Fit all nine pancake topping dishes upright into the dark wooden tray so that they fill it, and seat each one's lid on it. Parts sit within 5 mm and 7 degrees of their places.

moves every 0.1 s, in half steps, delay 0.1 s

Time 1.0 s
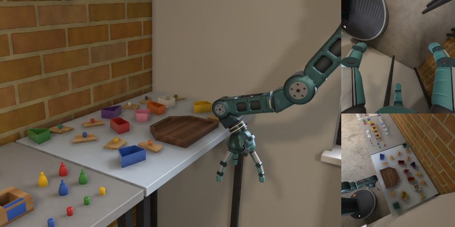C521 R563662534500600500414500552148t500416653i573542653m427542653e601578513

hold
R500502492505496505500t500506500i495497500m505497500
R499506481511490513500t500512500i490494500m510494500
R501502467516484523500t500511500i490494500m510494500
R501486459520478531500t500509500i491495500m509495500
R505476454523474536500t500506500i491495500m509495500
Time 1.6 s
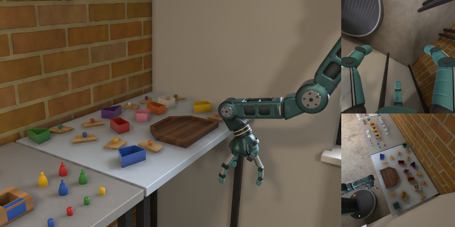C521 R563662530489599508411486544128t500427653i563536653m437536653e608583506

R506454456526468539500t500505500i491495500m509495500
R507426460528462541500t500505500i491495500m509495500
R506400464530458542500t500507500i491495500m509495500
R505386474533456538500t500508500i491495500m509495500
R497380487534454533500t500508500i490494500m510494500
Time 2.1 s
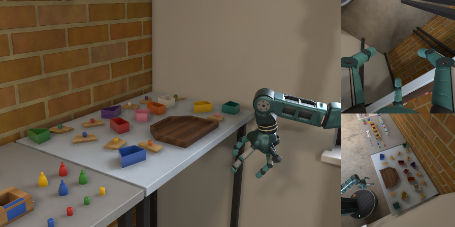C521 R563645520452585521414449508101t500437653i550529653m450529653e637591491

R490380497539452525500t500508500i490494500m510494500
R480384513543450516500t500508500i496498500m504498500
R468390531549446503500t500508500i496497500m504497500
R458404555551446487500t500508500i497498500m503498500
R451426578552452471500t500502499i496498499m504498499
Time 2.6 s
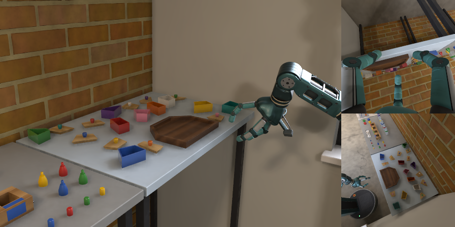C521 R559615522431569522431447452078t500450653i540523653m460523653e647590489

R453448599545460459500t500511498i484491496m516491496
R467466611534468447500t500504500i499500500m501500500
R485474618522476444500t500508499i493496499m507496499
R504478619511480445500t500499501i507504502m493504502
R521478618503484447500i505503501m495503501
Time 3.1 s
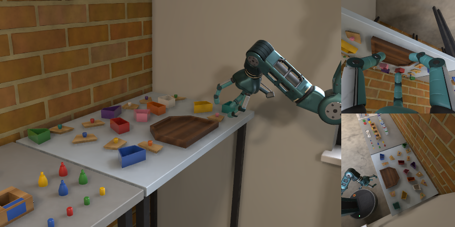C521 R552604549456586525439492421059t500459652i532518652m468518652e621589497

R538478615495486451500
R550478603489488457500
R557480591485488465500
R558484575485490471500
R552488558487492480500
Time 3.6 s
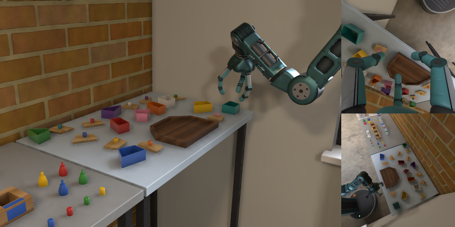C521 R564599575489598514450506414069t500457653i537521653m463521653e606580516

R542492541491494487500
R530494527494496492500
R518496516497498495500
hold
hold
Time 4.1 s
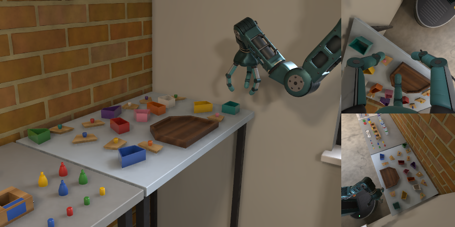C521 R573597583498600507454505411069t500457653i537521653m463521653e605576524

hold
R500500500
hold
R500492500e499490502
R500476500e499474502
R500460500e499460502
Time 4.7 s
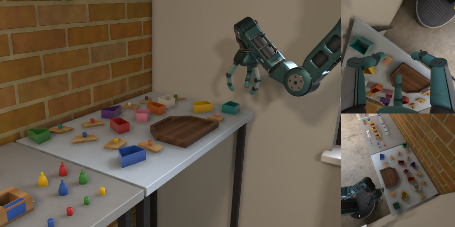C521 R573596583498600507454505411069t500457653i537521653m463521653e605576524

R500456500e500456500
R500464500e500460500
R500480500e500476500
hold
hold
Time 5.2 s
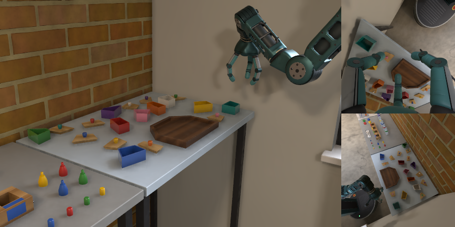C521 R573588583498600507454505411069t500457653i537521653m463521653e606567524

hold
hold
hold
B504500500
B512500499
B524500499
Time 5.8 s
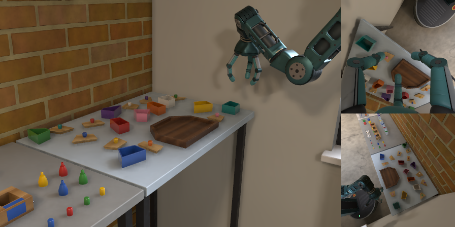C521 R573588584498600507454505411069t500457653i537521653m463521653e605567525

B535500498
R491504504499500498500 B545500497
B554500496
R495502503 B561500496
B567500496
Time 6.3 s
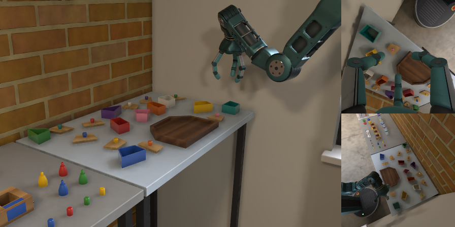C521 R557588594498600507454505412069t500457653i537521653m463521653e589567535

B569500495
B571499495
B570499495
B567500497
B563500498
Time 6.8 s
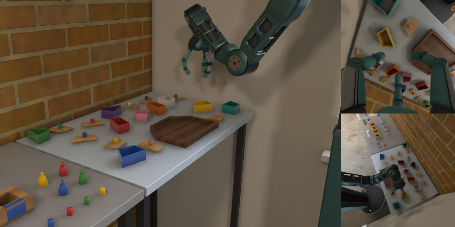C521 R529588614499600507452505413069t500457653i537521653m463521653e560567554

B557500497
B548500496
B538500498
B527500498
B516500499
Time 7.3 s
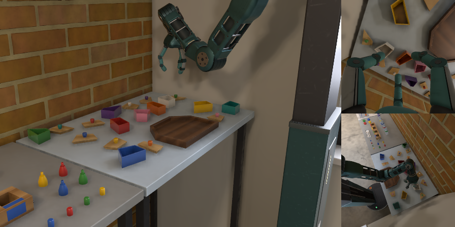C521 R506588630499600506451505413069t500457653i537521653m463521653e538566570

hold
hold
hold
hold
hold
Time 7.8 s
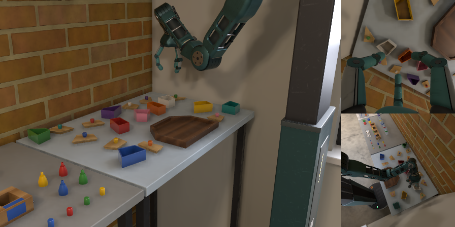C521 R504588632498600507451505413069t500457653i537521653m463521653e534566572

hold
R499502512498494499500t500505500i496498500m504498500
R504500524498486499500t500510500i491495500m509495500
R507500541499474498500t500512500i489494500m511494500
R508502554497466497500t500505500i496497500m504497500
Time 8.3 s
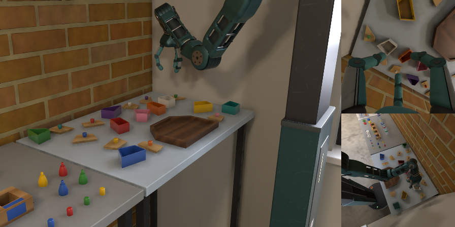C521 R504588634499600506455504411061t500462653i534520653m466520653e535566573

R507510564495462496500t500509497i489494496m511494496
R507524564494462498500t500503500i498499500m502499500
R505554557496466499500t500505499i494497498m506497498
R505584547498472499500t500513496i484491494m516491494
R504602530498480499500t500501500i498499500m502499500
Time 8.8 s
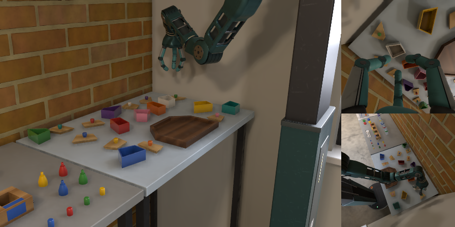C521 R506594649500600501485501401039t500472652i524514652m476514652e537563581

R504604516500488500500t500508498i490494497m510494497
R500592506501494502500t500493503i509505504m491505504
R499576502
R500552500t500493502
R500532500500500500500
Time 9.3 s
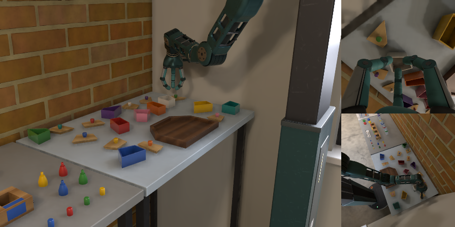C521 R507617654500600500495500400031t500475652i520512651m480512651e540564580

R500516500
hold
hold
hold
hold
R501500496t500505500i496498500m504498500
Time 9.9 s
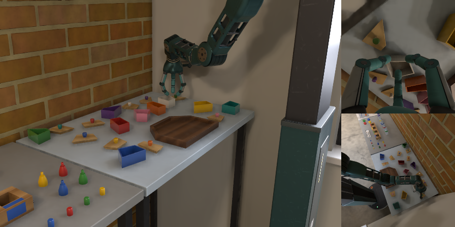C521 R507621654500600500495500400039t500472652i524514652m476514652e540565580

R502500494
R502506494t500505500i496498500m504498500
R501512496t500505500i496498500m504498500
R501522498501498498500t500505500i496498500m504498500
R500528500t500505500i496498500m504498500
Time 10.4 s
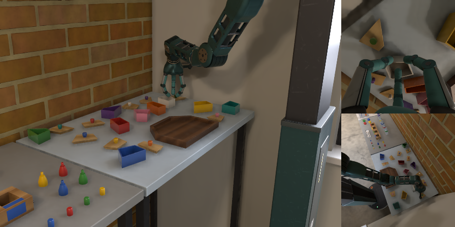C521 R507623653500600500495500400027t500479652i519511652m481511652e541565579

R500524500t500505500i496498500m504498500
R500516500t500505500i496498500m504498500
R500508500t500505500i496498500m504498500
Rt500505500i496497500m504497500
Rt500505500i496497500m504497500
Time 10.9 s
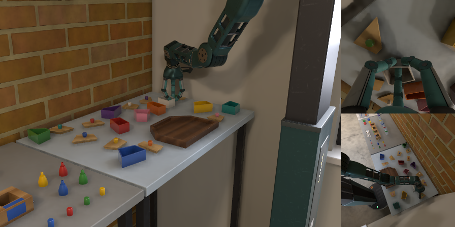C521 R507628653501600500496500400013t500487652i514508653m486508653e541565579

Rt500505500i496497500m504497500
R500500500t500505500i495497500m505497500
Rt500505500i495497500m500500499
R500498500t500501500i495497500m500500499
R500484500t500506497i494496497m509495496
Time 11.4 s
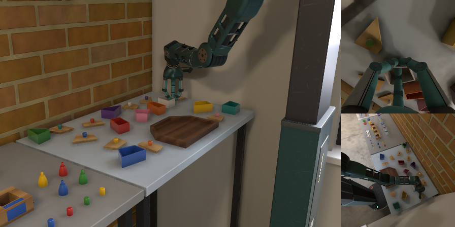C521 R507628653501600500496500400004t500492654i508505653m488507653e541565579

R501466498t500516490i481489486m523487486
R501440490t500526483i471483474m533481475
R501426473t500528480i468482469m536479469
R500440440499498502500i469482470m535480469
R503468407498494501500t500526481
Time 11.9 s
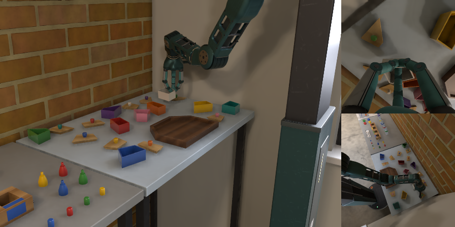C521 R507615649501600500496500400000t500495652i505503652m490506653e541567577

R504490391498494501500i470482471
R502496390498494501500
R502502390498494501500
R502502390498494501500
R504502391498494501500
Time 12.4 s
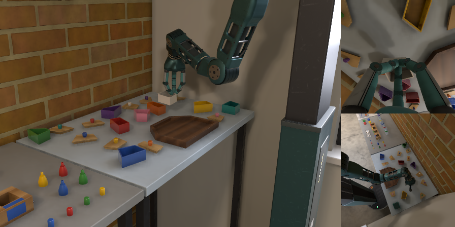C521 R507613622499600500502500400000t500495652i505503651m490506653e548576559

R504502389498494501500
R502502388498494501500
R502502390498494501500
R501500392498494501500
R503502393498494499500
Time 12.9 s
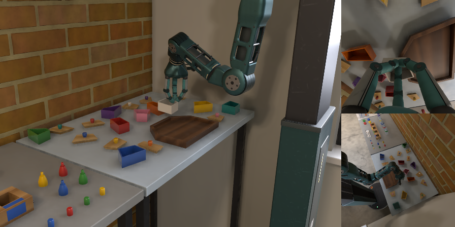C521 R508613594498600499507499400000t500495652i505503651m490506653e559581543

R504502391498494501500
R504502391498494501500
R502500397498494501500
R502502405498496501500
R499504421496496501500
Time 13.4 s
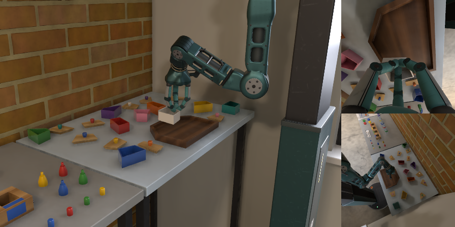C521 R508613566497600499512499401000t500495652i505503651m490506653e571581536

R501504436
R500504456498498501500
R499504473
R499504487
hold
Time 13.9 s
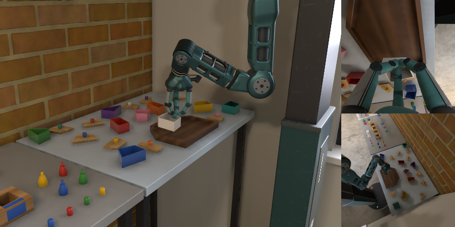C521 R509615554496600498514498401000t500495652i505503651m490506653e575581537

hold
hold
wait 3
R500488500496498499500
R500480500492498498500
R499486502490500497500
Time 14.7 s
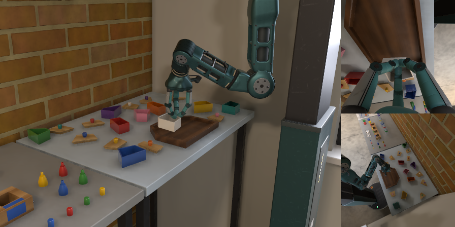C521 R509614553497600496514497401000t500495652i505503651m490506653e574581537

R499498504488500499500
hold
hold
hold
hold
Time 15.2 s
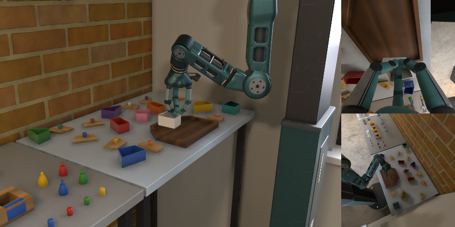C521 R508613554498599489515490402000t500495652i505503651m490506653e572581536

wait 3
R500504500
R502510501502500501500
R502522501
R501530502
R501536502
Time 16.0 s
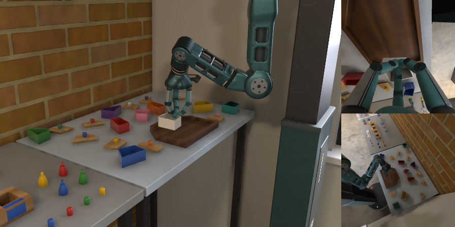C521 R509615554498599490515491402000t500495652i505503651m490506653e574581536

R501536502
R500532500
R499524498
R499514498
hold
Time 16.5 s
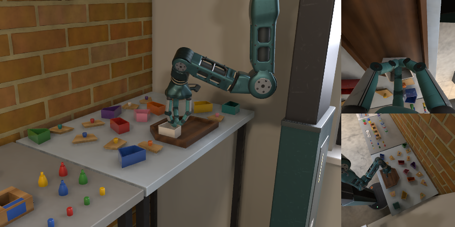C521 R509623554498599490515491402000t500495652i505503651m490506653e576581536

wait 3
R500500500t500522484i473484475m531482473
R500502500t500506493i488493489m516491487
Rt500488500i508505499m496502498
Rt500482501i515509501m489507500
Rt500483503i515509503m487507501
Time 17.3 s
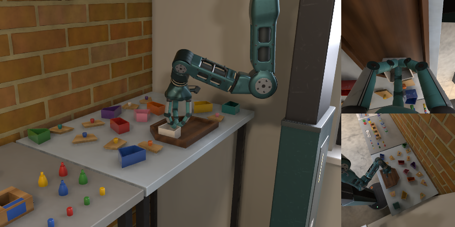C521 R509624554497599490515491402005t500489650i508504649m489507651e577581536

Ri512507503
Ri505503501m496502500
R500496500
R500480500m501499500
R497462495502498499500
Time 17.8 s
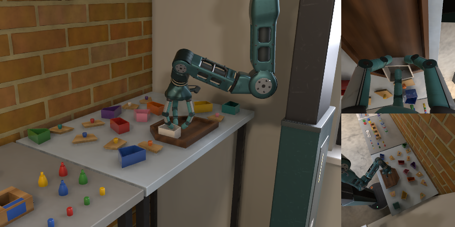C521 R509624554497599490515491402033t500475653i522512652m478513652e577581536

R482452470505492497500
R463454440510484494500
R449470415514476496500i499500500
R442486403515472498500
R441494398512472501500
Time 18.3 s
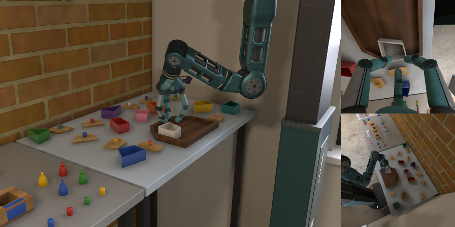C521 R501614541501600498527498404032t500475653i521512652m479512652e567581537

R441496398510472501500
R443496399509472498500
R441496398508472492500
R442498403511474484500
R443502407510476478500
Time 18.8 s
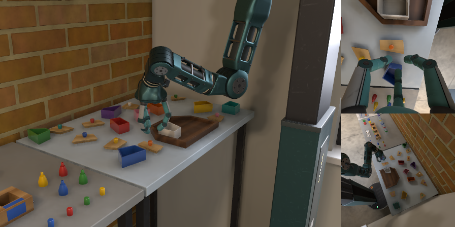C521 R486613516503600509550506414032t500475653i521512652m479512652e549579527

R452508420511478474500
R460516435510482472500
R470526452509488476500
R479534465507492481500
R489534480505494489500
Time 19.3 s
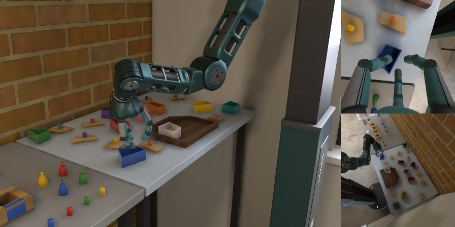C521 R475617498523595521564501423032t500475653i521512652m479512652e529568511

R496526491
R500514500
R501506502
hold
R500500500
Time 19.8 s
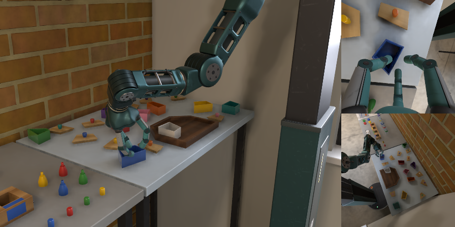C521 R475622497526594523565500424032t500475653i521512652m479512652e525565508

hold
hold
R500508500t500506500i496498500m504498500
R499516502
R499524502t500506500i496498500m504498500
R499528502t500506500i496497500m504498500
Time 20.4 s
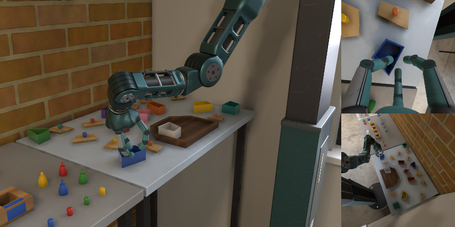C521 R474623497526594523565500424026t500480653i519511653m481511652e525565508

R500524500t500506500i496498500m504498500
R500518500t500506500i496497500m504498500
Rt500506500i495497500m504497500
Rt500506500m504497500
Rt500506499i495497500m504497500
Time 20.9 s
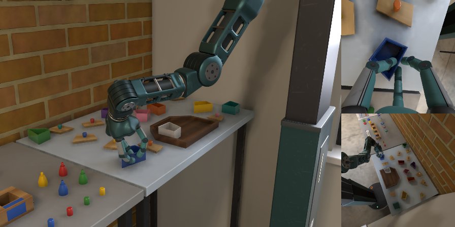C521 R474628497526594523565500424012t500488653i513508653m486508653e525564507

Rt500501499i499500500m505497500
Ri500500499m506497499
Rm506496499
R500498500
R500484500t500513493i486492492m514492491
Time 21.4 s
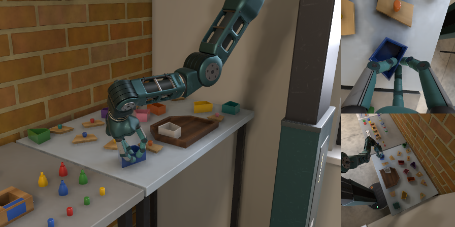C521 R474628497526594523565500424007t500488653i512507653m490505654e525564508

R502464501t500524486i474485482m525485480
R505436505t500531479i468481473m532481470
R512418516500498500500i473484477m530482472
R529430544499492504500t500530480i472484475m530483471
R551454570500486508500m530483472
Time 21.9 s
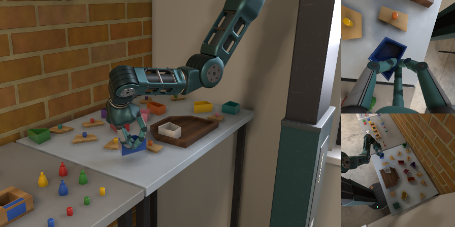C521 R475617498525594522566500425000t500489653i506503650m495503651e527566509

R564480589503484503500
R565492593505486497500
R561500592505486495500
R562502590505484495500
R562502588505484497500
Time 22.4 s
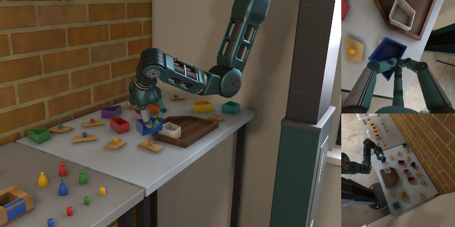C521 R490611519521594526574502433000t500489653i506503650m495503651e545577524

R564502589504484499500
R564502591504484499500
R564502589504484499500
R561502586504484501500
R555506578504486501500i473484476
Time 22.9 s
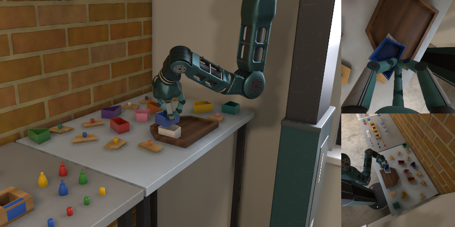C521 R506611542518593532583503445000t500489653i505503649m495503651e568581537

R544510564502488499500
R535512552502492499500
R524514534502494501500
R514514518
hold
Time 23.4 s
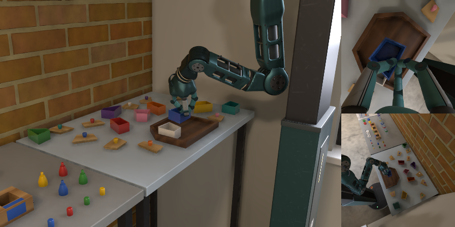C521 R517614557515593535588504453000t500489653i505503649m495503651e587579540

hold
R498500499502500501500
hold
R500500500
hold
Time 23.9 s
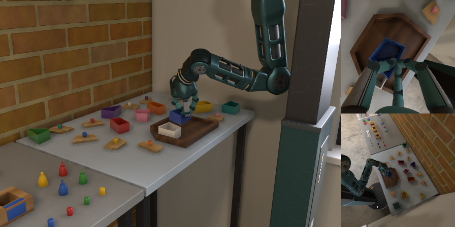C521 R518615558514592536588504453000t500489653i505503649m495503651e588579540

hold
R502498499505500497500
R503498497510500494500
R501506496
R501518498
R500526500
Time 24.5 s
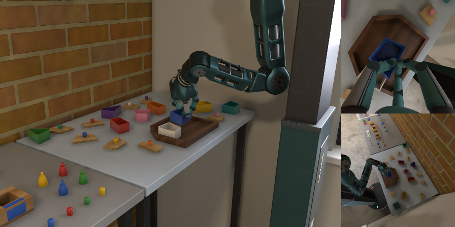C521 R518616558516590540588504454000t500489653i505503649m495503651e587579541

R496528499
R497530497
R499528498500498500500
R500524500
R500518500
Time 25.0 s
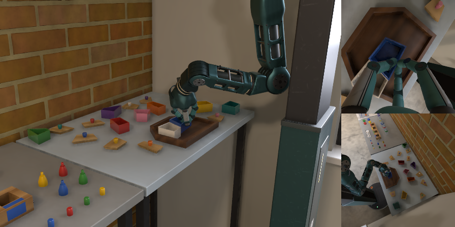C521 R518623558517590540589504454000t500489653i505503649m495503651e588579542

R500510500
hold
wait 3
R500502500t500516491i485491489m516490488
Rt500499500i499500500m501500500
Ri501500500m499500500
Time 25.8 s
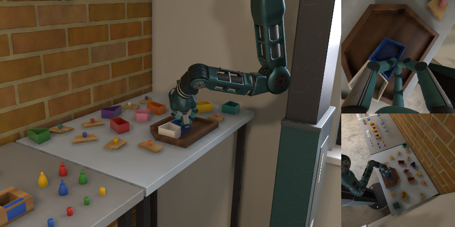C521 R518625558516590540589504454000t500489653i505503649m495503651e588579542

Rt500499500i501501500m499501500
Rt500499499i501501499m499501499
Rt500498499i502501499m498501499
Rt500492499i508505501m491505500
R500498500t500488499i513507502m486508500
R500482500t500491500i511506503m488507501
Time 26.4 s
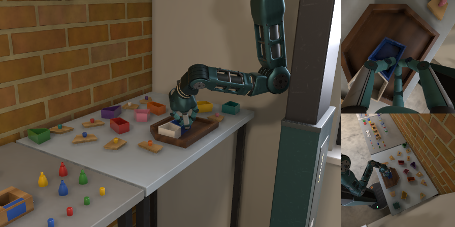C521 R518625558516590540589504454009t500484653i509505649m491505651e588579542

R496462501499502502500t500496500i507504502m493504501
R479442507498514506500
R457434513496528513500t500501500
R423450522493548523500
R396476531492564529500
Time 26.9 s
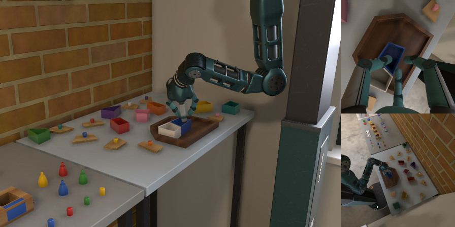C521 R514615559516592537584508446031t500475652i520512652m479512652e582580540

R382494535491572531500
R380502537490576528500
R382504535489576526500
R382504535489578526500
R382502535487578523500
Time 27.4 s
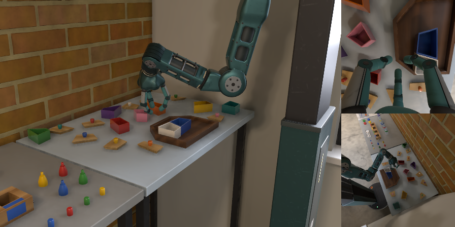C521 R485613567510597520533516407031t500476652i520512652m479512652e548579537

R384504536486576519500
R391510532485572517500
R403516529486564513500
R425524522489552509500
R447528518492538506500
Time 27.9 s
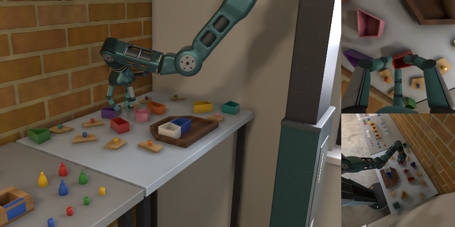C521 R457615575503600504468505406031t500476652i520512652m479512652e515563545

R473528509495522503500
R487522503498510501500
R498514499
hold
hold
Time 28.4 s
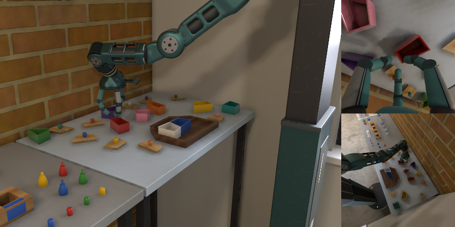C521 R449621578501600500450500413031t500476652i520512652m479512652e503551550

hold
hold
R501510498t500505500i496498500m503498500
R501520498
R501528498t500505500i496498500m504498500
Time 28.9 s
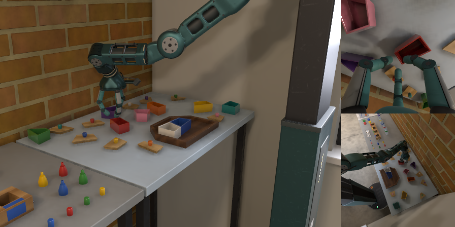C521 R449622578501600500450500413027t500478652i519511652m480511652e503552550

R500528500t500505500i496498500m504498500
R500524500t500505500i496498500m504498500
R499518502t500505500i496498500m504498500
Rt500505500i496498500m504498500
R500502500t500505500i496498500m504498500
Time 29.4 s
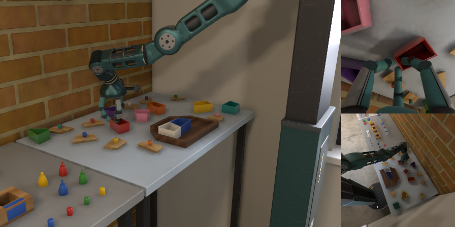C521 R449628578501600500450500413014t500486652i513508652m486508652e501549550

Rt500505500i496498500m504498500
Rt500505500i496497500m504498500
Rt500506500i499500500m504498500
Rm504498500
R500498500m504497500
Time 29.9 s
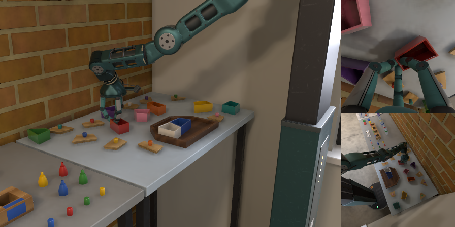C521 R449628578500600500450500413005t500492654i511507654m491505653e501549550

R500484500t500502499m505497500
R500462500t500508496i491495495m507496496
R505432495500494500500t500518489i478487485m519489485
R515414490500486500500t500527481i467481473m529483473
R536430475500466500500t500529479i465480470m532482470
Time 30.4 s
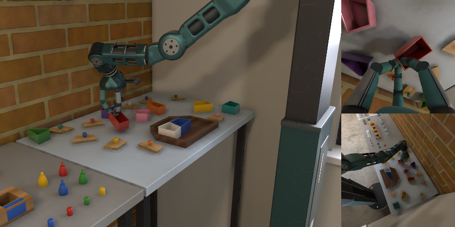C521 R449618577500600500453500412000t500494653i511506653m494504652e504553549

R557458460502448501500
R574480450502436499500
R585488443503426497500
R590496438503418497500
R593500435503414497500
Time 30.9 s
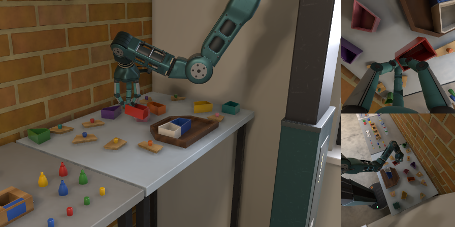C521 R466610565501600502502502400000t500495652i510506652m494503652e526570541

R593500435503414497500
R593500437503414497500
R593502437503414497500
R593502437501414496500
R591504436502418494500
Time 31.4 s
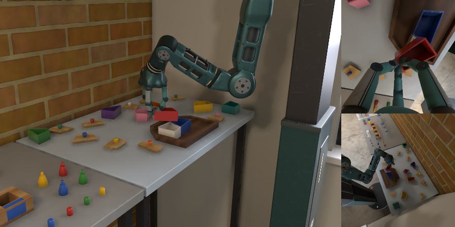C521 R490610549500600506571504430000t500495652i510506652m494503652e559581536

R583506440502424494500
R575508446502430494500
R562512457499442496500
R547516467499456496500
R529516479499474496500
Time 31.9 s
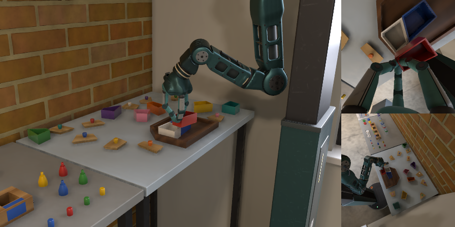C521 R509612535500600508599501484000t500495652i510506652m494503652e585579540

R516514488501486498500
R505510495
hold
hold
hold
hold
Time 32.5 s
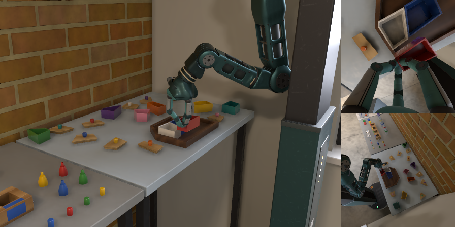C521 R512615533500600508600500493000t500495652i510506652m494503652e590578543

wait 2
R496502499502496499500
R494504498504494499500
R496510499504496499500
R498518499
R499526504
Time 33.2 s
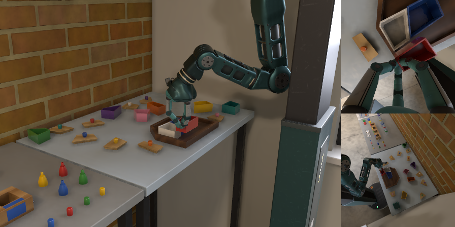C521 R511617533501599510600500495000t500495652i510506652m494503652e589578543

R500530508
R500530508
R499528504
R497522497
R497518495
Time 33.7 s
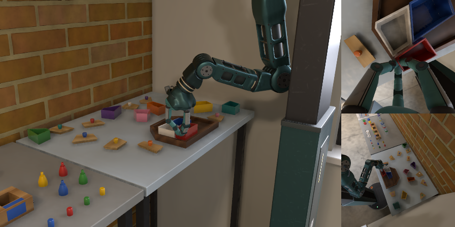C521 R511624534501599510600499495000t500495652i510506652m494503652e591578542

R497508495
hold
hold
R500500500
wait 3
R500500500t500515491i481489488m517490488
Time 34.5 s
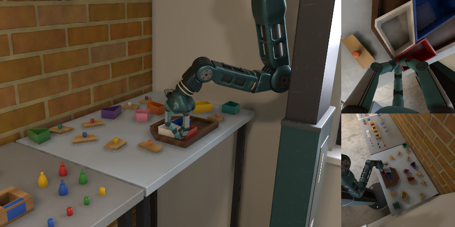C521 R510626533501599510600500495000t500495652i510506652m494503652e591578543

Rt500499500i499500500m501500500
R500502500i501500500m499500500
Rt500499500i501501500m499501500
Rt500499499i501501499m499501499
Rt500498499i501501499m498501499
Rt500489499i507504499m493504500
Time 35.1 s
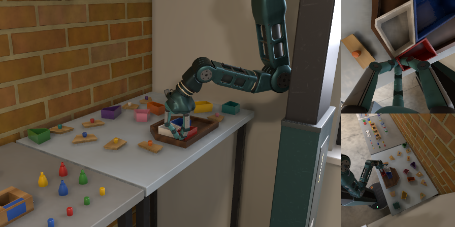C521 R510626533501599510600500495005t500492653i513507653m492505652e591578543

R500496500t500482500i513508500m488507501
R500480500t500482500i514508500m486508501
R494460498t500489500i508505500
R474444495499504502500t500496500i502501500
R447440489498508501500i499499500
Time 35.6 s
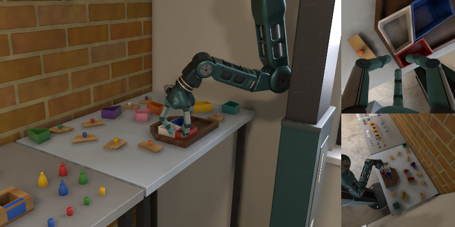C521 R510621533500599510600500495039t500472652i526515652m478513652e590578543

R416458482496512501500
R393480480496514499500
R386496478498516499500
R384498478498516501500
R386500476495516503500
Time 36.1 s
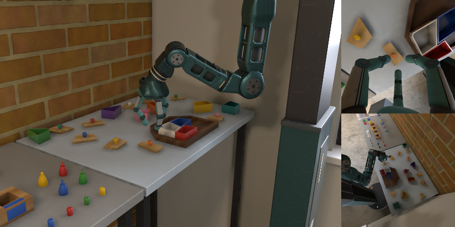C521 R486614529501600508599500483039t500472652i524514652m476514653e565581536

R388500479495516503500
R388500479495516503500
R386500478497516503500
R386500478497516503500
R388502479496516501500
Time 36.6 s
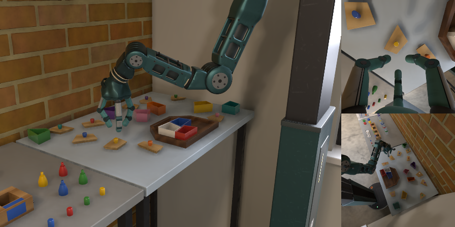C521 R457614523501600504595500470039t500472652i524514652m476514653e537576530

R391504480496516501500
R400510480498516501500
R418520483497512503500
R439528487497508503500
R464528494
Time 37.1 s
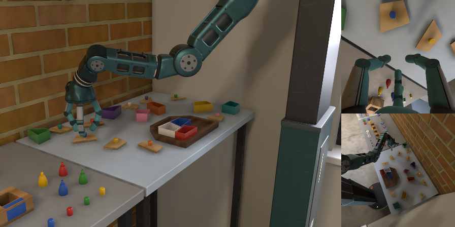C521 R431617518501600500591499458039t500472652i524514652m476514653e513561525

R485524496499502502500
hold
R500506500
hold
hold
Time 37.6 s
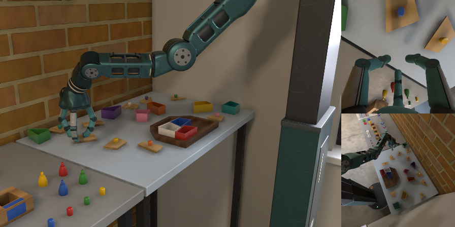C521 R428621518500600500590500456039t500472652i524514652m476514653e508556524

hold
B504500500
B515500500
B530500500
B545500500
B555500500
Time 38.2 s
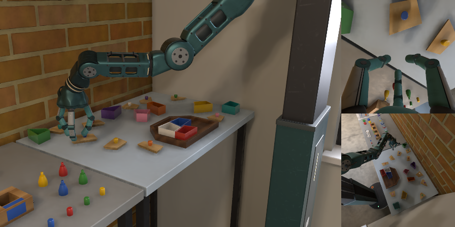C521 R425620520499600501590501457039t500472652i524514652m476514653e503556527

B560500500
R497502503 B558500500
B550500500
B538500500
B522500500
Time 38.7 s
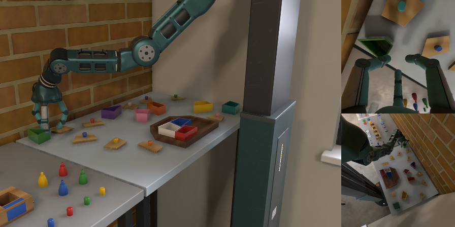C521 R399621537500600500590500457039t500472652i524514652m476514653e480557542

hold
hold
hold
hold
hold
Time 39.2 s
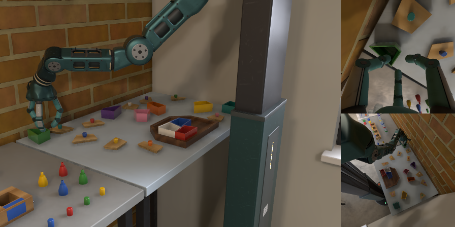C521 R396620539500600500590500457039t500472652i524514652m476514653e475557545

hold
R495504505
R495502503
R495500503500502500500
R495502503
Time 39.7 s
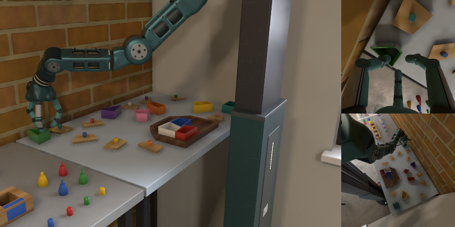C521 R394621540500600500590500457039t500472652i524514652m476514653e475556546

hold
hold
hold
hold
hold
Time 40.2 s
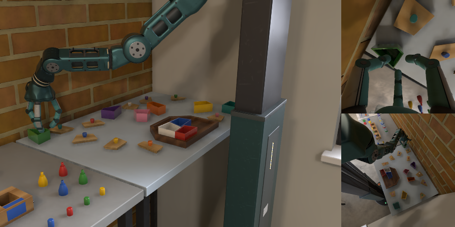C521 R394621540500600500590500456039t500472652i524514652m476514653e474555546

hold
hold
hold
R502500499t500504500i497498500m505497500
R505500497
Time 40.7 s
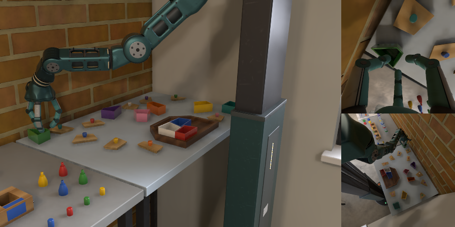C521 R394621540500600500590500456039t500472652i524514652m476514653e474555546

R505506497t500504500i496498500
R504514499t500504500i496498500m505497500
R502522499t500504500m505497500
R502528501t500504500i496498500m505497500
R500524500t500504500i496498500m505497499
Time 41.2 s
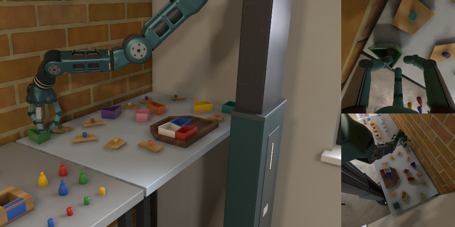C521 R395624539500600500590500456026t500478652i520511652m483510653e474555545

R500518500t500504500m505497499
Rt500504500i496498500m504497500
Rt500504500i496498500m504498500
Rt500504500i496498500m504498500
Rt500504500i496498500m504498500
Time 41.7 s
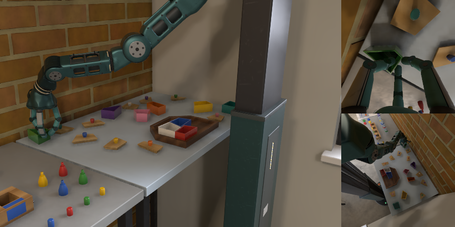C521 R395628539500600500590500456013t500484652i515508652m490506652e473554545

Rt500504500i496498500m504498500
Rt500499500i496498500m505497500
R499498502t500499500i496498500m501500500
R499488502i496498500m500500499
R500470500i496498500
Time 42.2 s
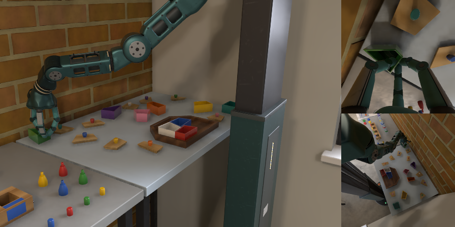C521 R395628539500600500590500456005t500486653i509505652m493504653e473554545

R500448500i495497500
R502434501t500511495i488493492m514492492
R504436499t500521488i476486480m527485480
R505446497t500501501i498499500m502499500
R506466493t500500503m502499501
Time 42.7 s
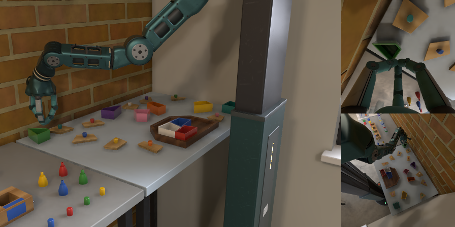C521 R395615539500600500590500456000t500492650i505503652m494503652e476557546

R508484494t500501502
R507496496t500505500
Rt500508496i489493493m512493493
Rt500505498i492496496m508495496
Ri493496496
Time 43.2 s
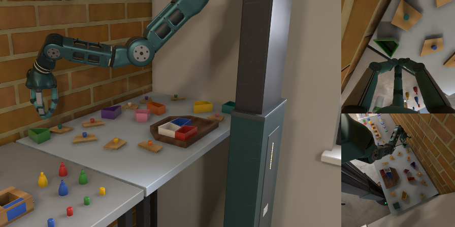C521 R396610538500600500590500456000t500492653i506504654m494504654e476558545

R500500500t500504498m507496496
hold
B499500500
B494500500
B484500500
Ri494496496 B471500500
Rm506496496 B459500501
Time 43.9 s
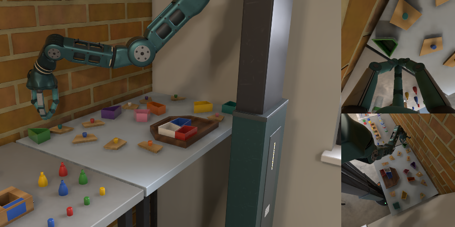C521 R398611537501600500590499456000t500492653i506504654m493504654e479558544

B449500501
Rt500504498 B441500501
B436500501
B432500501
B431500501
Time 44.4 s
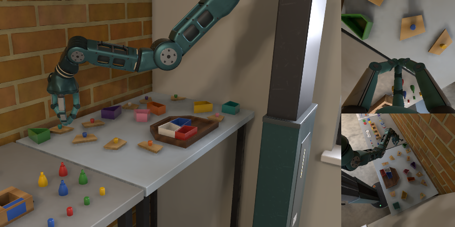C521 R421610522500600500590500456000t500492653i506504654m493504654e501557529

Ri494497496 B431500501
B434500501
Rm506497496 B439500501
B447500500
B457500500
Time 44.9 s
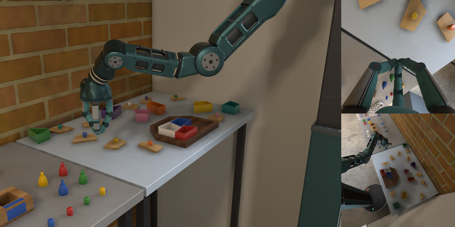C521 R450610503500600500590500456000t500492653i507504653m493504653e529558510

Rt500503498 B467500500
B479500500
Ri495497497
hold
hold
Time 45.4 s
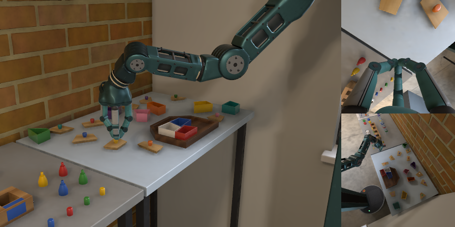C521 R463610494500600500590500456000t500492652i506504653m493504653e542558502

Rm505497497
hold
hold
R501496504500512500500
R494498515500528500500
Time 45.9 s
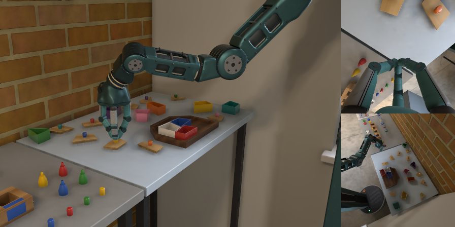C521 R462610495500600500590500456000t500492652i507504653m493504653e542558502

R486498529500552500500
R481500538500572500500
R483498545500584500500
R487498546499588502500
R491498547498588508500
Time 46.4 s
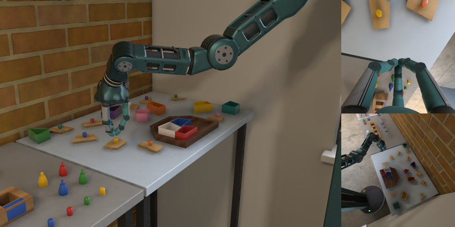C521 R459610503500600499559499419000t500492652i507504653m493504653e534549502

R494498550496586513500
R498498551493586517500
R500496552493586519500
R504492553491586518500
R508490554489584518500
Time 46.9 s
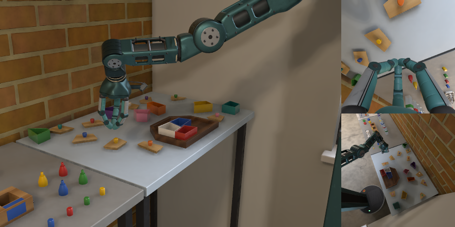C521 R457610515488599499486497401000t500492652i507504653m493504653e526539507

R509488548485574523500
R511486541486562529500m505497497
R514484537486558535500
R516480540481560545500i496497497
R519476545476564549500
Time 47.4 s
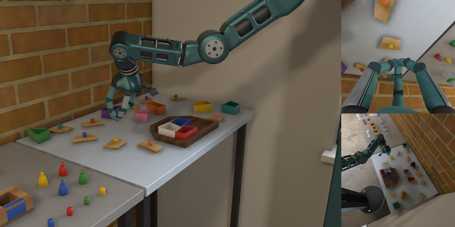C521 R459606527465594501434476429000t500492652i507504653m493504653e534550515

R524476548471564552500
R525476551466564548500
R527482551459566540500
R528484554453568533500
R532492555447566525500
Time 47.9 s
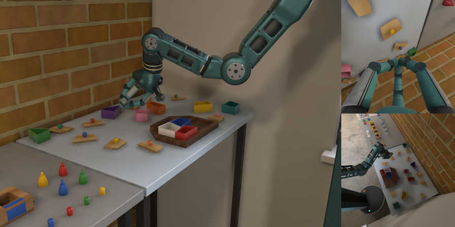C521 R464600539432573509427434485000t500492652i507504653m493504653e553567522

R538498556445566518500
R541506553443566509500
R542512549442566500500
R545516548441566494500
R545522546443568488500
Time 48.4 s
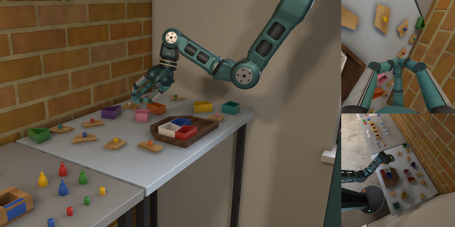C521 R474600553431570518449435557000t500492652i507504653m493504653e563571530

R546526544445568482500
R545526540449566475500
R542524535452564466500
R539522530454560458500
R534522526459554453500
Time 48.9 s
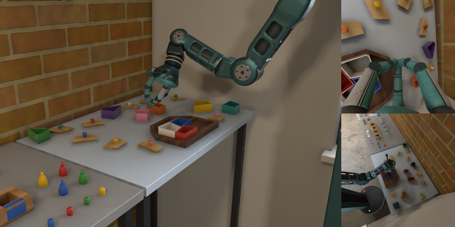C521 R487607563456588515490479597000t500492652i507504653m493504653e564570538

R529522521467548455500
R524520517475540462500t500504498
R520518512482530470500
R514518508488520478500
R507516504494510486500
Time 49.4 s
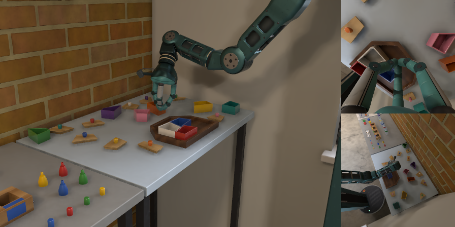C521 R495612568493600498526504596000t500492652i507504653m493504653e557563547

hold
hold
hold
hold
hold
Rm504497497
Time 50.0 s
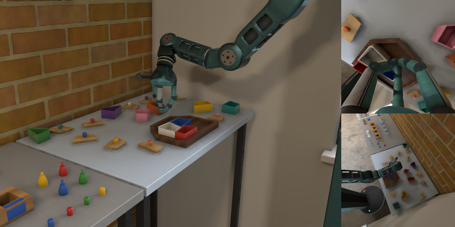C521 R496614568499600495531505595000t500492652i507504653m493504653e555561549

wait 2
R488498499499488498500t500502499i497498498m503498498
R474496495497474495500t500495500i505503499m495503499
R455496489499458498500t500485500i515509500m485509500
R446498487501446504500t500483500i519511500m481511500
R437498480507434512500t500485501
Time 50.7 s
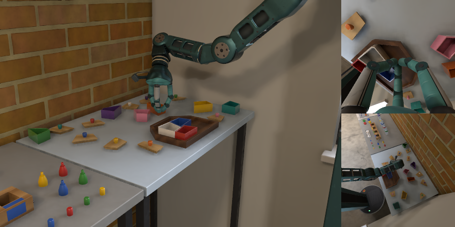C521 R492614567502600494515505599009t500487652i511506652m489506652e548554551

R435496473512426522500t500492500i508505500m492505500
R435496467517420530500m498501500
R438496464520418531500
R439496460523418529500i499500500
R442494456526418526500
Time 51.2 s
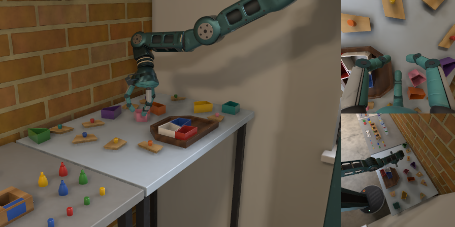C521 R475613561484599502452490587041t500472652i526515652m474515652e533540547

R442494455527418522500
R448496450531418517500m501500500
R451496447532418513500
R456496444533416509500i499499500
R460496443533416507500
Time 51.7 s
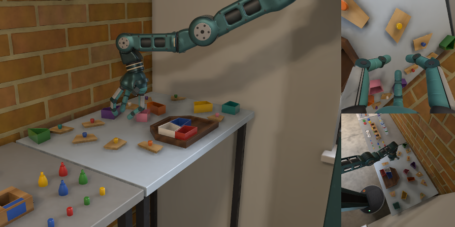C521 R460612549463593506411463528040t500472652i525514652m475514652e528539534

R466500443534418505500
R471504442535418502500
R475504441535418500500
R480504438535418495500
R488506438533418493500
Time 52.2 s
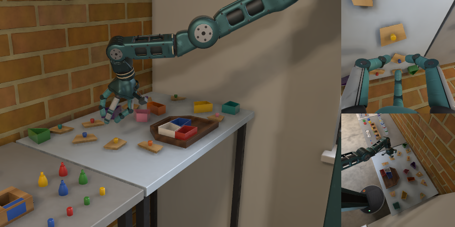C521 R451612535457590503421464451039t500472652i524514652m475514652e526539520

R490502439532418488500
R495502443530418483500
R499498444526418480500
R507500446523418477500
R511502447522418475500
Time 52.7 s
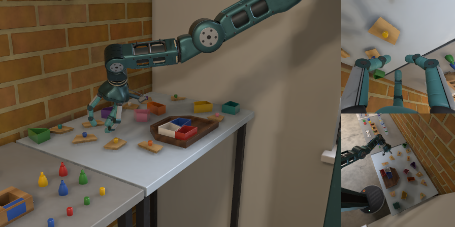C521 R449613519468595499475491404039t500472652i524514652m475514652e527540509

R517504449518418472500
R520504450515418469500
R524504453511416470500
R527506456507418477500
R532508459504420487500
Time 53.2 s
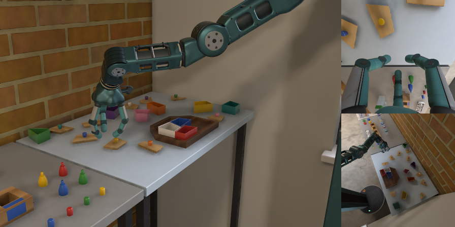C521 R453613506493600499546502411039t500472652i524514652m475514652e529542503

R535514466504430495500
R530522475502442499500
R523530484500460500500
R513528491498478499500
R505522497498490499500
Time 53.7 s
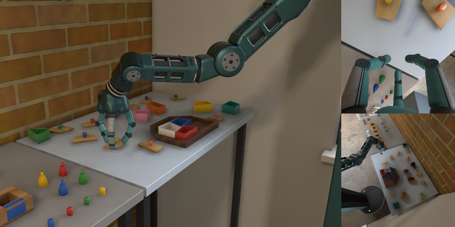C521 R461618498500600501586501449039t500472652i524514652m475514652e541556503

hold
R500504500500500500500
hold
hold
hold
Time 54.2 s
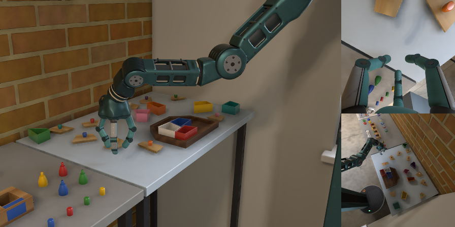C521 R461621497500600500588500453039t500472652i524514652m475514652e541557503

hold
B503500500
B511500500
R499500502 B522500500
B535500500
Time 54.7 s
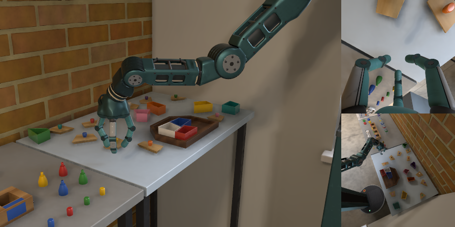C521 R460620498499600500588501453039t500472652i524514652m475514652e540557504

B546500500
B555500500
B561500500
B567500501
B569500501
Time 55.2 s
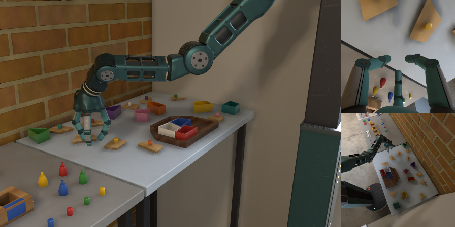C521 R437621513500600500588500453039t500472652i524514652m475514652e520557517

B570500501
B568500500
B564500500
B558500500
B550500500
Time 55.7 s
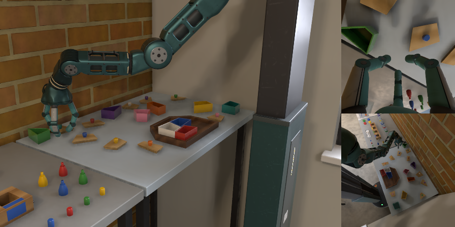C521 R408621532500600500588500453039t500472652i524514652m475514652e491557536

B540500500
B527500500
B516500501
hold
hold
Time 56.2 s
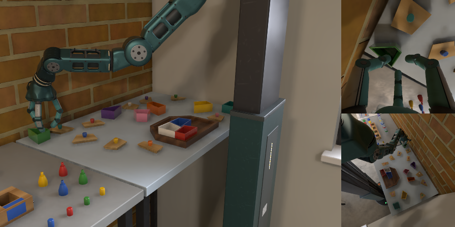C521 R394621540500600500588500453039t500472652i524514652m475514652e475557546

hold
hold
hold
hold
R496502505
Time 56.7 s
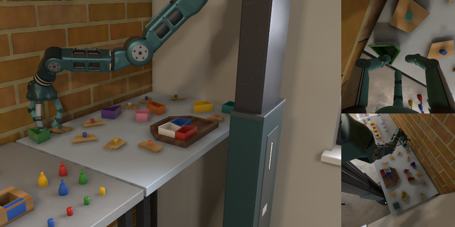C521 R395621539500600500588500453039t500472652i524514652m475514652e475557545

R495502509
R493500510
R493500509
hold
hold
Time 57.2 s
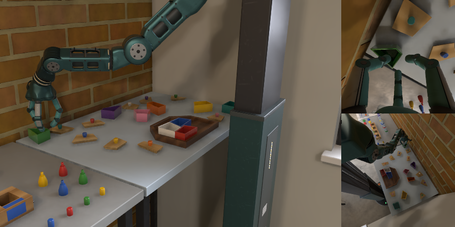C521 R394621541500600500588500453039t500472652i524514652m475514652e474556546

hold
hold
hold
hold
hold
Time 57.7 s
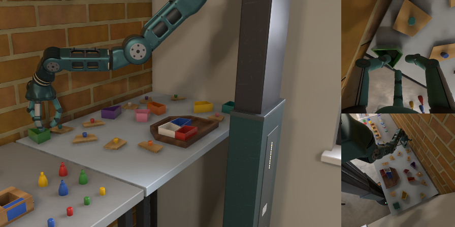C521 R394621541500600500588500453039t500472652i524514652m475514652e474556546

R502500499t500502500i498499500m502499500
R505502497t500504500i496498500m504498500
R507508498t500504500
R504516499t500504500i496498500m504498500
R502524499t500504500i496498500m504498500
R501528498t500504500i496498500m504498500
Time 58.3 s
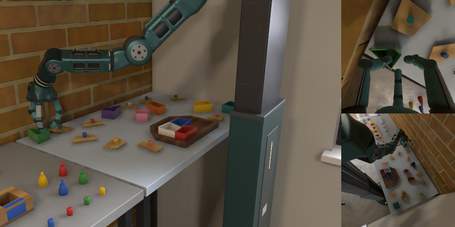C521 R395623541500600500588500453031t500476652i520512652m479512652e475557546

R500524500t500504500i496498500m504498500
R500516500t500504500i496498500m504498500
R500508500t500504500i496498500m504498500
Rt500504500i496498500m504498500
Rt500504500i496497500m504498500
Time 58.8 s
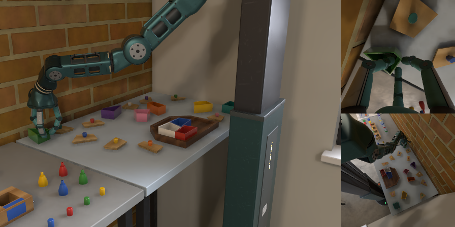C521 R395628541500600500588500453018t500483652i515509652m484509652e474556546

Rt500504500i496497500m504498500
Rt500504500i495497500m504498500
Rt500504500i495497500m504497500
Rt500500501i495497500m504497500
Rt500499500i494497499m502499500
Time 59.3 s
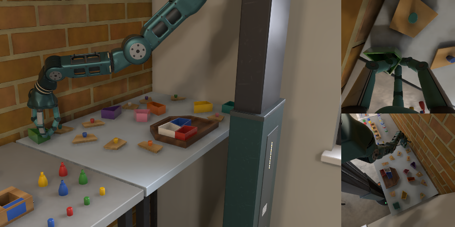C521 R395628541500600500588500453007t500488653i510506653m490506653e474556546

Rt500511494i487492491m512493492
Rt500522486i476486480m524486481
R500498500t500530480i469482470m531482471
R500486500t500528481i471483472m530483473
R502470501t500527482i471483473
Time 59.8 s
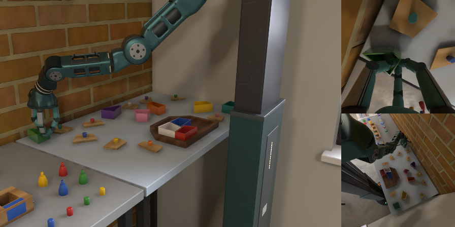C521 R395628541500600500588500453000t500489652i505503651m494503650e474556546

R500446500
R500432500i470483472
R502434501
R504446499
R507466496
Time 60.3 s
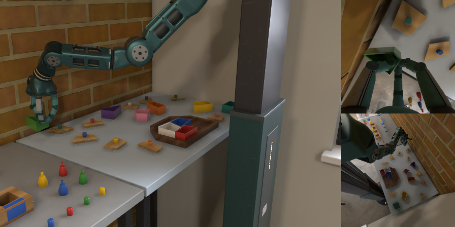C521 R395615541500600500588500453000t500489651i505503651m494503650e476558546

R508482492
R508494494
hold
hold
hold
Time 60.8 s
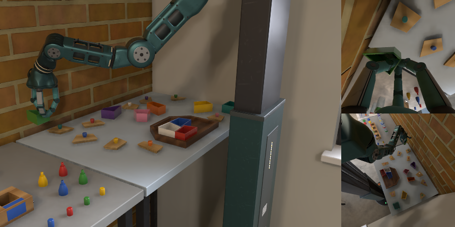C521 R397610540500600500588500453000t500489651i505503651m494503650e477559546

B497500500
B489500500
B478500500
B466500500
B455500500
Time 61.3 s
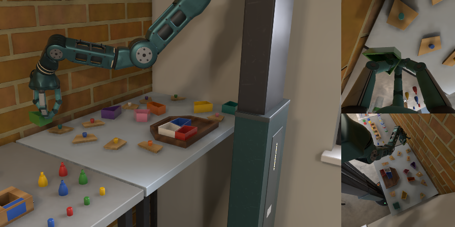C521 R400611537500600500588499453000t500489651i505503651m494503650e480559544

B445500500
B439500500
B434500499
B431500499
B430500499
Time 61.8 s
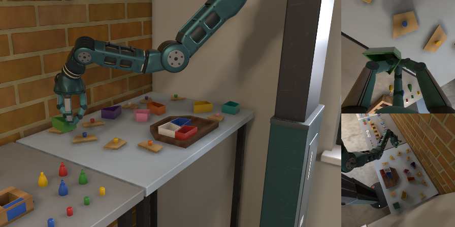C521 R426610521500600500588500453000t500489651i505503651m494503650e503559529

B432500500
B435500500
B442500500
B450500499
B459500499
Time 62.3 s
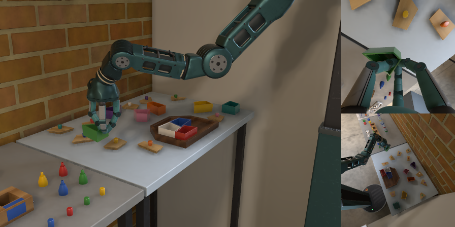C521 R455610503500600500588500453000t500489651i505503651m494503650e532559510

B470500500
B482500500
hold
hold
hold
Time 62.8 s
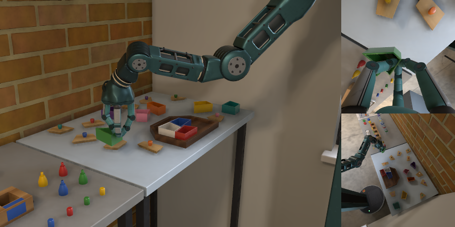C521 R464610497500600500588500453000t500489651i505503651m494503650e544559503

hold
hold
hold
R495496505500512500500
R484496514500528500500
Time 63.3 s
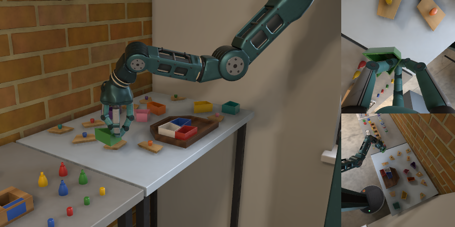C521 R463610497500600500588500453000t500489651i505503651m494503650e543559503

R470498527500552500500
R463500535500572500500
R461498541496582505500
R467496545496584513500
R474498549493586523500
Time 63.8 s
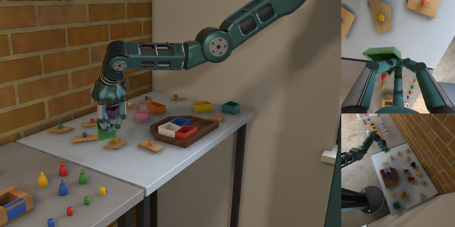C521 R455610505498600499551500414000t500489652i505503651m494503650e532546502

R478496550489584530500
R483496551487582532500
R487494553484582529500
R491492556481584524500
R494488557478584519500
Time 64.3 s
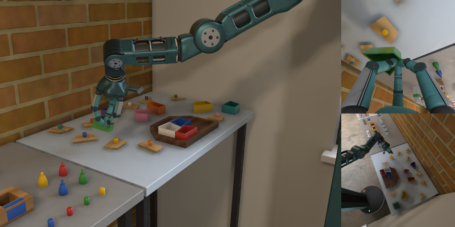C521 R450609518472596499480493402000t500489651i505503651m494503650e527540507

R500484558475584516500
R506482560473582513500
R510482561473582509500
R514484560470582504500
R520488560468584501500
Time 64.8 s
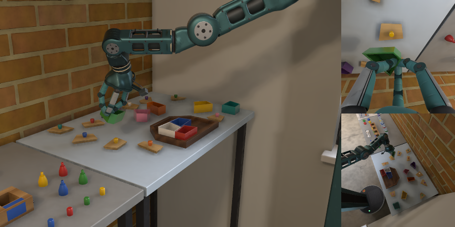C521 R451605534461592503422469445000t500489651i505503651m494503650e525537518

R525490559468584501500
R531494559469582498500
R536500558470582496500
R540502557471582492500
R545508552472582488500
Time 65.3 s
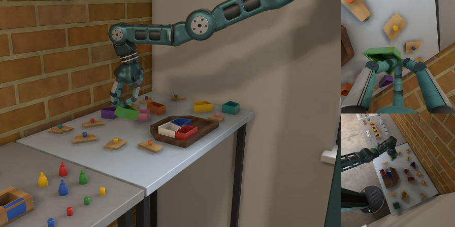C521 R458604549465594506409465521000t500489651i505503651m494503650e525534532

R548512551473582486500
R551516548474582482500
R556518545475584478500
R559516542477584477500
R564518537480582474500
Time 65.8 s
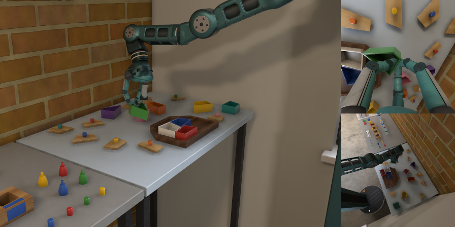C521 R472608561483599503446488583000t500489651i505503651m494503650e530535546

R565516533481580472500
R565512529485576473500
R562510524491572474500
R555510518496560484500
R547512511500548494500
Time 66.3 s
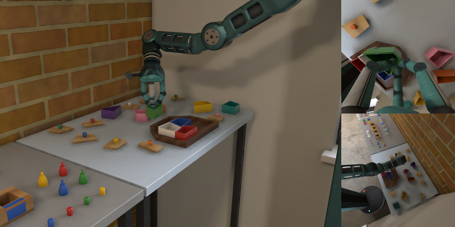C521 R488611568505600494510506599000t500489651i505503651m494503650e541545553

R534516505502534501500
R520516502503520503500
R508510500503508503500
R502504501
hold
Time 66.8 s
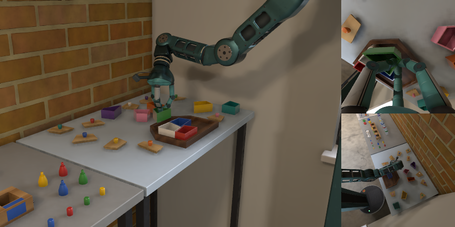C521 R495614569502600495531504595000t500489651i505503651m494503650e552558550

R500500500498500499500
hold
hold
hold
R501502502505500504500
R503506503509500507500
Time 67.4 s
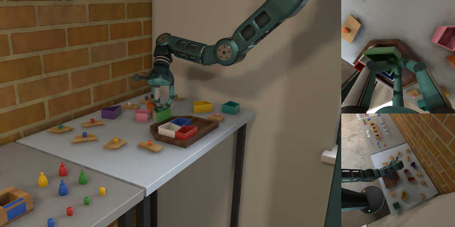C521 R495614569503600494531505595000t500489651i505503651m494503650e552557550

R504514501507500506500
R502520499
R504526499
R505530497
R504530499
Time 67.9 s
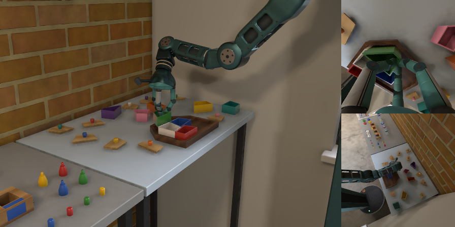C521 R495618569499600498531502595000t500489651i505503651m494503650e555560548

R502528499
R500524500
R500518500
R500508500
R500502500
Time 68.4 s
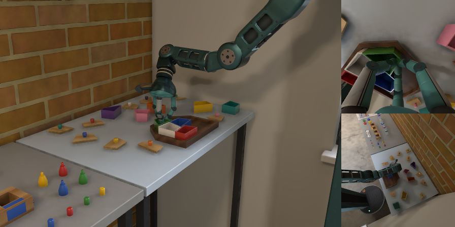C521 R496625569499600498531502595000t500489651i505503651m494503650e555560548

hold
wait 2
R500500500t500514493i483490488m516491489
R500502500t500499500i499500500m501500500
Ri501500500m499500500
Rt500499500i501501500m499501500
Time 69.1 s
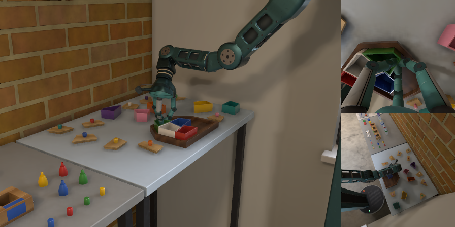C521 R496626569499600498531502595000t500488652i506503652m494504651e555560548

Rt500499499i501501499m499501499
Rt500498499i502501499m498501499
Rt500491500i511506500m491505501
R501496498t500486500i516509500m485509501
R501482498t500491501i513508501m488507502
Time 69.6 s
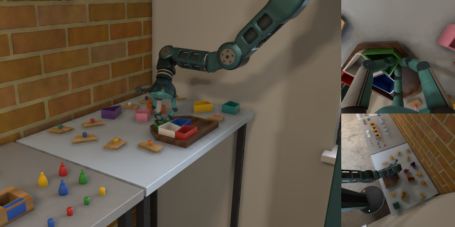C521 R496626569499600498531502595014t500481652i512507651m488507651e555560548

R499464502502504501500t500497500i506504501m494504501
R492448514502520501500
R486442527500538500500t500501500
R479458544499560498500
R475480553499574498500
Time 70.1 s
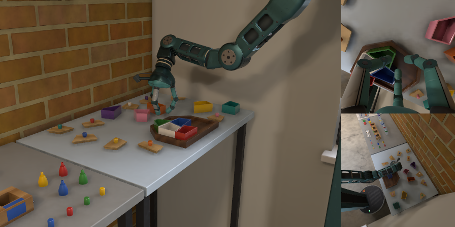C521 R494615573499600499548502588032t500475652i521512652m479512652e556561549

R471494558501582498500
R471498558502582501500
R472500556502582501500
R472502554502582501500
R473506553502576499500
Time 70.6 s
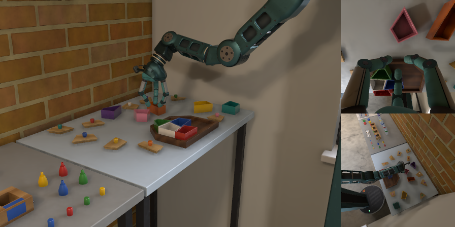C521 R487614587500600499594501535032t500475652i521512652m479512652e555559552

R476512547502566499500
R481522538502554501500
R486528529502542501500
R491530516502524501500
R496522507502510501500
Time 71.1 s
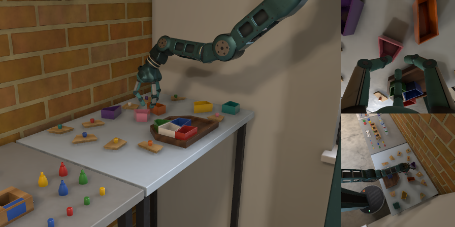C521 R482619598500600499599500485032t500475652i521512652m479512652e551554554

R502514501
hold
R500502500502500501500
hold
hold
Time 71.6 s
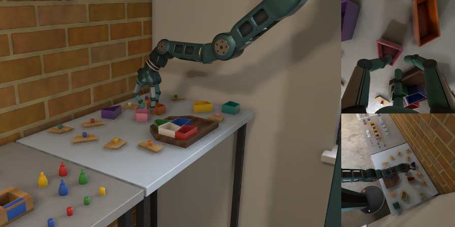C521 R482621598500600500599500483032t500475652i521512652m479512652e551554554

hold
R500508500t500504500i496498500m504498500
R500518500
R500526500t500504500i496498500m504498500
R500528500t500504500i496498500m504498500
R500524500t500504500i496498500m504498500
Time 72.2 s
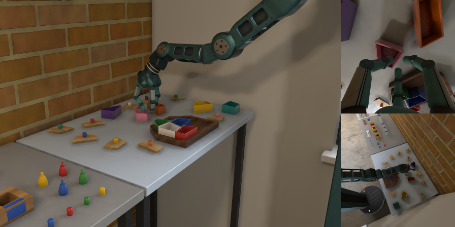C521 R482624598500600500599500483025t500479652i518510652m482510652e550553555

R500516500t500504500i496498500m504498500
R500508500t500504500i496497500m504498500
Rt500504500i496498500m504498500
Rt500504500i496497500m504498500
Rt500504500i495497500m504498500
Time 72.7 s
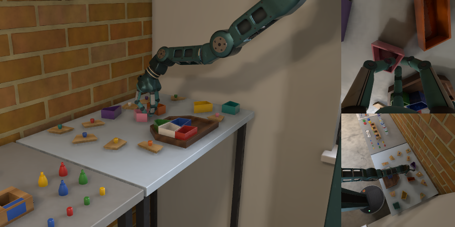C521 R482628598500600500599500483012t500485652i513507653m487507652e549552556

Rt500504500i495497500m504498500
Rt500499500i495497500m505497500
Rt500505498i493496497m506496497
Rt500516491i481489486m518489487
Rt500526484i472484475m527484476
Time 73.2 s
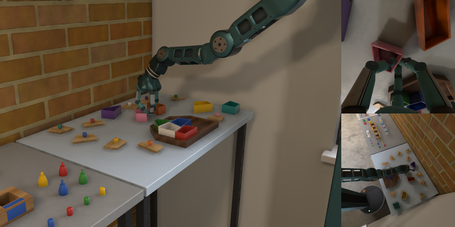C521 R482628598500600501599500483004t500487653i507504653m492505653e549552556

Rt500528481i470482472m529483473
R500498500t500528481m529483474
R500484500m529483473
R500464500t500527482
R502436499498496499500
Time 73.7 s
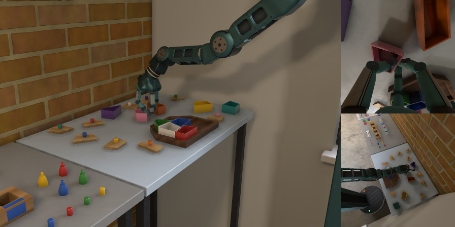C521 R482627598500600501599500483000t500489652i505503651m494503651e549552555

R510418493498488499500
R534428476498464501500
R557456460498438501500i472482474
R570480451497422503500i472482474
R569494453499420504500i472482474
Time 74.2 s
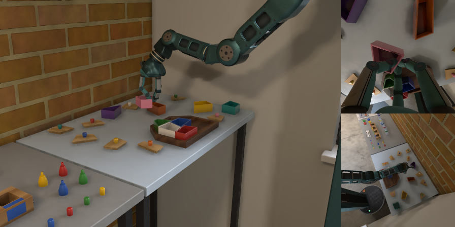C521 R488612594499600499600501506000t500489652i505503651m494503651e556559553

R562504457499428504500i472482474
R553508461498436501500i472482474
R545510467498446501500i472482474
R535514472498458501500i472482474
R524516482498472501500i472482474
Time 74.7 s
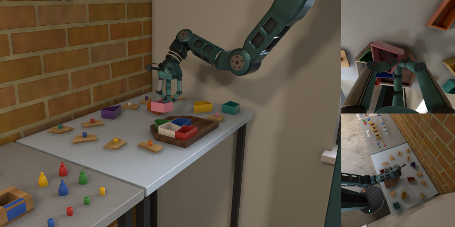C521 R502612583497600498579503562000t500489652i505503651m494503651e565566550

R513516491498484501500i472481474
R505510497i472481474
Rt499528481i472481474
Rt499528481i473481474
Rt499527482i473481474
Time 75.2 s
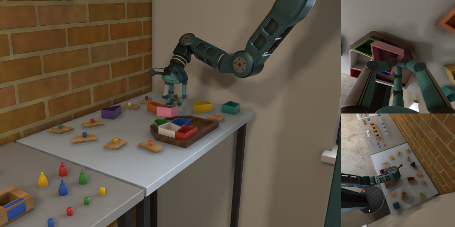C521 R506615580496600497569505572000t500489652i505503651m494503651e567567549

Rt499527482i473481474
Ri473481474
Rt499528481i473481474
Rt499528481i473481474
Rt499527481i473481474
Rt499527481i473481474
Rt499527482i473481475
R504500501503498497500t499527482i473480475
R505504504505498495500t499527482i473480475
R503512503t499527482i474480475
R500520500t499527482i474480475
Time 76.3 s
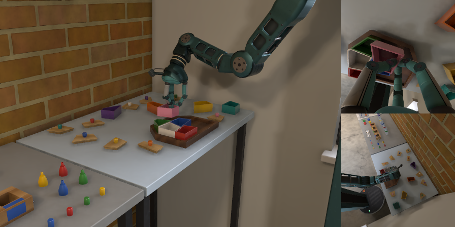C521 R506615581498600498569502572000t500489651i505503651m494503651e566567549

R503526497t499527482i474480475
R504528495t499527482i474480475
R505530495t499527482i474480475
R503528497t499528481i474480475
R501524498t499528481i474480475
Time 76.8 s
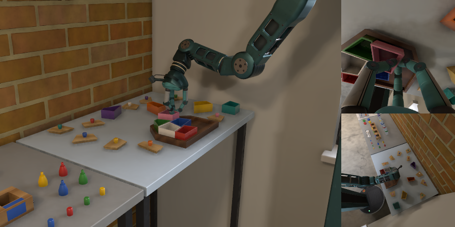C521 R507622580499600499569502572000t500489651i505503651m494503651e567568548

R496518499t499528481i474480475
Rt499528481i474480475
R498502499t499528481i474480475
Rt499527481i475480475m529483473
Rt499527482i475480476
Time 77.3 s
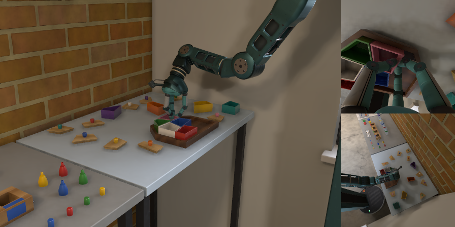C521 R507626580499600499569502572000t500489651i505503651m494503651e567568547

Rt499527482i475480476m529482473
Rt499528481i475479475
Rt499528481i475479475
Rt499528481i475479476
Rt499521487i480485483m523487481
R500500500t500508496i493494495m509495495
R500502500t500499500i501500500m499500500
Rt500499500
Rt500499500i501501500m499501500
Rt500499499i502501499m498501499
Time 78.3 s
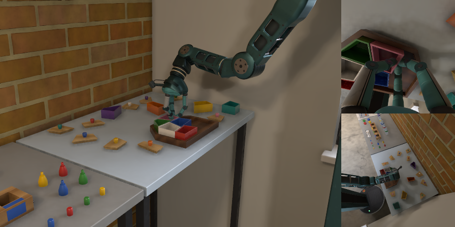C521 R507626580498600499569502572003t500487652i507504652m493504651e567568547

Rt500495500i506504500m494504500
Rt500487500i514508500m486508501
R500496500t500484500i517510501m484509501
R500484500t500491500i512507501m489507501
R498466499500504500500i506503501
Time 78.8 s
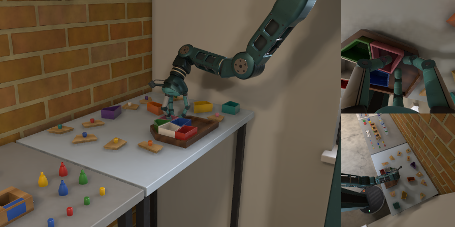C521 R507625580499600499569502572033t500473652i521512652m479512652e567568547

R489448503498516499500
R475440507496532501500
R457454513492552500500
R446476514488568497500
R439490516487574496500
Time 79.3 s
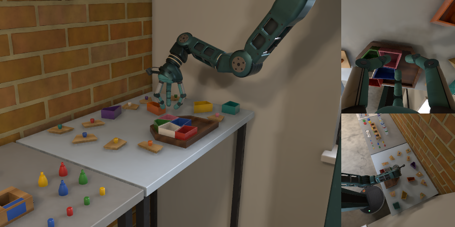C521 R501614582498600495586504551039t500472652i524514653m476514652e565567548

R439498516487574496500
R444502515488568497500
R451504513489562495500
R462508510491550495500
R471514508493538496500
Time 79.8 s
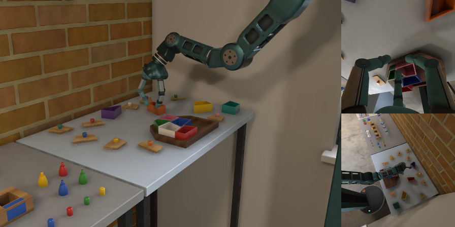C521 R486614585497599485600502492039t500472652i524514653m476514652e558561551

R482518505497524497500
R489516501499514498500
R496510499
hold
hold
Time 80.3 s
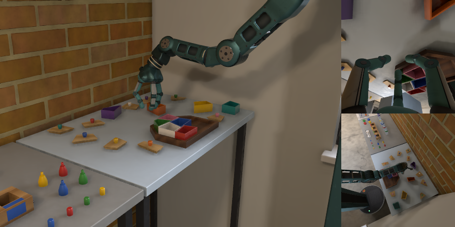C521 R483617586496598483597499477039t500472652i524514653m476514652e554558551

B501500500
B509500500
B523500500
B539500500
B551500499
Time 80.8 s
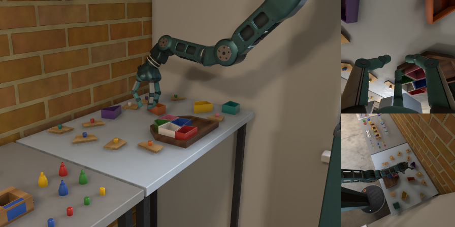C521 R479616588496599483597500477039t500472652i524514653m476514652e551559553

B558500499
B560500499
B556500500
B547500500
B534500500
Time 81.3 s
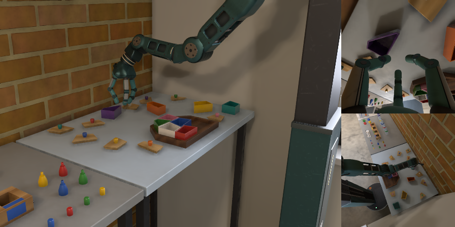C521 R453618605497598483597499477039t500472652i524514653m476514652e527559569

B517500499
hold
hold
hold
hold
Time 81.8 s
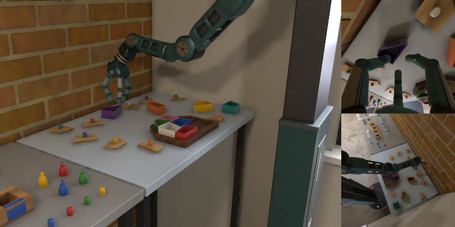C521 R449617609496598483597500476039t500472652i524514653m476514652e520559574

hold
hold
hold
hold
hold
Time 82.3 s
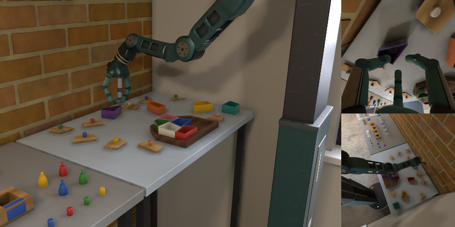C521 R448617609496598483597499476039t500472652i524514653m476514652e520559574

hold
R501510498
R501520496
R502522492
R504516493
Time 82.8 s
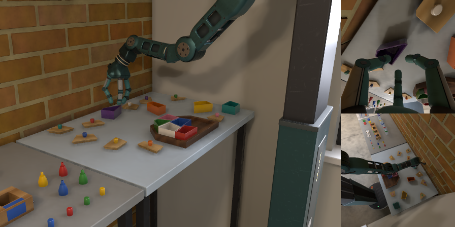C521 R449620608496598483597500476039t500472652i524514653m476514652e520559573

hold
hold
hold
hold
hold
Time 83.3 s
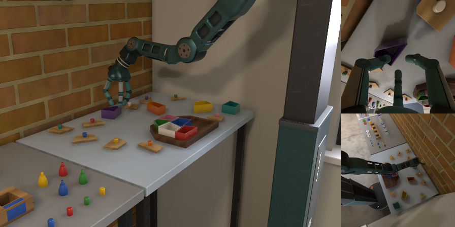C521 R449621607496598483597500476039t500472652i524514653m476514652e521560573

hold
R500500500
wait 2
Rt500502500i497498500m502499500
R498500501t500504500i495497500m503498500
R496508501
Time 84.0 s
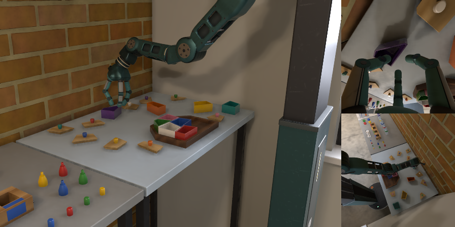C521 R449621607496598483597500476038t500472652i524514653m476514652e521560573

R498518499t500504501i495497500m504498501
R501526498t500504501i495497500
R500528500501500502500t500505500i495497500m504498500
R498524499t500506500i495497500m505497500
R500518500t500506500i495497500m505497500
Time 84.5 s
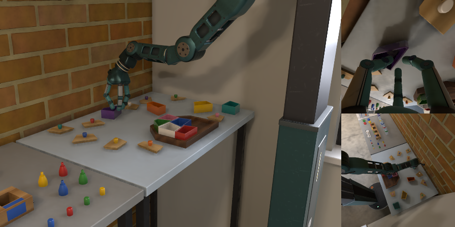C521 R449626607496599483597500477024t500479653i516509653m481511653e520559573

R500508500t500505500i495497500m505497500
Rt500506500i495497500m505497500
Rt500506500i495497500m505497500
Rt500506500i495497500m505497500
Rt500501499i499499499m505497499
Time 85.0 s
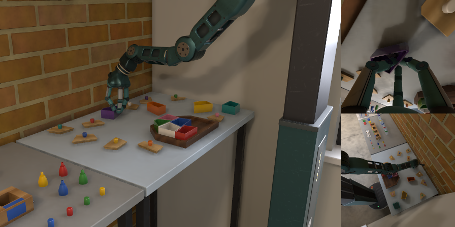C521 R449628607495599484597501477008t500488653i510506653m488507653e520559573

Rm506497499
Rm506496499
Rt500514494i485491492m513493492
Rt500524487i473484480m524486480
Rt500531480i466481470m532482469
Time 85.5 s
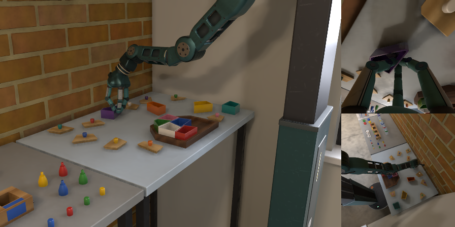C521 R449628607495599484597501477002t500488653i508504652m493504653e520559573

R500498500i468482471
R500484500i469482472m530482471
R500464500i468482471
R504436499500502500500
R518418495
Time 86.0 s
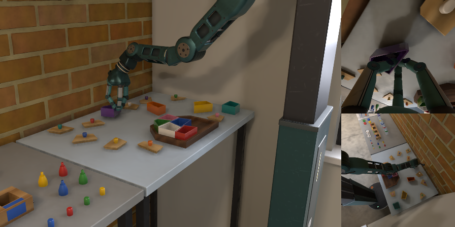C521 R449625608495599484597501477000t500489653i506503651m495503652e521559573

R549430483500508500500
R581456471499514502500
R602482464498518501500
R606492463499518502500
R606500463501520504500
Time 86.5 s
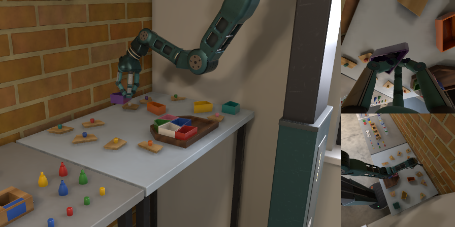C521 R463611603492598484595502468000t500489653i505503651m495503652e533570565

R606502462504520509500
R606504463504520514500
R604504463506518514500
R604502463504518509500
R602502462499518504500
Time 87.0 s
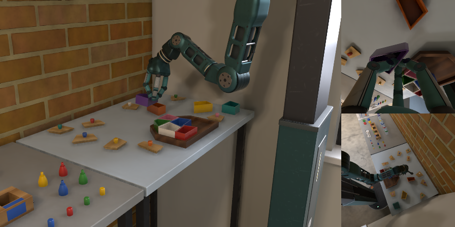C521 R489611593481598490587512452000t500489653i505503651m495503652e558581546

R595504466493516496500
R588508469490514491500
R574510475490512491500
R557512481492510492500
R537514488493506494500
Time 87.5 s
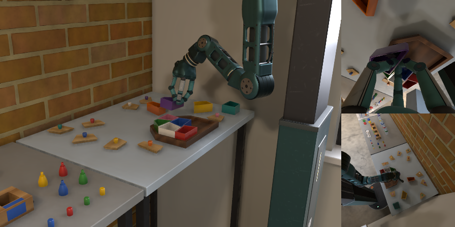C521 R513612584481598488580508440000t500489653i505503651m495503652e572581529

R521514493
R509510498
R502504501
hold
hold
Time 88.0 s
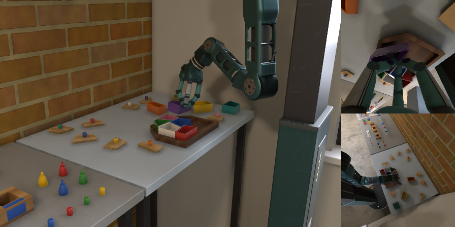C521 R518615583483598486578505438000t500489653i505503651m495503652e573580525

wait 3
R502500501504502493500
R504502501509502490500
R502510499508500492500
R502518499503500497500
R502526494
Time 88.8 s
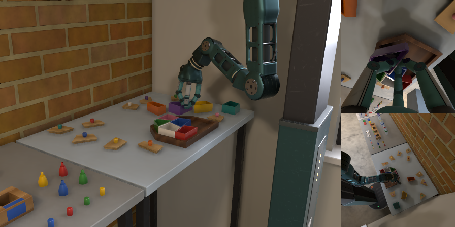C521 R519616583488599490578503438000t500489653i505503651m495503652e574580525

R503528490
R503530490
R501528496
R498524501
R495518505
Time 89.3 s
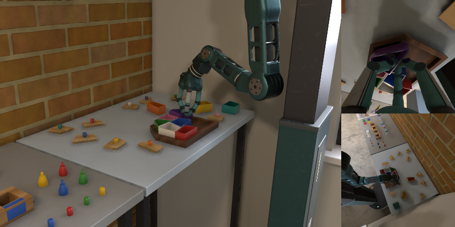C521 R519623581489599490578503437000t500489653i505503651m495503652e576579523

R496508507
R499502504
hold
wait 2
R500502500t500516492i482490488m517490488
Rt500499500i499500500m501500500
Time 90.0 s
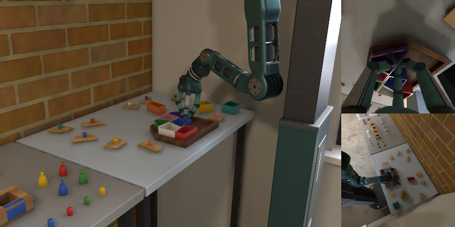C521 R518625582489599490578503438000t500489653i505503651m495503652e576579523

Ri501500500m499500500
Rt500499500i501501500m499501500
Rt500499499i501501499m499501499
Rt500498499i502501499m498501499
Rt500492499i509505500m491505500
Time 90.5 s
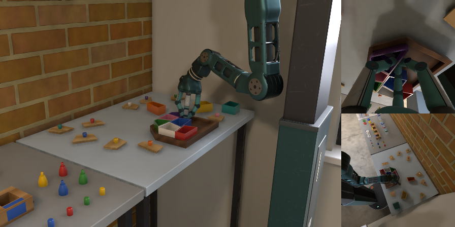C521 R518626582488599490578503438005t500486653i508504652m492505652e576579523

R500498500t500486499i516509500m484509500
R500482500t500491500i512507501m488507501
R497462503500498500500t500497500i507504501
R488444520504482501500m499501501
R476438541506462500500
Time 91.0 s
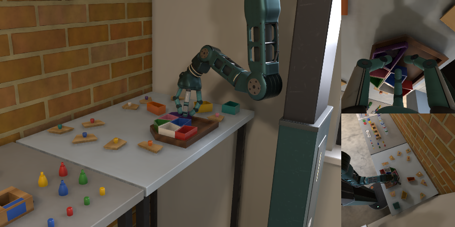C521 R518621582489599490579503439032t500475652i521512652m479512652e575580524

R461456566510440501500
R451482584511424499500
R447498591511418499500
R447500591511416499500
R447500591511416499500
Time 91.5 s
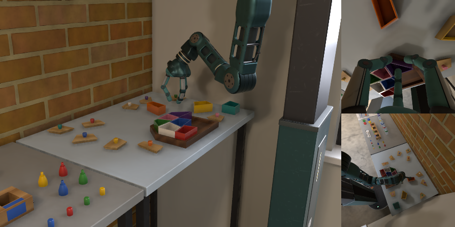C521 R508614601494600494600506494032t500476652i521512652m479512653e561581546

R448500589511418499500
R449506583509422498500
R454512576507428498500
R464522561505442497500
R475530545505458497500
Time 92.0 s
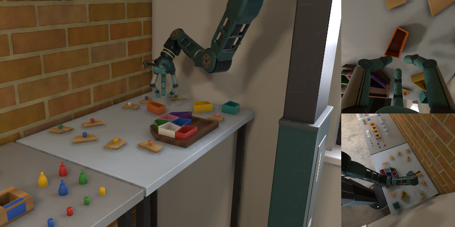C521 R495615623499600499581502559032t500476652i521512652m479512653e544570575

R487530523502476499500
R493522510502488501500
R499514502
hold
hold
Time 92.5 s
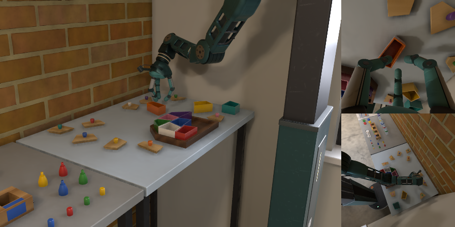C521 R493621628499600500570500571032t500476652i521512652m479512653e539563583

hold
hold
R498508499t500505500i496498500m505497499
R497518497
R498526499t500505500i496497500m505497500
R500530500t500505500i495497500m504498500
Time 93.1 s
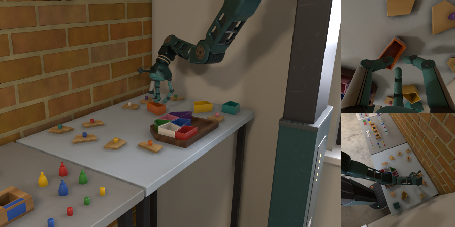C521 R492623627499600500571500571024t500480652i519511653m483510652e539563583

R500524500t500505500m504498500
R500518500t500505500i495497500m505497500
Rt500505500i495497500
R500502500t500505500i495497500m504497500
Rt500505500i495497500m505497500
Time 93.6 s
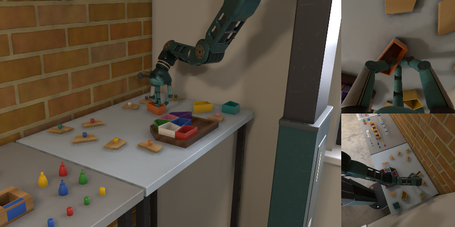C521 R492628628499600500571500571010t500487653i512507653m489507653e539563584

Rt500500499i495497500m505497500
Rt500499499i499500499m506497499
Rt500503498i497498498m503498498
Rt500515494i486492491m513492491
Rt500525486i474485480m524486480
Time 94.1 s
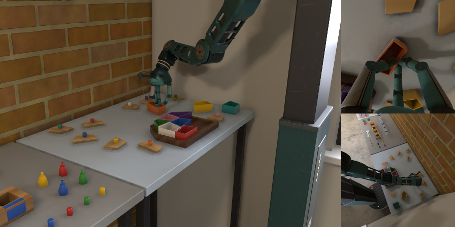C521 R492628628499600500571500571004t500487652i508505652m493504653e539563583

R500498500t500530480i468481471m531482471
R500484500i470482472m530482472
R501466498i471482474m529482474
R502436494500504500500t500528481
R504418487500514500500i471482473
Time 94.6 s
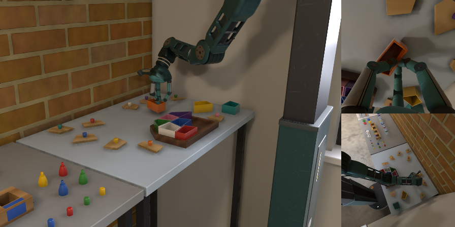C521 R493624627499600500571500571000t500489652i506503651m494503651e539563583

R512428466500538500500
R521456441500562500500i471482473m528482474
R525480426499576502500i471482473m528482474
R524492424499580502500i471482473m528482474
R524498424499580504500i472481474m528482475
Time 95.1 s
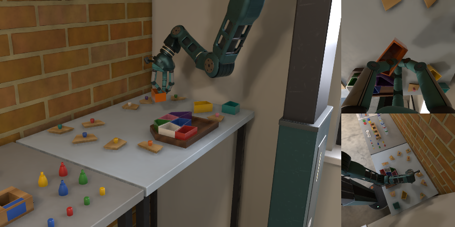C521 R496611615499600501595501532000t500489652i506503651m494503651e546573570

R525502428499578504500i472481474m528482475
R522502436499572504500i472481474m528482475
R518504443499562502500i472481474m528482475
R516506452499552502500i472481474m528482475
R513508462499540502500i472481474m528481475
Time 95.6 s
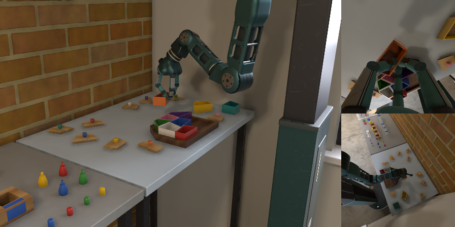C521 R502611598497600502596503471000t500489652i506503651m494503651e558580547

R509508476499528502500t500529481i472481474m527481475
R504510485498518499500i472480474m527481475
Ri472480474m527481475
R501504498500502500500i472480474m527481475
Ri472480474m527481475
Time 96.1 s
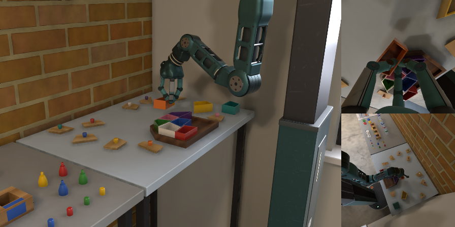C521 R503613594497600502588504453000t500489652i506503651m494503651e563581540

Rt500529480i473480473m527481475
Ri473480473m527481475
Ri473480473m527481475
Ri473479473m527481475 B499500500
Ri473479473m526481475 B491500500
Ri473479473m526481475 B476500500
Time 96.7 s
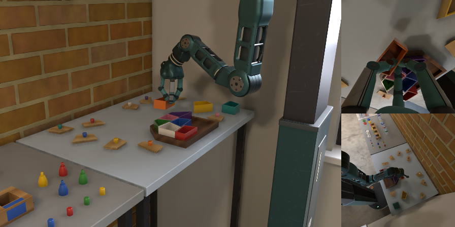C521 R503614594497600502588504453000t500489652i506503651m494503651e564581540

Ri473479474m526481476 B460500500
Ri473479474m526481476 B450500501
Ri473479474m526481476 B447500501
Ri473479474m526481476 B451500501
Ri473479474m526480476 B463500500
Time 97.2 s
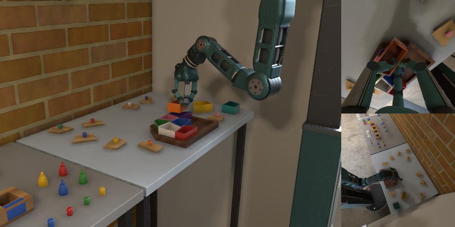C521 R520613583497600502589504454000t500490652i506503651m494503651e580581530

Ri473479474m525480476 B481500500
Ri473479474m525480477
Ri474479474m525480477
Ri474479474m525480477
Ri474479474m525480477
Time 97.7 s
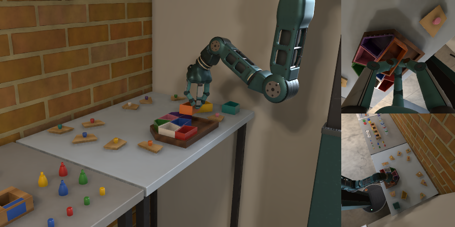C521 R528614578497600502589504454000t500490652i506503651m494503651e588581524

Ri474479474m525480477
Ri474478474m525480477
Rt500530479i474478474m525480477
Ri474478474m524480477
Ri474478474m524480477
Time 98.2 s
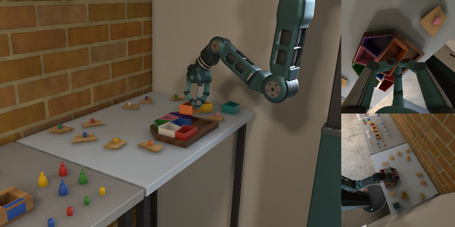C521 R528613577496600502589504454000t500490652i506503651m494503651e588581524

Ri474478474m524480477
R503500497i474478474m524480478
R505504495i474478474m524480478
R507506496i474478474m524480478
Ri474478474m524480478
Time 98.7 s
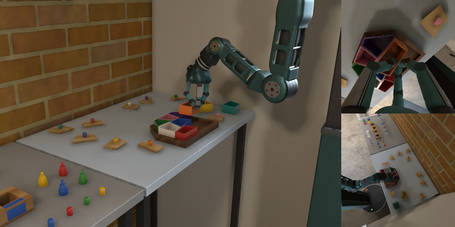C521 R528614577497600502589504454000t500490652i506503651m494503651e588581524

R500502500i475478474m523480478
Ri475478474m523480478
Ri475478475m523480479
Ri475478475m523480479
Ri475478475m523480479
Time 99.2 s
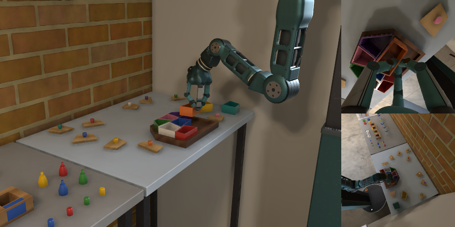C521 R529615577497600502589504454000t500490652i506503651m494503651e589581523

Ri475478475m523480479
Ri475478475m523480479
Ri475478475m522480479
Ri475477475m522480480
Ri475477475m522480480
Ri475477475m522480480
Ri475477475m522480480
R502502501t500528481i470483472m531482471
R504506501501502498500
R504514501
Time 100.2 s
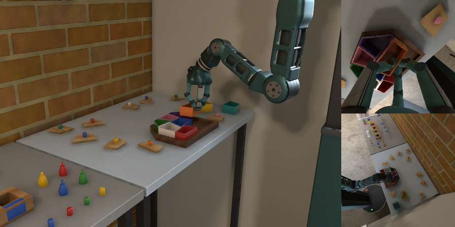C521 R529615577497600502589504454000t500489652i506503651m494503651e589581523

R500520500
R494526498
R490530497
R492530498
R499528498
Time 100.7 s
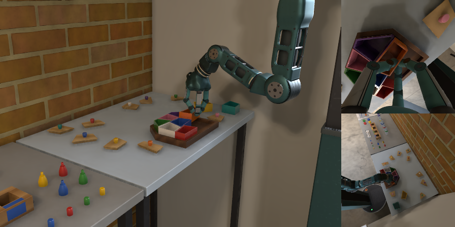C521 R528621577498600502588503453000t500489652i506503651m495503651e590581522

R502522499
R502516501
hold
hold
R500500500
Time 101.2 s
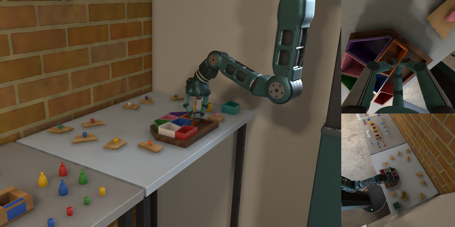C521 R528626577498600502588503453000t500489652i506503651m495503651e591581521

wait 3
R500500500t500519489i479488484m521488484
Rt500505498i495497497m505497497
Rt500499500i501500500m499500500
Rt500499500i501501500m499501500
R500502500t500499499i501501499m499501499
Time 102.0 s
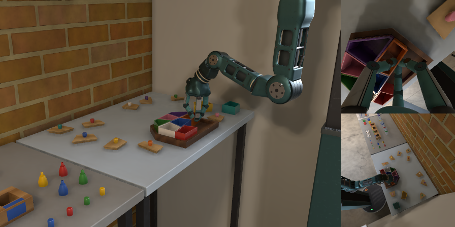C521 R528626577497600502588503453002t500488653i507504652m493504652e591581521

Rt500499499i502501499m498501499
Rt500494499i507504500m492504500
R500498500t500487500i514508501m485509501
R500480500m488507501
R501460504502496501500t500495500i508504501
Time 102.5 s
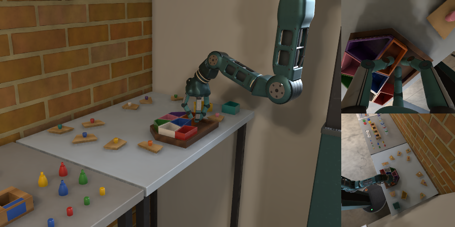C521 R528626577498600502588503453023t500478652i516509651m483510652e591581521

R501444527504478499500
R500442552505458497500
R501458579505436495500
R502480596508422494500
R501494606510414493500
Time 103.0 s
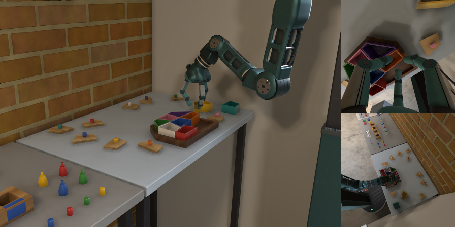C521 R528614588498600506599503485032t500475652i521512652m479512652e584581530

R501498606511414491500
R501498606509414490500
R502500602510416488500
R499504598510420488500
R500512587508428488500
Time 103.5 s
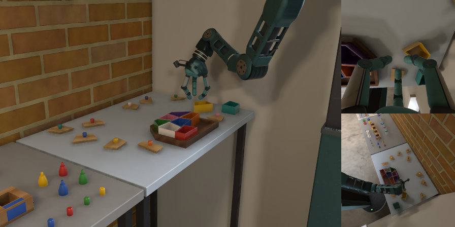C521 R529614616500599513582492557032t500475652i521512652m479512652e573572557

R501522571505442491500
R500532552504456493500
R501532527504474495500
R499524510502488499500
R500514500
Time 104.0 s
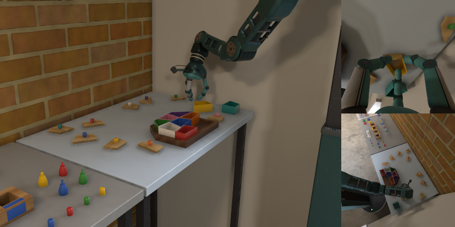C521 R529620630501599517553485584032t500475652i521512652m479512652e566559575

hold
hold
hold
hold
R498510499t500504500i497498500m504498500
R498520499
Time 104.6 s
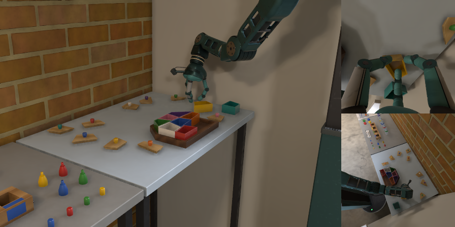C521 R529621630500599517552485584032t500475652i521512652m479512652e566558575

R498526499t500504500i496498500
R498528499t500504500i496498500m504498500
R498524499t500504500i496498500m504498500
R500518500t500504500i496498500m504498500
Rt500504500i496498500m504498500
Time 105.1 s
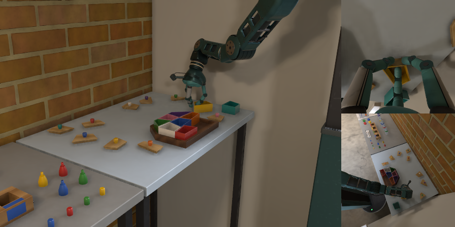C521 R529627630500599517552485584019t500482652i515509652m484509652e565558575

Rt500504500i496498500m504498500
Rt500504500i496498500m504498500
Rt500504500i496498500m504498500
Rt500504500i496498500m504498500
Rt500504500i496498500m501500500
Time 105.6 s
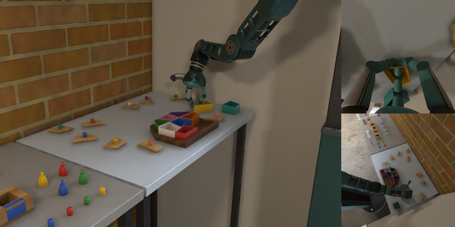C521 R529628630500599517552485584008t500488652i510506653m489506653e565557576

Rt500499500i495497500
Rt500499500i495497500
Rt500506497i493496495m509495495
Rt500518491i480489485m522487486
R500498500501500498500t500526484i471483473m532481474
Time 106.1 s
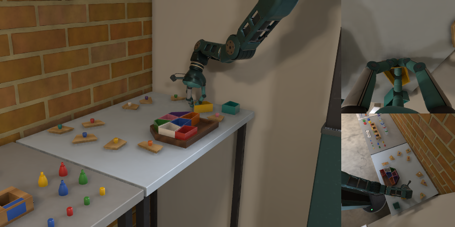C521 R529628630500599517552485584002t500491652i506504653m489506653e565557576

R500482500499500498500t500525483i469482471m534480471
R498460501493498496500t500524483m533481471
R490430507484490491500
R480412513477478485500
R463428521492454492500
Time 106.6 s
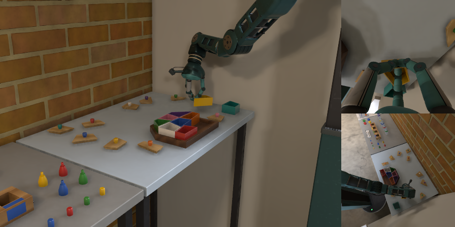C521 R528618630504599510548489587000t500494651i505503651m491505652e563553579

R450462521510432501500
R446490516523420507500
R444494513527418506500
R446496508527416501500
R447496504524416496500
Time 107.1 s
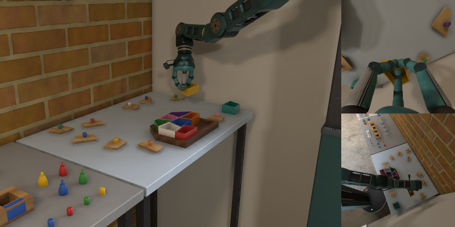C521 R515611636495597523489477597000t500494651i505503651m491505652e552539585

R449496498521416491500
R450496494520416489500
R452494486517414484500
R456492479514414481500
R460490472508416477500
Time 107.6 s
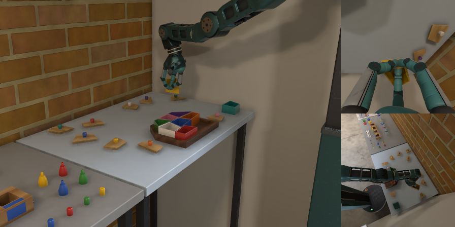C521 R502610634483594530424468557000t500494651i505503651m491505652e542538579

R465492469505416476500
R469494464501416475500
R474496461497418474500
R477498456491418473500
R483498451487418473500
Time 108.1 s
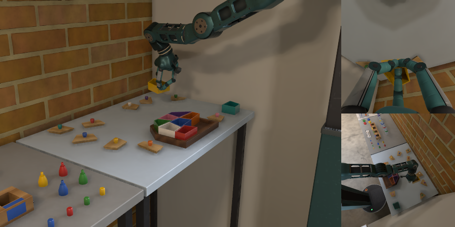C521 R494608626485597518401487489000t500494651i505503651m491505652e535538571

R487498449482420474500
R492500448478420475500
R497502445477418479500
R502504440477418485500
R509508438481422495500
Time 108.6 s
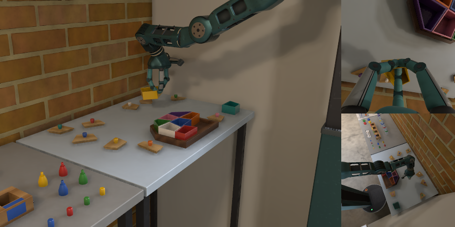C521 R492609612502600495432497427000t500494651i505503651m491505652e532541565

R515506438485426502500
R522506436488428505500
R524506436490428507500
R525510443491434510500
R522512450492446508500
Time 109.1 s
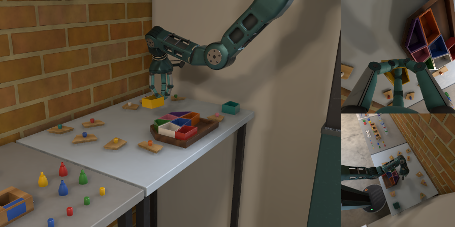C521 R496611595507599486491487401000t500494651i505503651m491505652e544561552

R519512464492460506500
R510512478495474505500
R505510489497488503500
R501504496498496501500
hold
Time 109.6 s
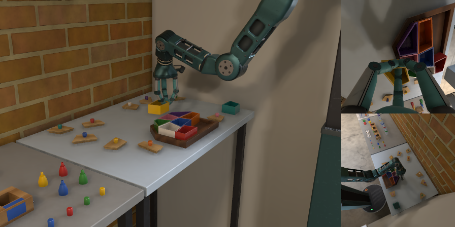C521 R499614588507598483517482403000t500494651i505503651m491505652e553569546

hold
hold
B499500500
B490500500
B476500500
R505498497 B460500500
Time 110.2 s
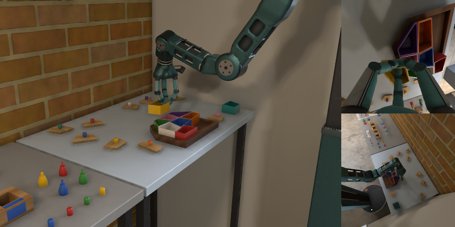C521 R500614588507598483517482403000t500494651i505503651m491505652e554569545

B448500499
B441500499
B440500499
B445500500
B454500500
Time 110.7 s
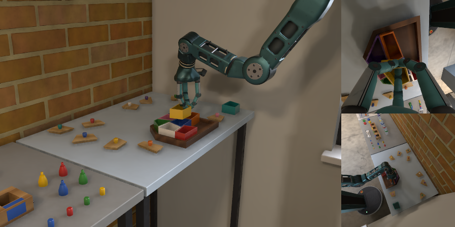C521 R523613573506598483517482403000t500494651i505503651m491505652e575569532

B468500500
B484500499
R495502503
hold
hold
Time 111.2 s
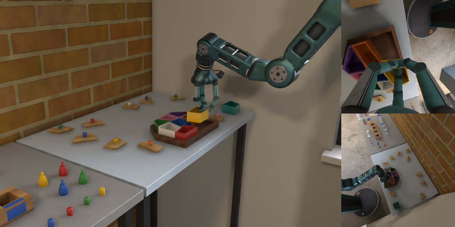C521 R535613565506598483517482403000t500494651i505503651m491505652e588569524

hold
hold
hold
hold
hold
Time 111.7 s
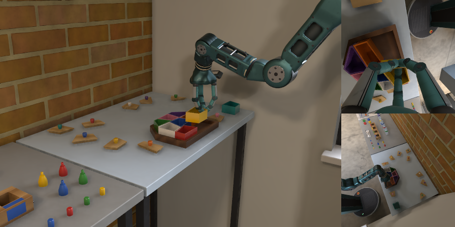C521 R534614566506598483517482403000t500494651i505503651m491505652e587569524

hold
hold
R498502499
R496504501
R494504500
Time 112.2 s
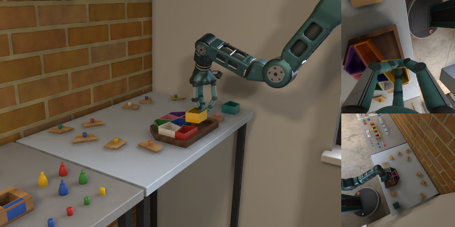C521 R534614566507598483517482403000t500494651i505503651m491505652e587569524

R493504502
hold
hold
hold
hold
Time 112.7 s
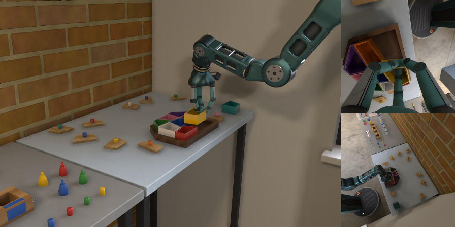C521 R533615566507598483517482403000t500494651i505503651m491505652e586568524

hold
hold
hold
R504500499500498500500
R507502498500496500500
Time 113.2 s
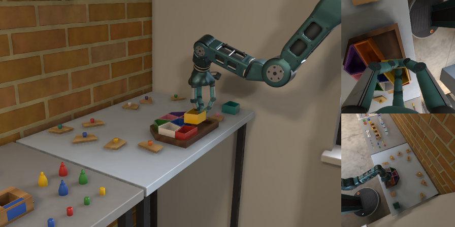C521 R533615566507598483517482403000t500494651i505503651m491505652e586568524

R507510498500496500500
R502518499
R496526499
R492530498
R492530498
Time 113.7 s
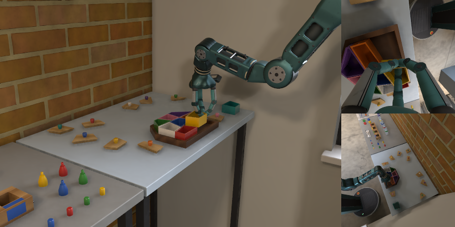C521 R534618566507598483519482404000t500494651i505503651m491505652e588569524

R496528499
R500522500
R502518501
hold
hold
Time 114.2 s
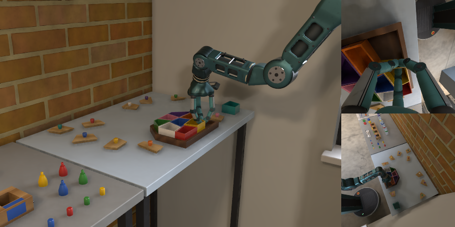C521 R533625566507598483519482404000t500494651i505503651m491505652e587569523

hold
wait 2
R500502500t500520486i473484476m530483475
Rt500506494i488493489m515491488
Rt500488500i508505499m496502498
Rt500482502i516509501m489507500
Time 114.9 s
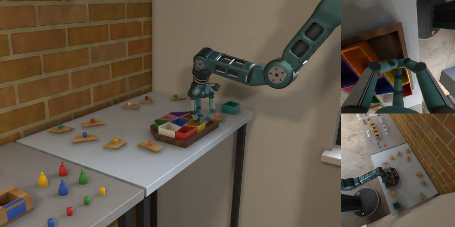C521 R533626566507598483519482404000t500493650i506503651m490506652e588569523

Rt500482503i517510502m487507501
Ri513508503m490506502
Rt500497501i505503501m496502501
R500498500t500501500i500500501
R501480498
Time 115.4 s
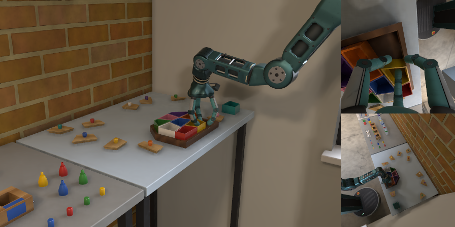C521 R533626566507598483519482404035t500474652i523513652m478513652e588569523

R501460502500502500500
R513444520502510499500
R525442543505518497500
R540458563507528498500
R549480578509534498500
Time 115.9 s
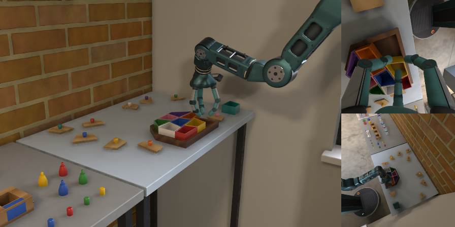C521 R535616570506599485513484402032t500476652i521512653m478513652e587568525

R552494587509538496500
R554500590511538497500
R552502587511538499500
R553502586510540501500
R553502586510540501500
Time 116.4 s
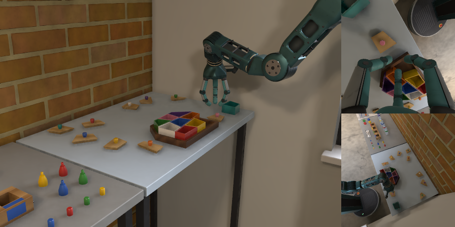C521 R548613591504600491481492402032t500476652i521512653m478512652e589566534

R553502586510538501500
R551506583508536500500
R548512580508536500500
R540522565506530500500
R530528550506522502500
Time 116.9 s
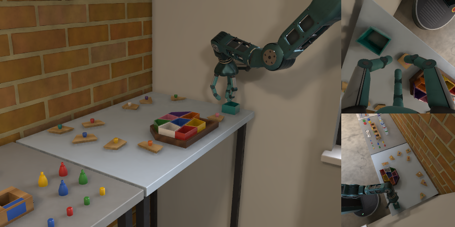C521 R562615613501600497449498414032t500476652i521512653m478512652e591559546

R518528530504514501500
R509522513
R501512502
R500504500502500501500
hold
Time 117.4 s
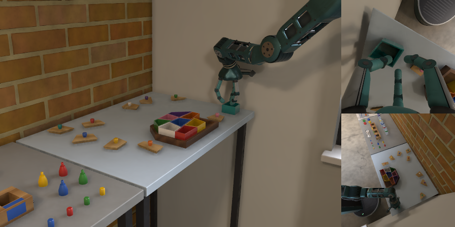C521 R566621620500600499440500420032t500476652i521512653m478512652e591555552

hold
hold
R498510499t500504500i495497499m504498500
R496518501
R496526501t500504500i495497500m504498500
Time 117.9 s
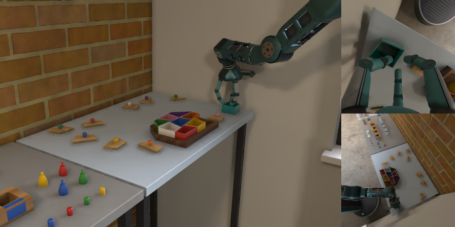C521 R566622620500600500440500420028t500478652i519511652m480512652e591555551

R498526501t500504500i496498500m504498500
R498524499t500504500i496498500m504498500
R500518500t500504500i496497500m504498500
Rt500504500i496498500m504498500
R500502500t500504500i496498500m504498500
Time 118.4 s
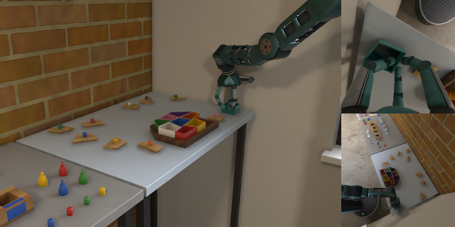C521 R566628621500600500440500420015t500484652i513508652m485508652e590553553

Rt500504500i496497500m504497500
Rt500504500i495497500m504497500
Rt500505500i495497500m505497500
Rt500499500i495497500m505497500
Rt500502499i497498498m502499499
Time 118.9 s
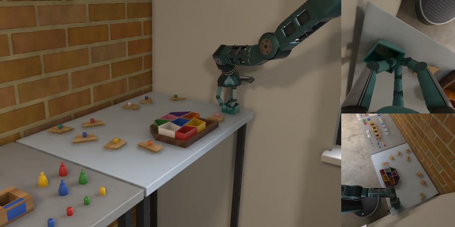C521 R566628621500600500440500420005t500488653i509505654m491505653e590553553

Rt500512493i485491489m514492490
Rt500524486i475485479m524486480
Rt500529480i469482470m530482472
R500496500t500528481i470482472m529483474
R500482500i470482473m528483475
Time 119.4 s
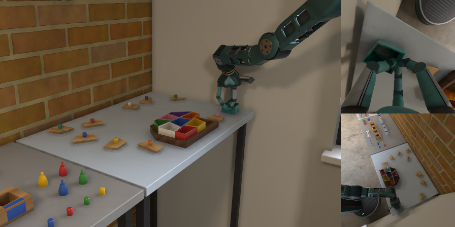C521 R566628621500600500440500420000t500489652i505503651m494503650e590553553

R498460501500502500500t500527482i471482473m529483473
R490432507500512500500i471482473
R479412515502526501500
R461424526509548507500
R448454531517566515500
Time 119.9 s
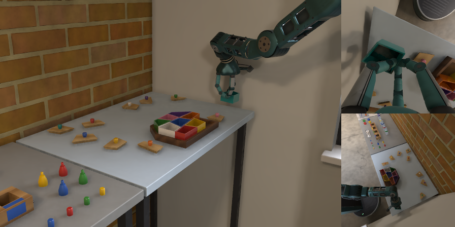C521 R563613623499600501430500429000t500489652i505503651m494503650e588551554

R442476527522576525500i471482474m529483474
R445480520525576530500i471482474
R449480511523576536500i471482474
R451480503516576540500i471482474
R454482493507576541500i471482474
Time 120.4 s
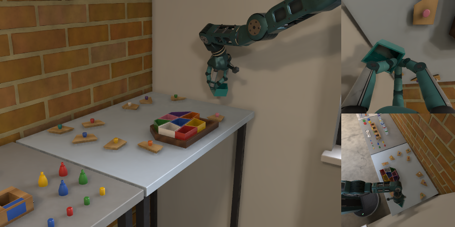C521 R548607629483595526402487485000t500489652i505503651m494503650e580538559

R456484487497576541500i472482474
R458490480489576538500i472482474
R462492473481574536500i472481474
R469492462472574532500i470482472
R475490456467574528500
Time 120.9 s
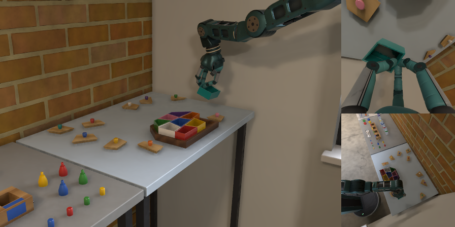C521 R537604624473590535424458549000t500489652i505503651m495503650e579535560

R482494447462576523500
R490504441460576516500
R495512436458574509500
R501518432456574502500
R506524427456574494500
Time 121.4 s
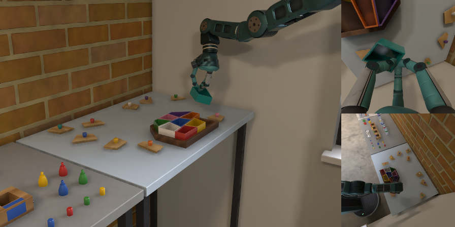C521 R533605609479595521480475595000t500489652i505503651m495503650e580536561

R511526426458572486500
R517526426462568481500
R522524429468564481500
R525520434481556486500
R522516444491546493500
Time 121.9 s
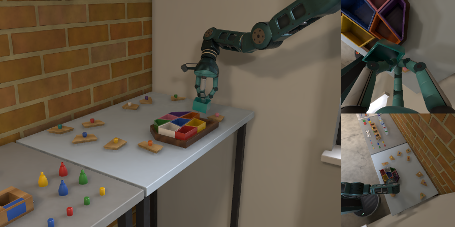C521 R537612590497600496538505592000t500489652i505503651m495503650e583545557

R518516457498530499500
R511514476499518502500
R507508491
hold
R499500502
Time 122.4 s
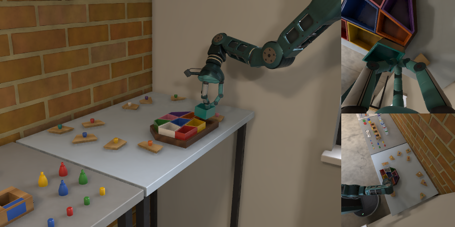C521 R541615582497600495556506583000t500489652i505503651m495503650e591559546

hold
hold
hold
hold
R500500500500500492500
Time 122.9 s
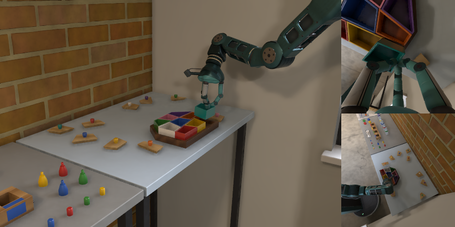C521 R540615582497600495555506583000t500489652i505503651m495503650e591559546

R502500501502502486500
R500506500
R501516498501500496500
R497526497
R495528496
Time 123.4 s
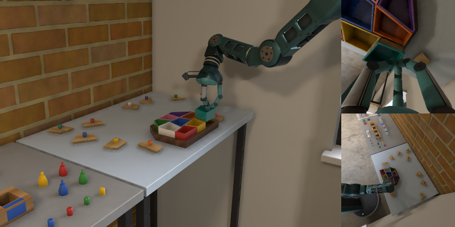C521 R541617583504600496556501583000t500489652i505503651m495503650e589558547

R494530498
R498528499
R500524500
R501516502
R501508502
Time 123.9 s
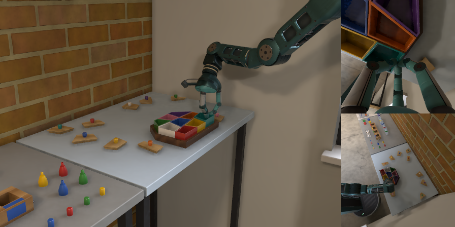C521 R540624582504600496556501583000t500489652i505503651m495503650e588557547

hold
hold
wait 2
R501502498t500515492i483490488m516491489
Rt500501500i499500500m501500500
Rt500499500i501500500m499500500
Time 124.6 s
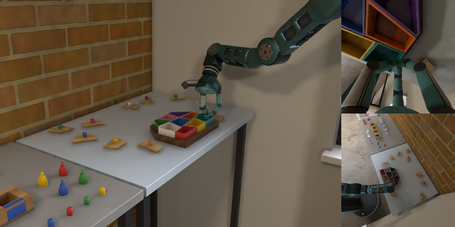C521 R540625582503600496556501583000t500489652i505503651m495503650e588556548

Rt500499500i501501500m499501500
R498502499t500499499i501501499m499501499
Rt500498499i502501499m498501499
Rt500491499i510506500m491505500
R500498500t500484499i518510500m483510501
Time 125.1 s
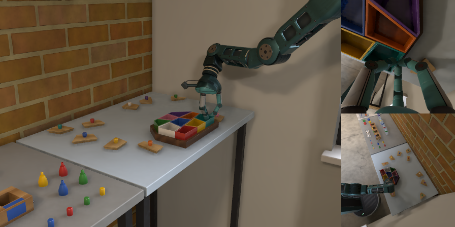C521 R540625582503600496556501583005t500486652i508505651m492505651e588556548

R500484500t500487500i516509501m485509502
R503466503500502500500t500494501i509505501m491505502
R510448515500508500500
R518444530502516501500
R530460548504524501500
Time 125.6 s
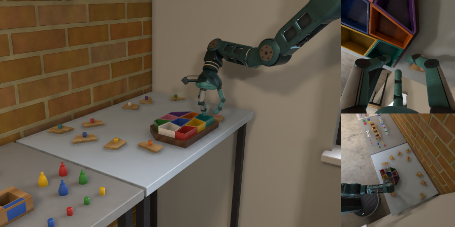C521 R541619583503600496558501582039t500472652i524514652m476514653e589557547

R539484561504532501500
R540502565503534503500
R535516560503530503500
R527528545503522503500
R518536530504516501500
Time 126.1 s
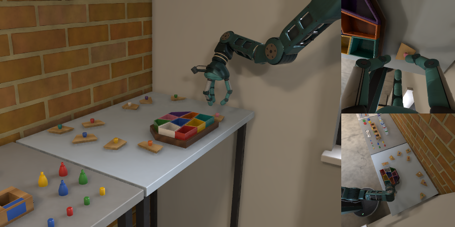C521 R549615598501600498577501564039t500472653i524514652m476514653e595556552

R508534515
R503526505502504501500
hold
R500504500
hold
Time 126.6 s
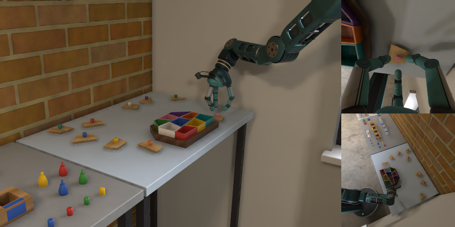C521 R552622602500600500581500558039t500472653i524514652m476514653e597556554

R500500500
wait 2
R500510500t500505500i496498500m505497500
R500518500500498500500
R500526500t500506500i496498500m505497500
R498528499t500506500i496498500m505497500
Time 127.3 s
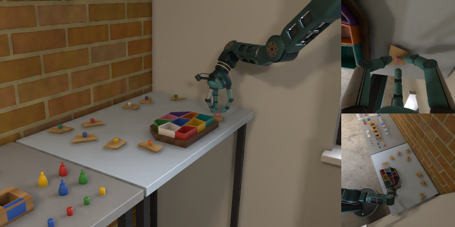C521 R552625602500600500581500559031t500476653i521512652m480512653e596555554

R498524499t500505500i496498500m505497500
R500516500t500505500i496498500m505497500
R500508500t500505500i496498500m505497500
Rt500505500i496498500m505497500
Rt500505500i496498500m505497499
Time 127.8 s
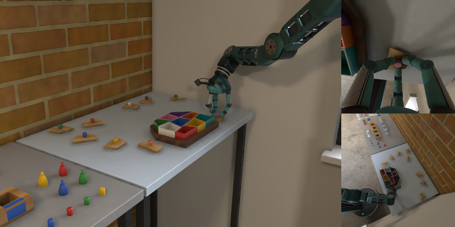C521 R552629602500600500581500559016t500484653i516509652m487508653e596554556

R500500500t500506500i496498500m506497499
Rt500502499i498499499m503498498
Rt500505497i494497497m507496496
R500498500t500508495i490494494m511494493
R500482500t500509495i489494494m512493493
R498458499500498500500
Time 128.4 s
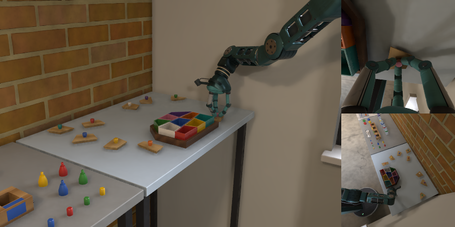C521 R552629602500600500581500559011t500487653i514508652m489506653e596554556

R494426498505488504500
R486406498512474508500
R478418496527452514500
R471446494539436517500
R467470491545428517500
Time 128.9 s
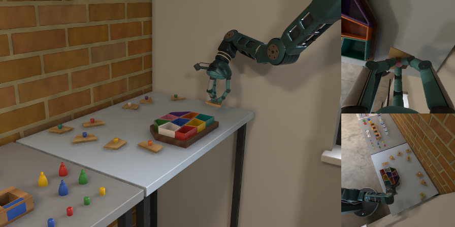C521 R549612602493599510569498572010t500488652i514508652m490506652e597558551

R465482492550428514500
R463492492552428508500
R463496492553428503500
R463500490550428493500
R462506487546426484500
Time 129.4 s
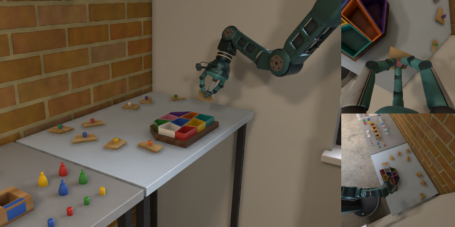C521 R540607601468586539515464592010t500488652i514508652m490506652e597565541

R460506489544426477500
R458504488541426472500
R458496486538426467500
R461492485535426464500
R463492483527428458500
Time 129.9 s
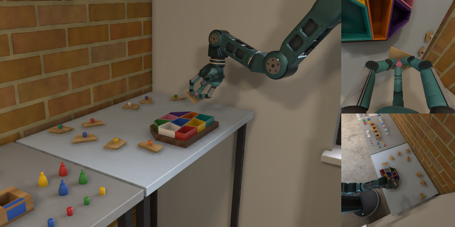C521 R529608598457578545451438561010t500488652i514508652m490506652e590565536

R463496483517430453500
R465500486506430448500
R466506486497432445500
R470506487493436450500
R472506488491438458500
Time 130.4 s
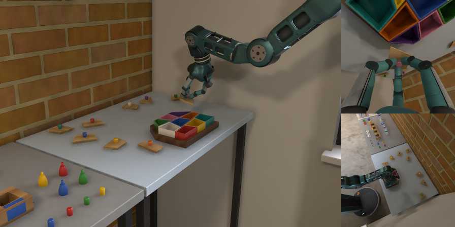C521 R520608594468590529407464508010t500488652i514508652m490506652e575553538

R475508485496434463500
R474508480500426471500
R474510476503418476500
R472506475502414478500
R474506476500412479500
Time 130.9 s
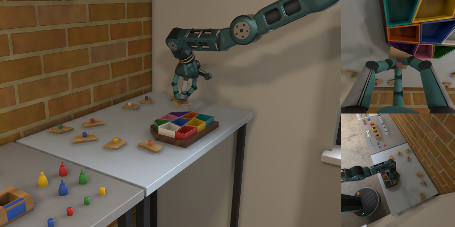C521 R513610589485598512414493449010t500488652i514508652m490506652e562538539

R474506476495414480500
R475506476495414482500i489494494m511495494
R475504476494414484500
R478504473495412488500
R481502472498412493500
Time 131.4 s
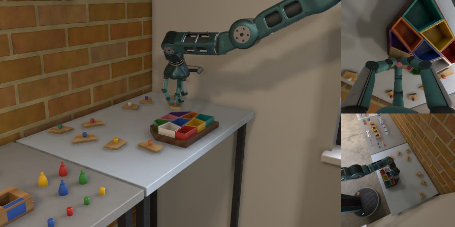C521 R507611583498600501474501404010t500488652i514508652m490506652e561541534

R483500472501414498500
R487500473500418500500
R488500478499428502500
R490500483499440502500
R493500488500456500500
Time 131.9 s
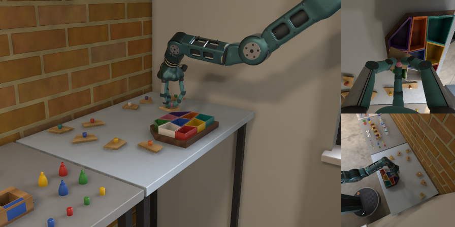C521 R503611576501600500545500410010t500488652i514508652m490506652e568553529

R496500491500470500500
R499500496500484500500
R501500498
hold
hold
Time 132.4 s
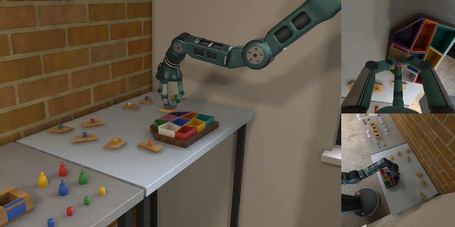C521 R501611574500600500565500424010t500488652i514508652m490506652e571556529

hold
Ri489494494m511495494
Rm511495494
Rm511495494
Rm511495494
Rm511495494
Rm511495494
R500504500m511495494
R501514498500498500500m511495494
R499522496m511495494
R499528496m511495494
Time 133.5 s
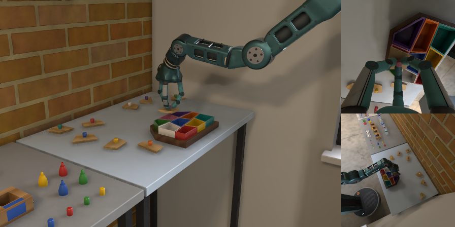C521 R502613574500600500565500424010t500488652i514508652m489506652e571556529

R501528498m511495494
R500524500m511495494
R500518500m511495494
R500512500m511495494
R500508500m511495494
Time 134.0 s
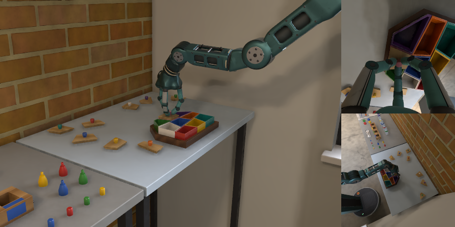C521 R501619574501600500565500424010t500488652i514508652m489506652e571556529

Rm511495494
Rm511495494
Rm511495494
Rm511495494
Rm511495494
Rm511495494
Rm511495494
Rm511495494
Rt500504498i494497497m506498497
Rt500501500i499500500m501500500
R500498500t500499500i501500500m499500500
Rt500498500i501501500m499501500
Rt500498499i502501499m498501499
R500498500t500497500i502501500m498501500
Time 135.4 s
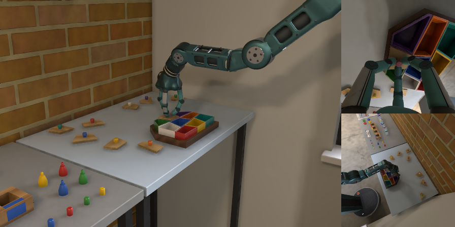C521 R501619574500600500565500424014t500486653i515509652m488507653e571555529

R500490500t500492500i507504500m491505500
R500478500t500488500i510506500m489506500
R496464486500498500500i507504500
R489450464498496499500
R480454438500492500500
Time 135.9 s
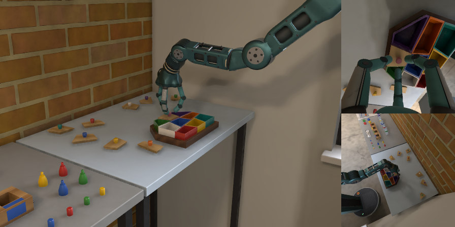C521 R501615573500600500566500425035t500474652i524514652m478512652e571556528

R472472415500490500500
R468490401500488500500
R467496397500488500500
R466502399500488500500
R466508399498490499500
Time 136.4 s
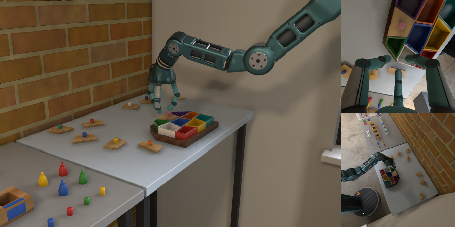C521 R494609552500600500572500431038t500472652i524514652m476514652e569558518

R468518406498490499500
R473534418500490500500
R480546438500492500500
R488550461
R493544481499498502500
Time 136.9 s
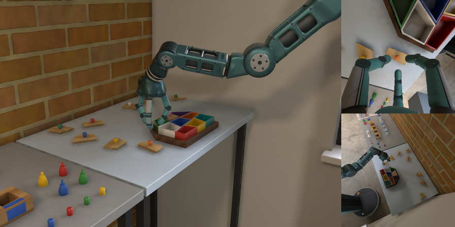C521 R487615530501600500578500437038t500472652i524514652m476514652e565557509

R498534493
R501518498
R500508500
R500502500
hold
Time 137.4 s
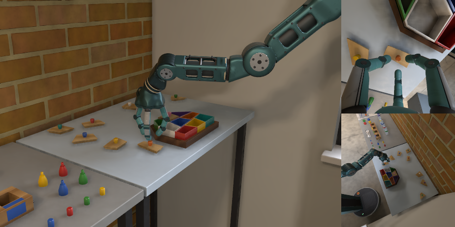C521 R486622527500600500578500438038t500472652i524514652m476514652e565556507

hold
hold
R500508500t500502500i498499500m502499500
R500516500t500504500i497498500m504498500
R500524500t500504500
R500528500t500504500i496498500m504498500
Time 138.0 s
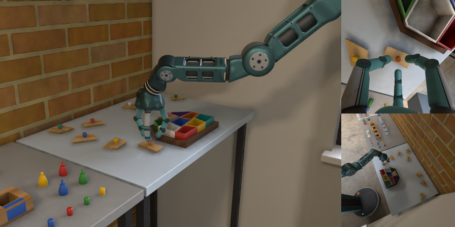C521 R486624527500600500578500438035t500474652i523513652m478513652e564556508

R500526500t500504500i497498500m504498500
R500518500t500504500i496498500m504498500
R500508500t500504500i496498500m504497500
Rt500504500i496498500m504497500
Rt500504500i496498500m504497500
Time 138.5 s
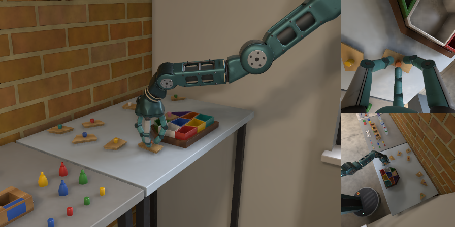C521 R486629527500600500578500438023t500480652i518510652m483510653e563555508

Rt500504500i496498500m505497500
Rt500504500i496498500m505497500
Rt500504500i496498500m505497500
R500498500t500501500i499499500m502499499
R500486500t500503498i494497497m506496496
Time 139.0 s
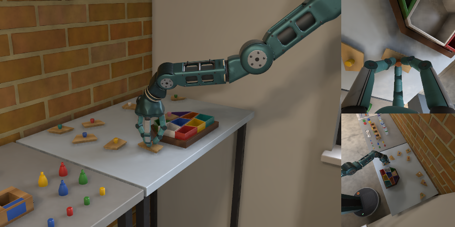C521 R486629527500600500578500438012t500486653i514508653m488507653e563555508

R501466502t500507496i490494494m510494493
R503434505500504500500t500508496i489494494m511494493
R510412515500512500500i490494494
R526412539500532500500
R546428567499552498500
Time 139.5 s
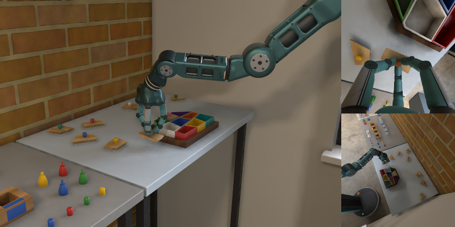C521 R486617528499600500576501435010t500486652i513507652m490506652e566557508

R559458585499568498500
R564480597501578498500
R567496600501582498500
R567500602501582498500
R567502600501580498500
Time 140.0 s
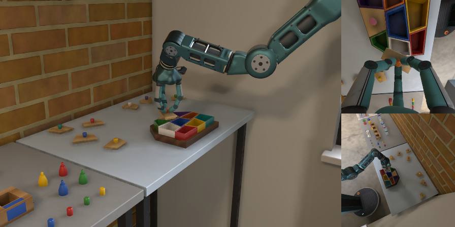C521 R501607549500600500527500404010t500486652i513507652m490506652e569559515

R568500598501578498500
R561502592500574500500
R554506582500566500500
R544510566501554498500
R534512549501540498500
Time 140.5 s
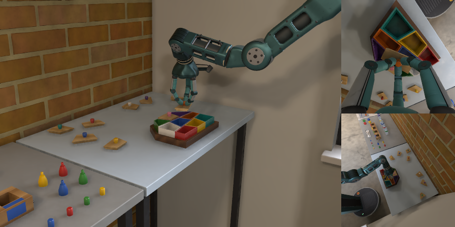C521 R517608573499600499462499408010t500486652i513507652m490506652e570555527

R522514531502526499500
R512516516501514498500
R505510505
hold
hold
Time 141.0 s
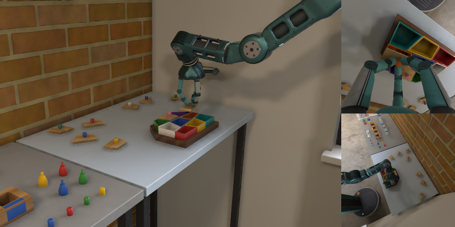C521 R523611581500600499442500418010t500486652i513507652m490506652e569552533

hold
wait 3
R499508498502498501500
R499518498502496499500
R499526498
R499526498
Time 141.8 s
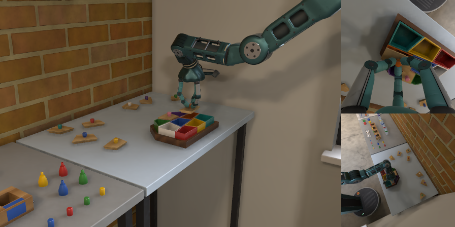C521 R523614580501600500444501417010t500486652i513507652m490506652e569553532

R499524498
R500520500i491493494m509494495
R499514502
R499510502i491493494
R500506500t500508496i491493495
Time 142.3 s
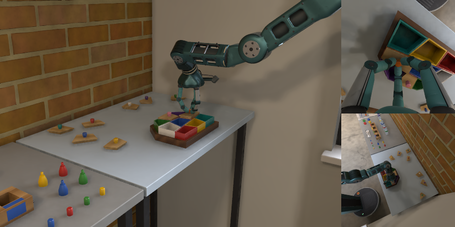C521 R522619580501600501444501417010t500486652i513507651m490506652e568552532

Ri491493495
Ri491493495
Ri491493495
Ri491493495
Ri491493495
Ri491493495
Ri491493495
Ri491493495
R500502500502500499500i491493495
R500500500505500497500i491493495m509494495
R500500500507500496500i491493495m509494495
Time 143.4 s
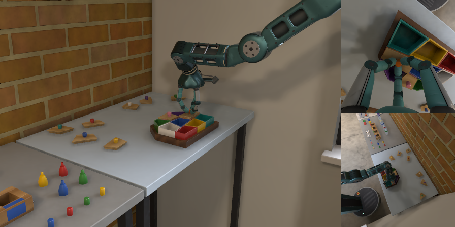C521 R522619580501600501444502417010t500486652i513507651m489506652e568551532

R499500498505500495500i491493495m509494495
Ri491493495m509494495
R500500500i491493495
Ri491493495
Ri491493495
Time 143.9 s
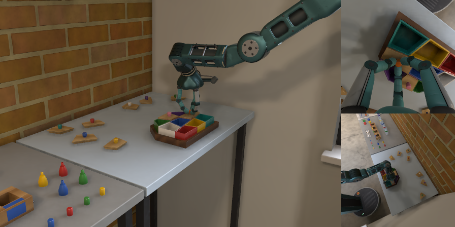C521 R522619580504600505444506417010t500486652i513507652m489506652e567551531

Ri491493495
Ri491493495
Ri491493495
Ri491493495
Rt500506497i493494496m507496496
Rt500502499i498498499m502498499
R500498500t500499500i501500500m499500500
Rt500499500i501501500m499501500
Rt500498500i502501500m498501500
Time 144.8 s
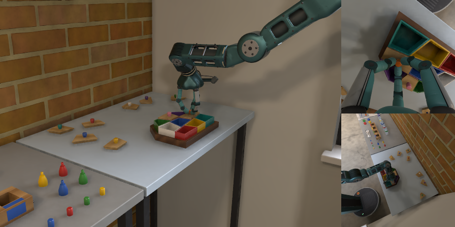C521 R522619580504600505444506417012t500485652i514508652m489507652e567551532

Rt500498500m498501500
R500496500t500494500i505503500m494503500
R500482500t500489500i510506500m489506500
R505466504t500487500i512507500m487508500
R530454513500496500500i508505500
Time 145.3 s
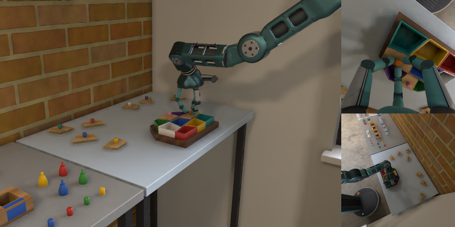C521 R522618580504600505444506417025t500479652i519511652m483510652e567551531

R559452525500494500500
R588466535498490501500t500498500
R604484544498488501500
R610498546496488501500
R610500546498488501500
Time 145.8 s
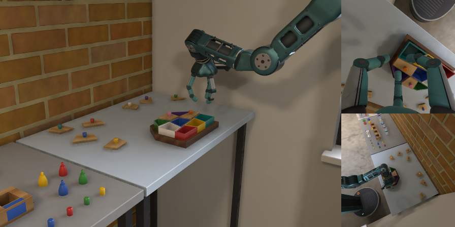C521 R538608587502600504450505414045t500469652i527516652m473516652e581562531

R607500547498488501500
R608502545498488499500
R606504544498488499500
R604508544498488501500
R598520542498490501500
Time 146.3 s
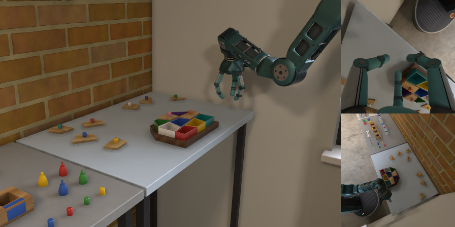C521 R566609598501600501459502409046t500469652i527516652m473516652e598570532

R587536537499492502500
R561552526500494500500
R537554515500496500500
R515544506
R506530502
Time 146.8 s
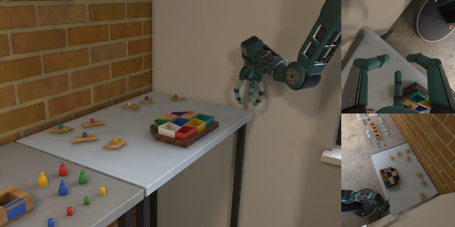C521 R585618606500600500466499406046t500469652i527516652m473516652e608573532

R500516500
R500506500
hold
hold
B502500501
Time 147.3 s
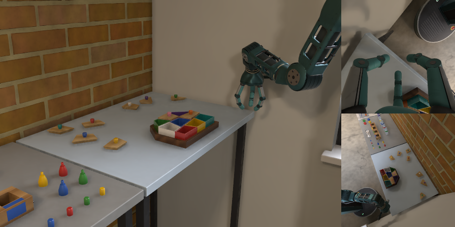C521 R586622606500600500466500406046t500469652i527516652m473516652e609574531

B509500505
B519500511
B529500517
B538501522
B547501527
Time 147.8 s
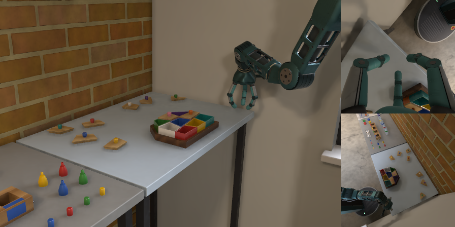C521 R576622609499600500469500405046t500469652i527516652m473516652e602574534

R494502500 B555502531
B561502533
R496500499500498500500 B566502537
B570502538
B573503541
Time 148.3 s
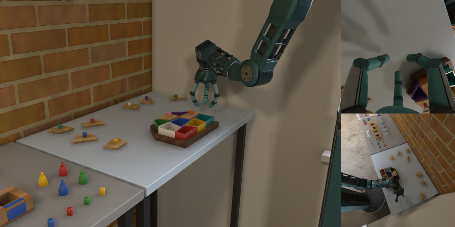C521 R535622615499600500481500402046t500469652i527516652m473516652e573574543

B574503541
B573503540
B570503538
B566502537
B561502533
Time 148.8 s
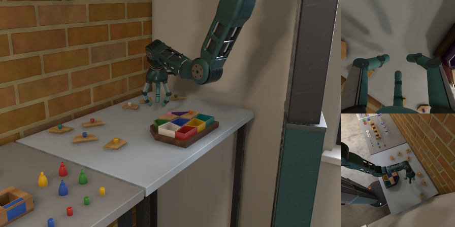C521 R485623617500600500496500400046t500469652i527516652m473516652e533574551

B555502530
B548502527
B540501521
R504498499 B531501516
R506498502 B521501511
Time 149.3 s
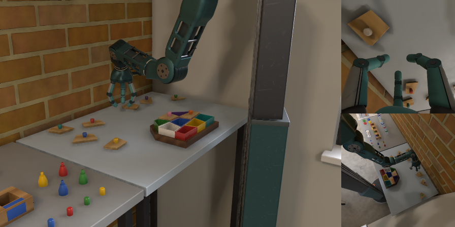C521 R451623613500600500505500400046t500469652i527516652m473516652e504574553

B510500505
hold
hold
hold
hold
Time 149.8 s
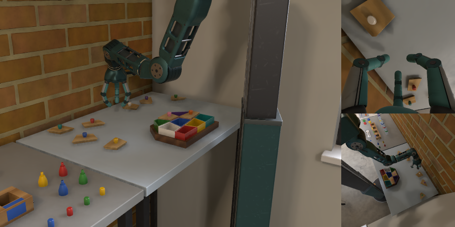C521 R447622613499600500506500400046t500469652i527516652m473516652e498574553

hold
hold
hold
hold
R503480503
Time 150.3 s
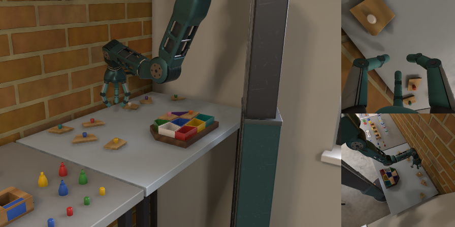C521 R446623613500600500507500400046t500469652i527516652m473516652e498574553

R506462508
R516442532
R530436554
R546448580500498500500
R555472592
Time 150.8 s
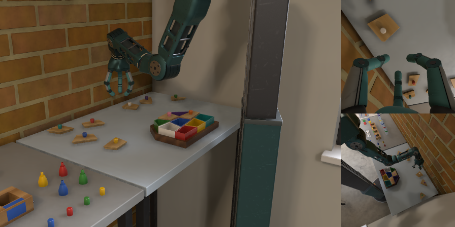C521 R451611621499600500507500400046t500469652i527516652m473516652e497572557

R559490600
R559496602
R559502600
R558506597502498501500
R555520592
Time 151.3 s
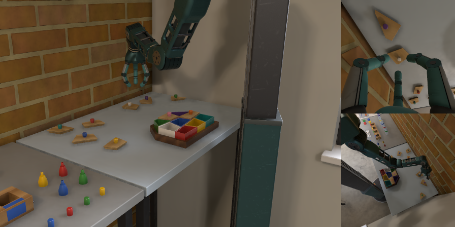C521 R466609646500600499508499400046t500469652i527516652m473516652e500567571

R548536580
R534550557
R519554535
R509546513
R501530502
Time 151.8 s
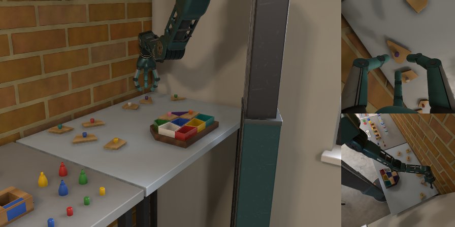C521 R476619662499600499508500400046t500469652i527516652m473516652e503560583

R499514498
hold
R500502500
hold
R500500500
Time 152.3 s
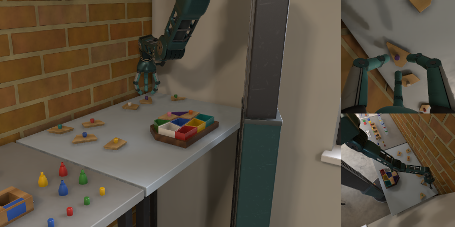C521 R476622662499600500508500400046t500469652i527516652m473516652e503560583

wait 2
R500500500t500502500i499499500m502499500
R501502502501500498500t500504500i497498500m504497500
R501508502
R500518500t500504500i497498500m504497500
R500526500t500504500i497498500m504497500
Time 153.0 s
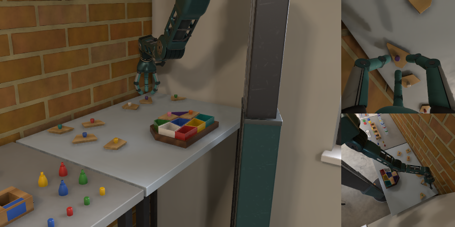C521 R476623662500600500508500400039t500472652i525514652m476514653e503559583

R500528500t500504500i497498500m504497500
R499524502t500504501i497498501m504497500
R500516500t500504501i497498501m504497500
R500508500t500505500i496498500m505497500
Rt500506500i495497500m505497500
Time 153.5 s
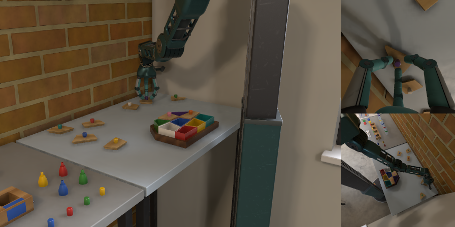C521 R476629662500600500508500400028t500478653i521512653m482511653e502558584

Rt500506500i495497500m505497500
Rt500505500i495497500m505497500
Rt500506500i495497500m505497500
Rt500506500i495497500m505497500
R500498500t500502499i497499499m503498499
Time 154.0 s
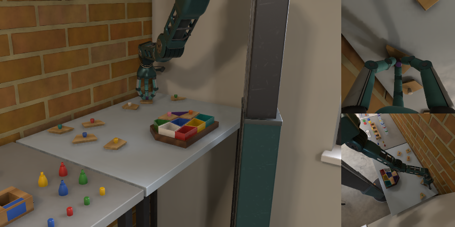C521 R476629662500600500508500400013t500486653i515508653m488507653e502558584

R500484500t500505497i493496496m507496496
R501466498t500508495i489494493m511494493
R502434494500502500500t500509495i488493493m512493492
R506414485498506499500
R519414462498512499500
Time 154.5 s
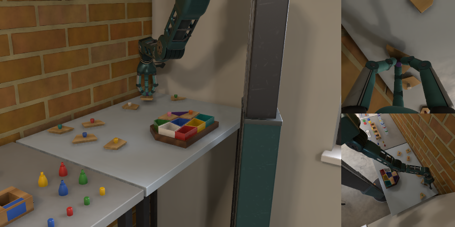C521 R476622662500600501508501400010t500487653i513508653m489506653e503560583

R533432436500518500500
R543458414500524500500m511494494
R548478405498528499500
R549492400498530499500
R549500400498530499500
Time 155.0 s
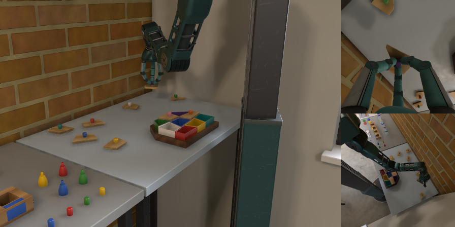C521 R484607645500600501491501400010t500487652i513508653m489506652e508570570

R551502400498530499500
R551502400496532499500
R551502400498532499500
R549502402498530499500
R549502400498530499500
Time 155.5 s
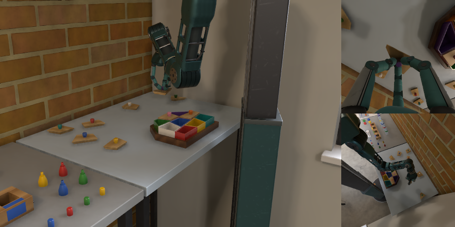C521 R497607620500600501465500406010t500487652i513508653m489506652e516579549

R549502402498530499500
R548506405499528498500
R545508415499526498500
R537510427498522499500
R528514444498518499500
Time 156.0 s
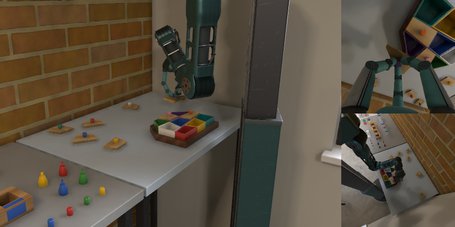C521 R508608595500600501443501418010t500487652i513508653m489506652e525581529

R518516466498512499500
R509516482
R504510493498502499500
R501506498
hold
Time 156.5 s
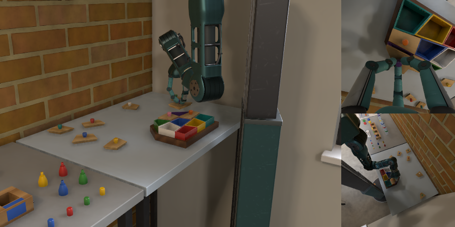C521 R513611587500600500435500424010t500487652i513508653m489506652e530581520

hold
hold
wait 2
R499508502502498499500
R497516503
R498524501
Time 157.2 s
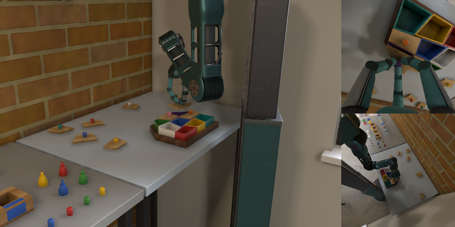C521 R513612587500600500435500424010t500487652i513508653m489506652e530581520

R499526502
R500526500
R500522500
R500516500
R500510500
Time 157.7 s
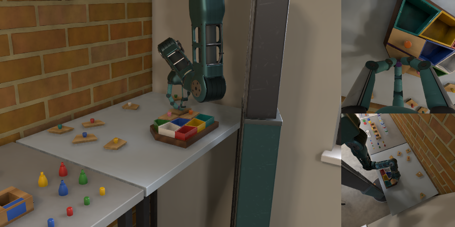C521 R512618587501600501436501423010t500487652i513508653m489506652e531580518

hold
R500502500
hold
hold
hold
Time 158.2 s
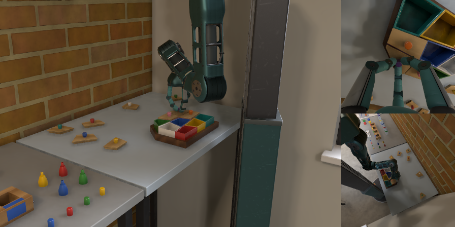C521 R513619587501600501436501423011t500487652i513508653m489506653e531580518

R500498500t500504498i494496497m506497497
Rt500501500i499500500m501500500
R500498500t500499500i501500500m499500500
Rt500498500i501501500m499501500
R500498500t500498499i502501499m498501499
R500494500t500497499i502501499m498501499
R500482500t500492500i507504500m492505500
R494468498500498500500t500488500i510506500m489506500
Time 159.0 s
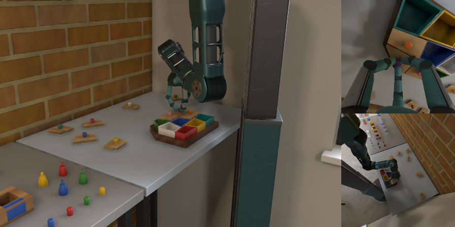C521 R513619587501600501436501423016t500484652i516509652m487508652e531580518

R469456493500490500500i507504500
R439452487500482500500
R410466481500474500500
R394484478498468499500
R388496477498466499500
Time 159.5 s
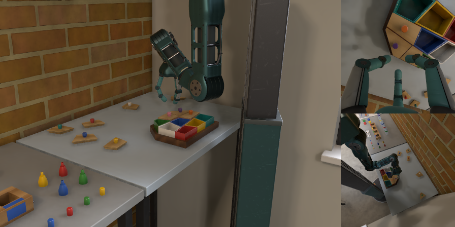C521 R502609585501600501445502417038t500472652i524514652m477514652e529581524

R387500474498466501500
R389502475499468502500
R388500477499468502500
R386500476498466501500
R386500476498466501500
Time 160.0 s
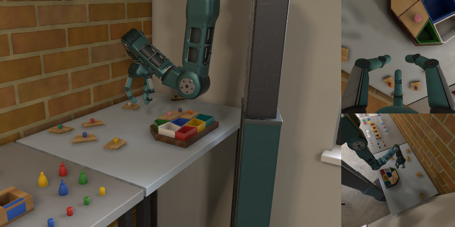C521 R473608579501600501471502404039t500472652i524514652m476514652e519581533

R388500477499466502500
R389500475499466502500
R389500475499468502500
R389500475499468502500
R388500477499466502500
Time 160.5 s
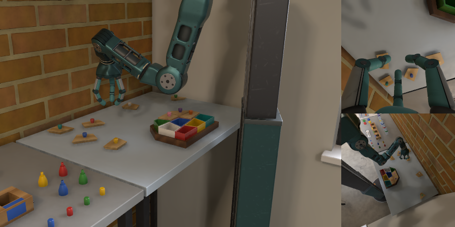C521 R444609573501600501501501400039t500472652i524514652m476514652e501578537

R388500477499466502500
R388502477499468502500
R391508475499468502500
R398522477499470502500
R412536481499474502500
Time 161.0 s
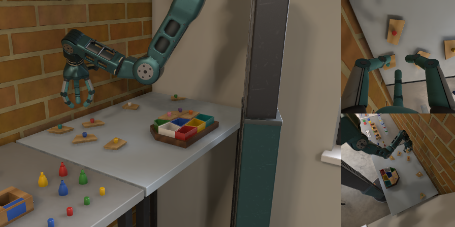C521 R415609567501600500530500405039t500472652i524514652m476514652e482570538

R437550486499482502500
R462554494499488502500
R484546498
R496530501
R500514500
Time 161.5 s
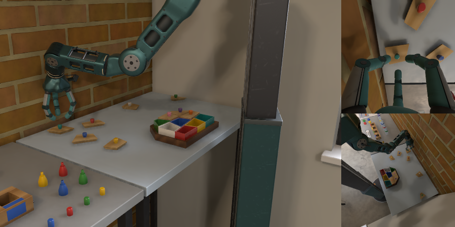C521 R401620564501600500544500410039t500472652i524514652m476514652e473564538

hold
hold
hold
hold
R501510504t500504500i496498500m504498500
R501520504
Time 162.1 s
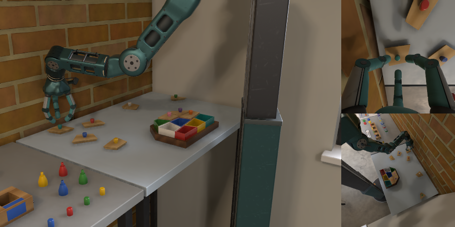C521 R400622564500600500544500410039t500472652i524514652m476514652e473564538

R499528504t500504500i496498500m504498500
R498530501t500504500i496498500m504498500
R498524501t500504500i496498500m504498500
R500516500t500504500i496498500m504498500
R500508500t500504500i496498500m504498500
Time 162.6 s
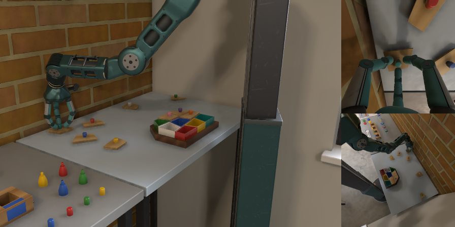C521 R400629565500600500544500410025t500479652i518510652m482510652e473563538

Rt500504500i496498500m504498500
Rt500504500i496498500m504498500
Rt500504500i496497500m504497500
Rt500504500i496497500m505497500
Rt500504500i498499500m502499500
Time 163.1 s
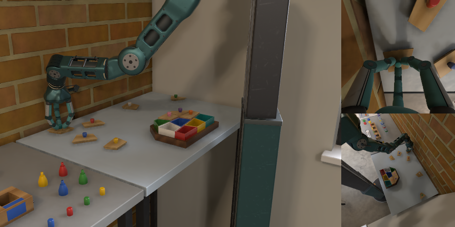C521 R400630565500600500544500410014t500485652i513508653m487507653e473563538

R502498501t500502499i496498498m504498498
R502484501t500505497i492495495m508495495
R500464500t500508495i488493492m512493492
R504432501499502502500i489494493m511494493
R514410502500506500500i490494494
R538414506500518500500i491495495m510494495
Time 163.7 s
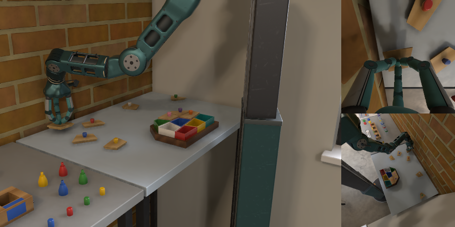C521 R401622565500600500544500410010t500485652i511507652m489506652e474564538

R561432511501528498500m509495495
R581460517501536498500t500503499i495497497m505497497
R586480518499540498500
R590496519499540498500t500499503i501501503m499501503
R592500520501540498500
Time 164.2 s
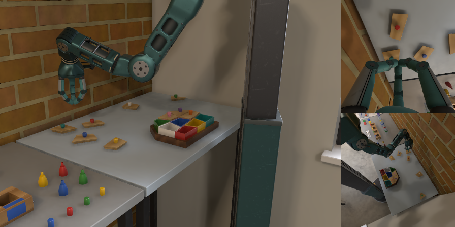C521 R416607567499600500521500402000t500491650i507504649m494504649e482569538

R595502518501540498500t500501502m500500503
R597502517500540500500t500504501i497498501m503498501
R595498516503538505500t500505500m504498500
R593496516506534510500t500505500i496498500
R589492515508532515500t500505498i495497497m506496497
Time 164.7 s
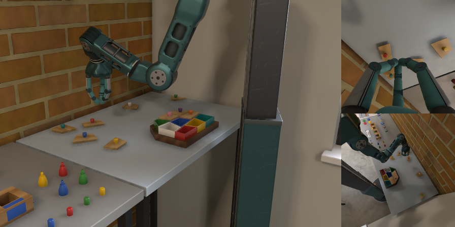C521 R440607572498600501486501401000t500492653i508504653m493504654e497576538

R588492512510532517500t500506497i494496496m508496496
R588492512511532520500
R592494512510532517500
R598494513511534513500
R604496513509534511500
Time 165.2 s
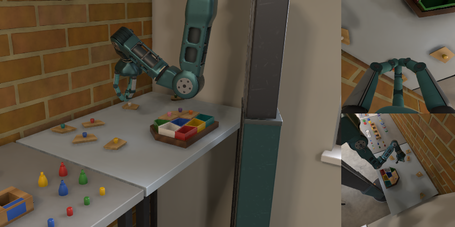C521 R463605575483598512458504409000t500493653i507504653m493504654e519581532

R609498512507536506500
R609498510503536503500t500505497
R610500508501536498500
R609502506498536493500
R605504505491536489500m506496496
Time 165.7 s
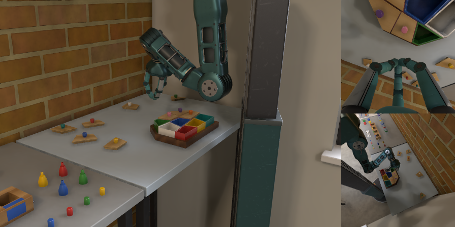C521 R490604578483596522432505427000t500492653i507504653m494504654e538580522

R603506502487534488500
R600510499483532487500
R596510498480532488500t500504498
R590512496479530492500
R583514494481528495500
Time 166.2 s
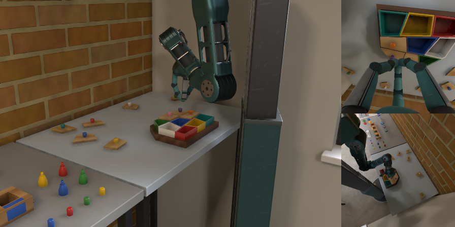C521 R517606578497599513413504450000t500492653i507504653m493504653e537578512

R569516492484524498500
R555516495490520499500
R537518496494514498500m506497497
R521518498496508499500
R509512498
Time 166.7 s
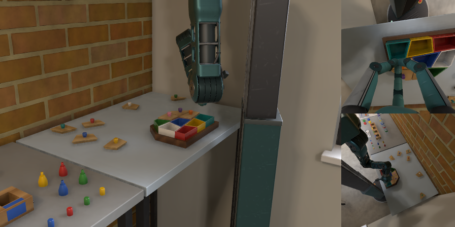C521 R534610576500600501405500468000t500492653i507504653m493504653e528579510

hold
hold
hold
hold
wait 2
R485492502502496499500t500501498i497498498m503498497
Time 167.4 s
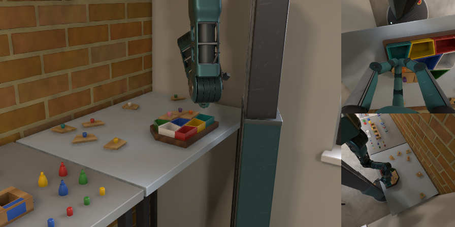C521 R535611575500600500405500469000t500492653i507504653m493504653e528579510

R465486505504488499500t500492499i505503499m494503499
R439484510511480499500t500482500i515508500m484509500
R418486510516474501500t500481500i517510500m481511500
R404490508522470504500t500486500m486508500
R398494507521468508500m493504500
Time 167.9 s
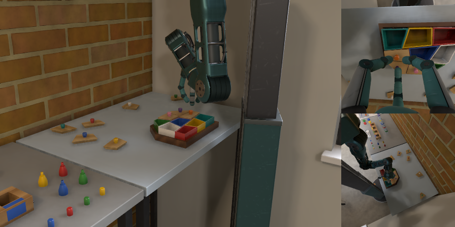C521 R521608578500600509411504455032t500475652i520511652m479512653e534579512

R395496504518468511500t500498500
R389496502515466513500
R386498499509466511500t500501500
R385498496506466510500
R383500494500466506500m501500500
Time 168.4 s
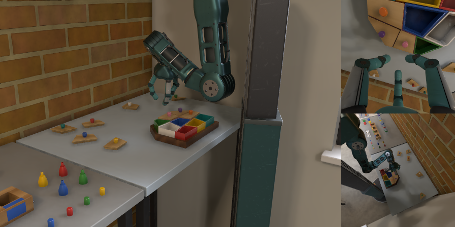C521 R493607578488597521427506432040t500471652i524514652m475514653e538580521

R384500490497464503500
R385500488494464498500
R387502489493464494500
R389502487491464487500
R394504487490466485500
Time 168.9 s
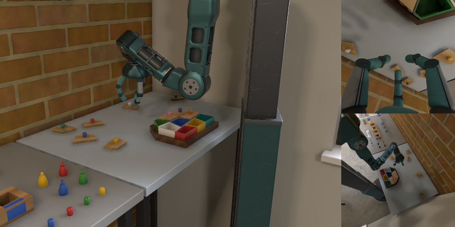C521 R464607576485598513452504413039t500472652i524514652m476514653e522581531

R400504486488468482500
R406504486489468480500
R406502486492466483500
R401502482495464488500
R399500482497462495500
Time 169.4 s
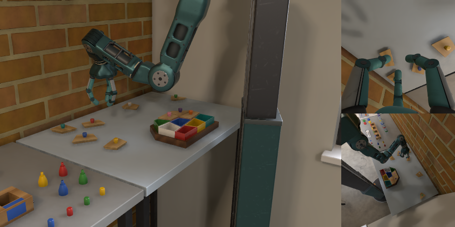C521 R439609572499600502480501402039t500472652i524514652m476514653e497576538

R399500482498462499500
R402502481499460502500
R404506481499460502500
R409520483499462502500
R421536486499468502500
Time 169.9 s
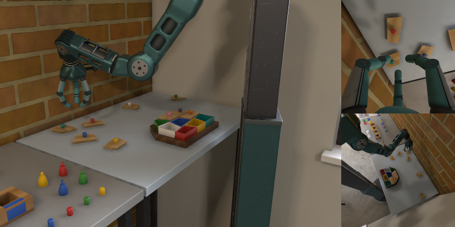C521 R413610568501600500515500401039t500472652i524514652m476514653e480568539

R445550489499476502500
R467554493501484504500
R487548496
R496532499
R502516501
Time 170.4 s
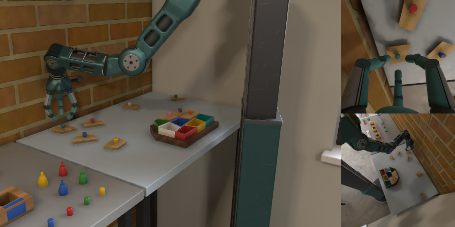C521 R403621565500600501530500405039t500472652i524514652m476514653e473564538

R502506501500500500500
hold
hold
hold
R501508502t500505500i496498500m505497500
R501518504
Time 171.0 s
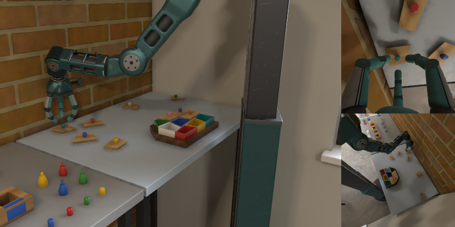C521 R403623565500600501530500405039t500472652i524514652m476514653e473564538

R501526504t500505500i496498500
R499528502t500505500i496498500m505497500
R500524500t500505500i496498500m505497500
R498518499t500505500i496498500m505497500
Rt500505500i496497500m505497500
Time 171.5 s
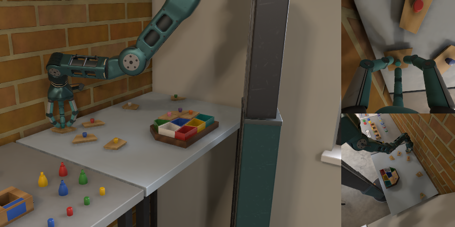C521 R403628566500600500530500405025t500480652i519511652m483510653e473564539

R500502500t500505500i496497500m505497500
Rt500505500i496497500m505497500
Rt500505500i495497500m505497500
Rt500501500i499499500m502499499
Rt500503498i495497497m506497496
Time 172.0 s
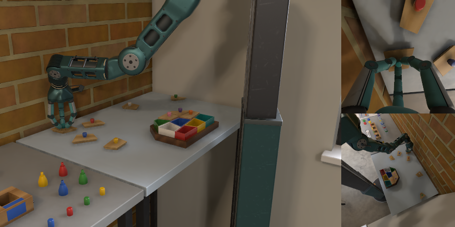C521 R403629566500600501530501405013t500486653i514508653m488507654e473563539

Rt500506496i491495494m510494493
Rt500509495i488493493m512493493
R500498500i489494494
R500482500
R502460501
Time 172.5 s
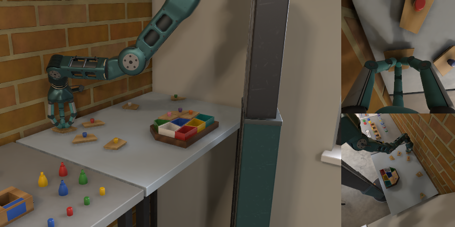C521 R403629566500600501530500405010t500487652i513508652m489506652e473563539

R504428501500502500500
R515408504500506500500
R542412508500518500500
R569434513498530499500
R587462516498538499500
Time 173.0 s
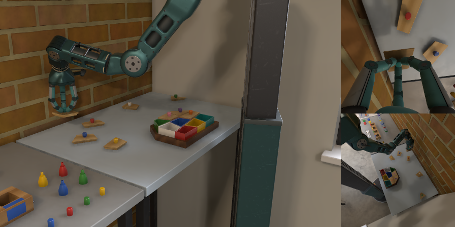C521 R406612567499600501525501403010t500487652i513508652m489506652e475565538

R596482519501540498500
R601496518501540498500
R603500519500540500500
R601500518501540504500
R599496518504538509500
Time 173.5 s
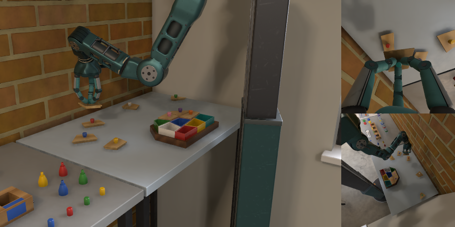C521 R430607571499600501491500400010t500487652i513508652m489506652e489573539

R593492516508534515500
R586492512511530520500
R588492510512530522500
R595492510511530520500
R604492513510534515500
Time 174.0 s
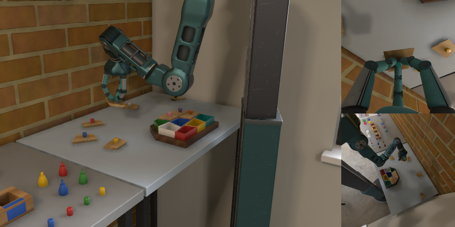C521 R454605575485598509462503408010t500487652i513508652m489506652e511580535

R610494515509536513500
R615498514508536508500
R614500509505534504500
R612500507503534497500
R612502507500536494500
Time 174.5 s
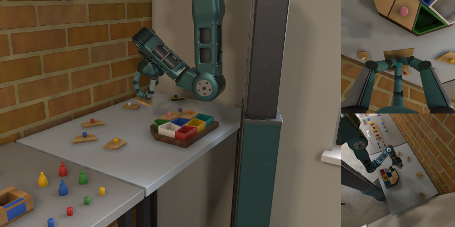C521 R482603578479595522436504424010t500487652i513508652m489506652e534581525

R610504506493536490500
R607506503485534485500
R604508498482532484500
R603510496479532488500
R597512494477530492500
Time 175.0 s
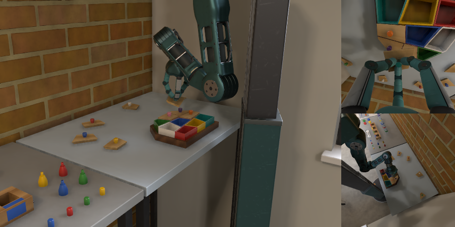C521 R510605578494598519416505446010t500487652i513508652m489506652e539579515

R589514494479528494500
R575516492483524495500
R560518494486520498500
R538520496490514499500
R521518498
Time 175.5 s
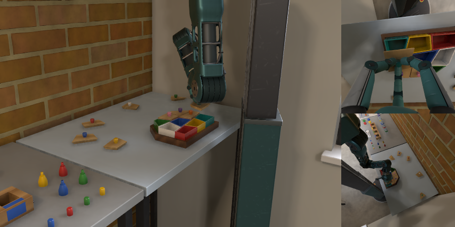C521 R532608576500600503406501466010t500487652i513508652m489506652e529579510

R509512498499502498500
hold
hold
hold
hold
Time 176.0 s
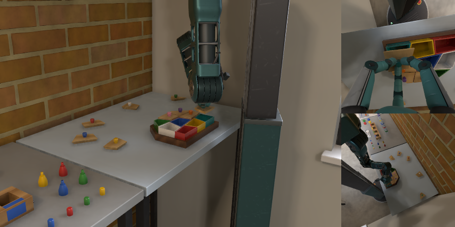C521 R535611575500600500405501470010t500487652i513508652m489506652e528579510

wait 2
R500510500498498499500
R500520500498496499500
R500526500498496499500
R500528500
R500526500
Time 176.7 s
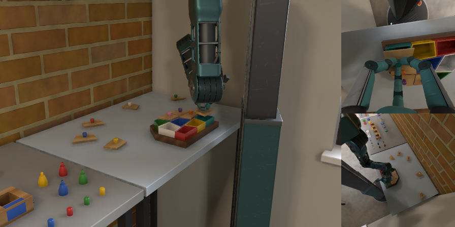C521 R535614575501600499405501468010t500487652i513508652m489506652e528578509

R499520502
R499514502
R500510500i490493494m510494494
R500506500
hold
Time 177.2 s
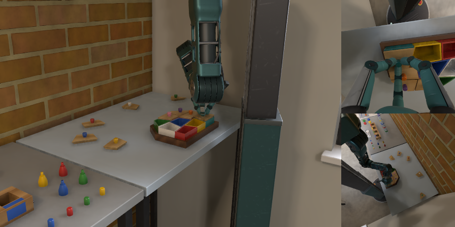C521 R534619575501600499405501467010t500487652i513508652m489506652e529578507

R500500500
Rt500506497i491494495m508495496
Rt500505498i493495496m507496497
Ri493495496
Ri493495496
Ri493494496
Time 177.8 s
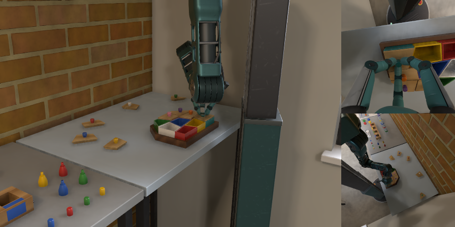C521 R534620575501600499405501467011t500486652i513508652m489506653e529578507

Rt500504498i495496497m505496497
Rt500501499i498499499m502499499
R500498500t500499500i501500500m499500500
Rt500499500i501501500m499501500
Rt500498500i501501500m498501500
R500498500t500497500i502501500m498501500
R500496500t500494500i505503500m494503500
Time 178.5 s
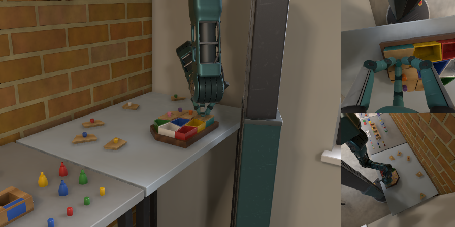C521 R535619575501600499405501467015t500484652i515509652m487507653e529578507

R500482500t500489500i509505500m489506500
R495468503500496500500
R474454520500484500500i505503500
R449450542500470500500
R424464562500456500500t500499500
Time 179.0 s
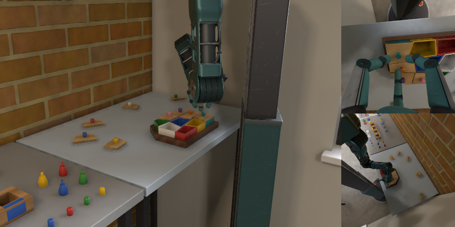C521 R531612578501600500408501461037t500473652i524514652m477513653e529579510

R408484574498446501500
R401496578498442501500
R401500578499440502500
R402500576501440502500
R401500578501440502500
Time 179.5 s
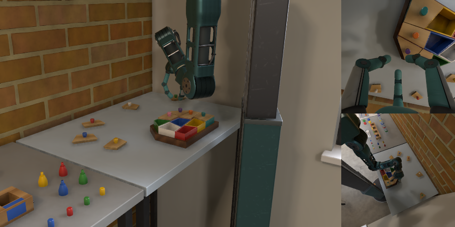C521 R508609597502600499437500422038t500472652i524514652m476514653e524581530

R401500578501442502500
R401502580501442502500
R401502580501442502500
R402500580501440502500
R403502579501440502500
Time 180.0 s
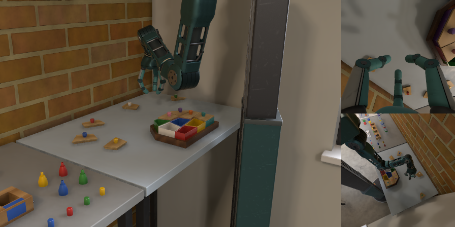C521 R483609617502600499484500401039t500472652i524514652m476514653e513579548

R404508577501442504500
R412524569501448504500
R427538560501456502500
R451552542501470502500
R472554525501482502500
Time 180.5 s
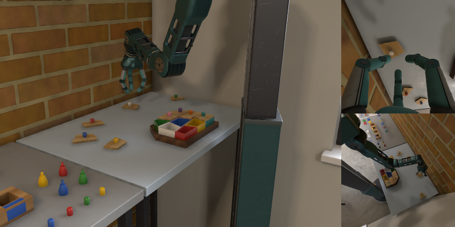C521 R461614635501600500530499404039t500472652i524514652m476514653e502571564

R491546510
R499532504
R502518501
hold
hold
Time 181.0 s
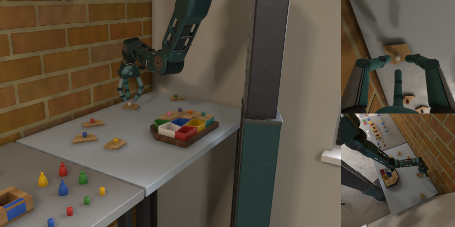C521 R458622637500600500534500406039t500472652i524514652m476514653e501570566

hold
hold
R500508500t500505500i496498500m505497499
R502518501
R502528501i496498500m505497500
R500530500t500505500i496498500m504498500
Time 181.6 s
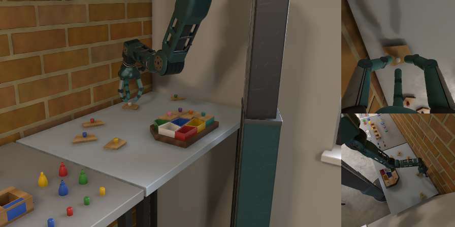C521 R458625637500600500534500406031t500477652i521512652m480512652e501570566

R500524500i496498500m504498500
R498516499t500504500i496498500m505497500
R501508498t500505500i496497500
Ri496497500m504497500
R500500500t500505500i496497500m505497500
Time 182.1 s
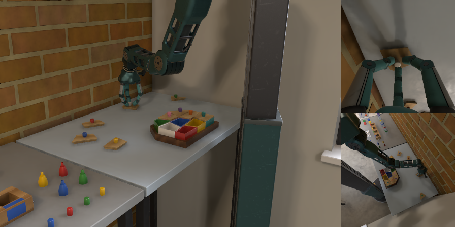C521 R458629637500600500534500406018t500483652i516509653m486508653e501570565

Rt500505500i495497500m505497500
Rt500502500i495497500m503499500
Rt500502499i496498498m504498498
Rt500505497i492496495m509495495
Rt500506496m509495494
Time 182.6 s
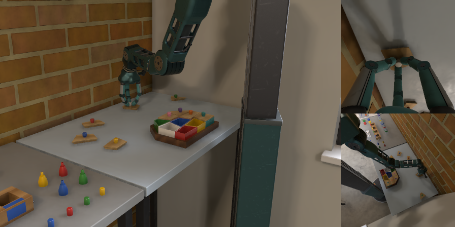C521 R458629637500600500534500406012t500486653i513508653m488507653e501570565

R500498500t500506497
R500480500
R501458498t500505498
R498428491m507496496
R498408477
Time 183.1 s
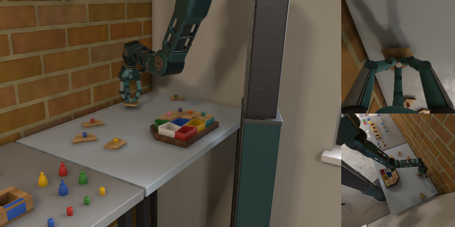C521 R458624637500600500534500406011t500486652i513507652m489506652e501570565

R494412446500502500500
R490436416t500507497i491495495m509495495
R487464392498504499500i490494494m510494494
R485484384498506499500t500508496i489494494m511494494
R486496380498506499500
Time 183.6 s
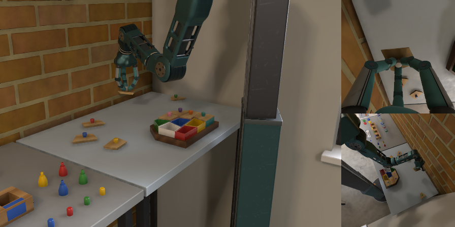C521 R456607619500600501532501405011t500486652i513507652m489506652e502574557

R486500380499506498500
R486502382499506498500
R485502384498506499500
R486502382
R486500382498504499500
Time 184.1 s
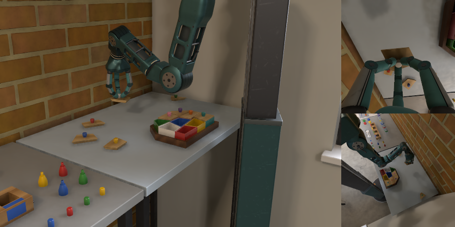C521 R452607588500600501527501404010t500487652i513507652m489506652e507579542

R486500382498506499500
R485500384498506499500
R486502386498506499500
R487502392
R489506407498504499500
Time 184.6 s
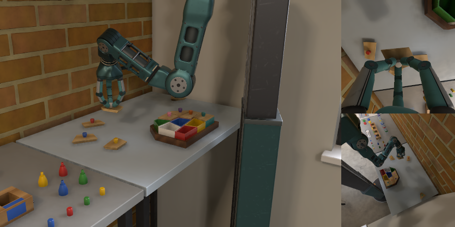C521 R448607559500600501522501403010t500487652i513507652m489506652e510580533

R492508427
R493510450498502499500
R496510470t500505498i493496496m507496496
R497506487
hold
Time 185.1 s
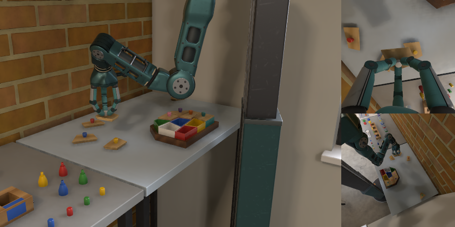C521 R447609544500600500521500402011t500486652i513507652m489507652e510580530

hold
hold
B497500498
B487500493
R502500501 B472500486
B458501479
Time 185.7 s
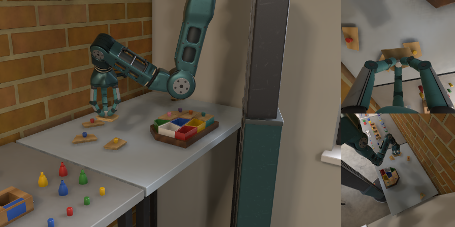C521 R447610544501600500520500402011t500486652i513507652m489507652e511580529

R513494499501502502500 B447501472
R513494499 B439502469
B436502469
B437502470
B443502473
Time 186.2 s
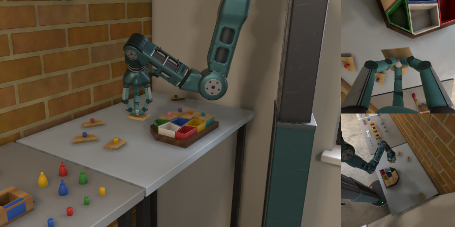C521 R477609547500600500510500401011t500486652i513507652m489507652e538580527

B452501477
B464501483
B478500490
hold
R491504502
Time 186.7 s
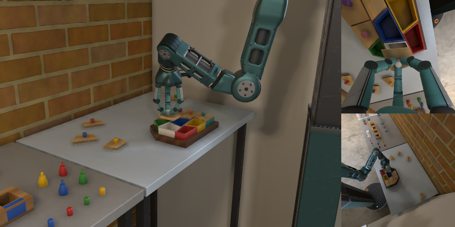C521 R501609547499600501503501400011t500486652i513507652m489507652e560580523

hold
hold
hold
hold
R506502500
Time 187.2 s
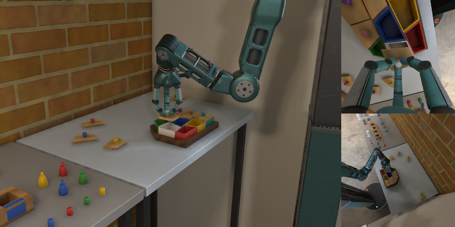C521 R500610548500600500503500400011t500486652i513507652m489507652e560580523

R506506502
R505508504
R506506502
hold
R502500499
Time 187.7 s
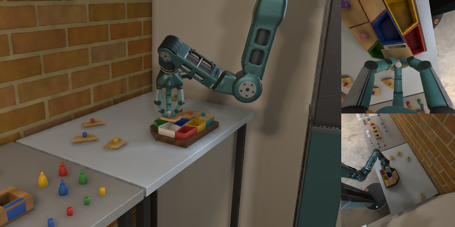C521 R501611548500600500503500400011t500486652i513507652m489507652e562580522

hold
hold
hold
hold
hold
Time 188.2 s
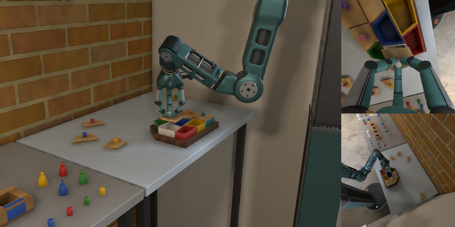C521 R502611548500600500503500400011t500486652i513507652m489507652e562580522

hold
R497510503
R492522506502498499500
R492530506t500506497m506496497
R498530501
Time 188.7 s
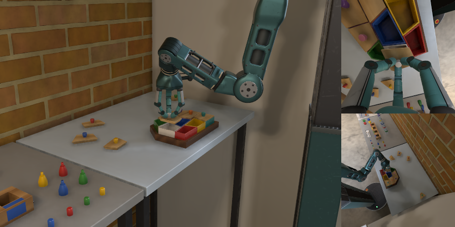C521 R501613548500600501503501400011t500486652i513507652m489507652e562580522

R500526500
R500520500
R500516500
R500512500
R500506500
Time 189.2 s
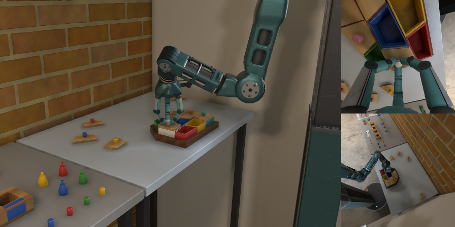C521 R501619549501600501504501400011t500487652i513507652m488507652e563581522

hold
hold
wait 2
Rt500503499i496498499m503498499
R500498500t500501500i499500500m501500500
Rt500499500i501500500m499500500
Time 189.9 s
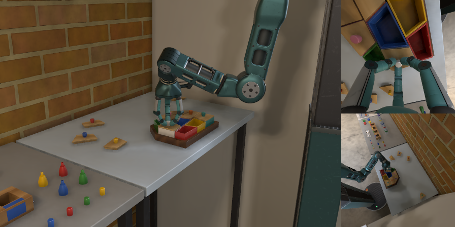C521 R501620549501600501504501400011t500486652i513508652m488507652e564581522

Rt500498500i501501500m499501500
Rt500498499i502501499m498501499
R500496500t500497499i502501499m497501499
R500484500t500492500i507504500m492505500
R496472499t500489501i509505501m490506501
R479456492
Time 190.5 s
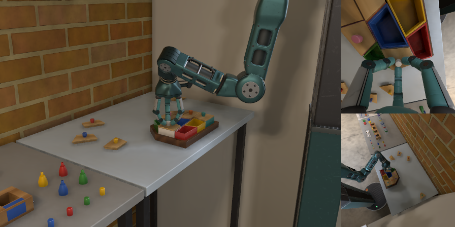C521 R501618549501600501504501400020t500481652i517510652m484509652e563581522

R457448484500502500500m495503500
R430458474
R412480467498502499500
R403494462498504499500
R401498462
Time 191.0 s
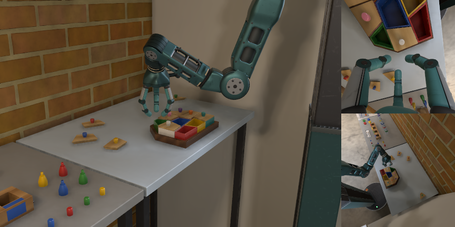C521 R488609544500600501503501400038t500473653i524514653m476514652e549577522

R403504462499502502500
R406512463499502502500
R418528466498502501500
R431540472498502501500
R453550483
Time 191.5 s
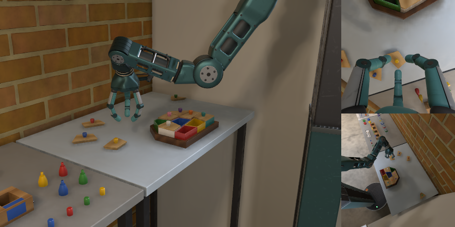C521 R464611535501600500500500400038t500473653i524514653m476514652e528567519

R474548490
R490538497
R498526499
hold
hold
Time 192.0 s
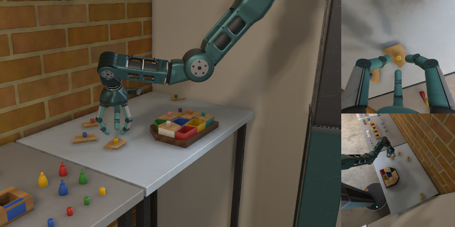C521 R457622532500600500500500400038t500473653i524514653m476514652e522563518

R498500499
hold
R500500500
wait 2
R500508500500502500500t500505500i495497500m504498500
R499518498
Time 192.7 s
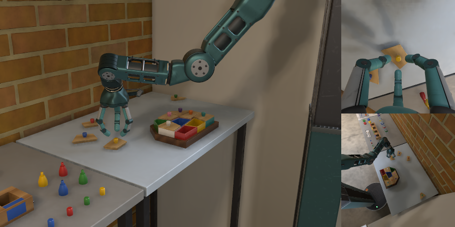C521 R457622532500600500500500400038t500473653i524514653m476514652e522563518

R499526498t500505500i495497500m504498500
R499528498t500505500i495497500m504497500
R500524500t500505500i495497500m504497500
R500518500t500505500i495497500m504497500
Rt500505500i494497499m505497500
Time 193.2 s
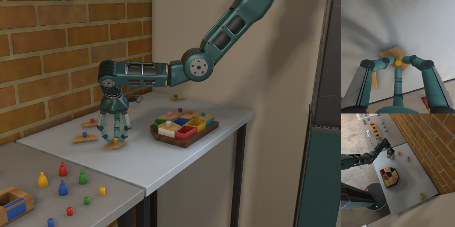C521 R456628532500600500499500400023t500481653i517510653m481511653e522563518

Rt500505500i494497499m505497500
Rt500505500i495497500m505497500
Ri498499500m505497500
Rt500503498i496498498m504498498
Rt500506496i492495495m508496495
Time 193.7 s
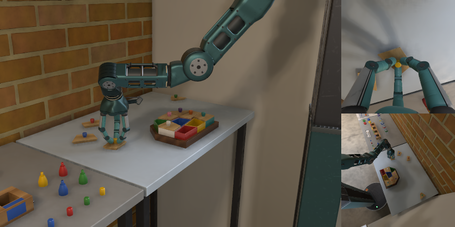C521 R456629532500600500499500400012t500486653i512507654m486508654e521563518

Ri491495494
Ri492495495
R500498500
R500482500m508495496
R502462501
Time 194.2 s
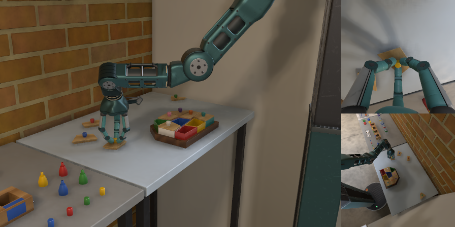C521 R456629532500600500499500400011t500486652i511506652m487508652e521563518

R505432504t500506497
R517414507t500507497
R543414518500502500500i491495495m509495495
R571432528501504502500t500508496i490494494m510494494
R594458537502506507500m511494494
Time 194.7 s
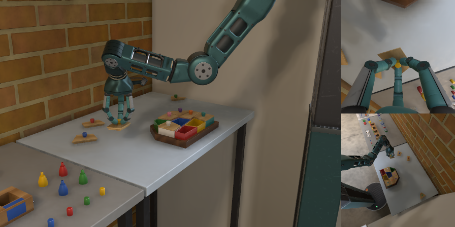C521 R462611534499600500498500400011t500486652i511506652m487508652e525566519

R603476541503506513500
R606490543503506513500
R606496543504506509500
R605500542503506503500
R603502541502506499500
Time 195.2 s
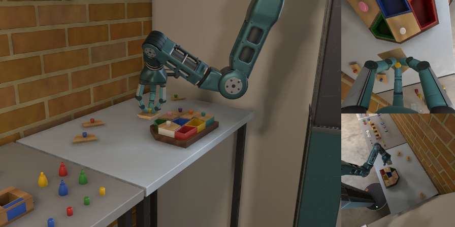C521 R488606544489599503493502400010t500487652i511506652m487507652e549577522

R603502541501508496500
R603502541500506492500
R599506540497506489500
R591510538496506486500
R576512532495504488500
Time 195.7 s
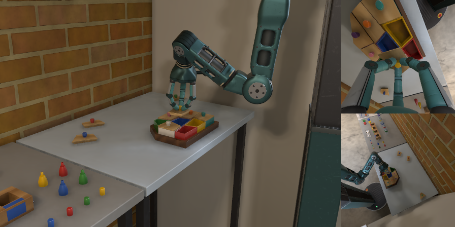C521 R514607554495600502487501401010t500487652i511506652m487507652e570581522

R557514525498502491500
R535518516499502496500
R521516508
R510510503
R502504501
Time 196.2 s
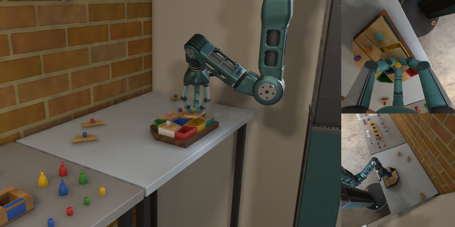C521 R526611559500600500485500401010t500487652i511506652m487507652e578581519

hold
hold
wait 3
R502506501
R502514501498498499500
R502522499
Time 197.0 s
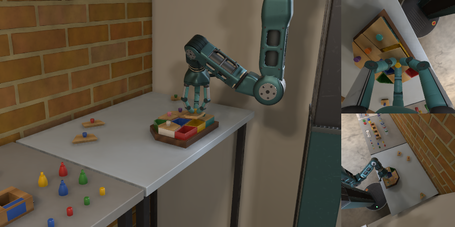C521 R526612559500600500485500401010t500487652i511506652m487507652e579581519

R502526499
R500524500
R500520500
R500514500
R500512500
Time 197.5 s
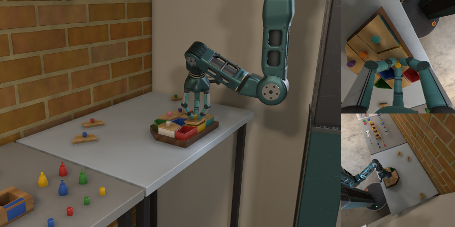C521 R526617559500600499486499401010t500487652i511506652m487507652e581581518

hold
hold
hold
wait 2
R502502501
R502504501
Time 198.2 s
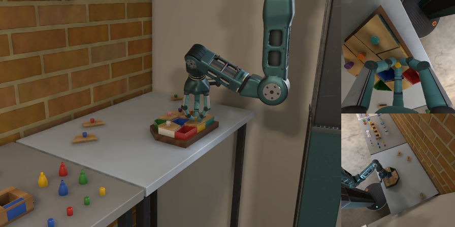C521 R526619559500600499486499401010t500486652i511506652m487507652e582581518

R500504500
hold
hold
Rt500508497i490493494
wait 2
Rt500504498i495496497m505497497
R500498500t500500499i499500500m501500500
Rt500499500i501500500m499500500
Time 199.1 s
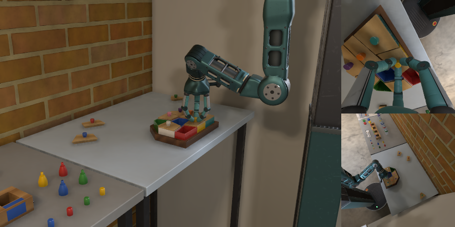C521 R526619559500600499486499401011t500486652i511506652m487508652e582581518

Rt500498500i501501500m499501500
Rt500498500i502501500m498501500
R500496500t500497500i502501500m498501500
R500482500t500492500i508505500m493504500
R499468496500498500500t500487500i513507500m489507500
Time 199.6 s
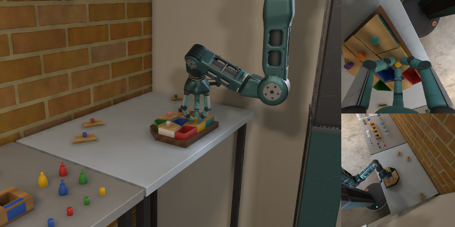C521 R526619559500600499486499401018t500483652i514508652m484509653e582581518

R486454475500492500500t500488500i512507500
R473450449500482500500t500492500m493504500
R460464422501472502500
R454482406501468504500
R450494398502466507500
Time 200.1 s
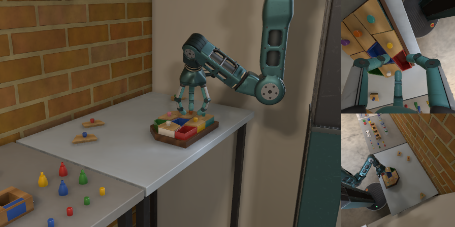C521 R520609547499600500501500400045t500469652i526515652m473515653e579581520

R449498400502466509500
R449500400500464508500
R447500400498464508500
R448500398497464503500
R448502398497466497500
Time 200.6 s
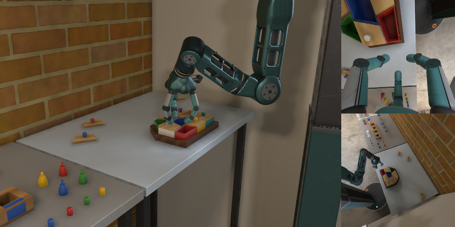C521 R507608522493600501531503405045t500469652i527515653m473516653e574581521

R446502397498466491500
R445502399501466490500
R447502400500464492500
R447502400499464496500
R449500400499464498500
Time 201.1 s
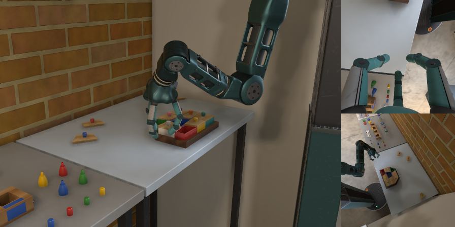C521 R493609496500600500559500419045t500469652i527515653m473516653e558579512

R449498400500466500500
R449500400499466502500
R449500400499466502500
R449500400498466501500
R449500400498466501500
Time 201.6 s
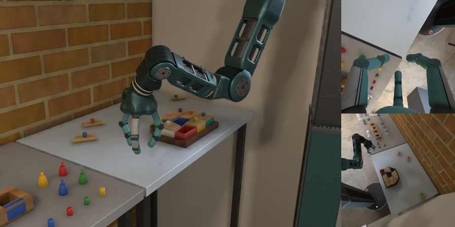C521 R480609470500600501580500441045t500469652i527515653m473516653e545573499

R450500405498466501500
R454500412499468502500
R461502425499474502500
R469506439498480501500
R478508461498486501500
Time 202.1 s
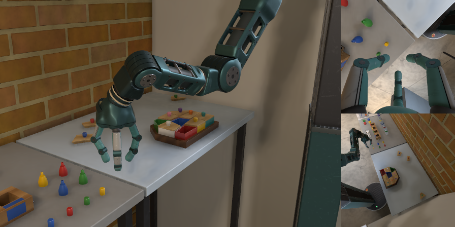C521 R468609448500600501593500464045t500469652i527515652m473516653e534562485

R488508478500492500500
R494506490500496500500
hold
hold
hold
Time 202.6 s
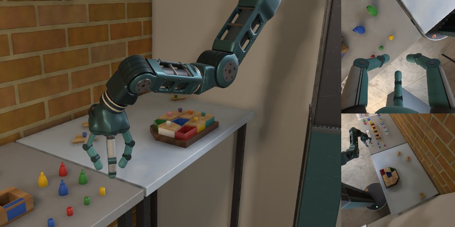C521 R466611444500600501595500469045t500469652i527515652m473516653e531558482

hold
hold
R499500502
R498500501
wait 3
B501500496
B501500484
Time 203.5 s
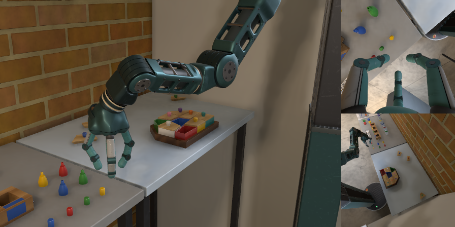C521 R465611444500600500595500469045t500469652i527515652m473516653e531558482

B502500467
R499500504 B503500450
R498500506 B504500438
R498500506 B504500431
R499500504 B505500427
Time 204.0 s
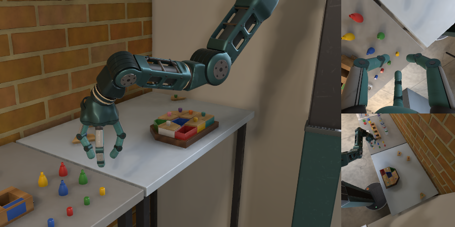C521 R456611461500600500591500457045t500469652i527515652m473516653e527559491

B505500429
B504500436
B503500448
B502500463
R501498496 B501500480
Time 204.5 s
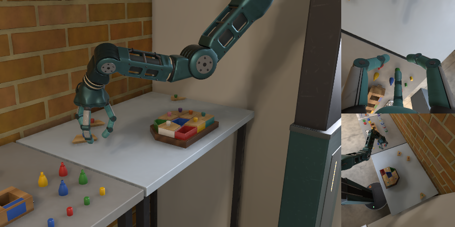C521 R446611496500600500578500437045t500469652i527515652m473516653e521559508

B504500489
R502500494 B513500483
R500502500 B526499466
B538498449
R492504514 B547497438
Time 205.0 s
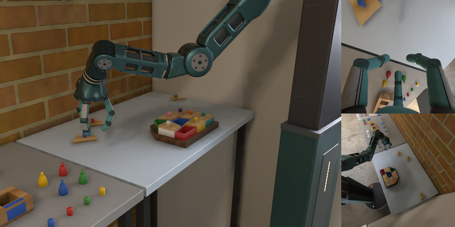C521 R442610510500600501573501431045t500469652i527515652m473516653e517559517

B551497432
R498500508 B551497432
B547497438
B538498448
B527499463
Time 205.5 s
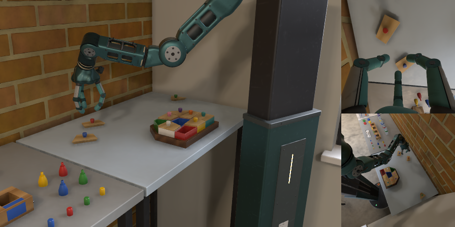C521 R427611566501600500555500416045t500469652i527515652m473516653e503559553

R502498492 B514499482
hold
R501496488
hold
R501498498
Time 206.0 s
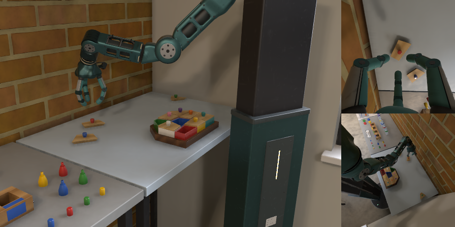C521 R426611581500600500549500413045t500469652i527515652m473516653e500559564

hold
hold
hold
hold
hold
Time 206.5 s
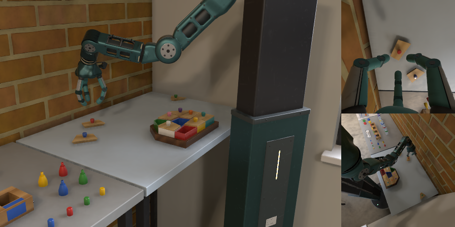C521 R426611582500600500549500413045t500469652i527515652m473516653e500558564

R504514501
R505532505
R507548510500502500500
R507550510
R509542507500502500500
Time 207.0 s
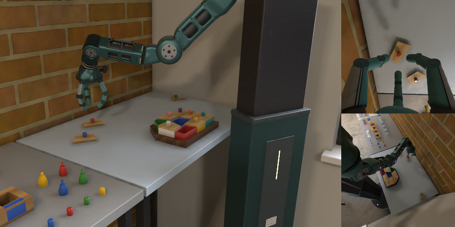C521 R427616582500600500548500413045t500469652i527515652m473516653e501559565

R505526504
R502512501
hold
hold
hold
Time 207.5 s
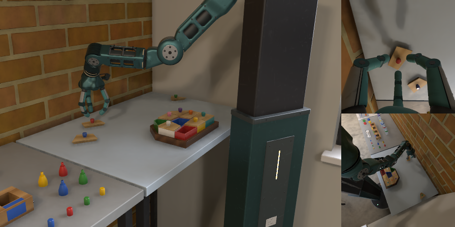C521 R428622583500600500548500412045t500469652i527515652m473516653e502560565

hold
hold
hold
R501498498
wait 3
R499500496t500505500i496497500m504497500
R496502493
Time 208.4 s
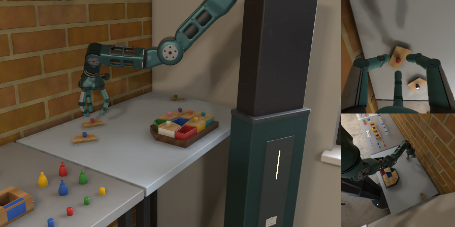C521 R428622583500600500548500412045t500469652i527515652m473516653e502560565

R496508491499498502500t500505500i496497500m504497500
R496516493t500505500i496497500m505497500
R500526494t500505500i496497500
R499528498t500505500i496497500m505497500
R500526500t500505500i495497500m505497500
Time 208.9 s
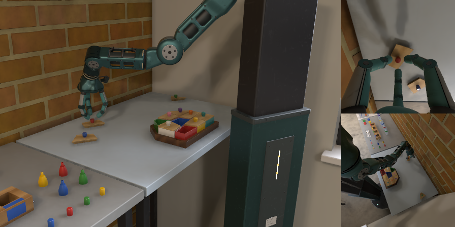C521 R427625581500600500548500413031t500477652i521512653m479512653e502559564

R500518500t500505500i495497500m505497500
Rt500505500i495497500m505497500
R500502500t500505500i495497500m505497500
Rt500505500i495497500m505497500
Rt500505500i495497500m505497500
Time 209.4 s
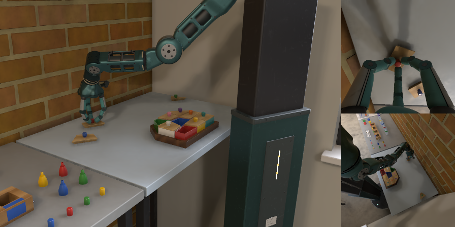C521 R427629581500600500548500413015t500484653i514508653m486508653e501559564

Rt500502499i497498498m503498498
Rt500504497i493496495m507496495
Rt500508495i489494493m511494493
Ri489493493m511493493
R500490500t500508496m511494494
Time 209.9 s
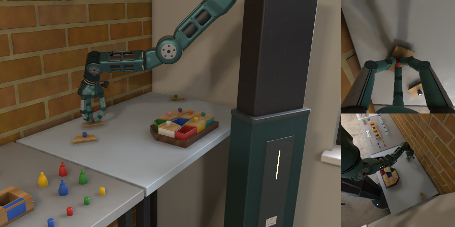C521 R427629581500600500548500413011t500486652i512507652m488507652e501559564

R500474500
R502448499
R509422496500498500500
R529412487500494500500
R557422476501490498500
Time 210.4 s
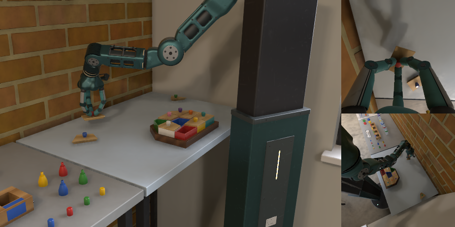C521 R428620580499600500549500413010t500486652i512507652m488507652e503561564

R582448467501488498500
R596470461501486498500
R604488457499484498500
R604498457499482498500
R604502457501482498500
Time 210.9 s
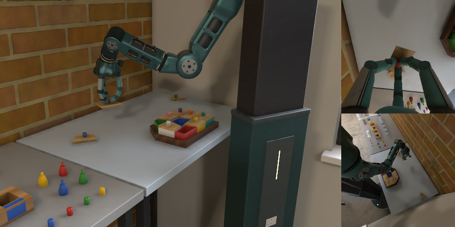C521 R447607572499600500558501418010t500486652i512507652m488507652e520572561

R604502457501482498500
R604502457499484498500
R604502457499484498500
R602502456500484500500
R602502456500484500500
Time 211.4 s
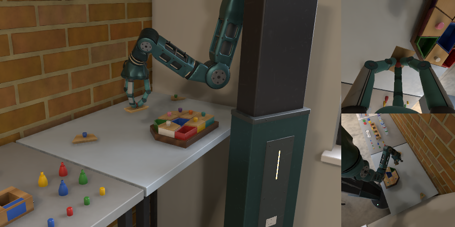C521 R474607561499600500570500428010t500486652i512507652m488507652e544580560

R604502457499484498500
R603500458499482498500
R599502457499484498500
R594504460501484498500
R583510465501486498500
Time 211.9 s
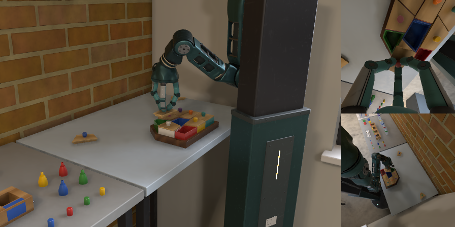C521 R500607549499600500579501439010t500486652i512507652m488507652e565581566

R566514471498490499500
R548516478498494499500
R529516487499496498500
R512514493
R503508497
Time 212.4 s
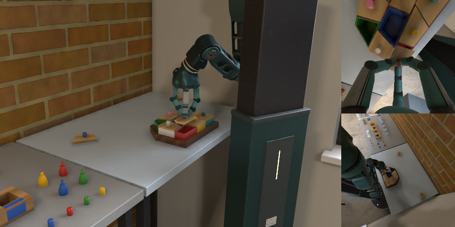C521 R515610543499600500584501446010t500487652i512507652m488507652e572579577

R501502498500498500500
R500500500
hold
hold
hold
hold
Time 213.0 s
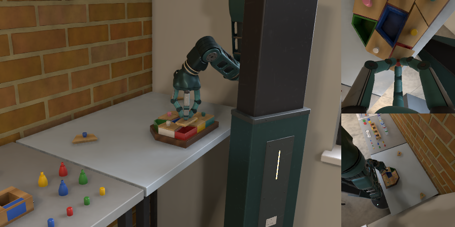C521 R516611542500600500585500447010t500487652i512507652m488507652e572579578

R500506500500502500500
R500512500
R501520502498502501500
R501524502
R502526501
R500520500
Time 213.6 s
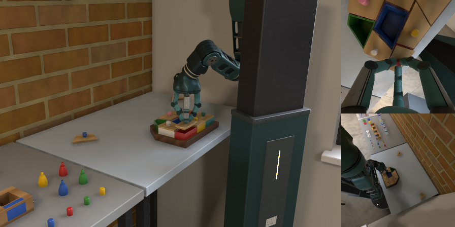C521 R516615543499600499584500446010t500487652i512507652m488507652e574578579

R498516499
R498510499
R500506500
hold
hold
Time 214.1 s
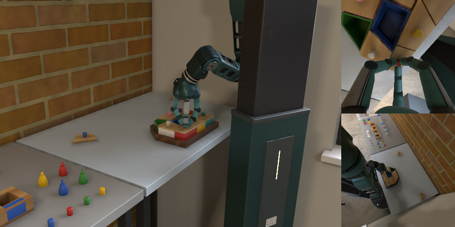C521 R516619542499600499584500446010t500487652i512507652m488507652e575578580

hold
R500500500
hold
Ri490494495
hold
Rt500506497i493495496m508495496
Rt500502499i497498499m503498499
R500498500t500499500i501500500m499500500
Rt500499500m499501500
Rt500498500i501501500m498501500
Rt500498500i502501500m498501500
R500496500t500494500i505503500m495503500
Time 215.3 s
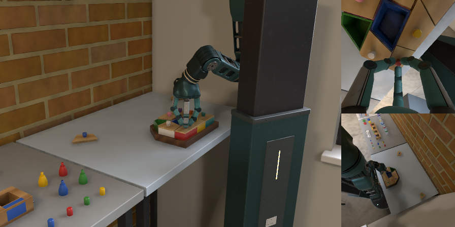C521 R516618542499600499584500446015t500484652i513508652m486508653e575578580

R500482500t500489500i510506500m490505500
R493466502500504500500t500490500
R465458519500518500500
R433458539501534498500
R413472565501546498500
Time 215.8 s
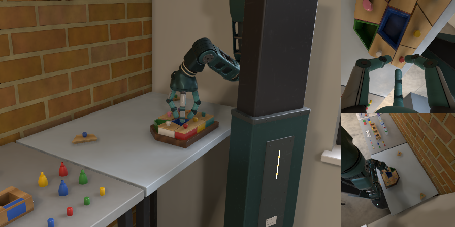C521 R512612545499600499579500439037t500473652i523513652m477513653e573579576

R408486582502550501500
R416496599502548501500
R428498608502546501500
R440500616502544501500
R450500619502544501500
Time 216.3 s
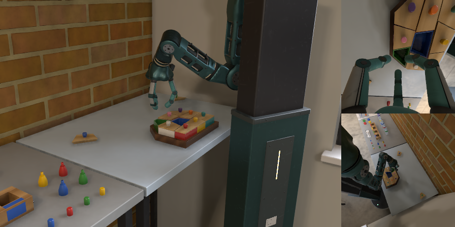C521 R491609568500600499548499412038t500473652i524514653m476514653e559581563

R459500622502542501500
R467500626502542501500
R476500628502544501500
R486500629502546501500
R495502629502546499500
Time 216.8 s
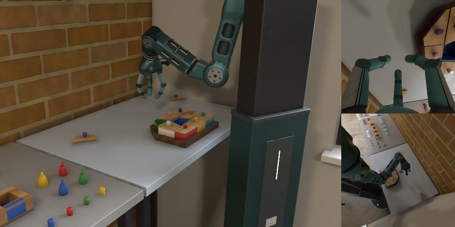C521 R483608600500600499512499401038t500473652i524514653m476514653e544580566

R500502631502548499500
R507500631502550501500
R514500629502552501500
R520500628502556499500
R527500626502560499500
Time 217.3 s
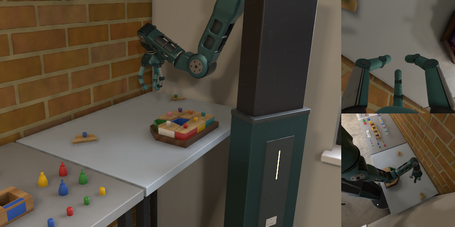C521 R485609633500600499469499405038t500473652i524514653m476514653e532575580

R536500624502566499500
R543500620502574499500
R549498607497580495500
R552496594492580492500
R546496565489568488500
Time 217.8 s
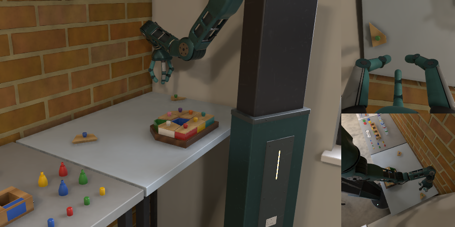C521 R495609662501600497418499442038t500473652i524514653m476514653e523563602

R537498539487552488500
R530498525487542488500
R534504520491546489500
R542526512500556492500
R545546504511556497500
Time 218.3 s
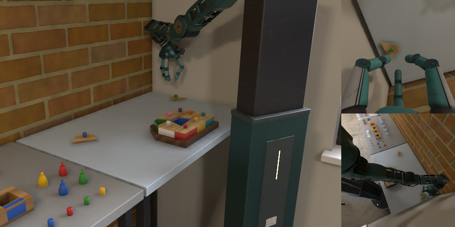C521 R505609672507599485401505486038t500473652i524514653m476514653e519544622

R534560499518542503500
R518558495519522507500
R506544493517508507500
R501526496513502506500
R500512500508500502500
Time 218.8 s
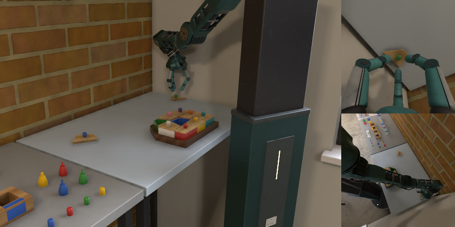C521 R511621672501600498401501513038t500473652i524514653m476514653e526551620

hold
R499500502
hold
hold
R499508498t500501500i498499500m502499500
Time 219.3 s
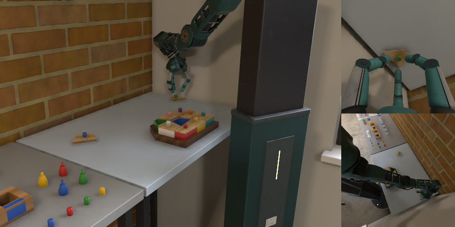C521 R511623672500600500401500513038t500473652i524514653m476514653e526553618

R499516498t500504500i496497500m505497500
R498526499
R499528502t500504500i496497500m505497500
R500524500t500504500i495497500m505497500
R500518500t500504500m505497500
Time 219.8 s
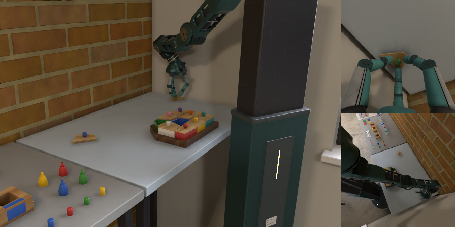C521 R511628671500600500401500513027t500477652i519511653m482511653e525551619

Rt500504501i495497500m505497500
Rt500504501i495497500m505497500
Rt500505500i495497500m505497500
Rt500506500i495497500m505497500
Rt500506500i497498500
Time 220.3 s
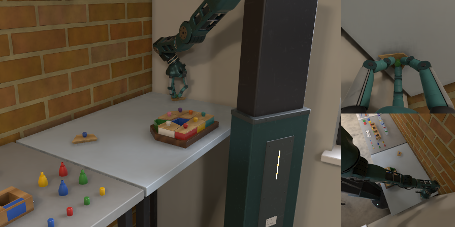C521 R511629672500600500401500513013t500483653i513507653m488507653e525550620

Rt500503498i495497497m505497497
Rt500506496i491495494m509495494
Rt500509494i488493492m513493492
R500500500501500502500m512493493
R497494495509502505500i489494494m511494493
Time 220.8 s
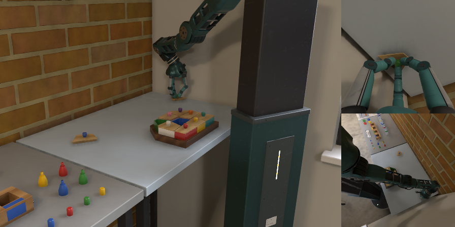C521 R511629672500600500401500513010t500485652i511507652m489506653e525550620

R496490491518506509500
R496486486524506511500
R495478482529510514500
R490470476538514521500
R486462467544522527500
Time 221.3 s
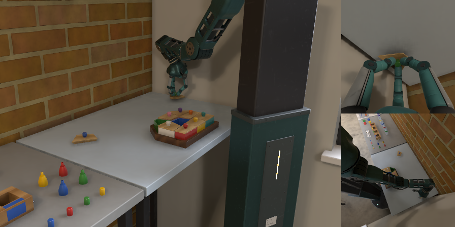C521 R509626669492598520402488518010t500485652i511507652m490506652e531564607

R481456451548532536500
R475452435547542547500
R471454417537546552500
R472462409525550557500
R473472403511550557500
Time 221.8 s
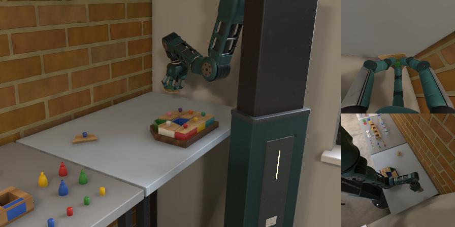C521 R503614654474576560423446535010t500485652i511507652m490506652e544578580

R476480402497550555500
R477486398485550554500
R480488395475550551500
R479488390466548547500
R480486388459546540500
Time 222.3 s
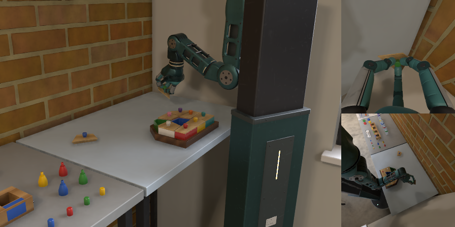C521 R497609628471568567477427564010t500485652i511507652m490506652e558581564

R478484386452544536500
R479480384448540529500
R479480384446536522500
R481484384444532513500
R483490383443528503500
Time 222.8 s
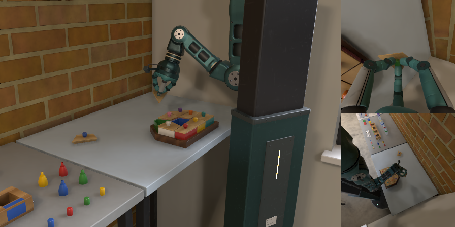C521 R493605598473585546522459589010t500484652i511506652m490506652e563581560

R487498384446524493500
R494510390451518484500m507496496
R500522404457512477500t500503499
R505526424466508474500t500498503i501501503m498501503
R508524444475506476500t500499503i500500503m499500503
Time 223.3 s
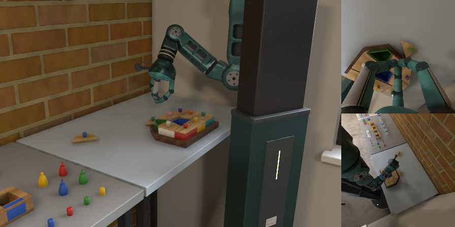C521 R492608570489599510536494593000t500491650i507504650m494503650e560581562

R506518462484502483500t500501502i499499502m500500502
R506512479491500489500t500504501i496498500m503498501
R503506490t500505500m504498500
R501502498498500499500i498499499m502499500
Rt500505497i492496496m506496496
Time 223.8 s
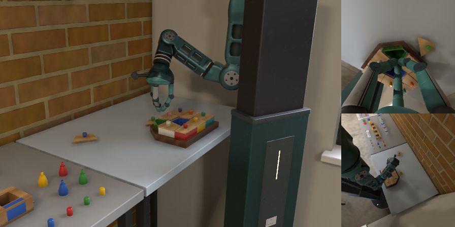C521 R494611562500600501537499593000t500492653i507504654m493504654e558581563

Rt500505497m507496496
R499496504500506500500t500503498i494496497m505497497 B500500500
R497490510500516500500t500495500i503502499m497502499
R493488523500532500500t500484500i513508499m487508499
R489490538500552500500t500485499i517510499m483510499
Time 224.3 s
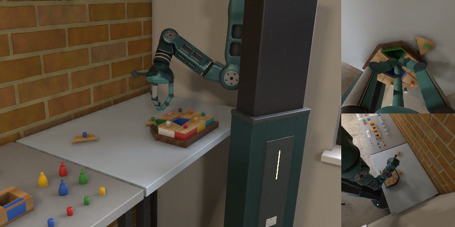C521 R493610563500600500544500590002t500490653i508505653m492504653e558581563

R484494549500570500500t500486500
R482496555500578500500
R484500558502582501500t500496500
R484502558502582501500
R483514553502580501500
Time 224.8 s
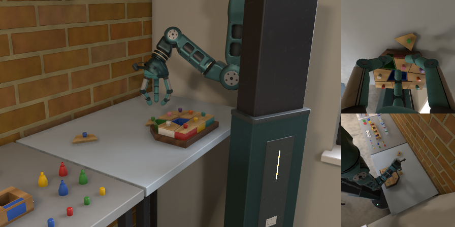C521 R489609577500600500589500545038t500473652i524514652m476514652e559581563

R484532549502572501500
R489548538502556501500
R493554525502536501500
R497552512502518501500
R499538504
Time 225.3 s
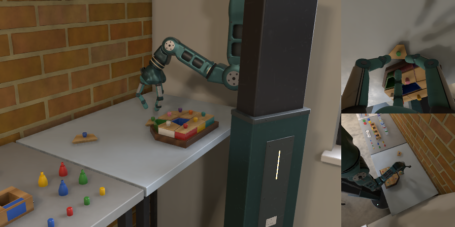C521 R486619587500600500600500497039t500472652i524514652m476514652e561581562

R500522500500502500500
R500510500
hold
hold
hold
hold
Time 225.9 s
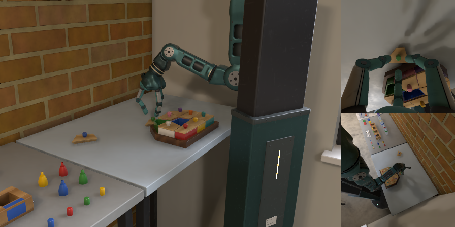C521 R486623587500600500600500495039t500472652i524514652m476514652e563581561

R499508502t500505500i496498500m504498500
R498518506
R500526506i496498500
R499528502t500505500i496498500m504498500
R500524500501498502500i496498500m504498500
R500518500t500505500i496498500m504498500
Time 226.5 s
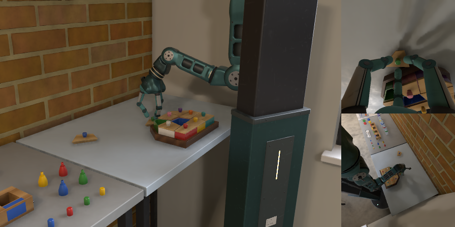C521 R486627588501600500600499495029t500478652i520511652m480512652e563581561

R502510501500500500500t500505500i496497500m504498500
Rt500505500i496497500m504498500
Rt500505500i496497500m504498500
Rt500505500i495497500m504498500
Rt500499500i495497500m502499500
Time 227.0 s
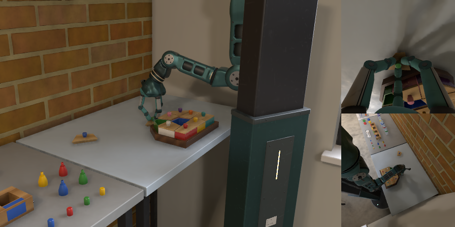C521 R486630588500600500600500496015t500485652i514508653m485508652e564581561

Rt500501500i499499500
Rt500504498i496497497m505497497
Rt500508497i492495495m509495495
R498498499t500510495i488493493m512493493
R500484500i489494494
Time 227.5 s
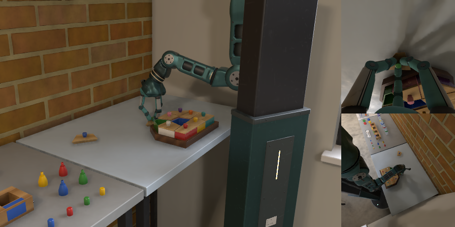C521 R486630588500600500600500496011t500487653i512507652m486508652e564581561

R500466500m511494494
R501438496500498500500t500508496
R503416490500496500500
R508414471500486500500
R514426452500476500500
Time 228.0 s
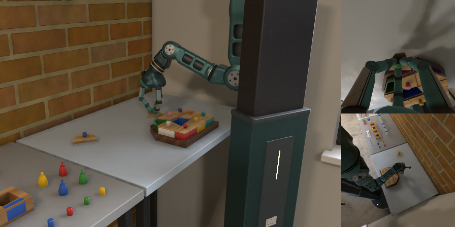C521 R486618587500600500600500497010t500488652i511507652m487508652e562581562

R520454435500468500500
R522478429500464500500
R522496429499464498500
R520504437499468498500
R515510448498474499500
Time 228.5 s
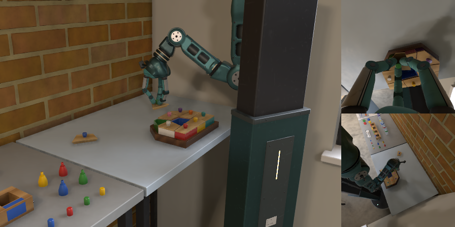C521 R491608571500600501597500524010t500488652i511507652m487508652e565581561

R512514458498480499500
R508516471498486499500
R506516485500492500500i489495494m512495494
R504510495i489495494m512495494
Ri489495494m512495494
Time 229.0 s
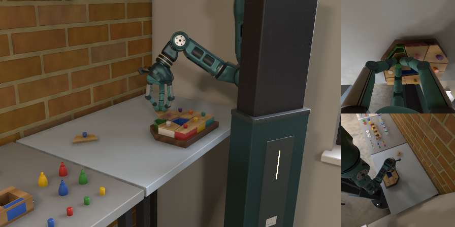C521 R494611562500600500592500539010t500488652i511507652m487508652e570581562

Ri489495494m512495494
Ri489495494m512495494
Ri489495494m512495494
Ri489495494m512495494
Ri489495494m512495494
Ri489495494m512495494
Ri489495494m512495494
Ri489496494m512496494
R500502500i489496494m512496494
R497510503498502501500i489496494m512496494
R496520505498506501500i489496494m512496494
R496526505i489496495m512496495
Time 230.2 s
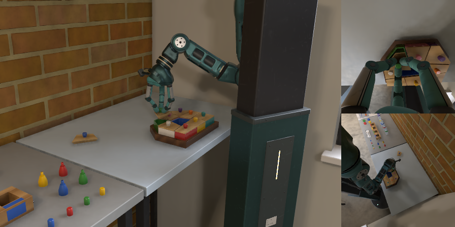C521 R493613562499600499592501539010t500488652i511506652m487508652e570580561

R499528502i489496495m512496495
R500526500i489496495m512496495
R500522500i489496494m512496494
R500516500i489496494m513496494
R500510500i489496494m513496494
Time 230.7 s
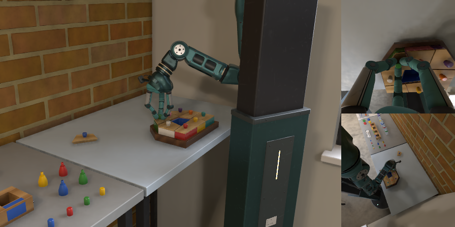C521 R493619563499600499593501537010t500488652i511507652m487508652e573580561

Ri489496494m513496494
Ri489496495m513496494
Ri489496494m512496494
Ri489496494m512496494
Ri489496494m513496494
Ri489496494m512497494
Ri489496494m512497494
Ri489496494m512497494
Rt500506497i491497496m510497496
Rt500502499i497499499m503499499
Rt500499500i501500500m499500500
R500498500t500499500i501501500m499501500
Rt500498500i502501500m498501500
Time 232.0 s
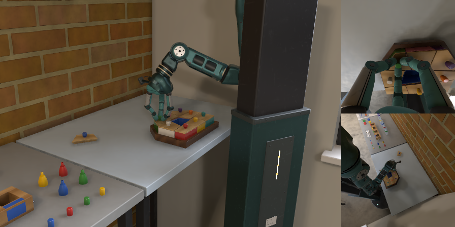C521 R493620563499600499593501537012t500487652i512507652m486508652e573580561

Rt500498500i502501500m498501500
R500496500t500494500i505503500m495503500
R500482500t500489500i509505500m491505500
R494466498t500489500i509505500
R469452491i507504500m495503500
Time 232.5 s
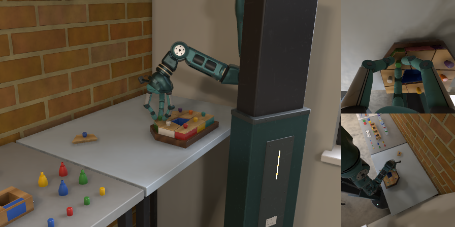C521 R493618562499600499593501537025t500480653i517510652m481511652e573580561

R440450483
R411464475
R394482470
R386494468
R386498468
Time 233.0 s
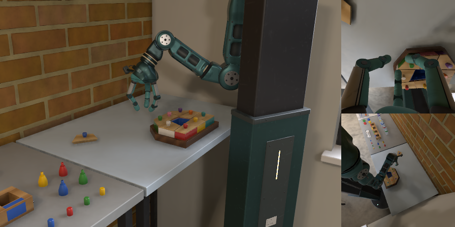C521 R477609558499600499593501537039t500473653i524514652m476514652e552581563

R389500467
R391500467
R389502467
R388508468
R396522471502500501500
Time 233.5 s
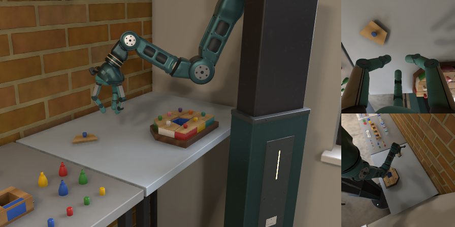C521 R448609550500600499593500537039t500472653i524514652m476514652e526575561

R410538474
R436552482
R465556490
R487546496
R496532499
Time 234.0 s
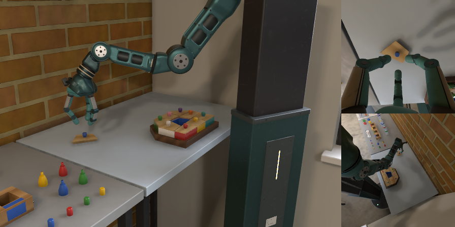C521 R428619544501600501593499537039t500472653i524514652m476514652e509566558

R499516502
hold
hold
R500500500
hold
hold
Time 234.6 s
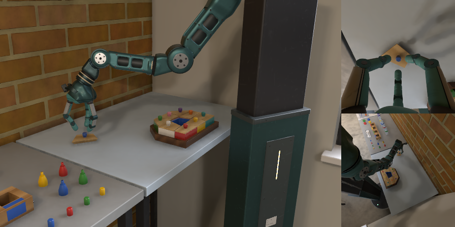C521 R427623544500600500593500537039t500472653i524514652m476514652e509566558

R502508501t500505500i496498500m504497500
R501518502
R501528502t500505500i496498500m504497500
R499530502t500505500i496498500m505497500
R500524500t500505500i496498500
R500516500t500505500i496498500m505497500
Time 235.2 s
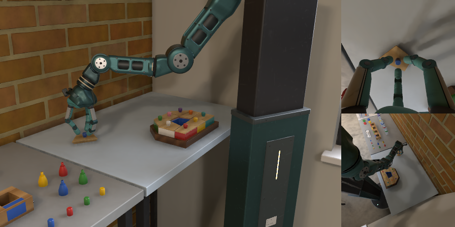C521 R427628544500600500593500537028t500478653i520511652m481511653e509566558

R500508500t500505500i496498500m505497500
Rt500505500i496498500m505497500
Rt500505500i496497500m505497500
Rt500500499i496497500m505497500
Rt500499500i495497500m501500500
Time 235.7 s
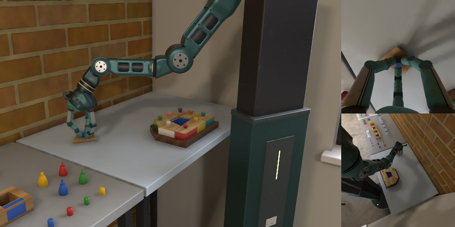C521 R427630544500600500593500537014t500486653i514508653m487507653e509565558

Rt500504498i497498498m504498498
Rt500508497i493496495m508495495
Rt500510496i491495494m511494494
R500498500t500507497i492496495m508495495
R500482500
R502462501m509495495
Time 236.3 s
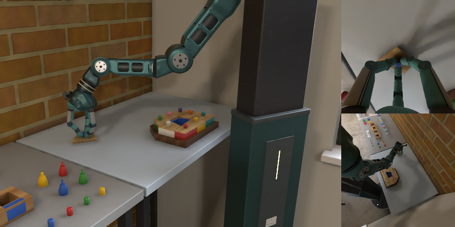C521 R427630544500600500593500537011t500487652i513507652m488507652e509565558

R506432502500498500500t500507497i492496496
R518412503500496500500i492496496
R545414511500490500500t500508497i491495496m510495495
R576432517500482500500t500509496i490495495m511495494
R597458523499478498500i489494495m512494494
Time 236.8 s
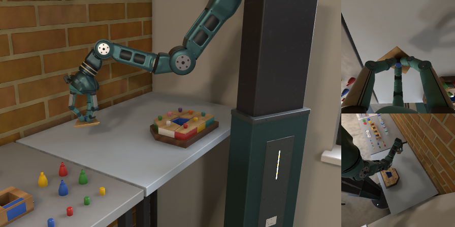C521 R431613545499600500592501540011t500487652i513507652m489507652e513568559

R607480526499476498500m512494494
R611494527501474498500i489495495m512495494
R611500525501474498500m512495494
R611502525501474498500m512495494
R611502525501474498500m512495494
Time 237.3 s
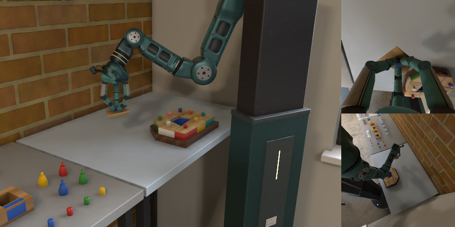C521 R458607551499600500581501558010t500487652i513507652m489507652e533577563

R611502525501472498500m512495494
R611502525501472498500i489495495m512495494
R611502527499474498500i489495495m512495494
R609502527499474498500i489495494m512495493
R606504524501476498500t500509495i489495494m512495494
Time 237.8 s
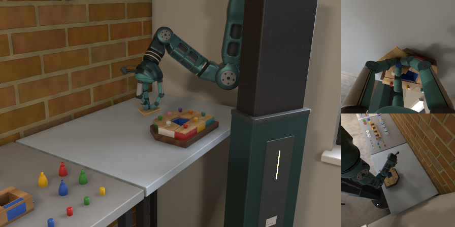C521 R486607557499600500566501575010t500487652i513507652m489507652e556581563

R598506521501476498500i489495494m512496494
R582510519501480498500i489495495m512496494
R565514514501484498500i489496495m512496494
R541518509501490498500i489496495m512496494
R521518506i489496494m512496494
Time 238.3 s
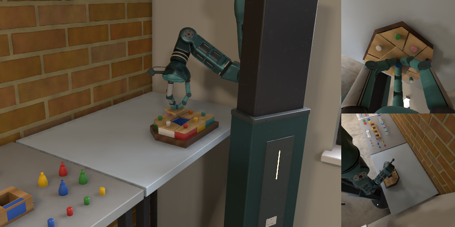C521 R509609562499600500550501586010t500487652i513507652m489507652e574580557

R508512502i489496494m512496494
R502504501i489496495m512496494
Ri489496495m512496494
Ri489496495m512496494
Ri489496495m512496494
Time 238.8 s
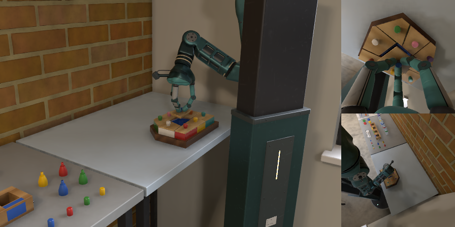C521 R512612563500600500549500587010t500487652i513507652m489507652e577579555

Ri489496495m512497494
Ri489496495m513497494
Ri489496495m513497494
Ri489496495m513497494
Ri488496495m513497494
Ri488496494m513497494
R502508501498500501500i488496494m513497494
R502518501496500501500i488496494m513497494
R502524501i489496495m513497494
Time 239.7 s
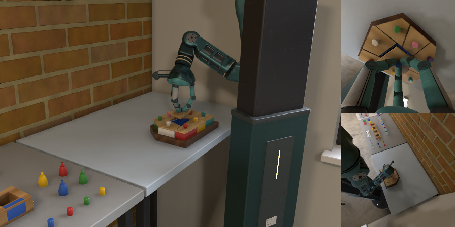C521 R512613563500600499549501587010t500487652i513507652m489507652e577579555

R502526501i489496495m513497494
R500526500i489496495m513497494
R500522500499500502500i488496494m513497494
R500516500i488496494m513497494
R500510500i488496494m513497494
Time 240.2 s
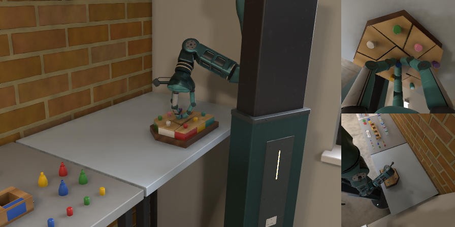C521 R512619563499600498549502587010t500487652i513507652m489507652e579578554

Ri489496495m513497494
Ri489496495m513497494
R500500500i489496495m513497494
Ri488496494m513497494
Ri488496494m513497494
Ri488496495m513497494
Ri489497495m513498494
Ri489497495m513498494
Rt500507497i491497496m510498495
R500502500t500502499i497499499m504499499
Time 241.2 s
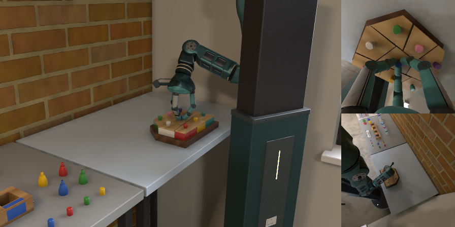C521 R512620563499600498549503587010t500487652i513507652m489507652e580578553

R500504500t500499500i501500500m499500500
Rt500499500i501501500m499501500
Rt500498500i502501500m498501500
R500502500t500498500i502501500m498501500
R500496500501502498500t500494499i506503500m494504500
R500484500500510500500t500489500i512507500m487507500
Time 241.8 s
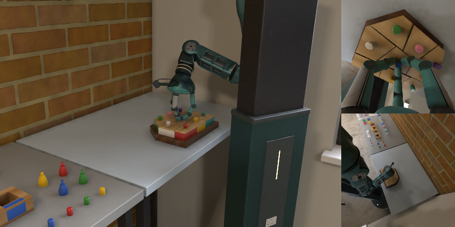C521 R512620563499600498549502587015t500484652i514508652m487508652e580578553

R496468505500524500500t500485500i515509500m484509500
R489444516500544500500t500483500i515509500m484509500
R479424531500560500500t500482500i515509500m485509500
R463418550500568500500t500485500i512507500m488507500
R452424566500568500500m492505500
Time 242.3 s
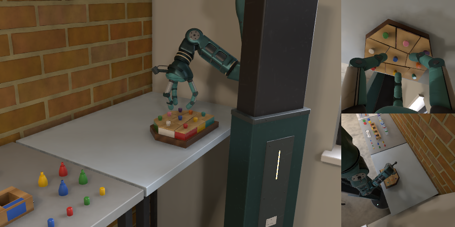C521 R509607568498600498575502566063t500460652i535520652m466520652e578579554

R449440569500560500500
R452454567500548500500
R459466557500536500500
R467476545500528500500
R477484531502518501500
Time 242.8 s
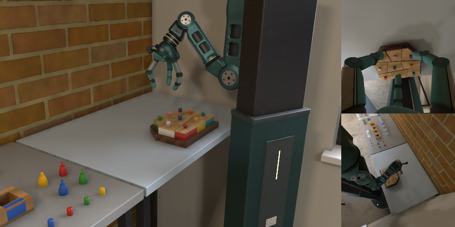C521 R498594584498600498596503527075t500454652i540523652m460523652e559581563

R486490521502510499500
R493496510
R497498503500502500500
R500500500
hold
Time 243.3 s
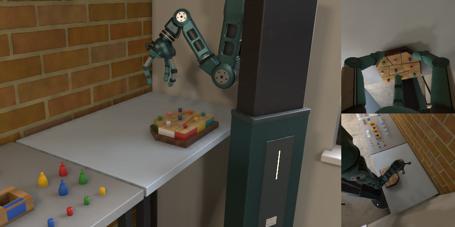C521 R495592588498600499598502519075t500454652i540523652m460523652e553581566

hold
hold
hold
hold
hold
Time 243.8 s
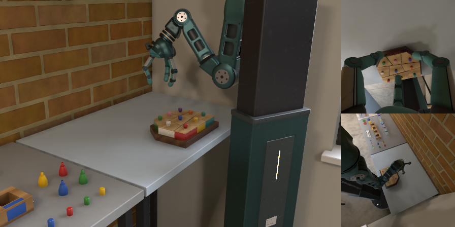C521 R495592588498600499598502519075t500454652i540523652m460523652e553581566

hold
hold
hold
hold
hold
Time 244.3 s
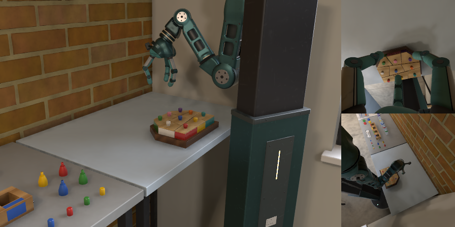C521 R495592588498600499598502520075t500454652i540523652m460523652e553581566

done
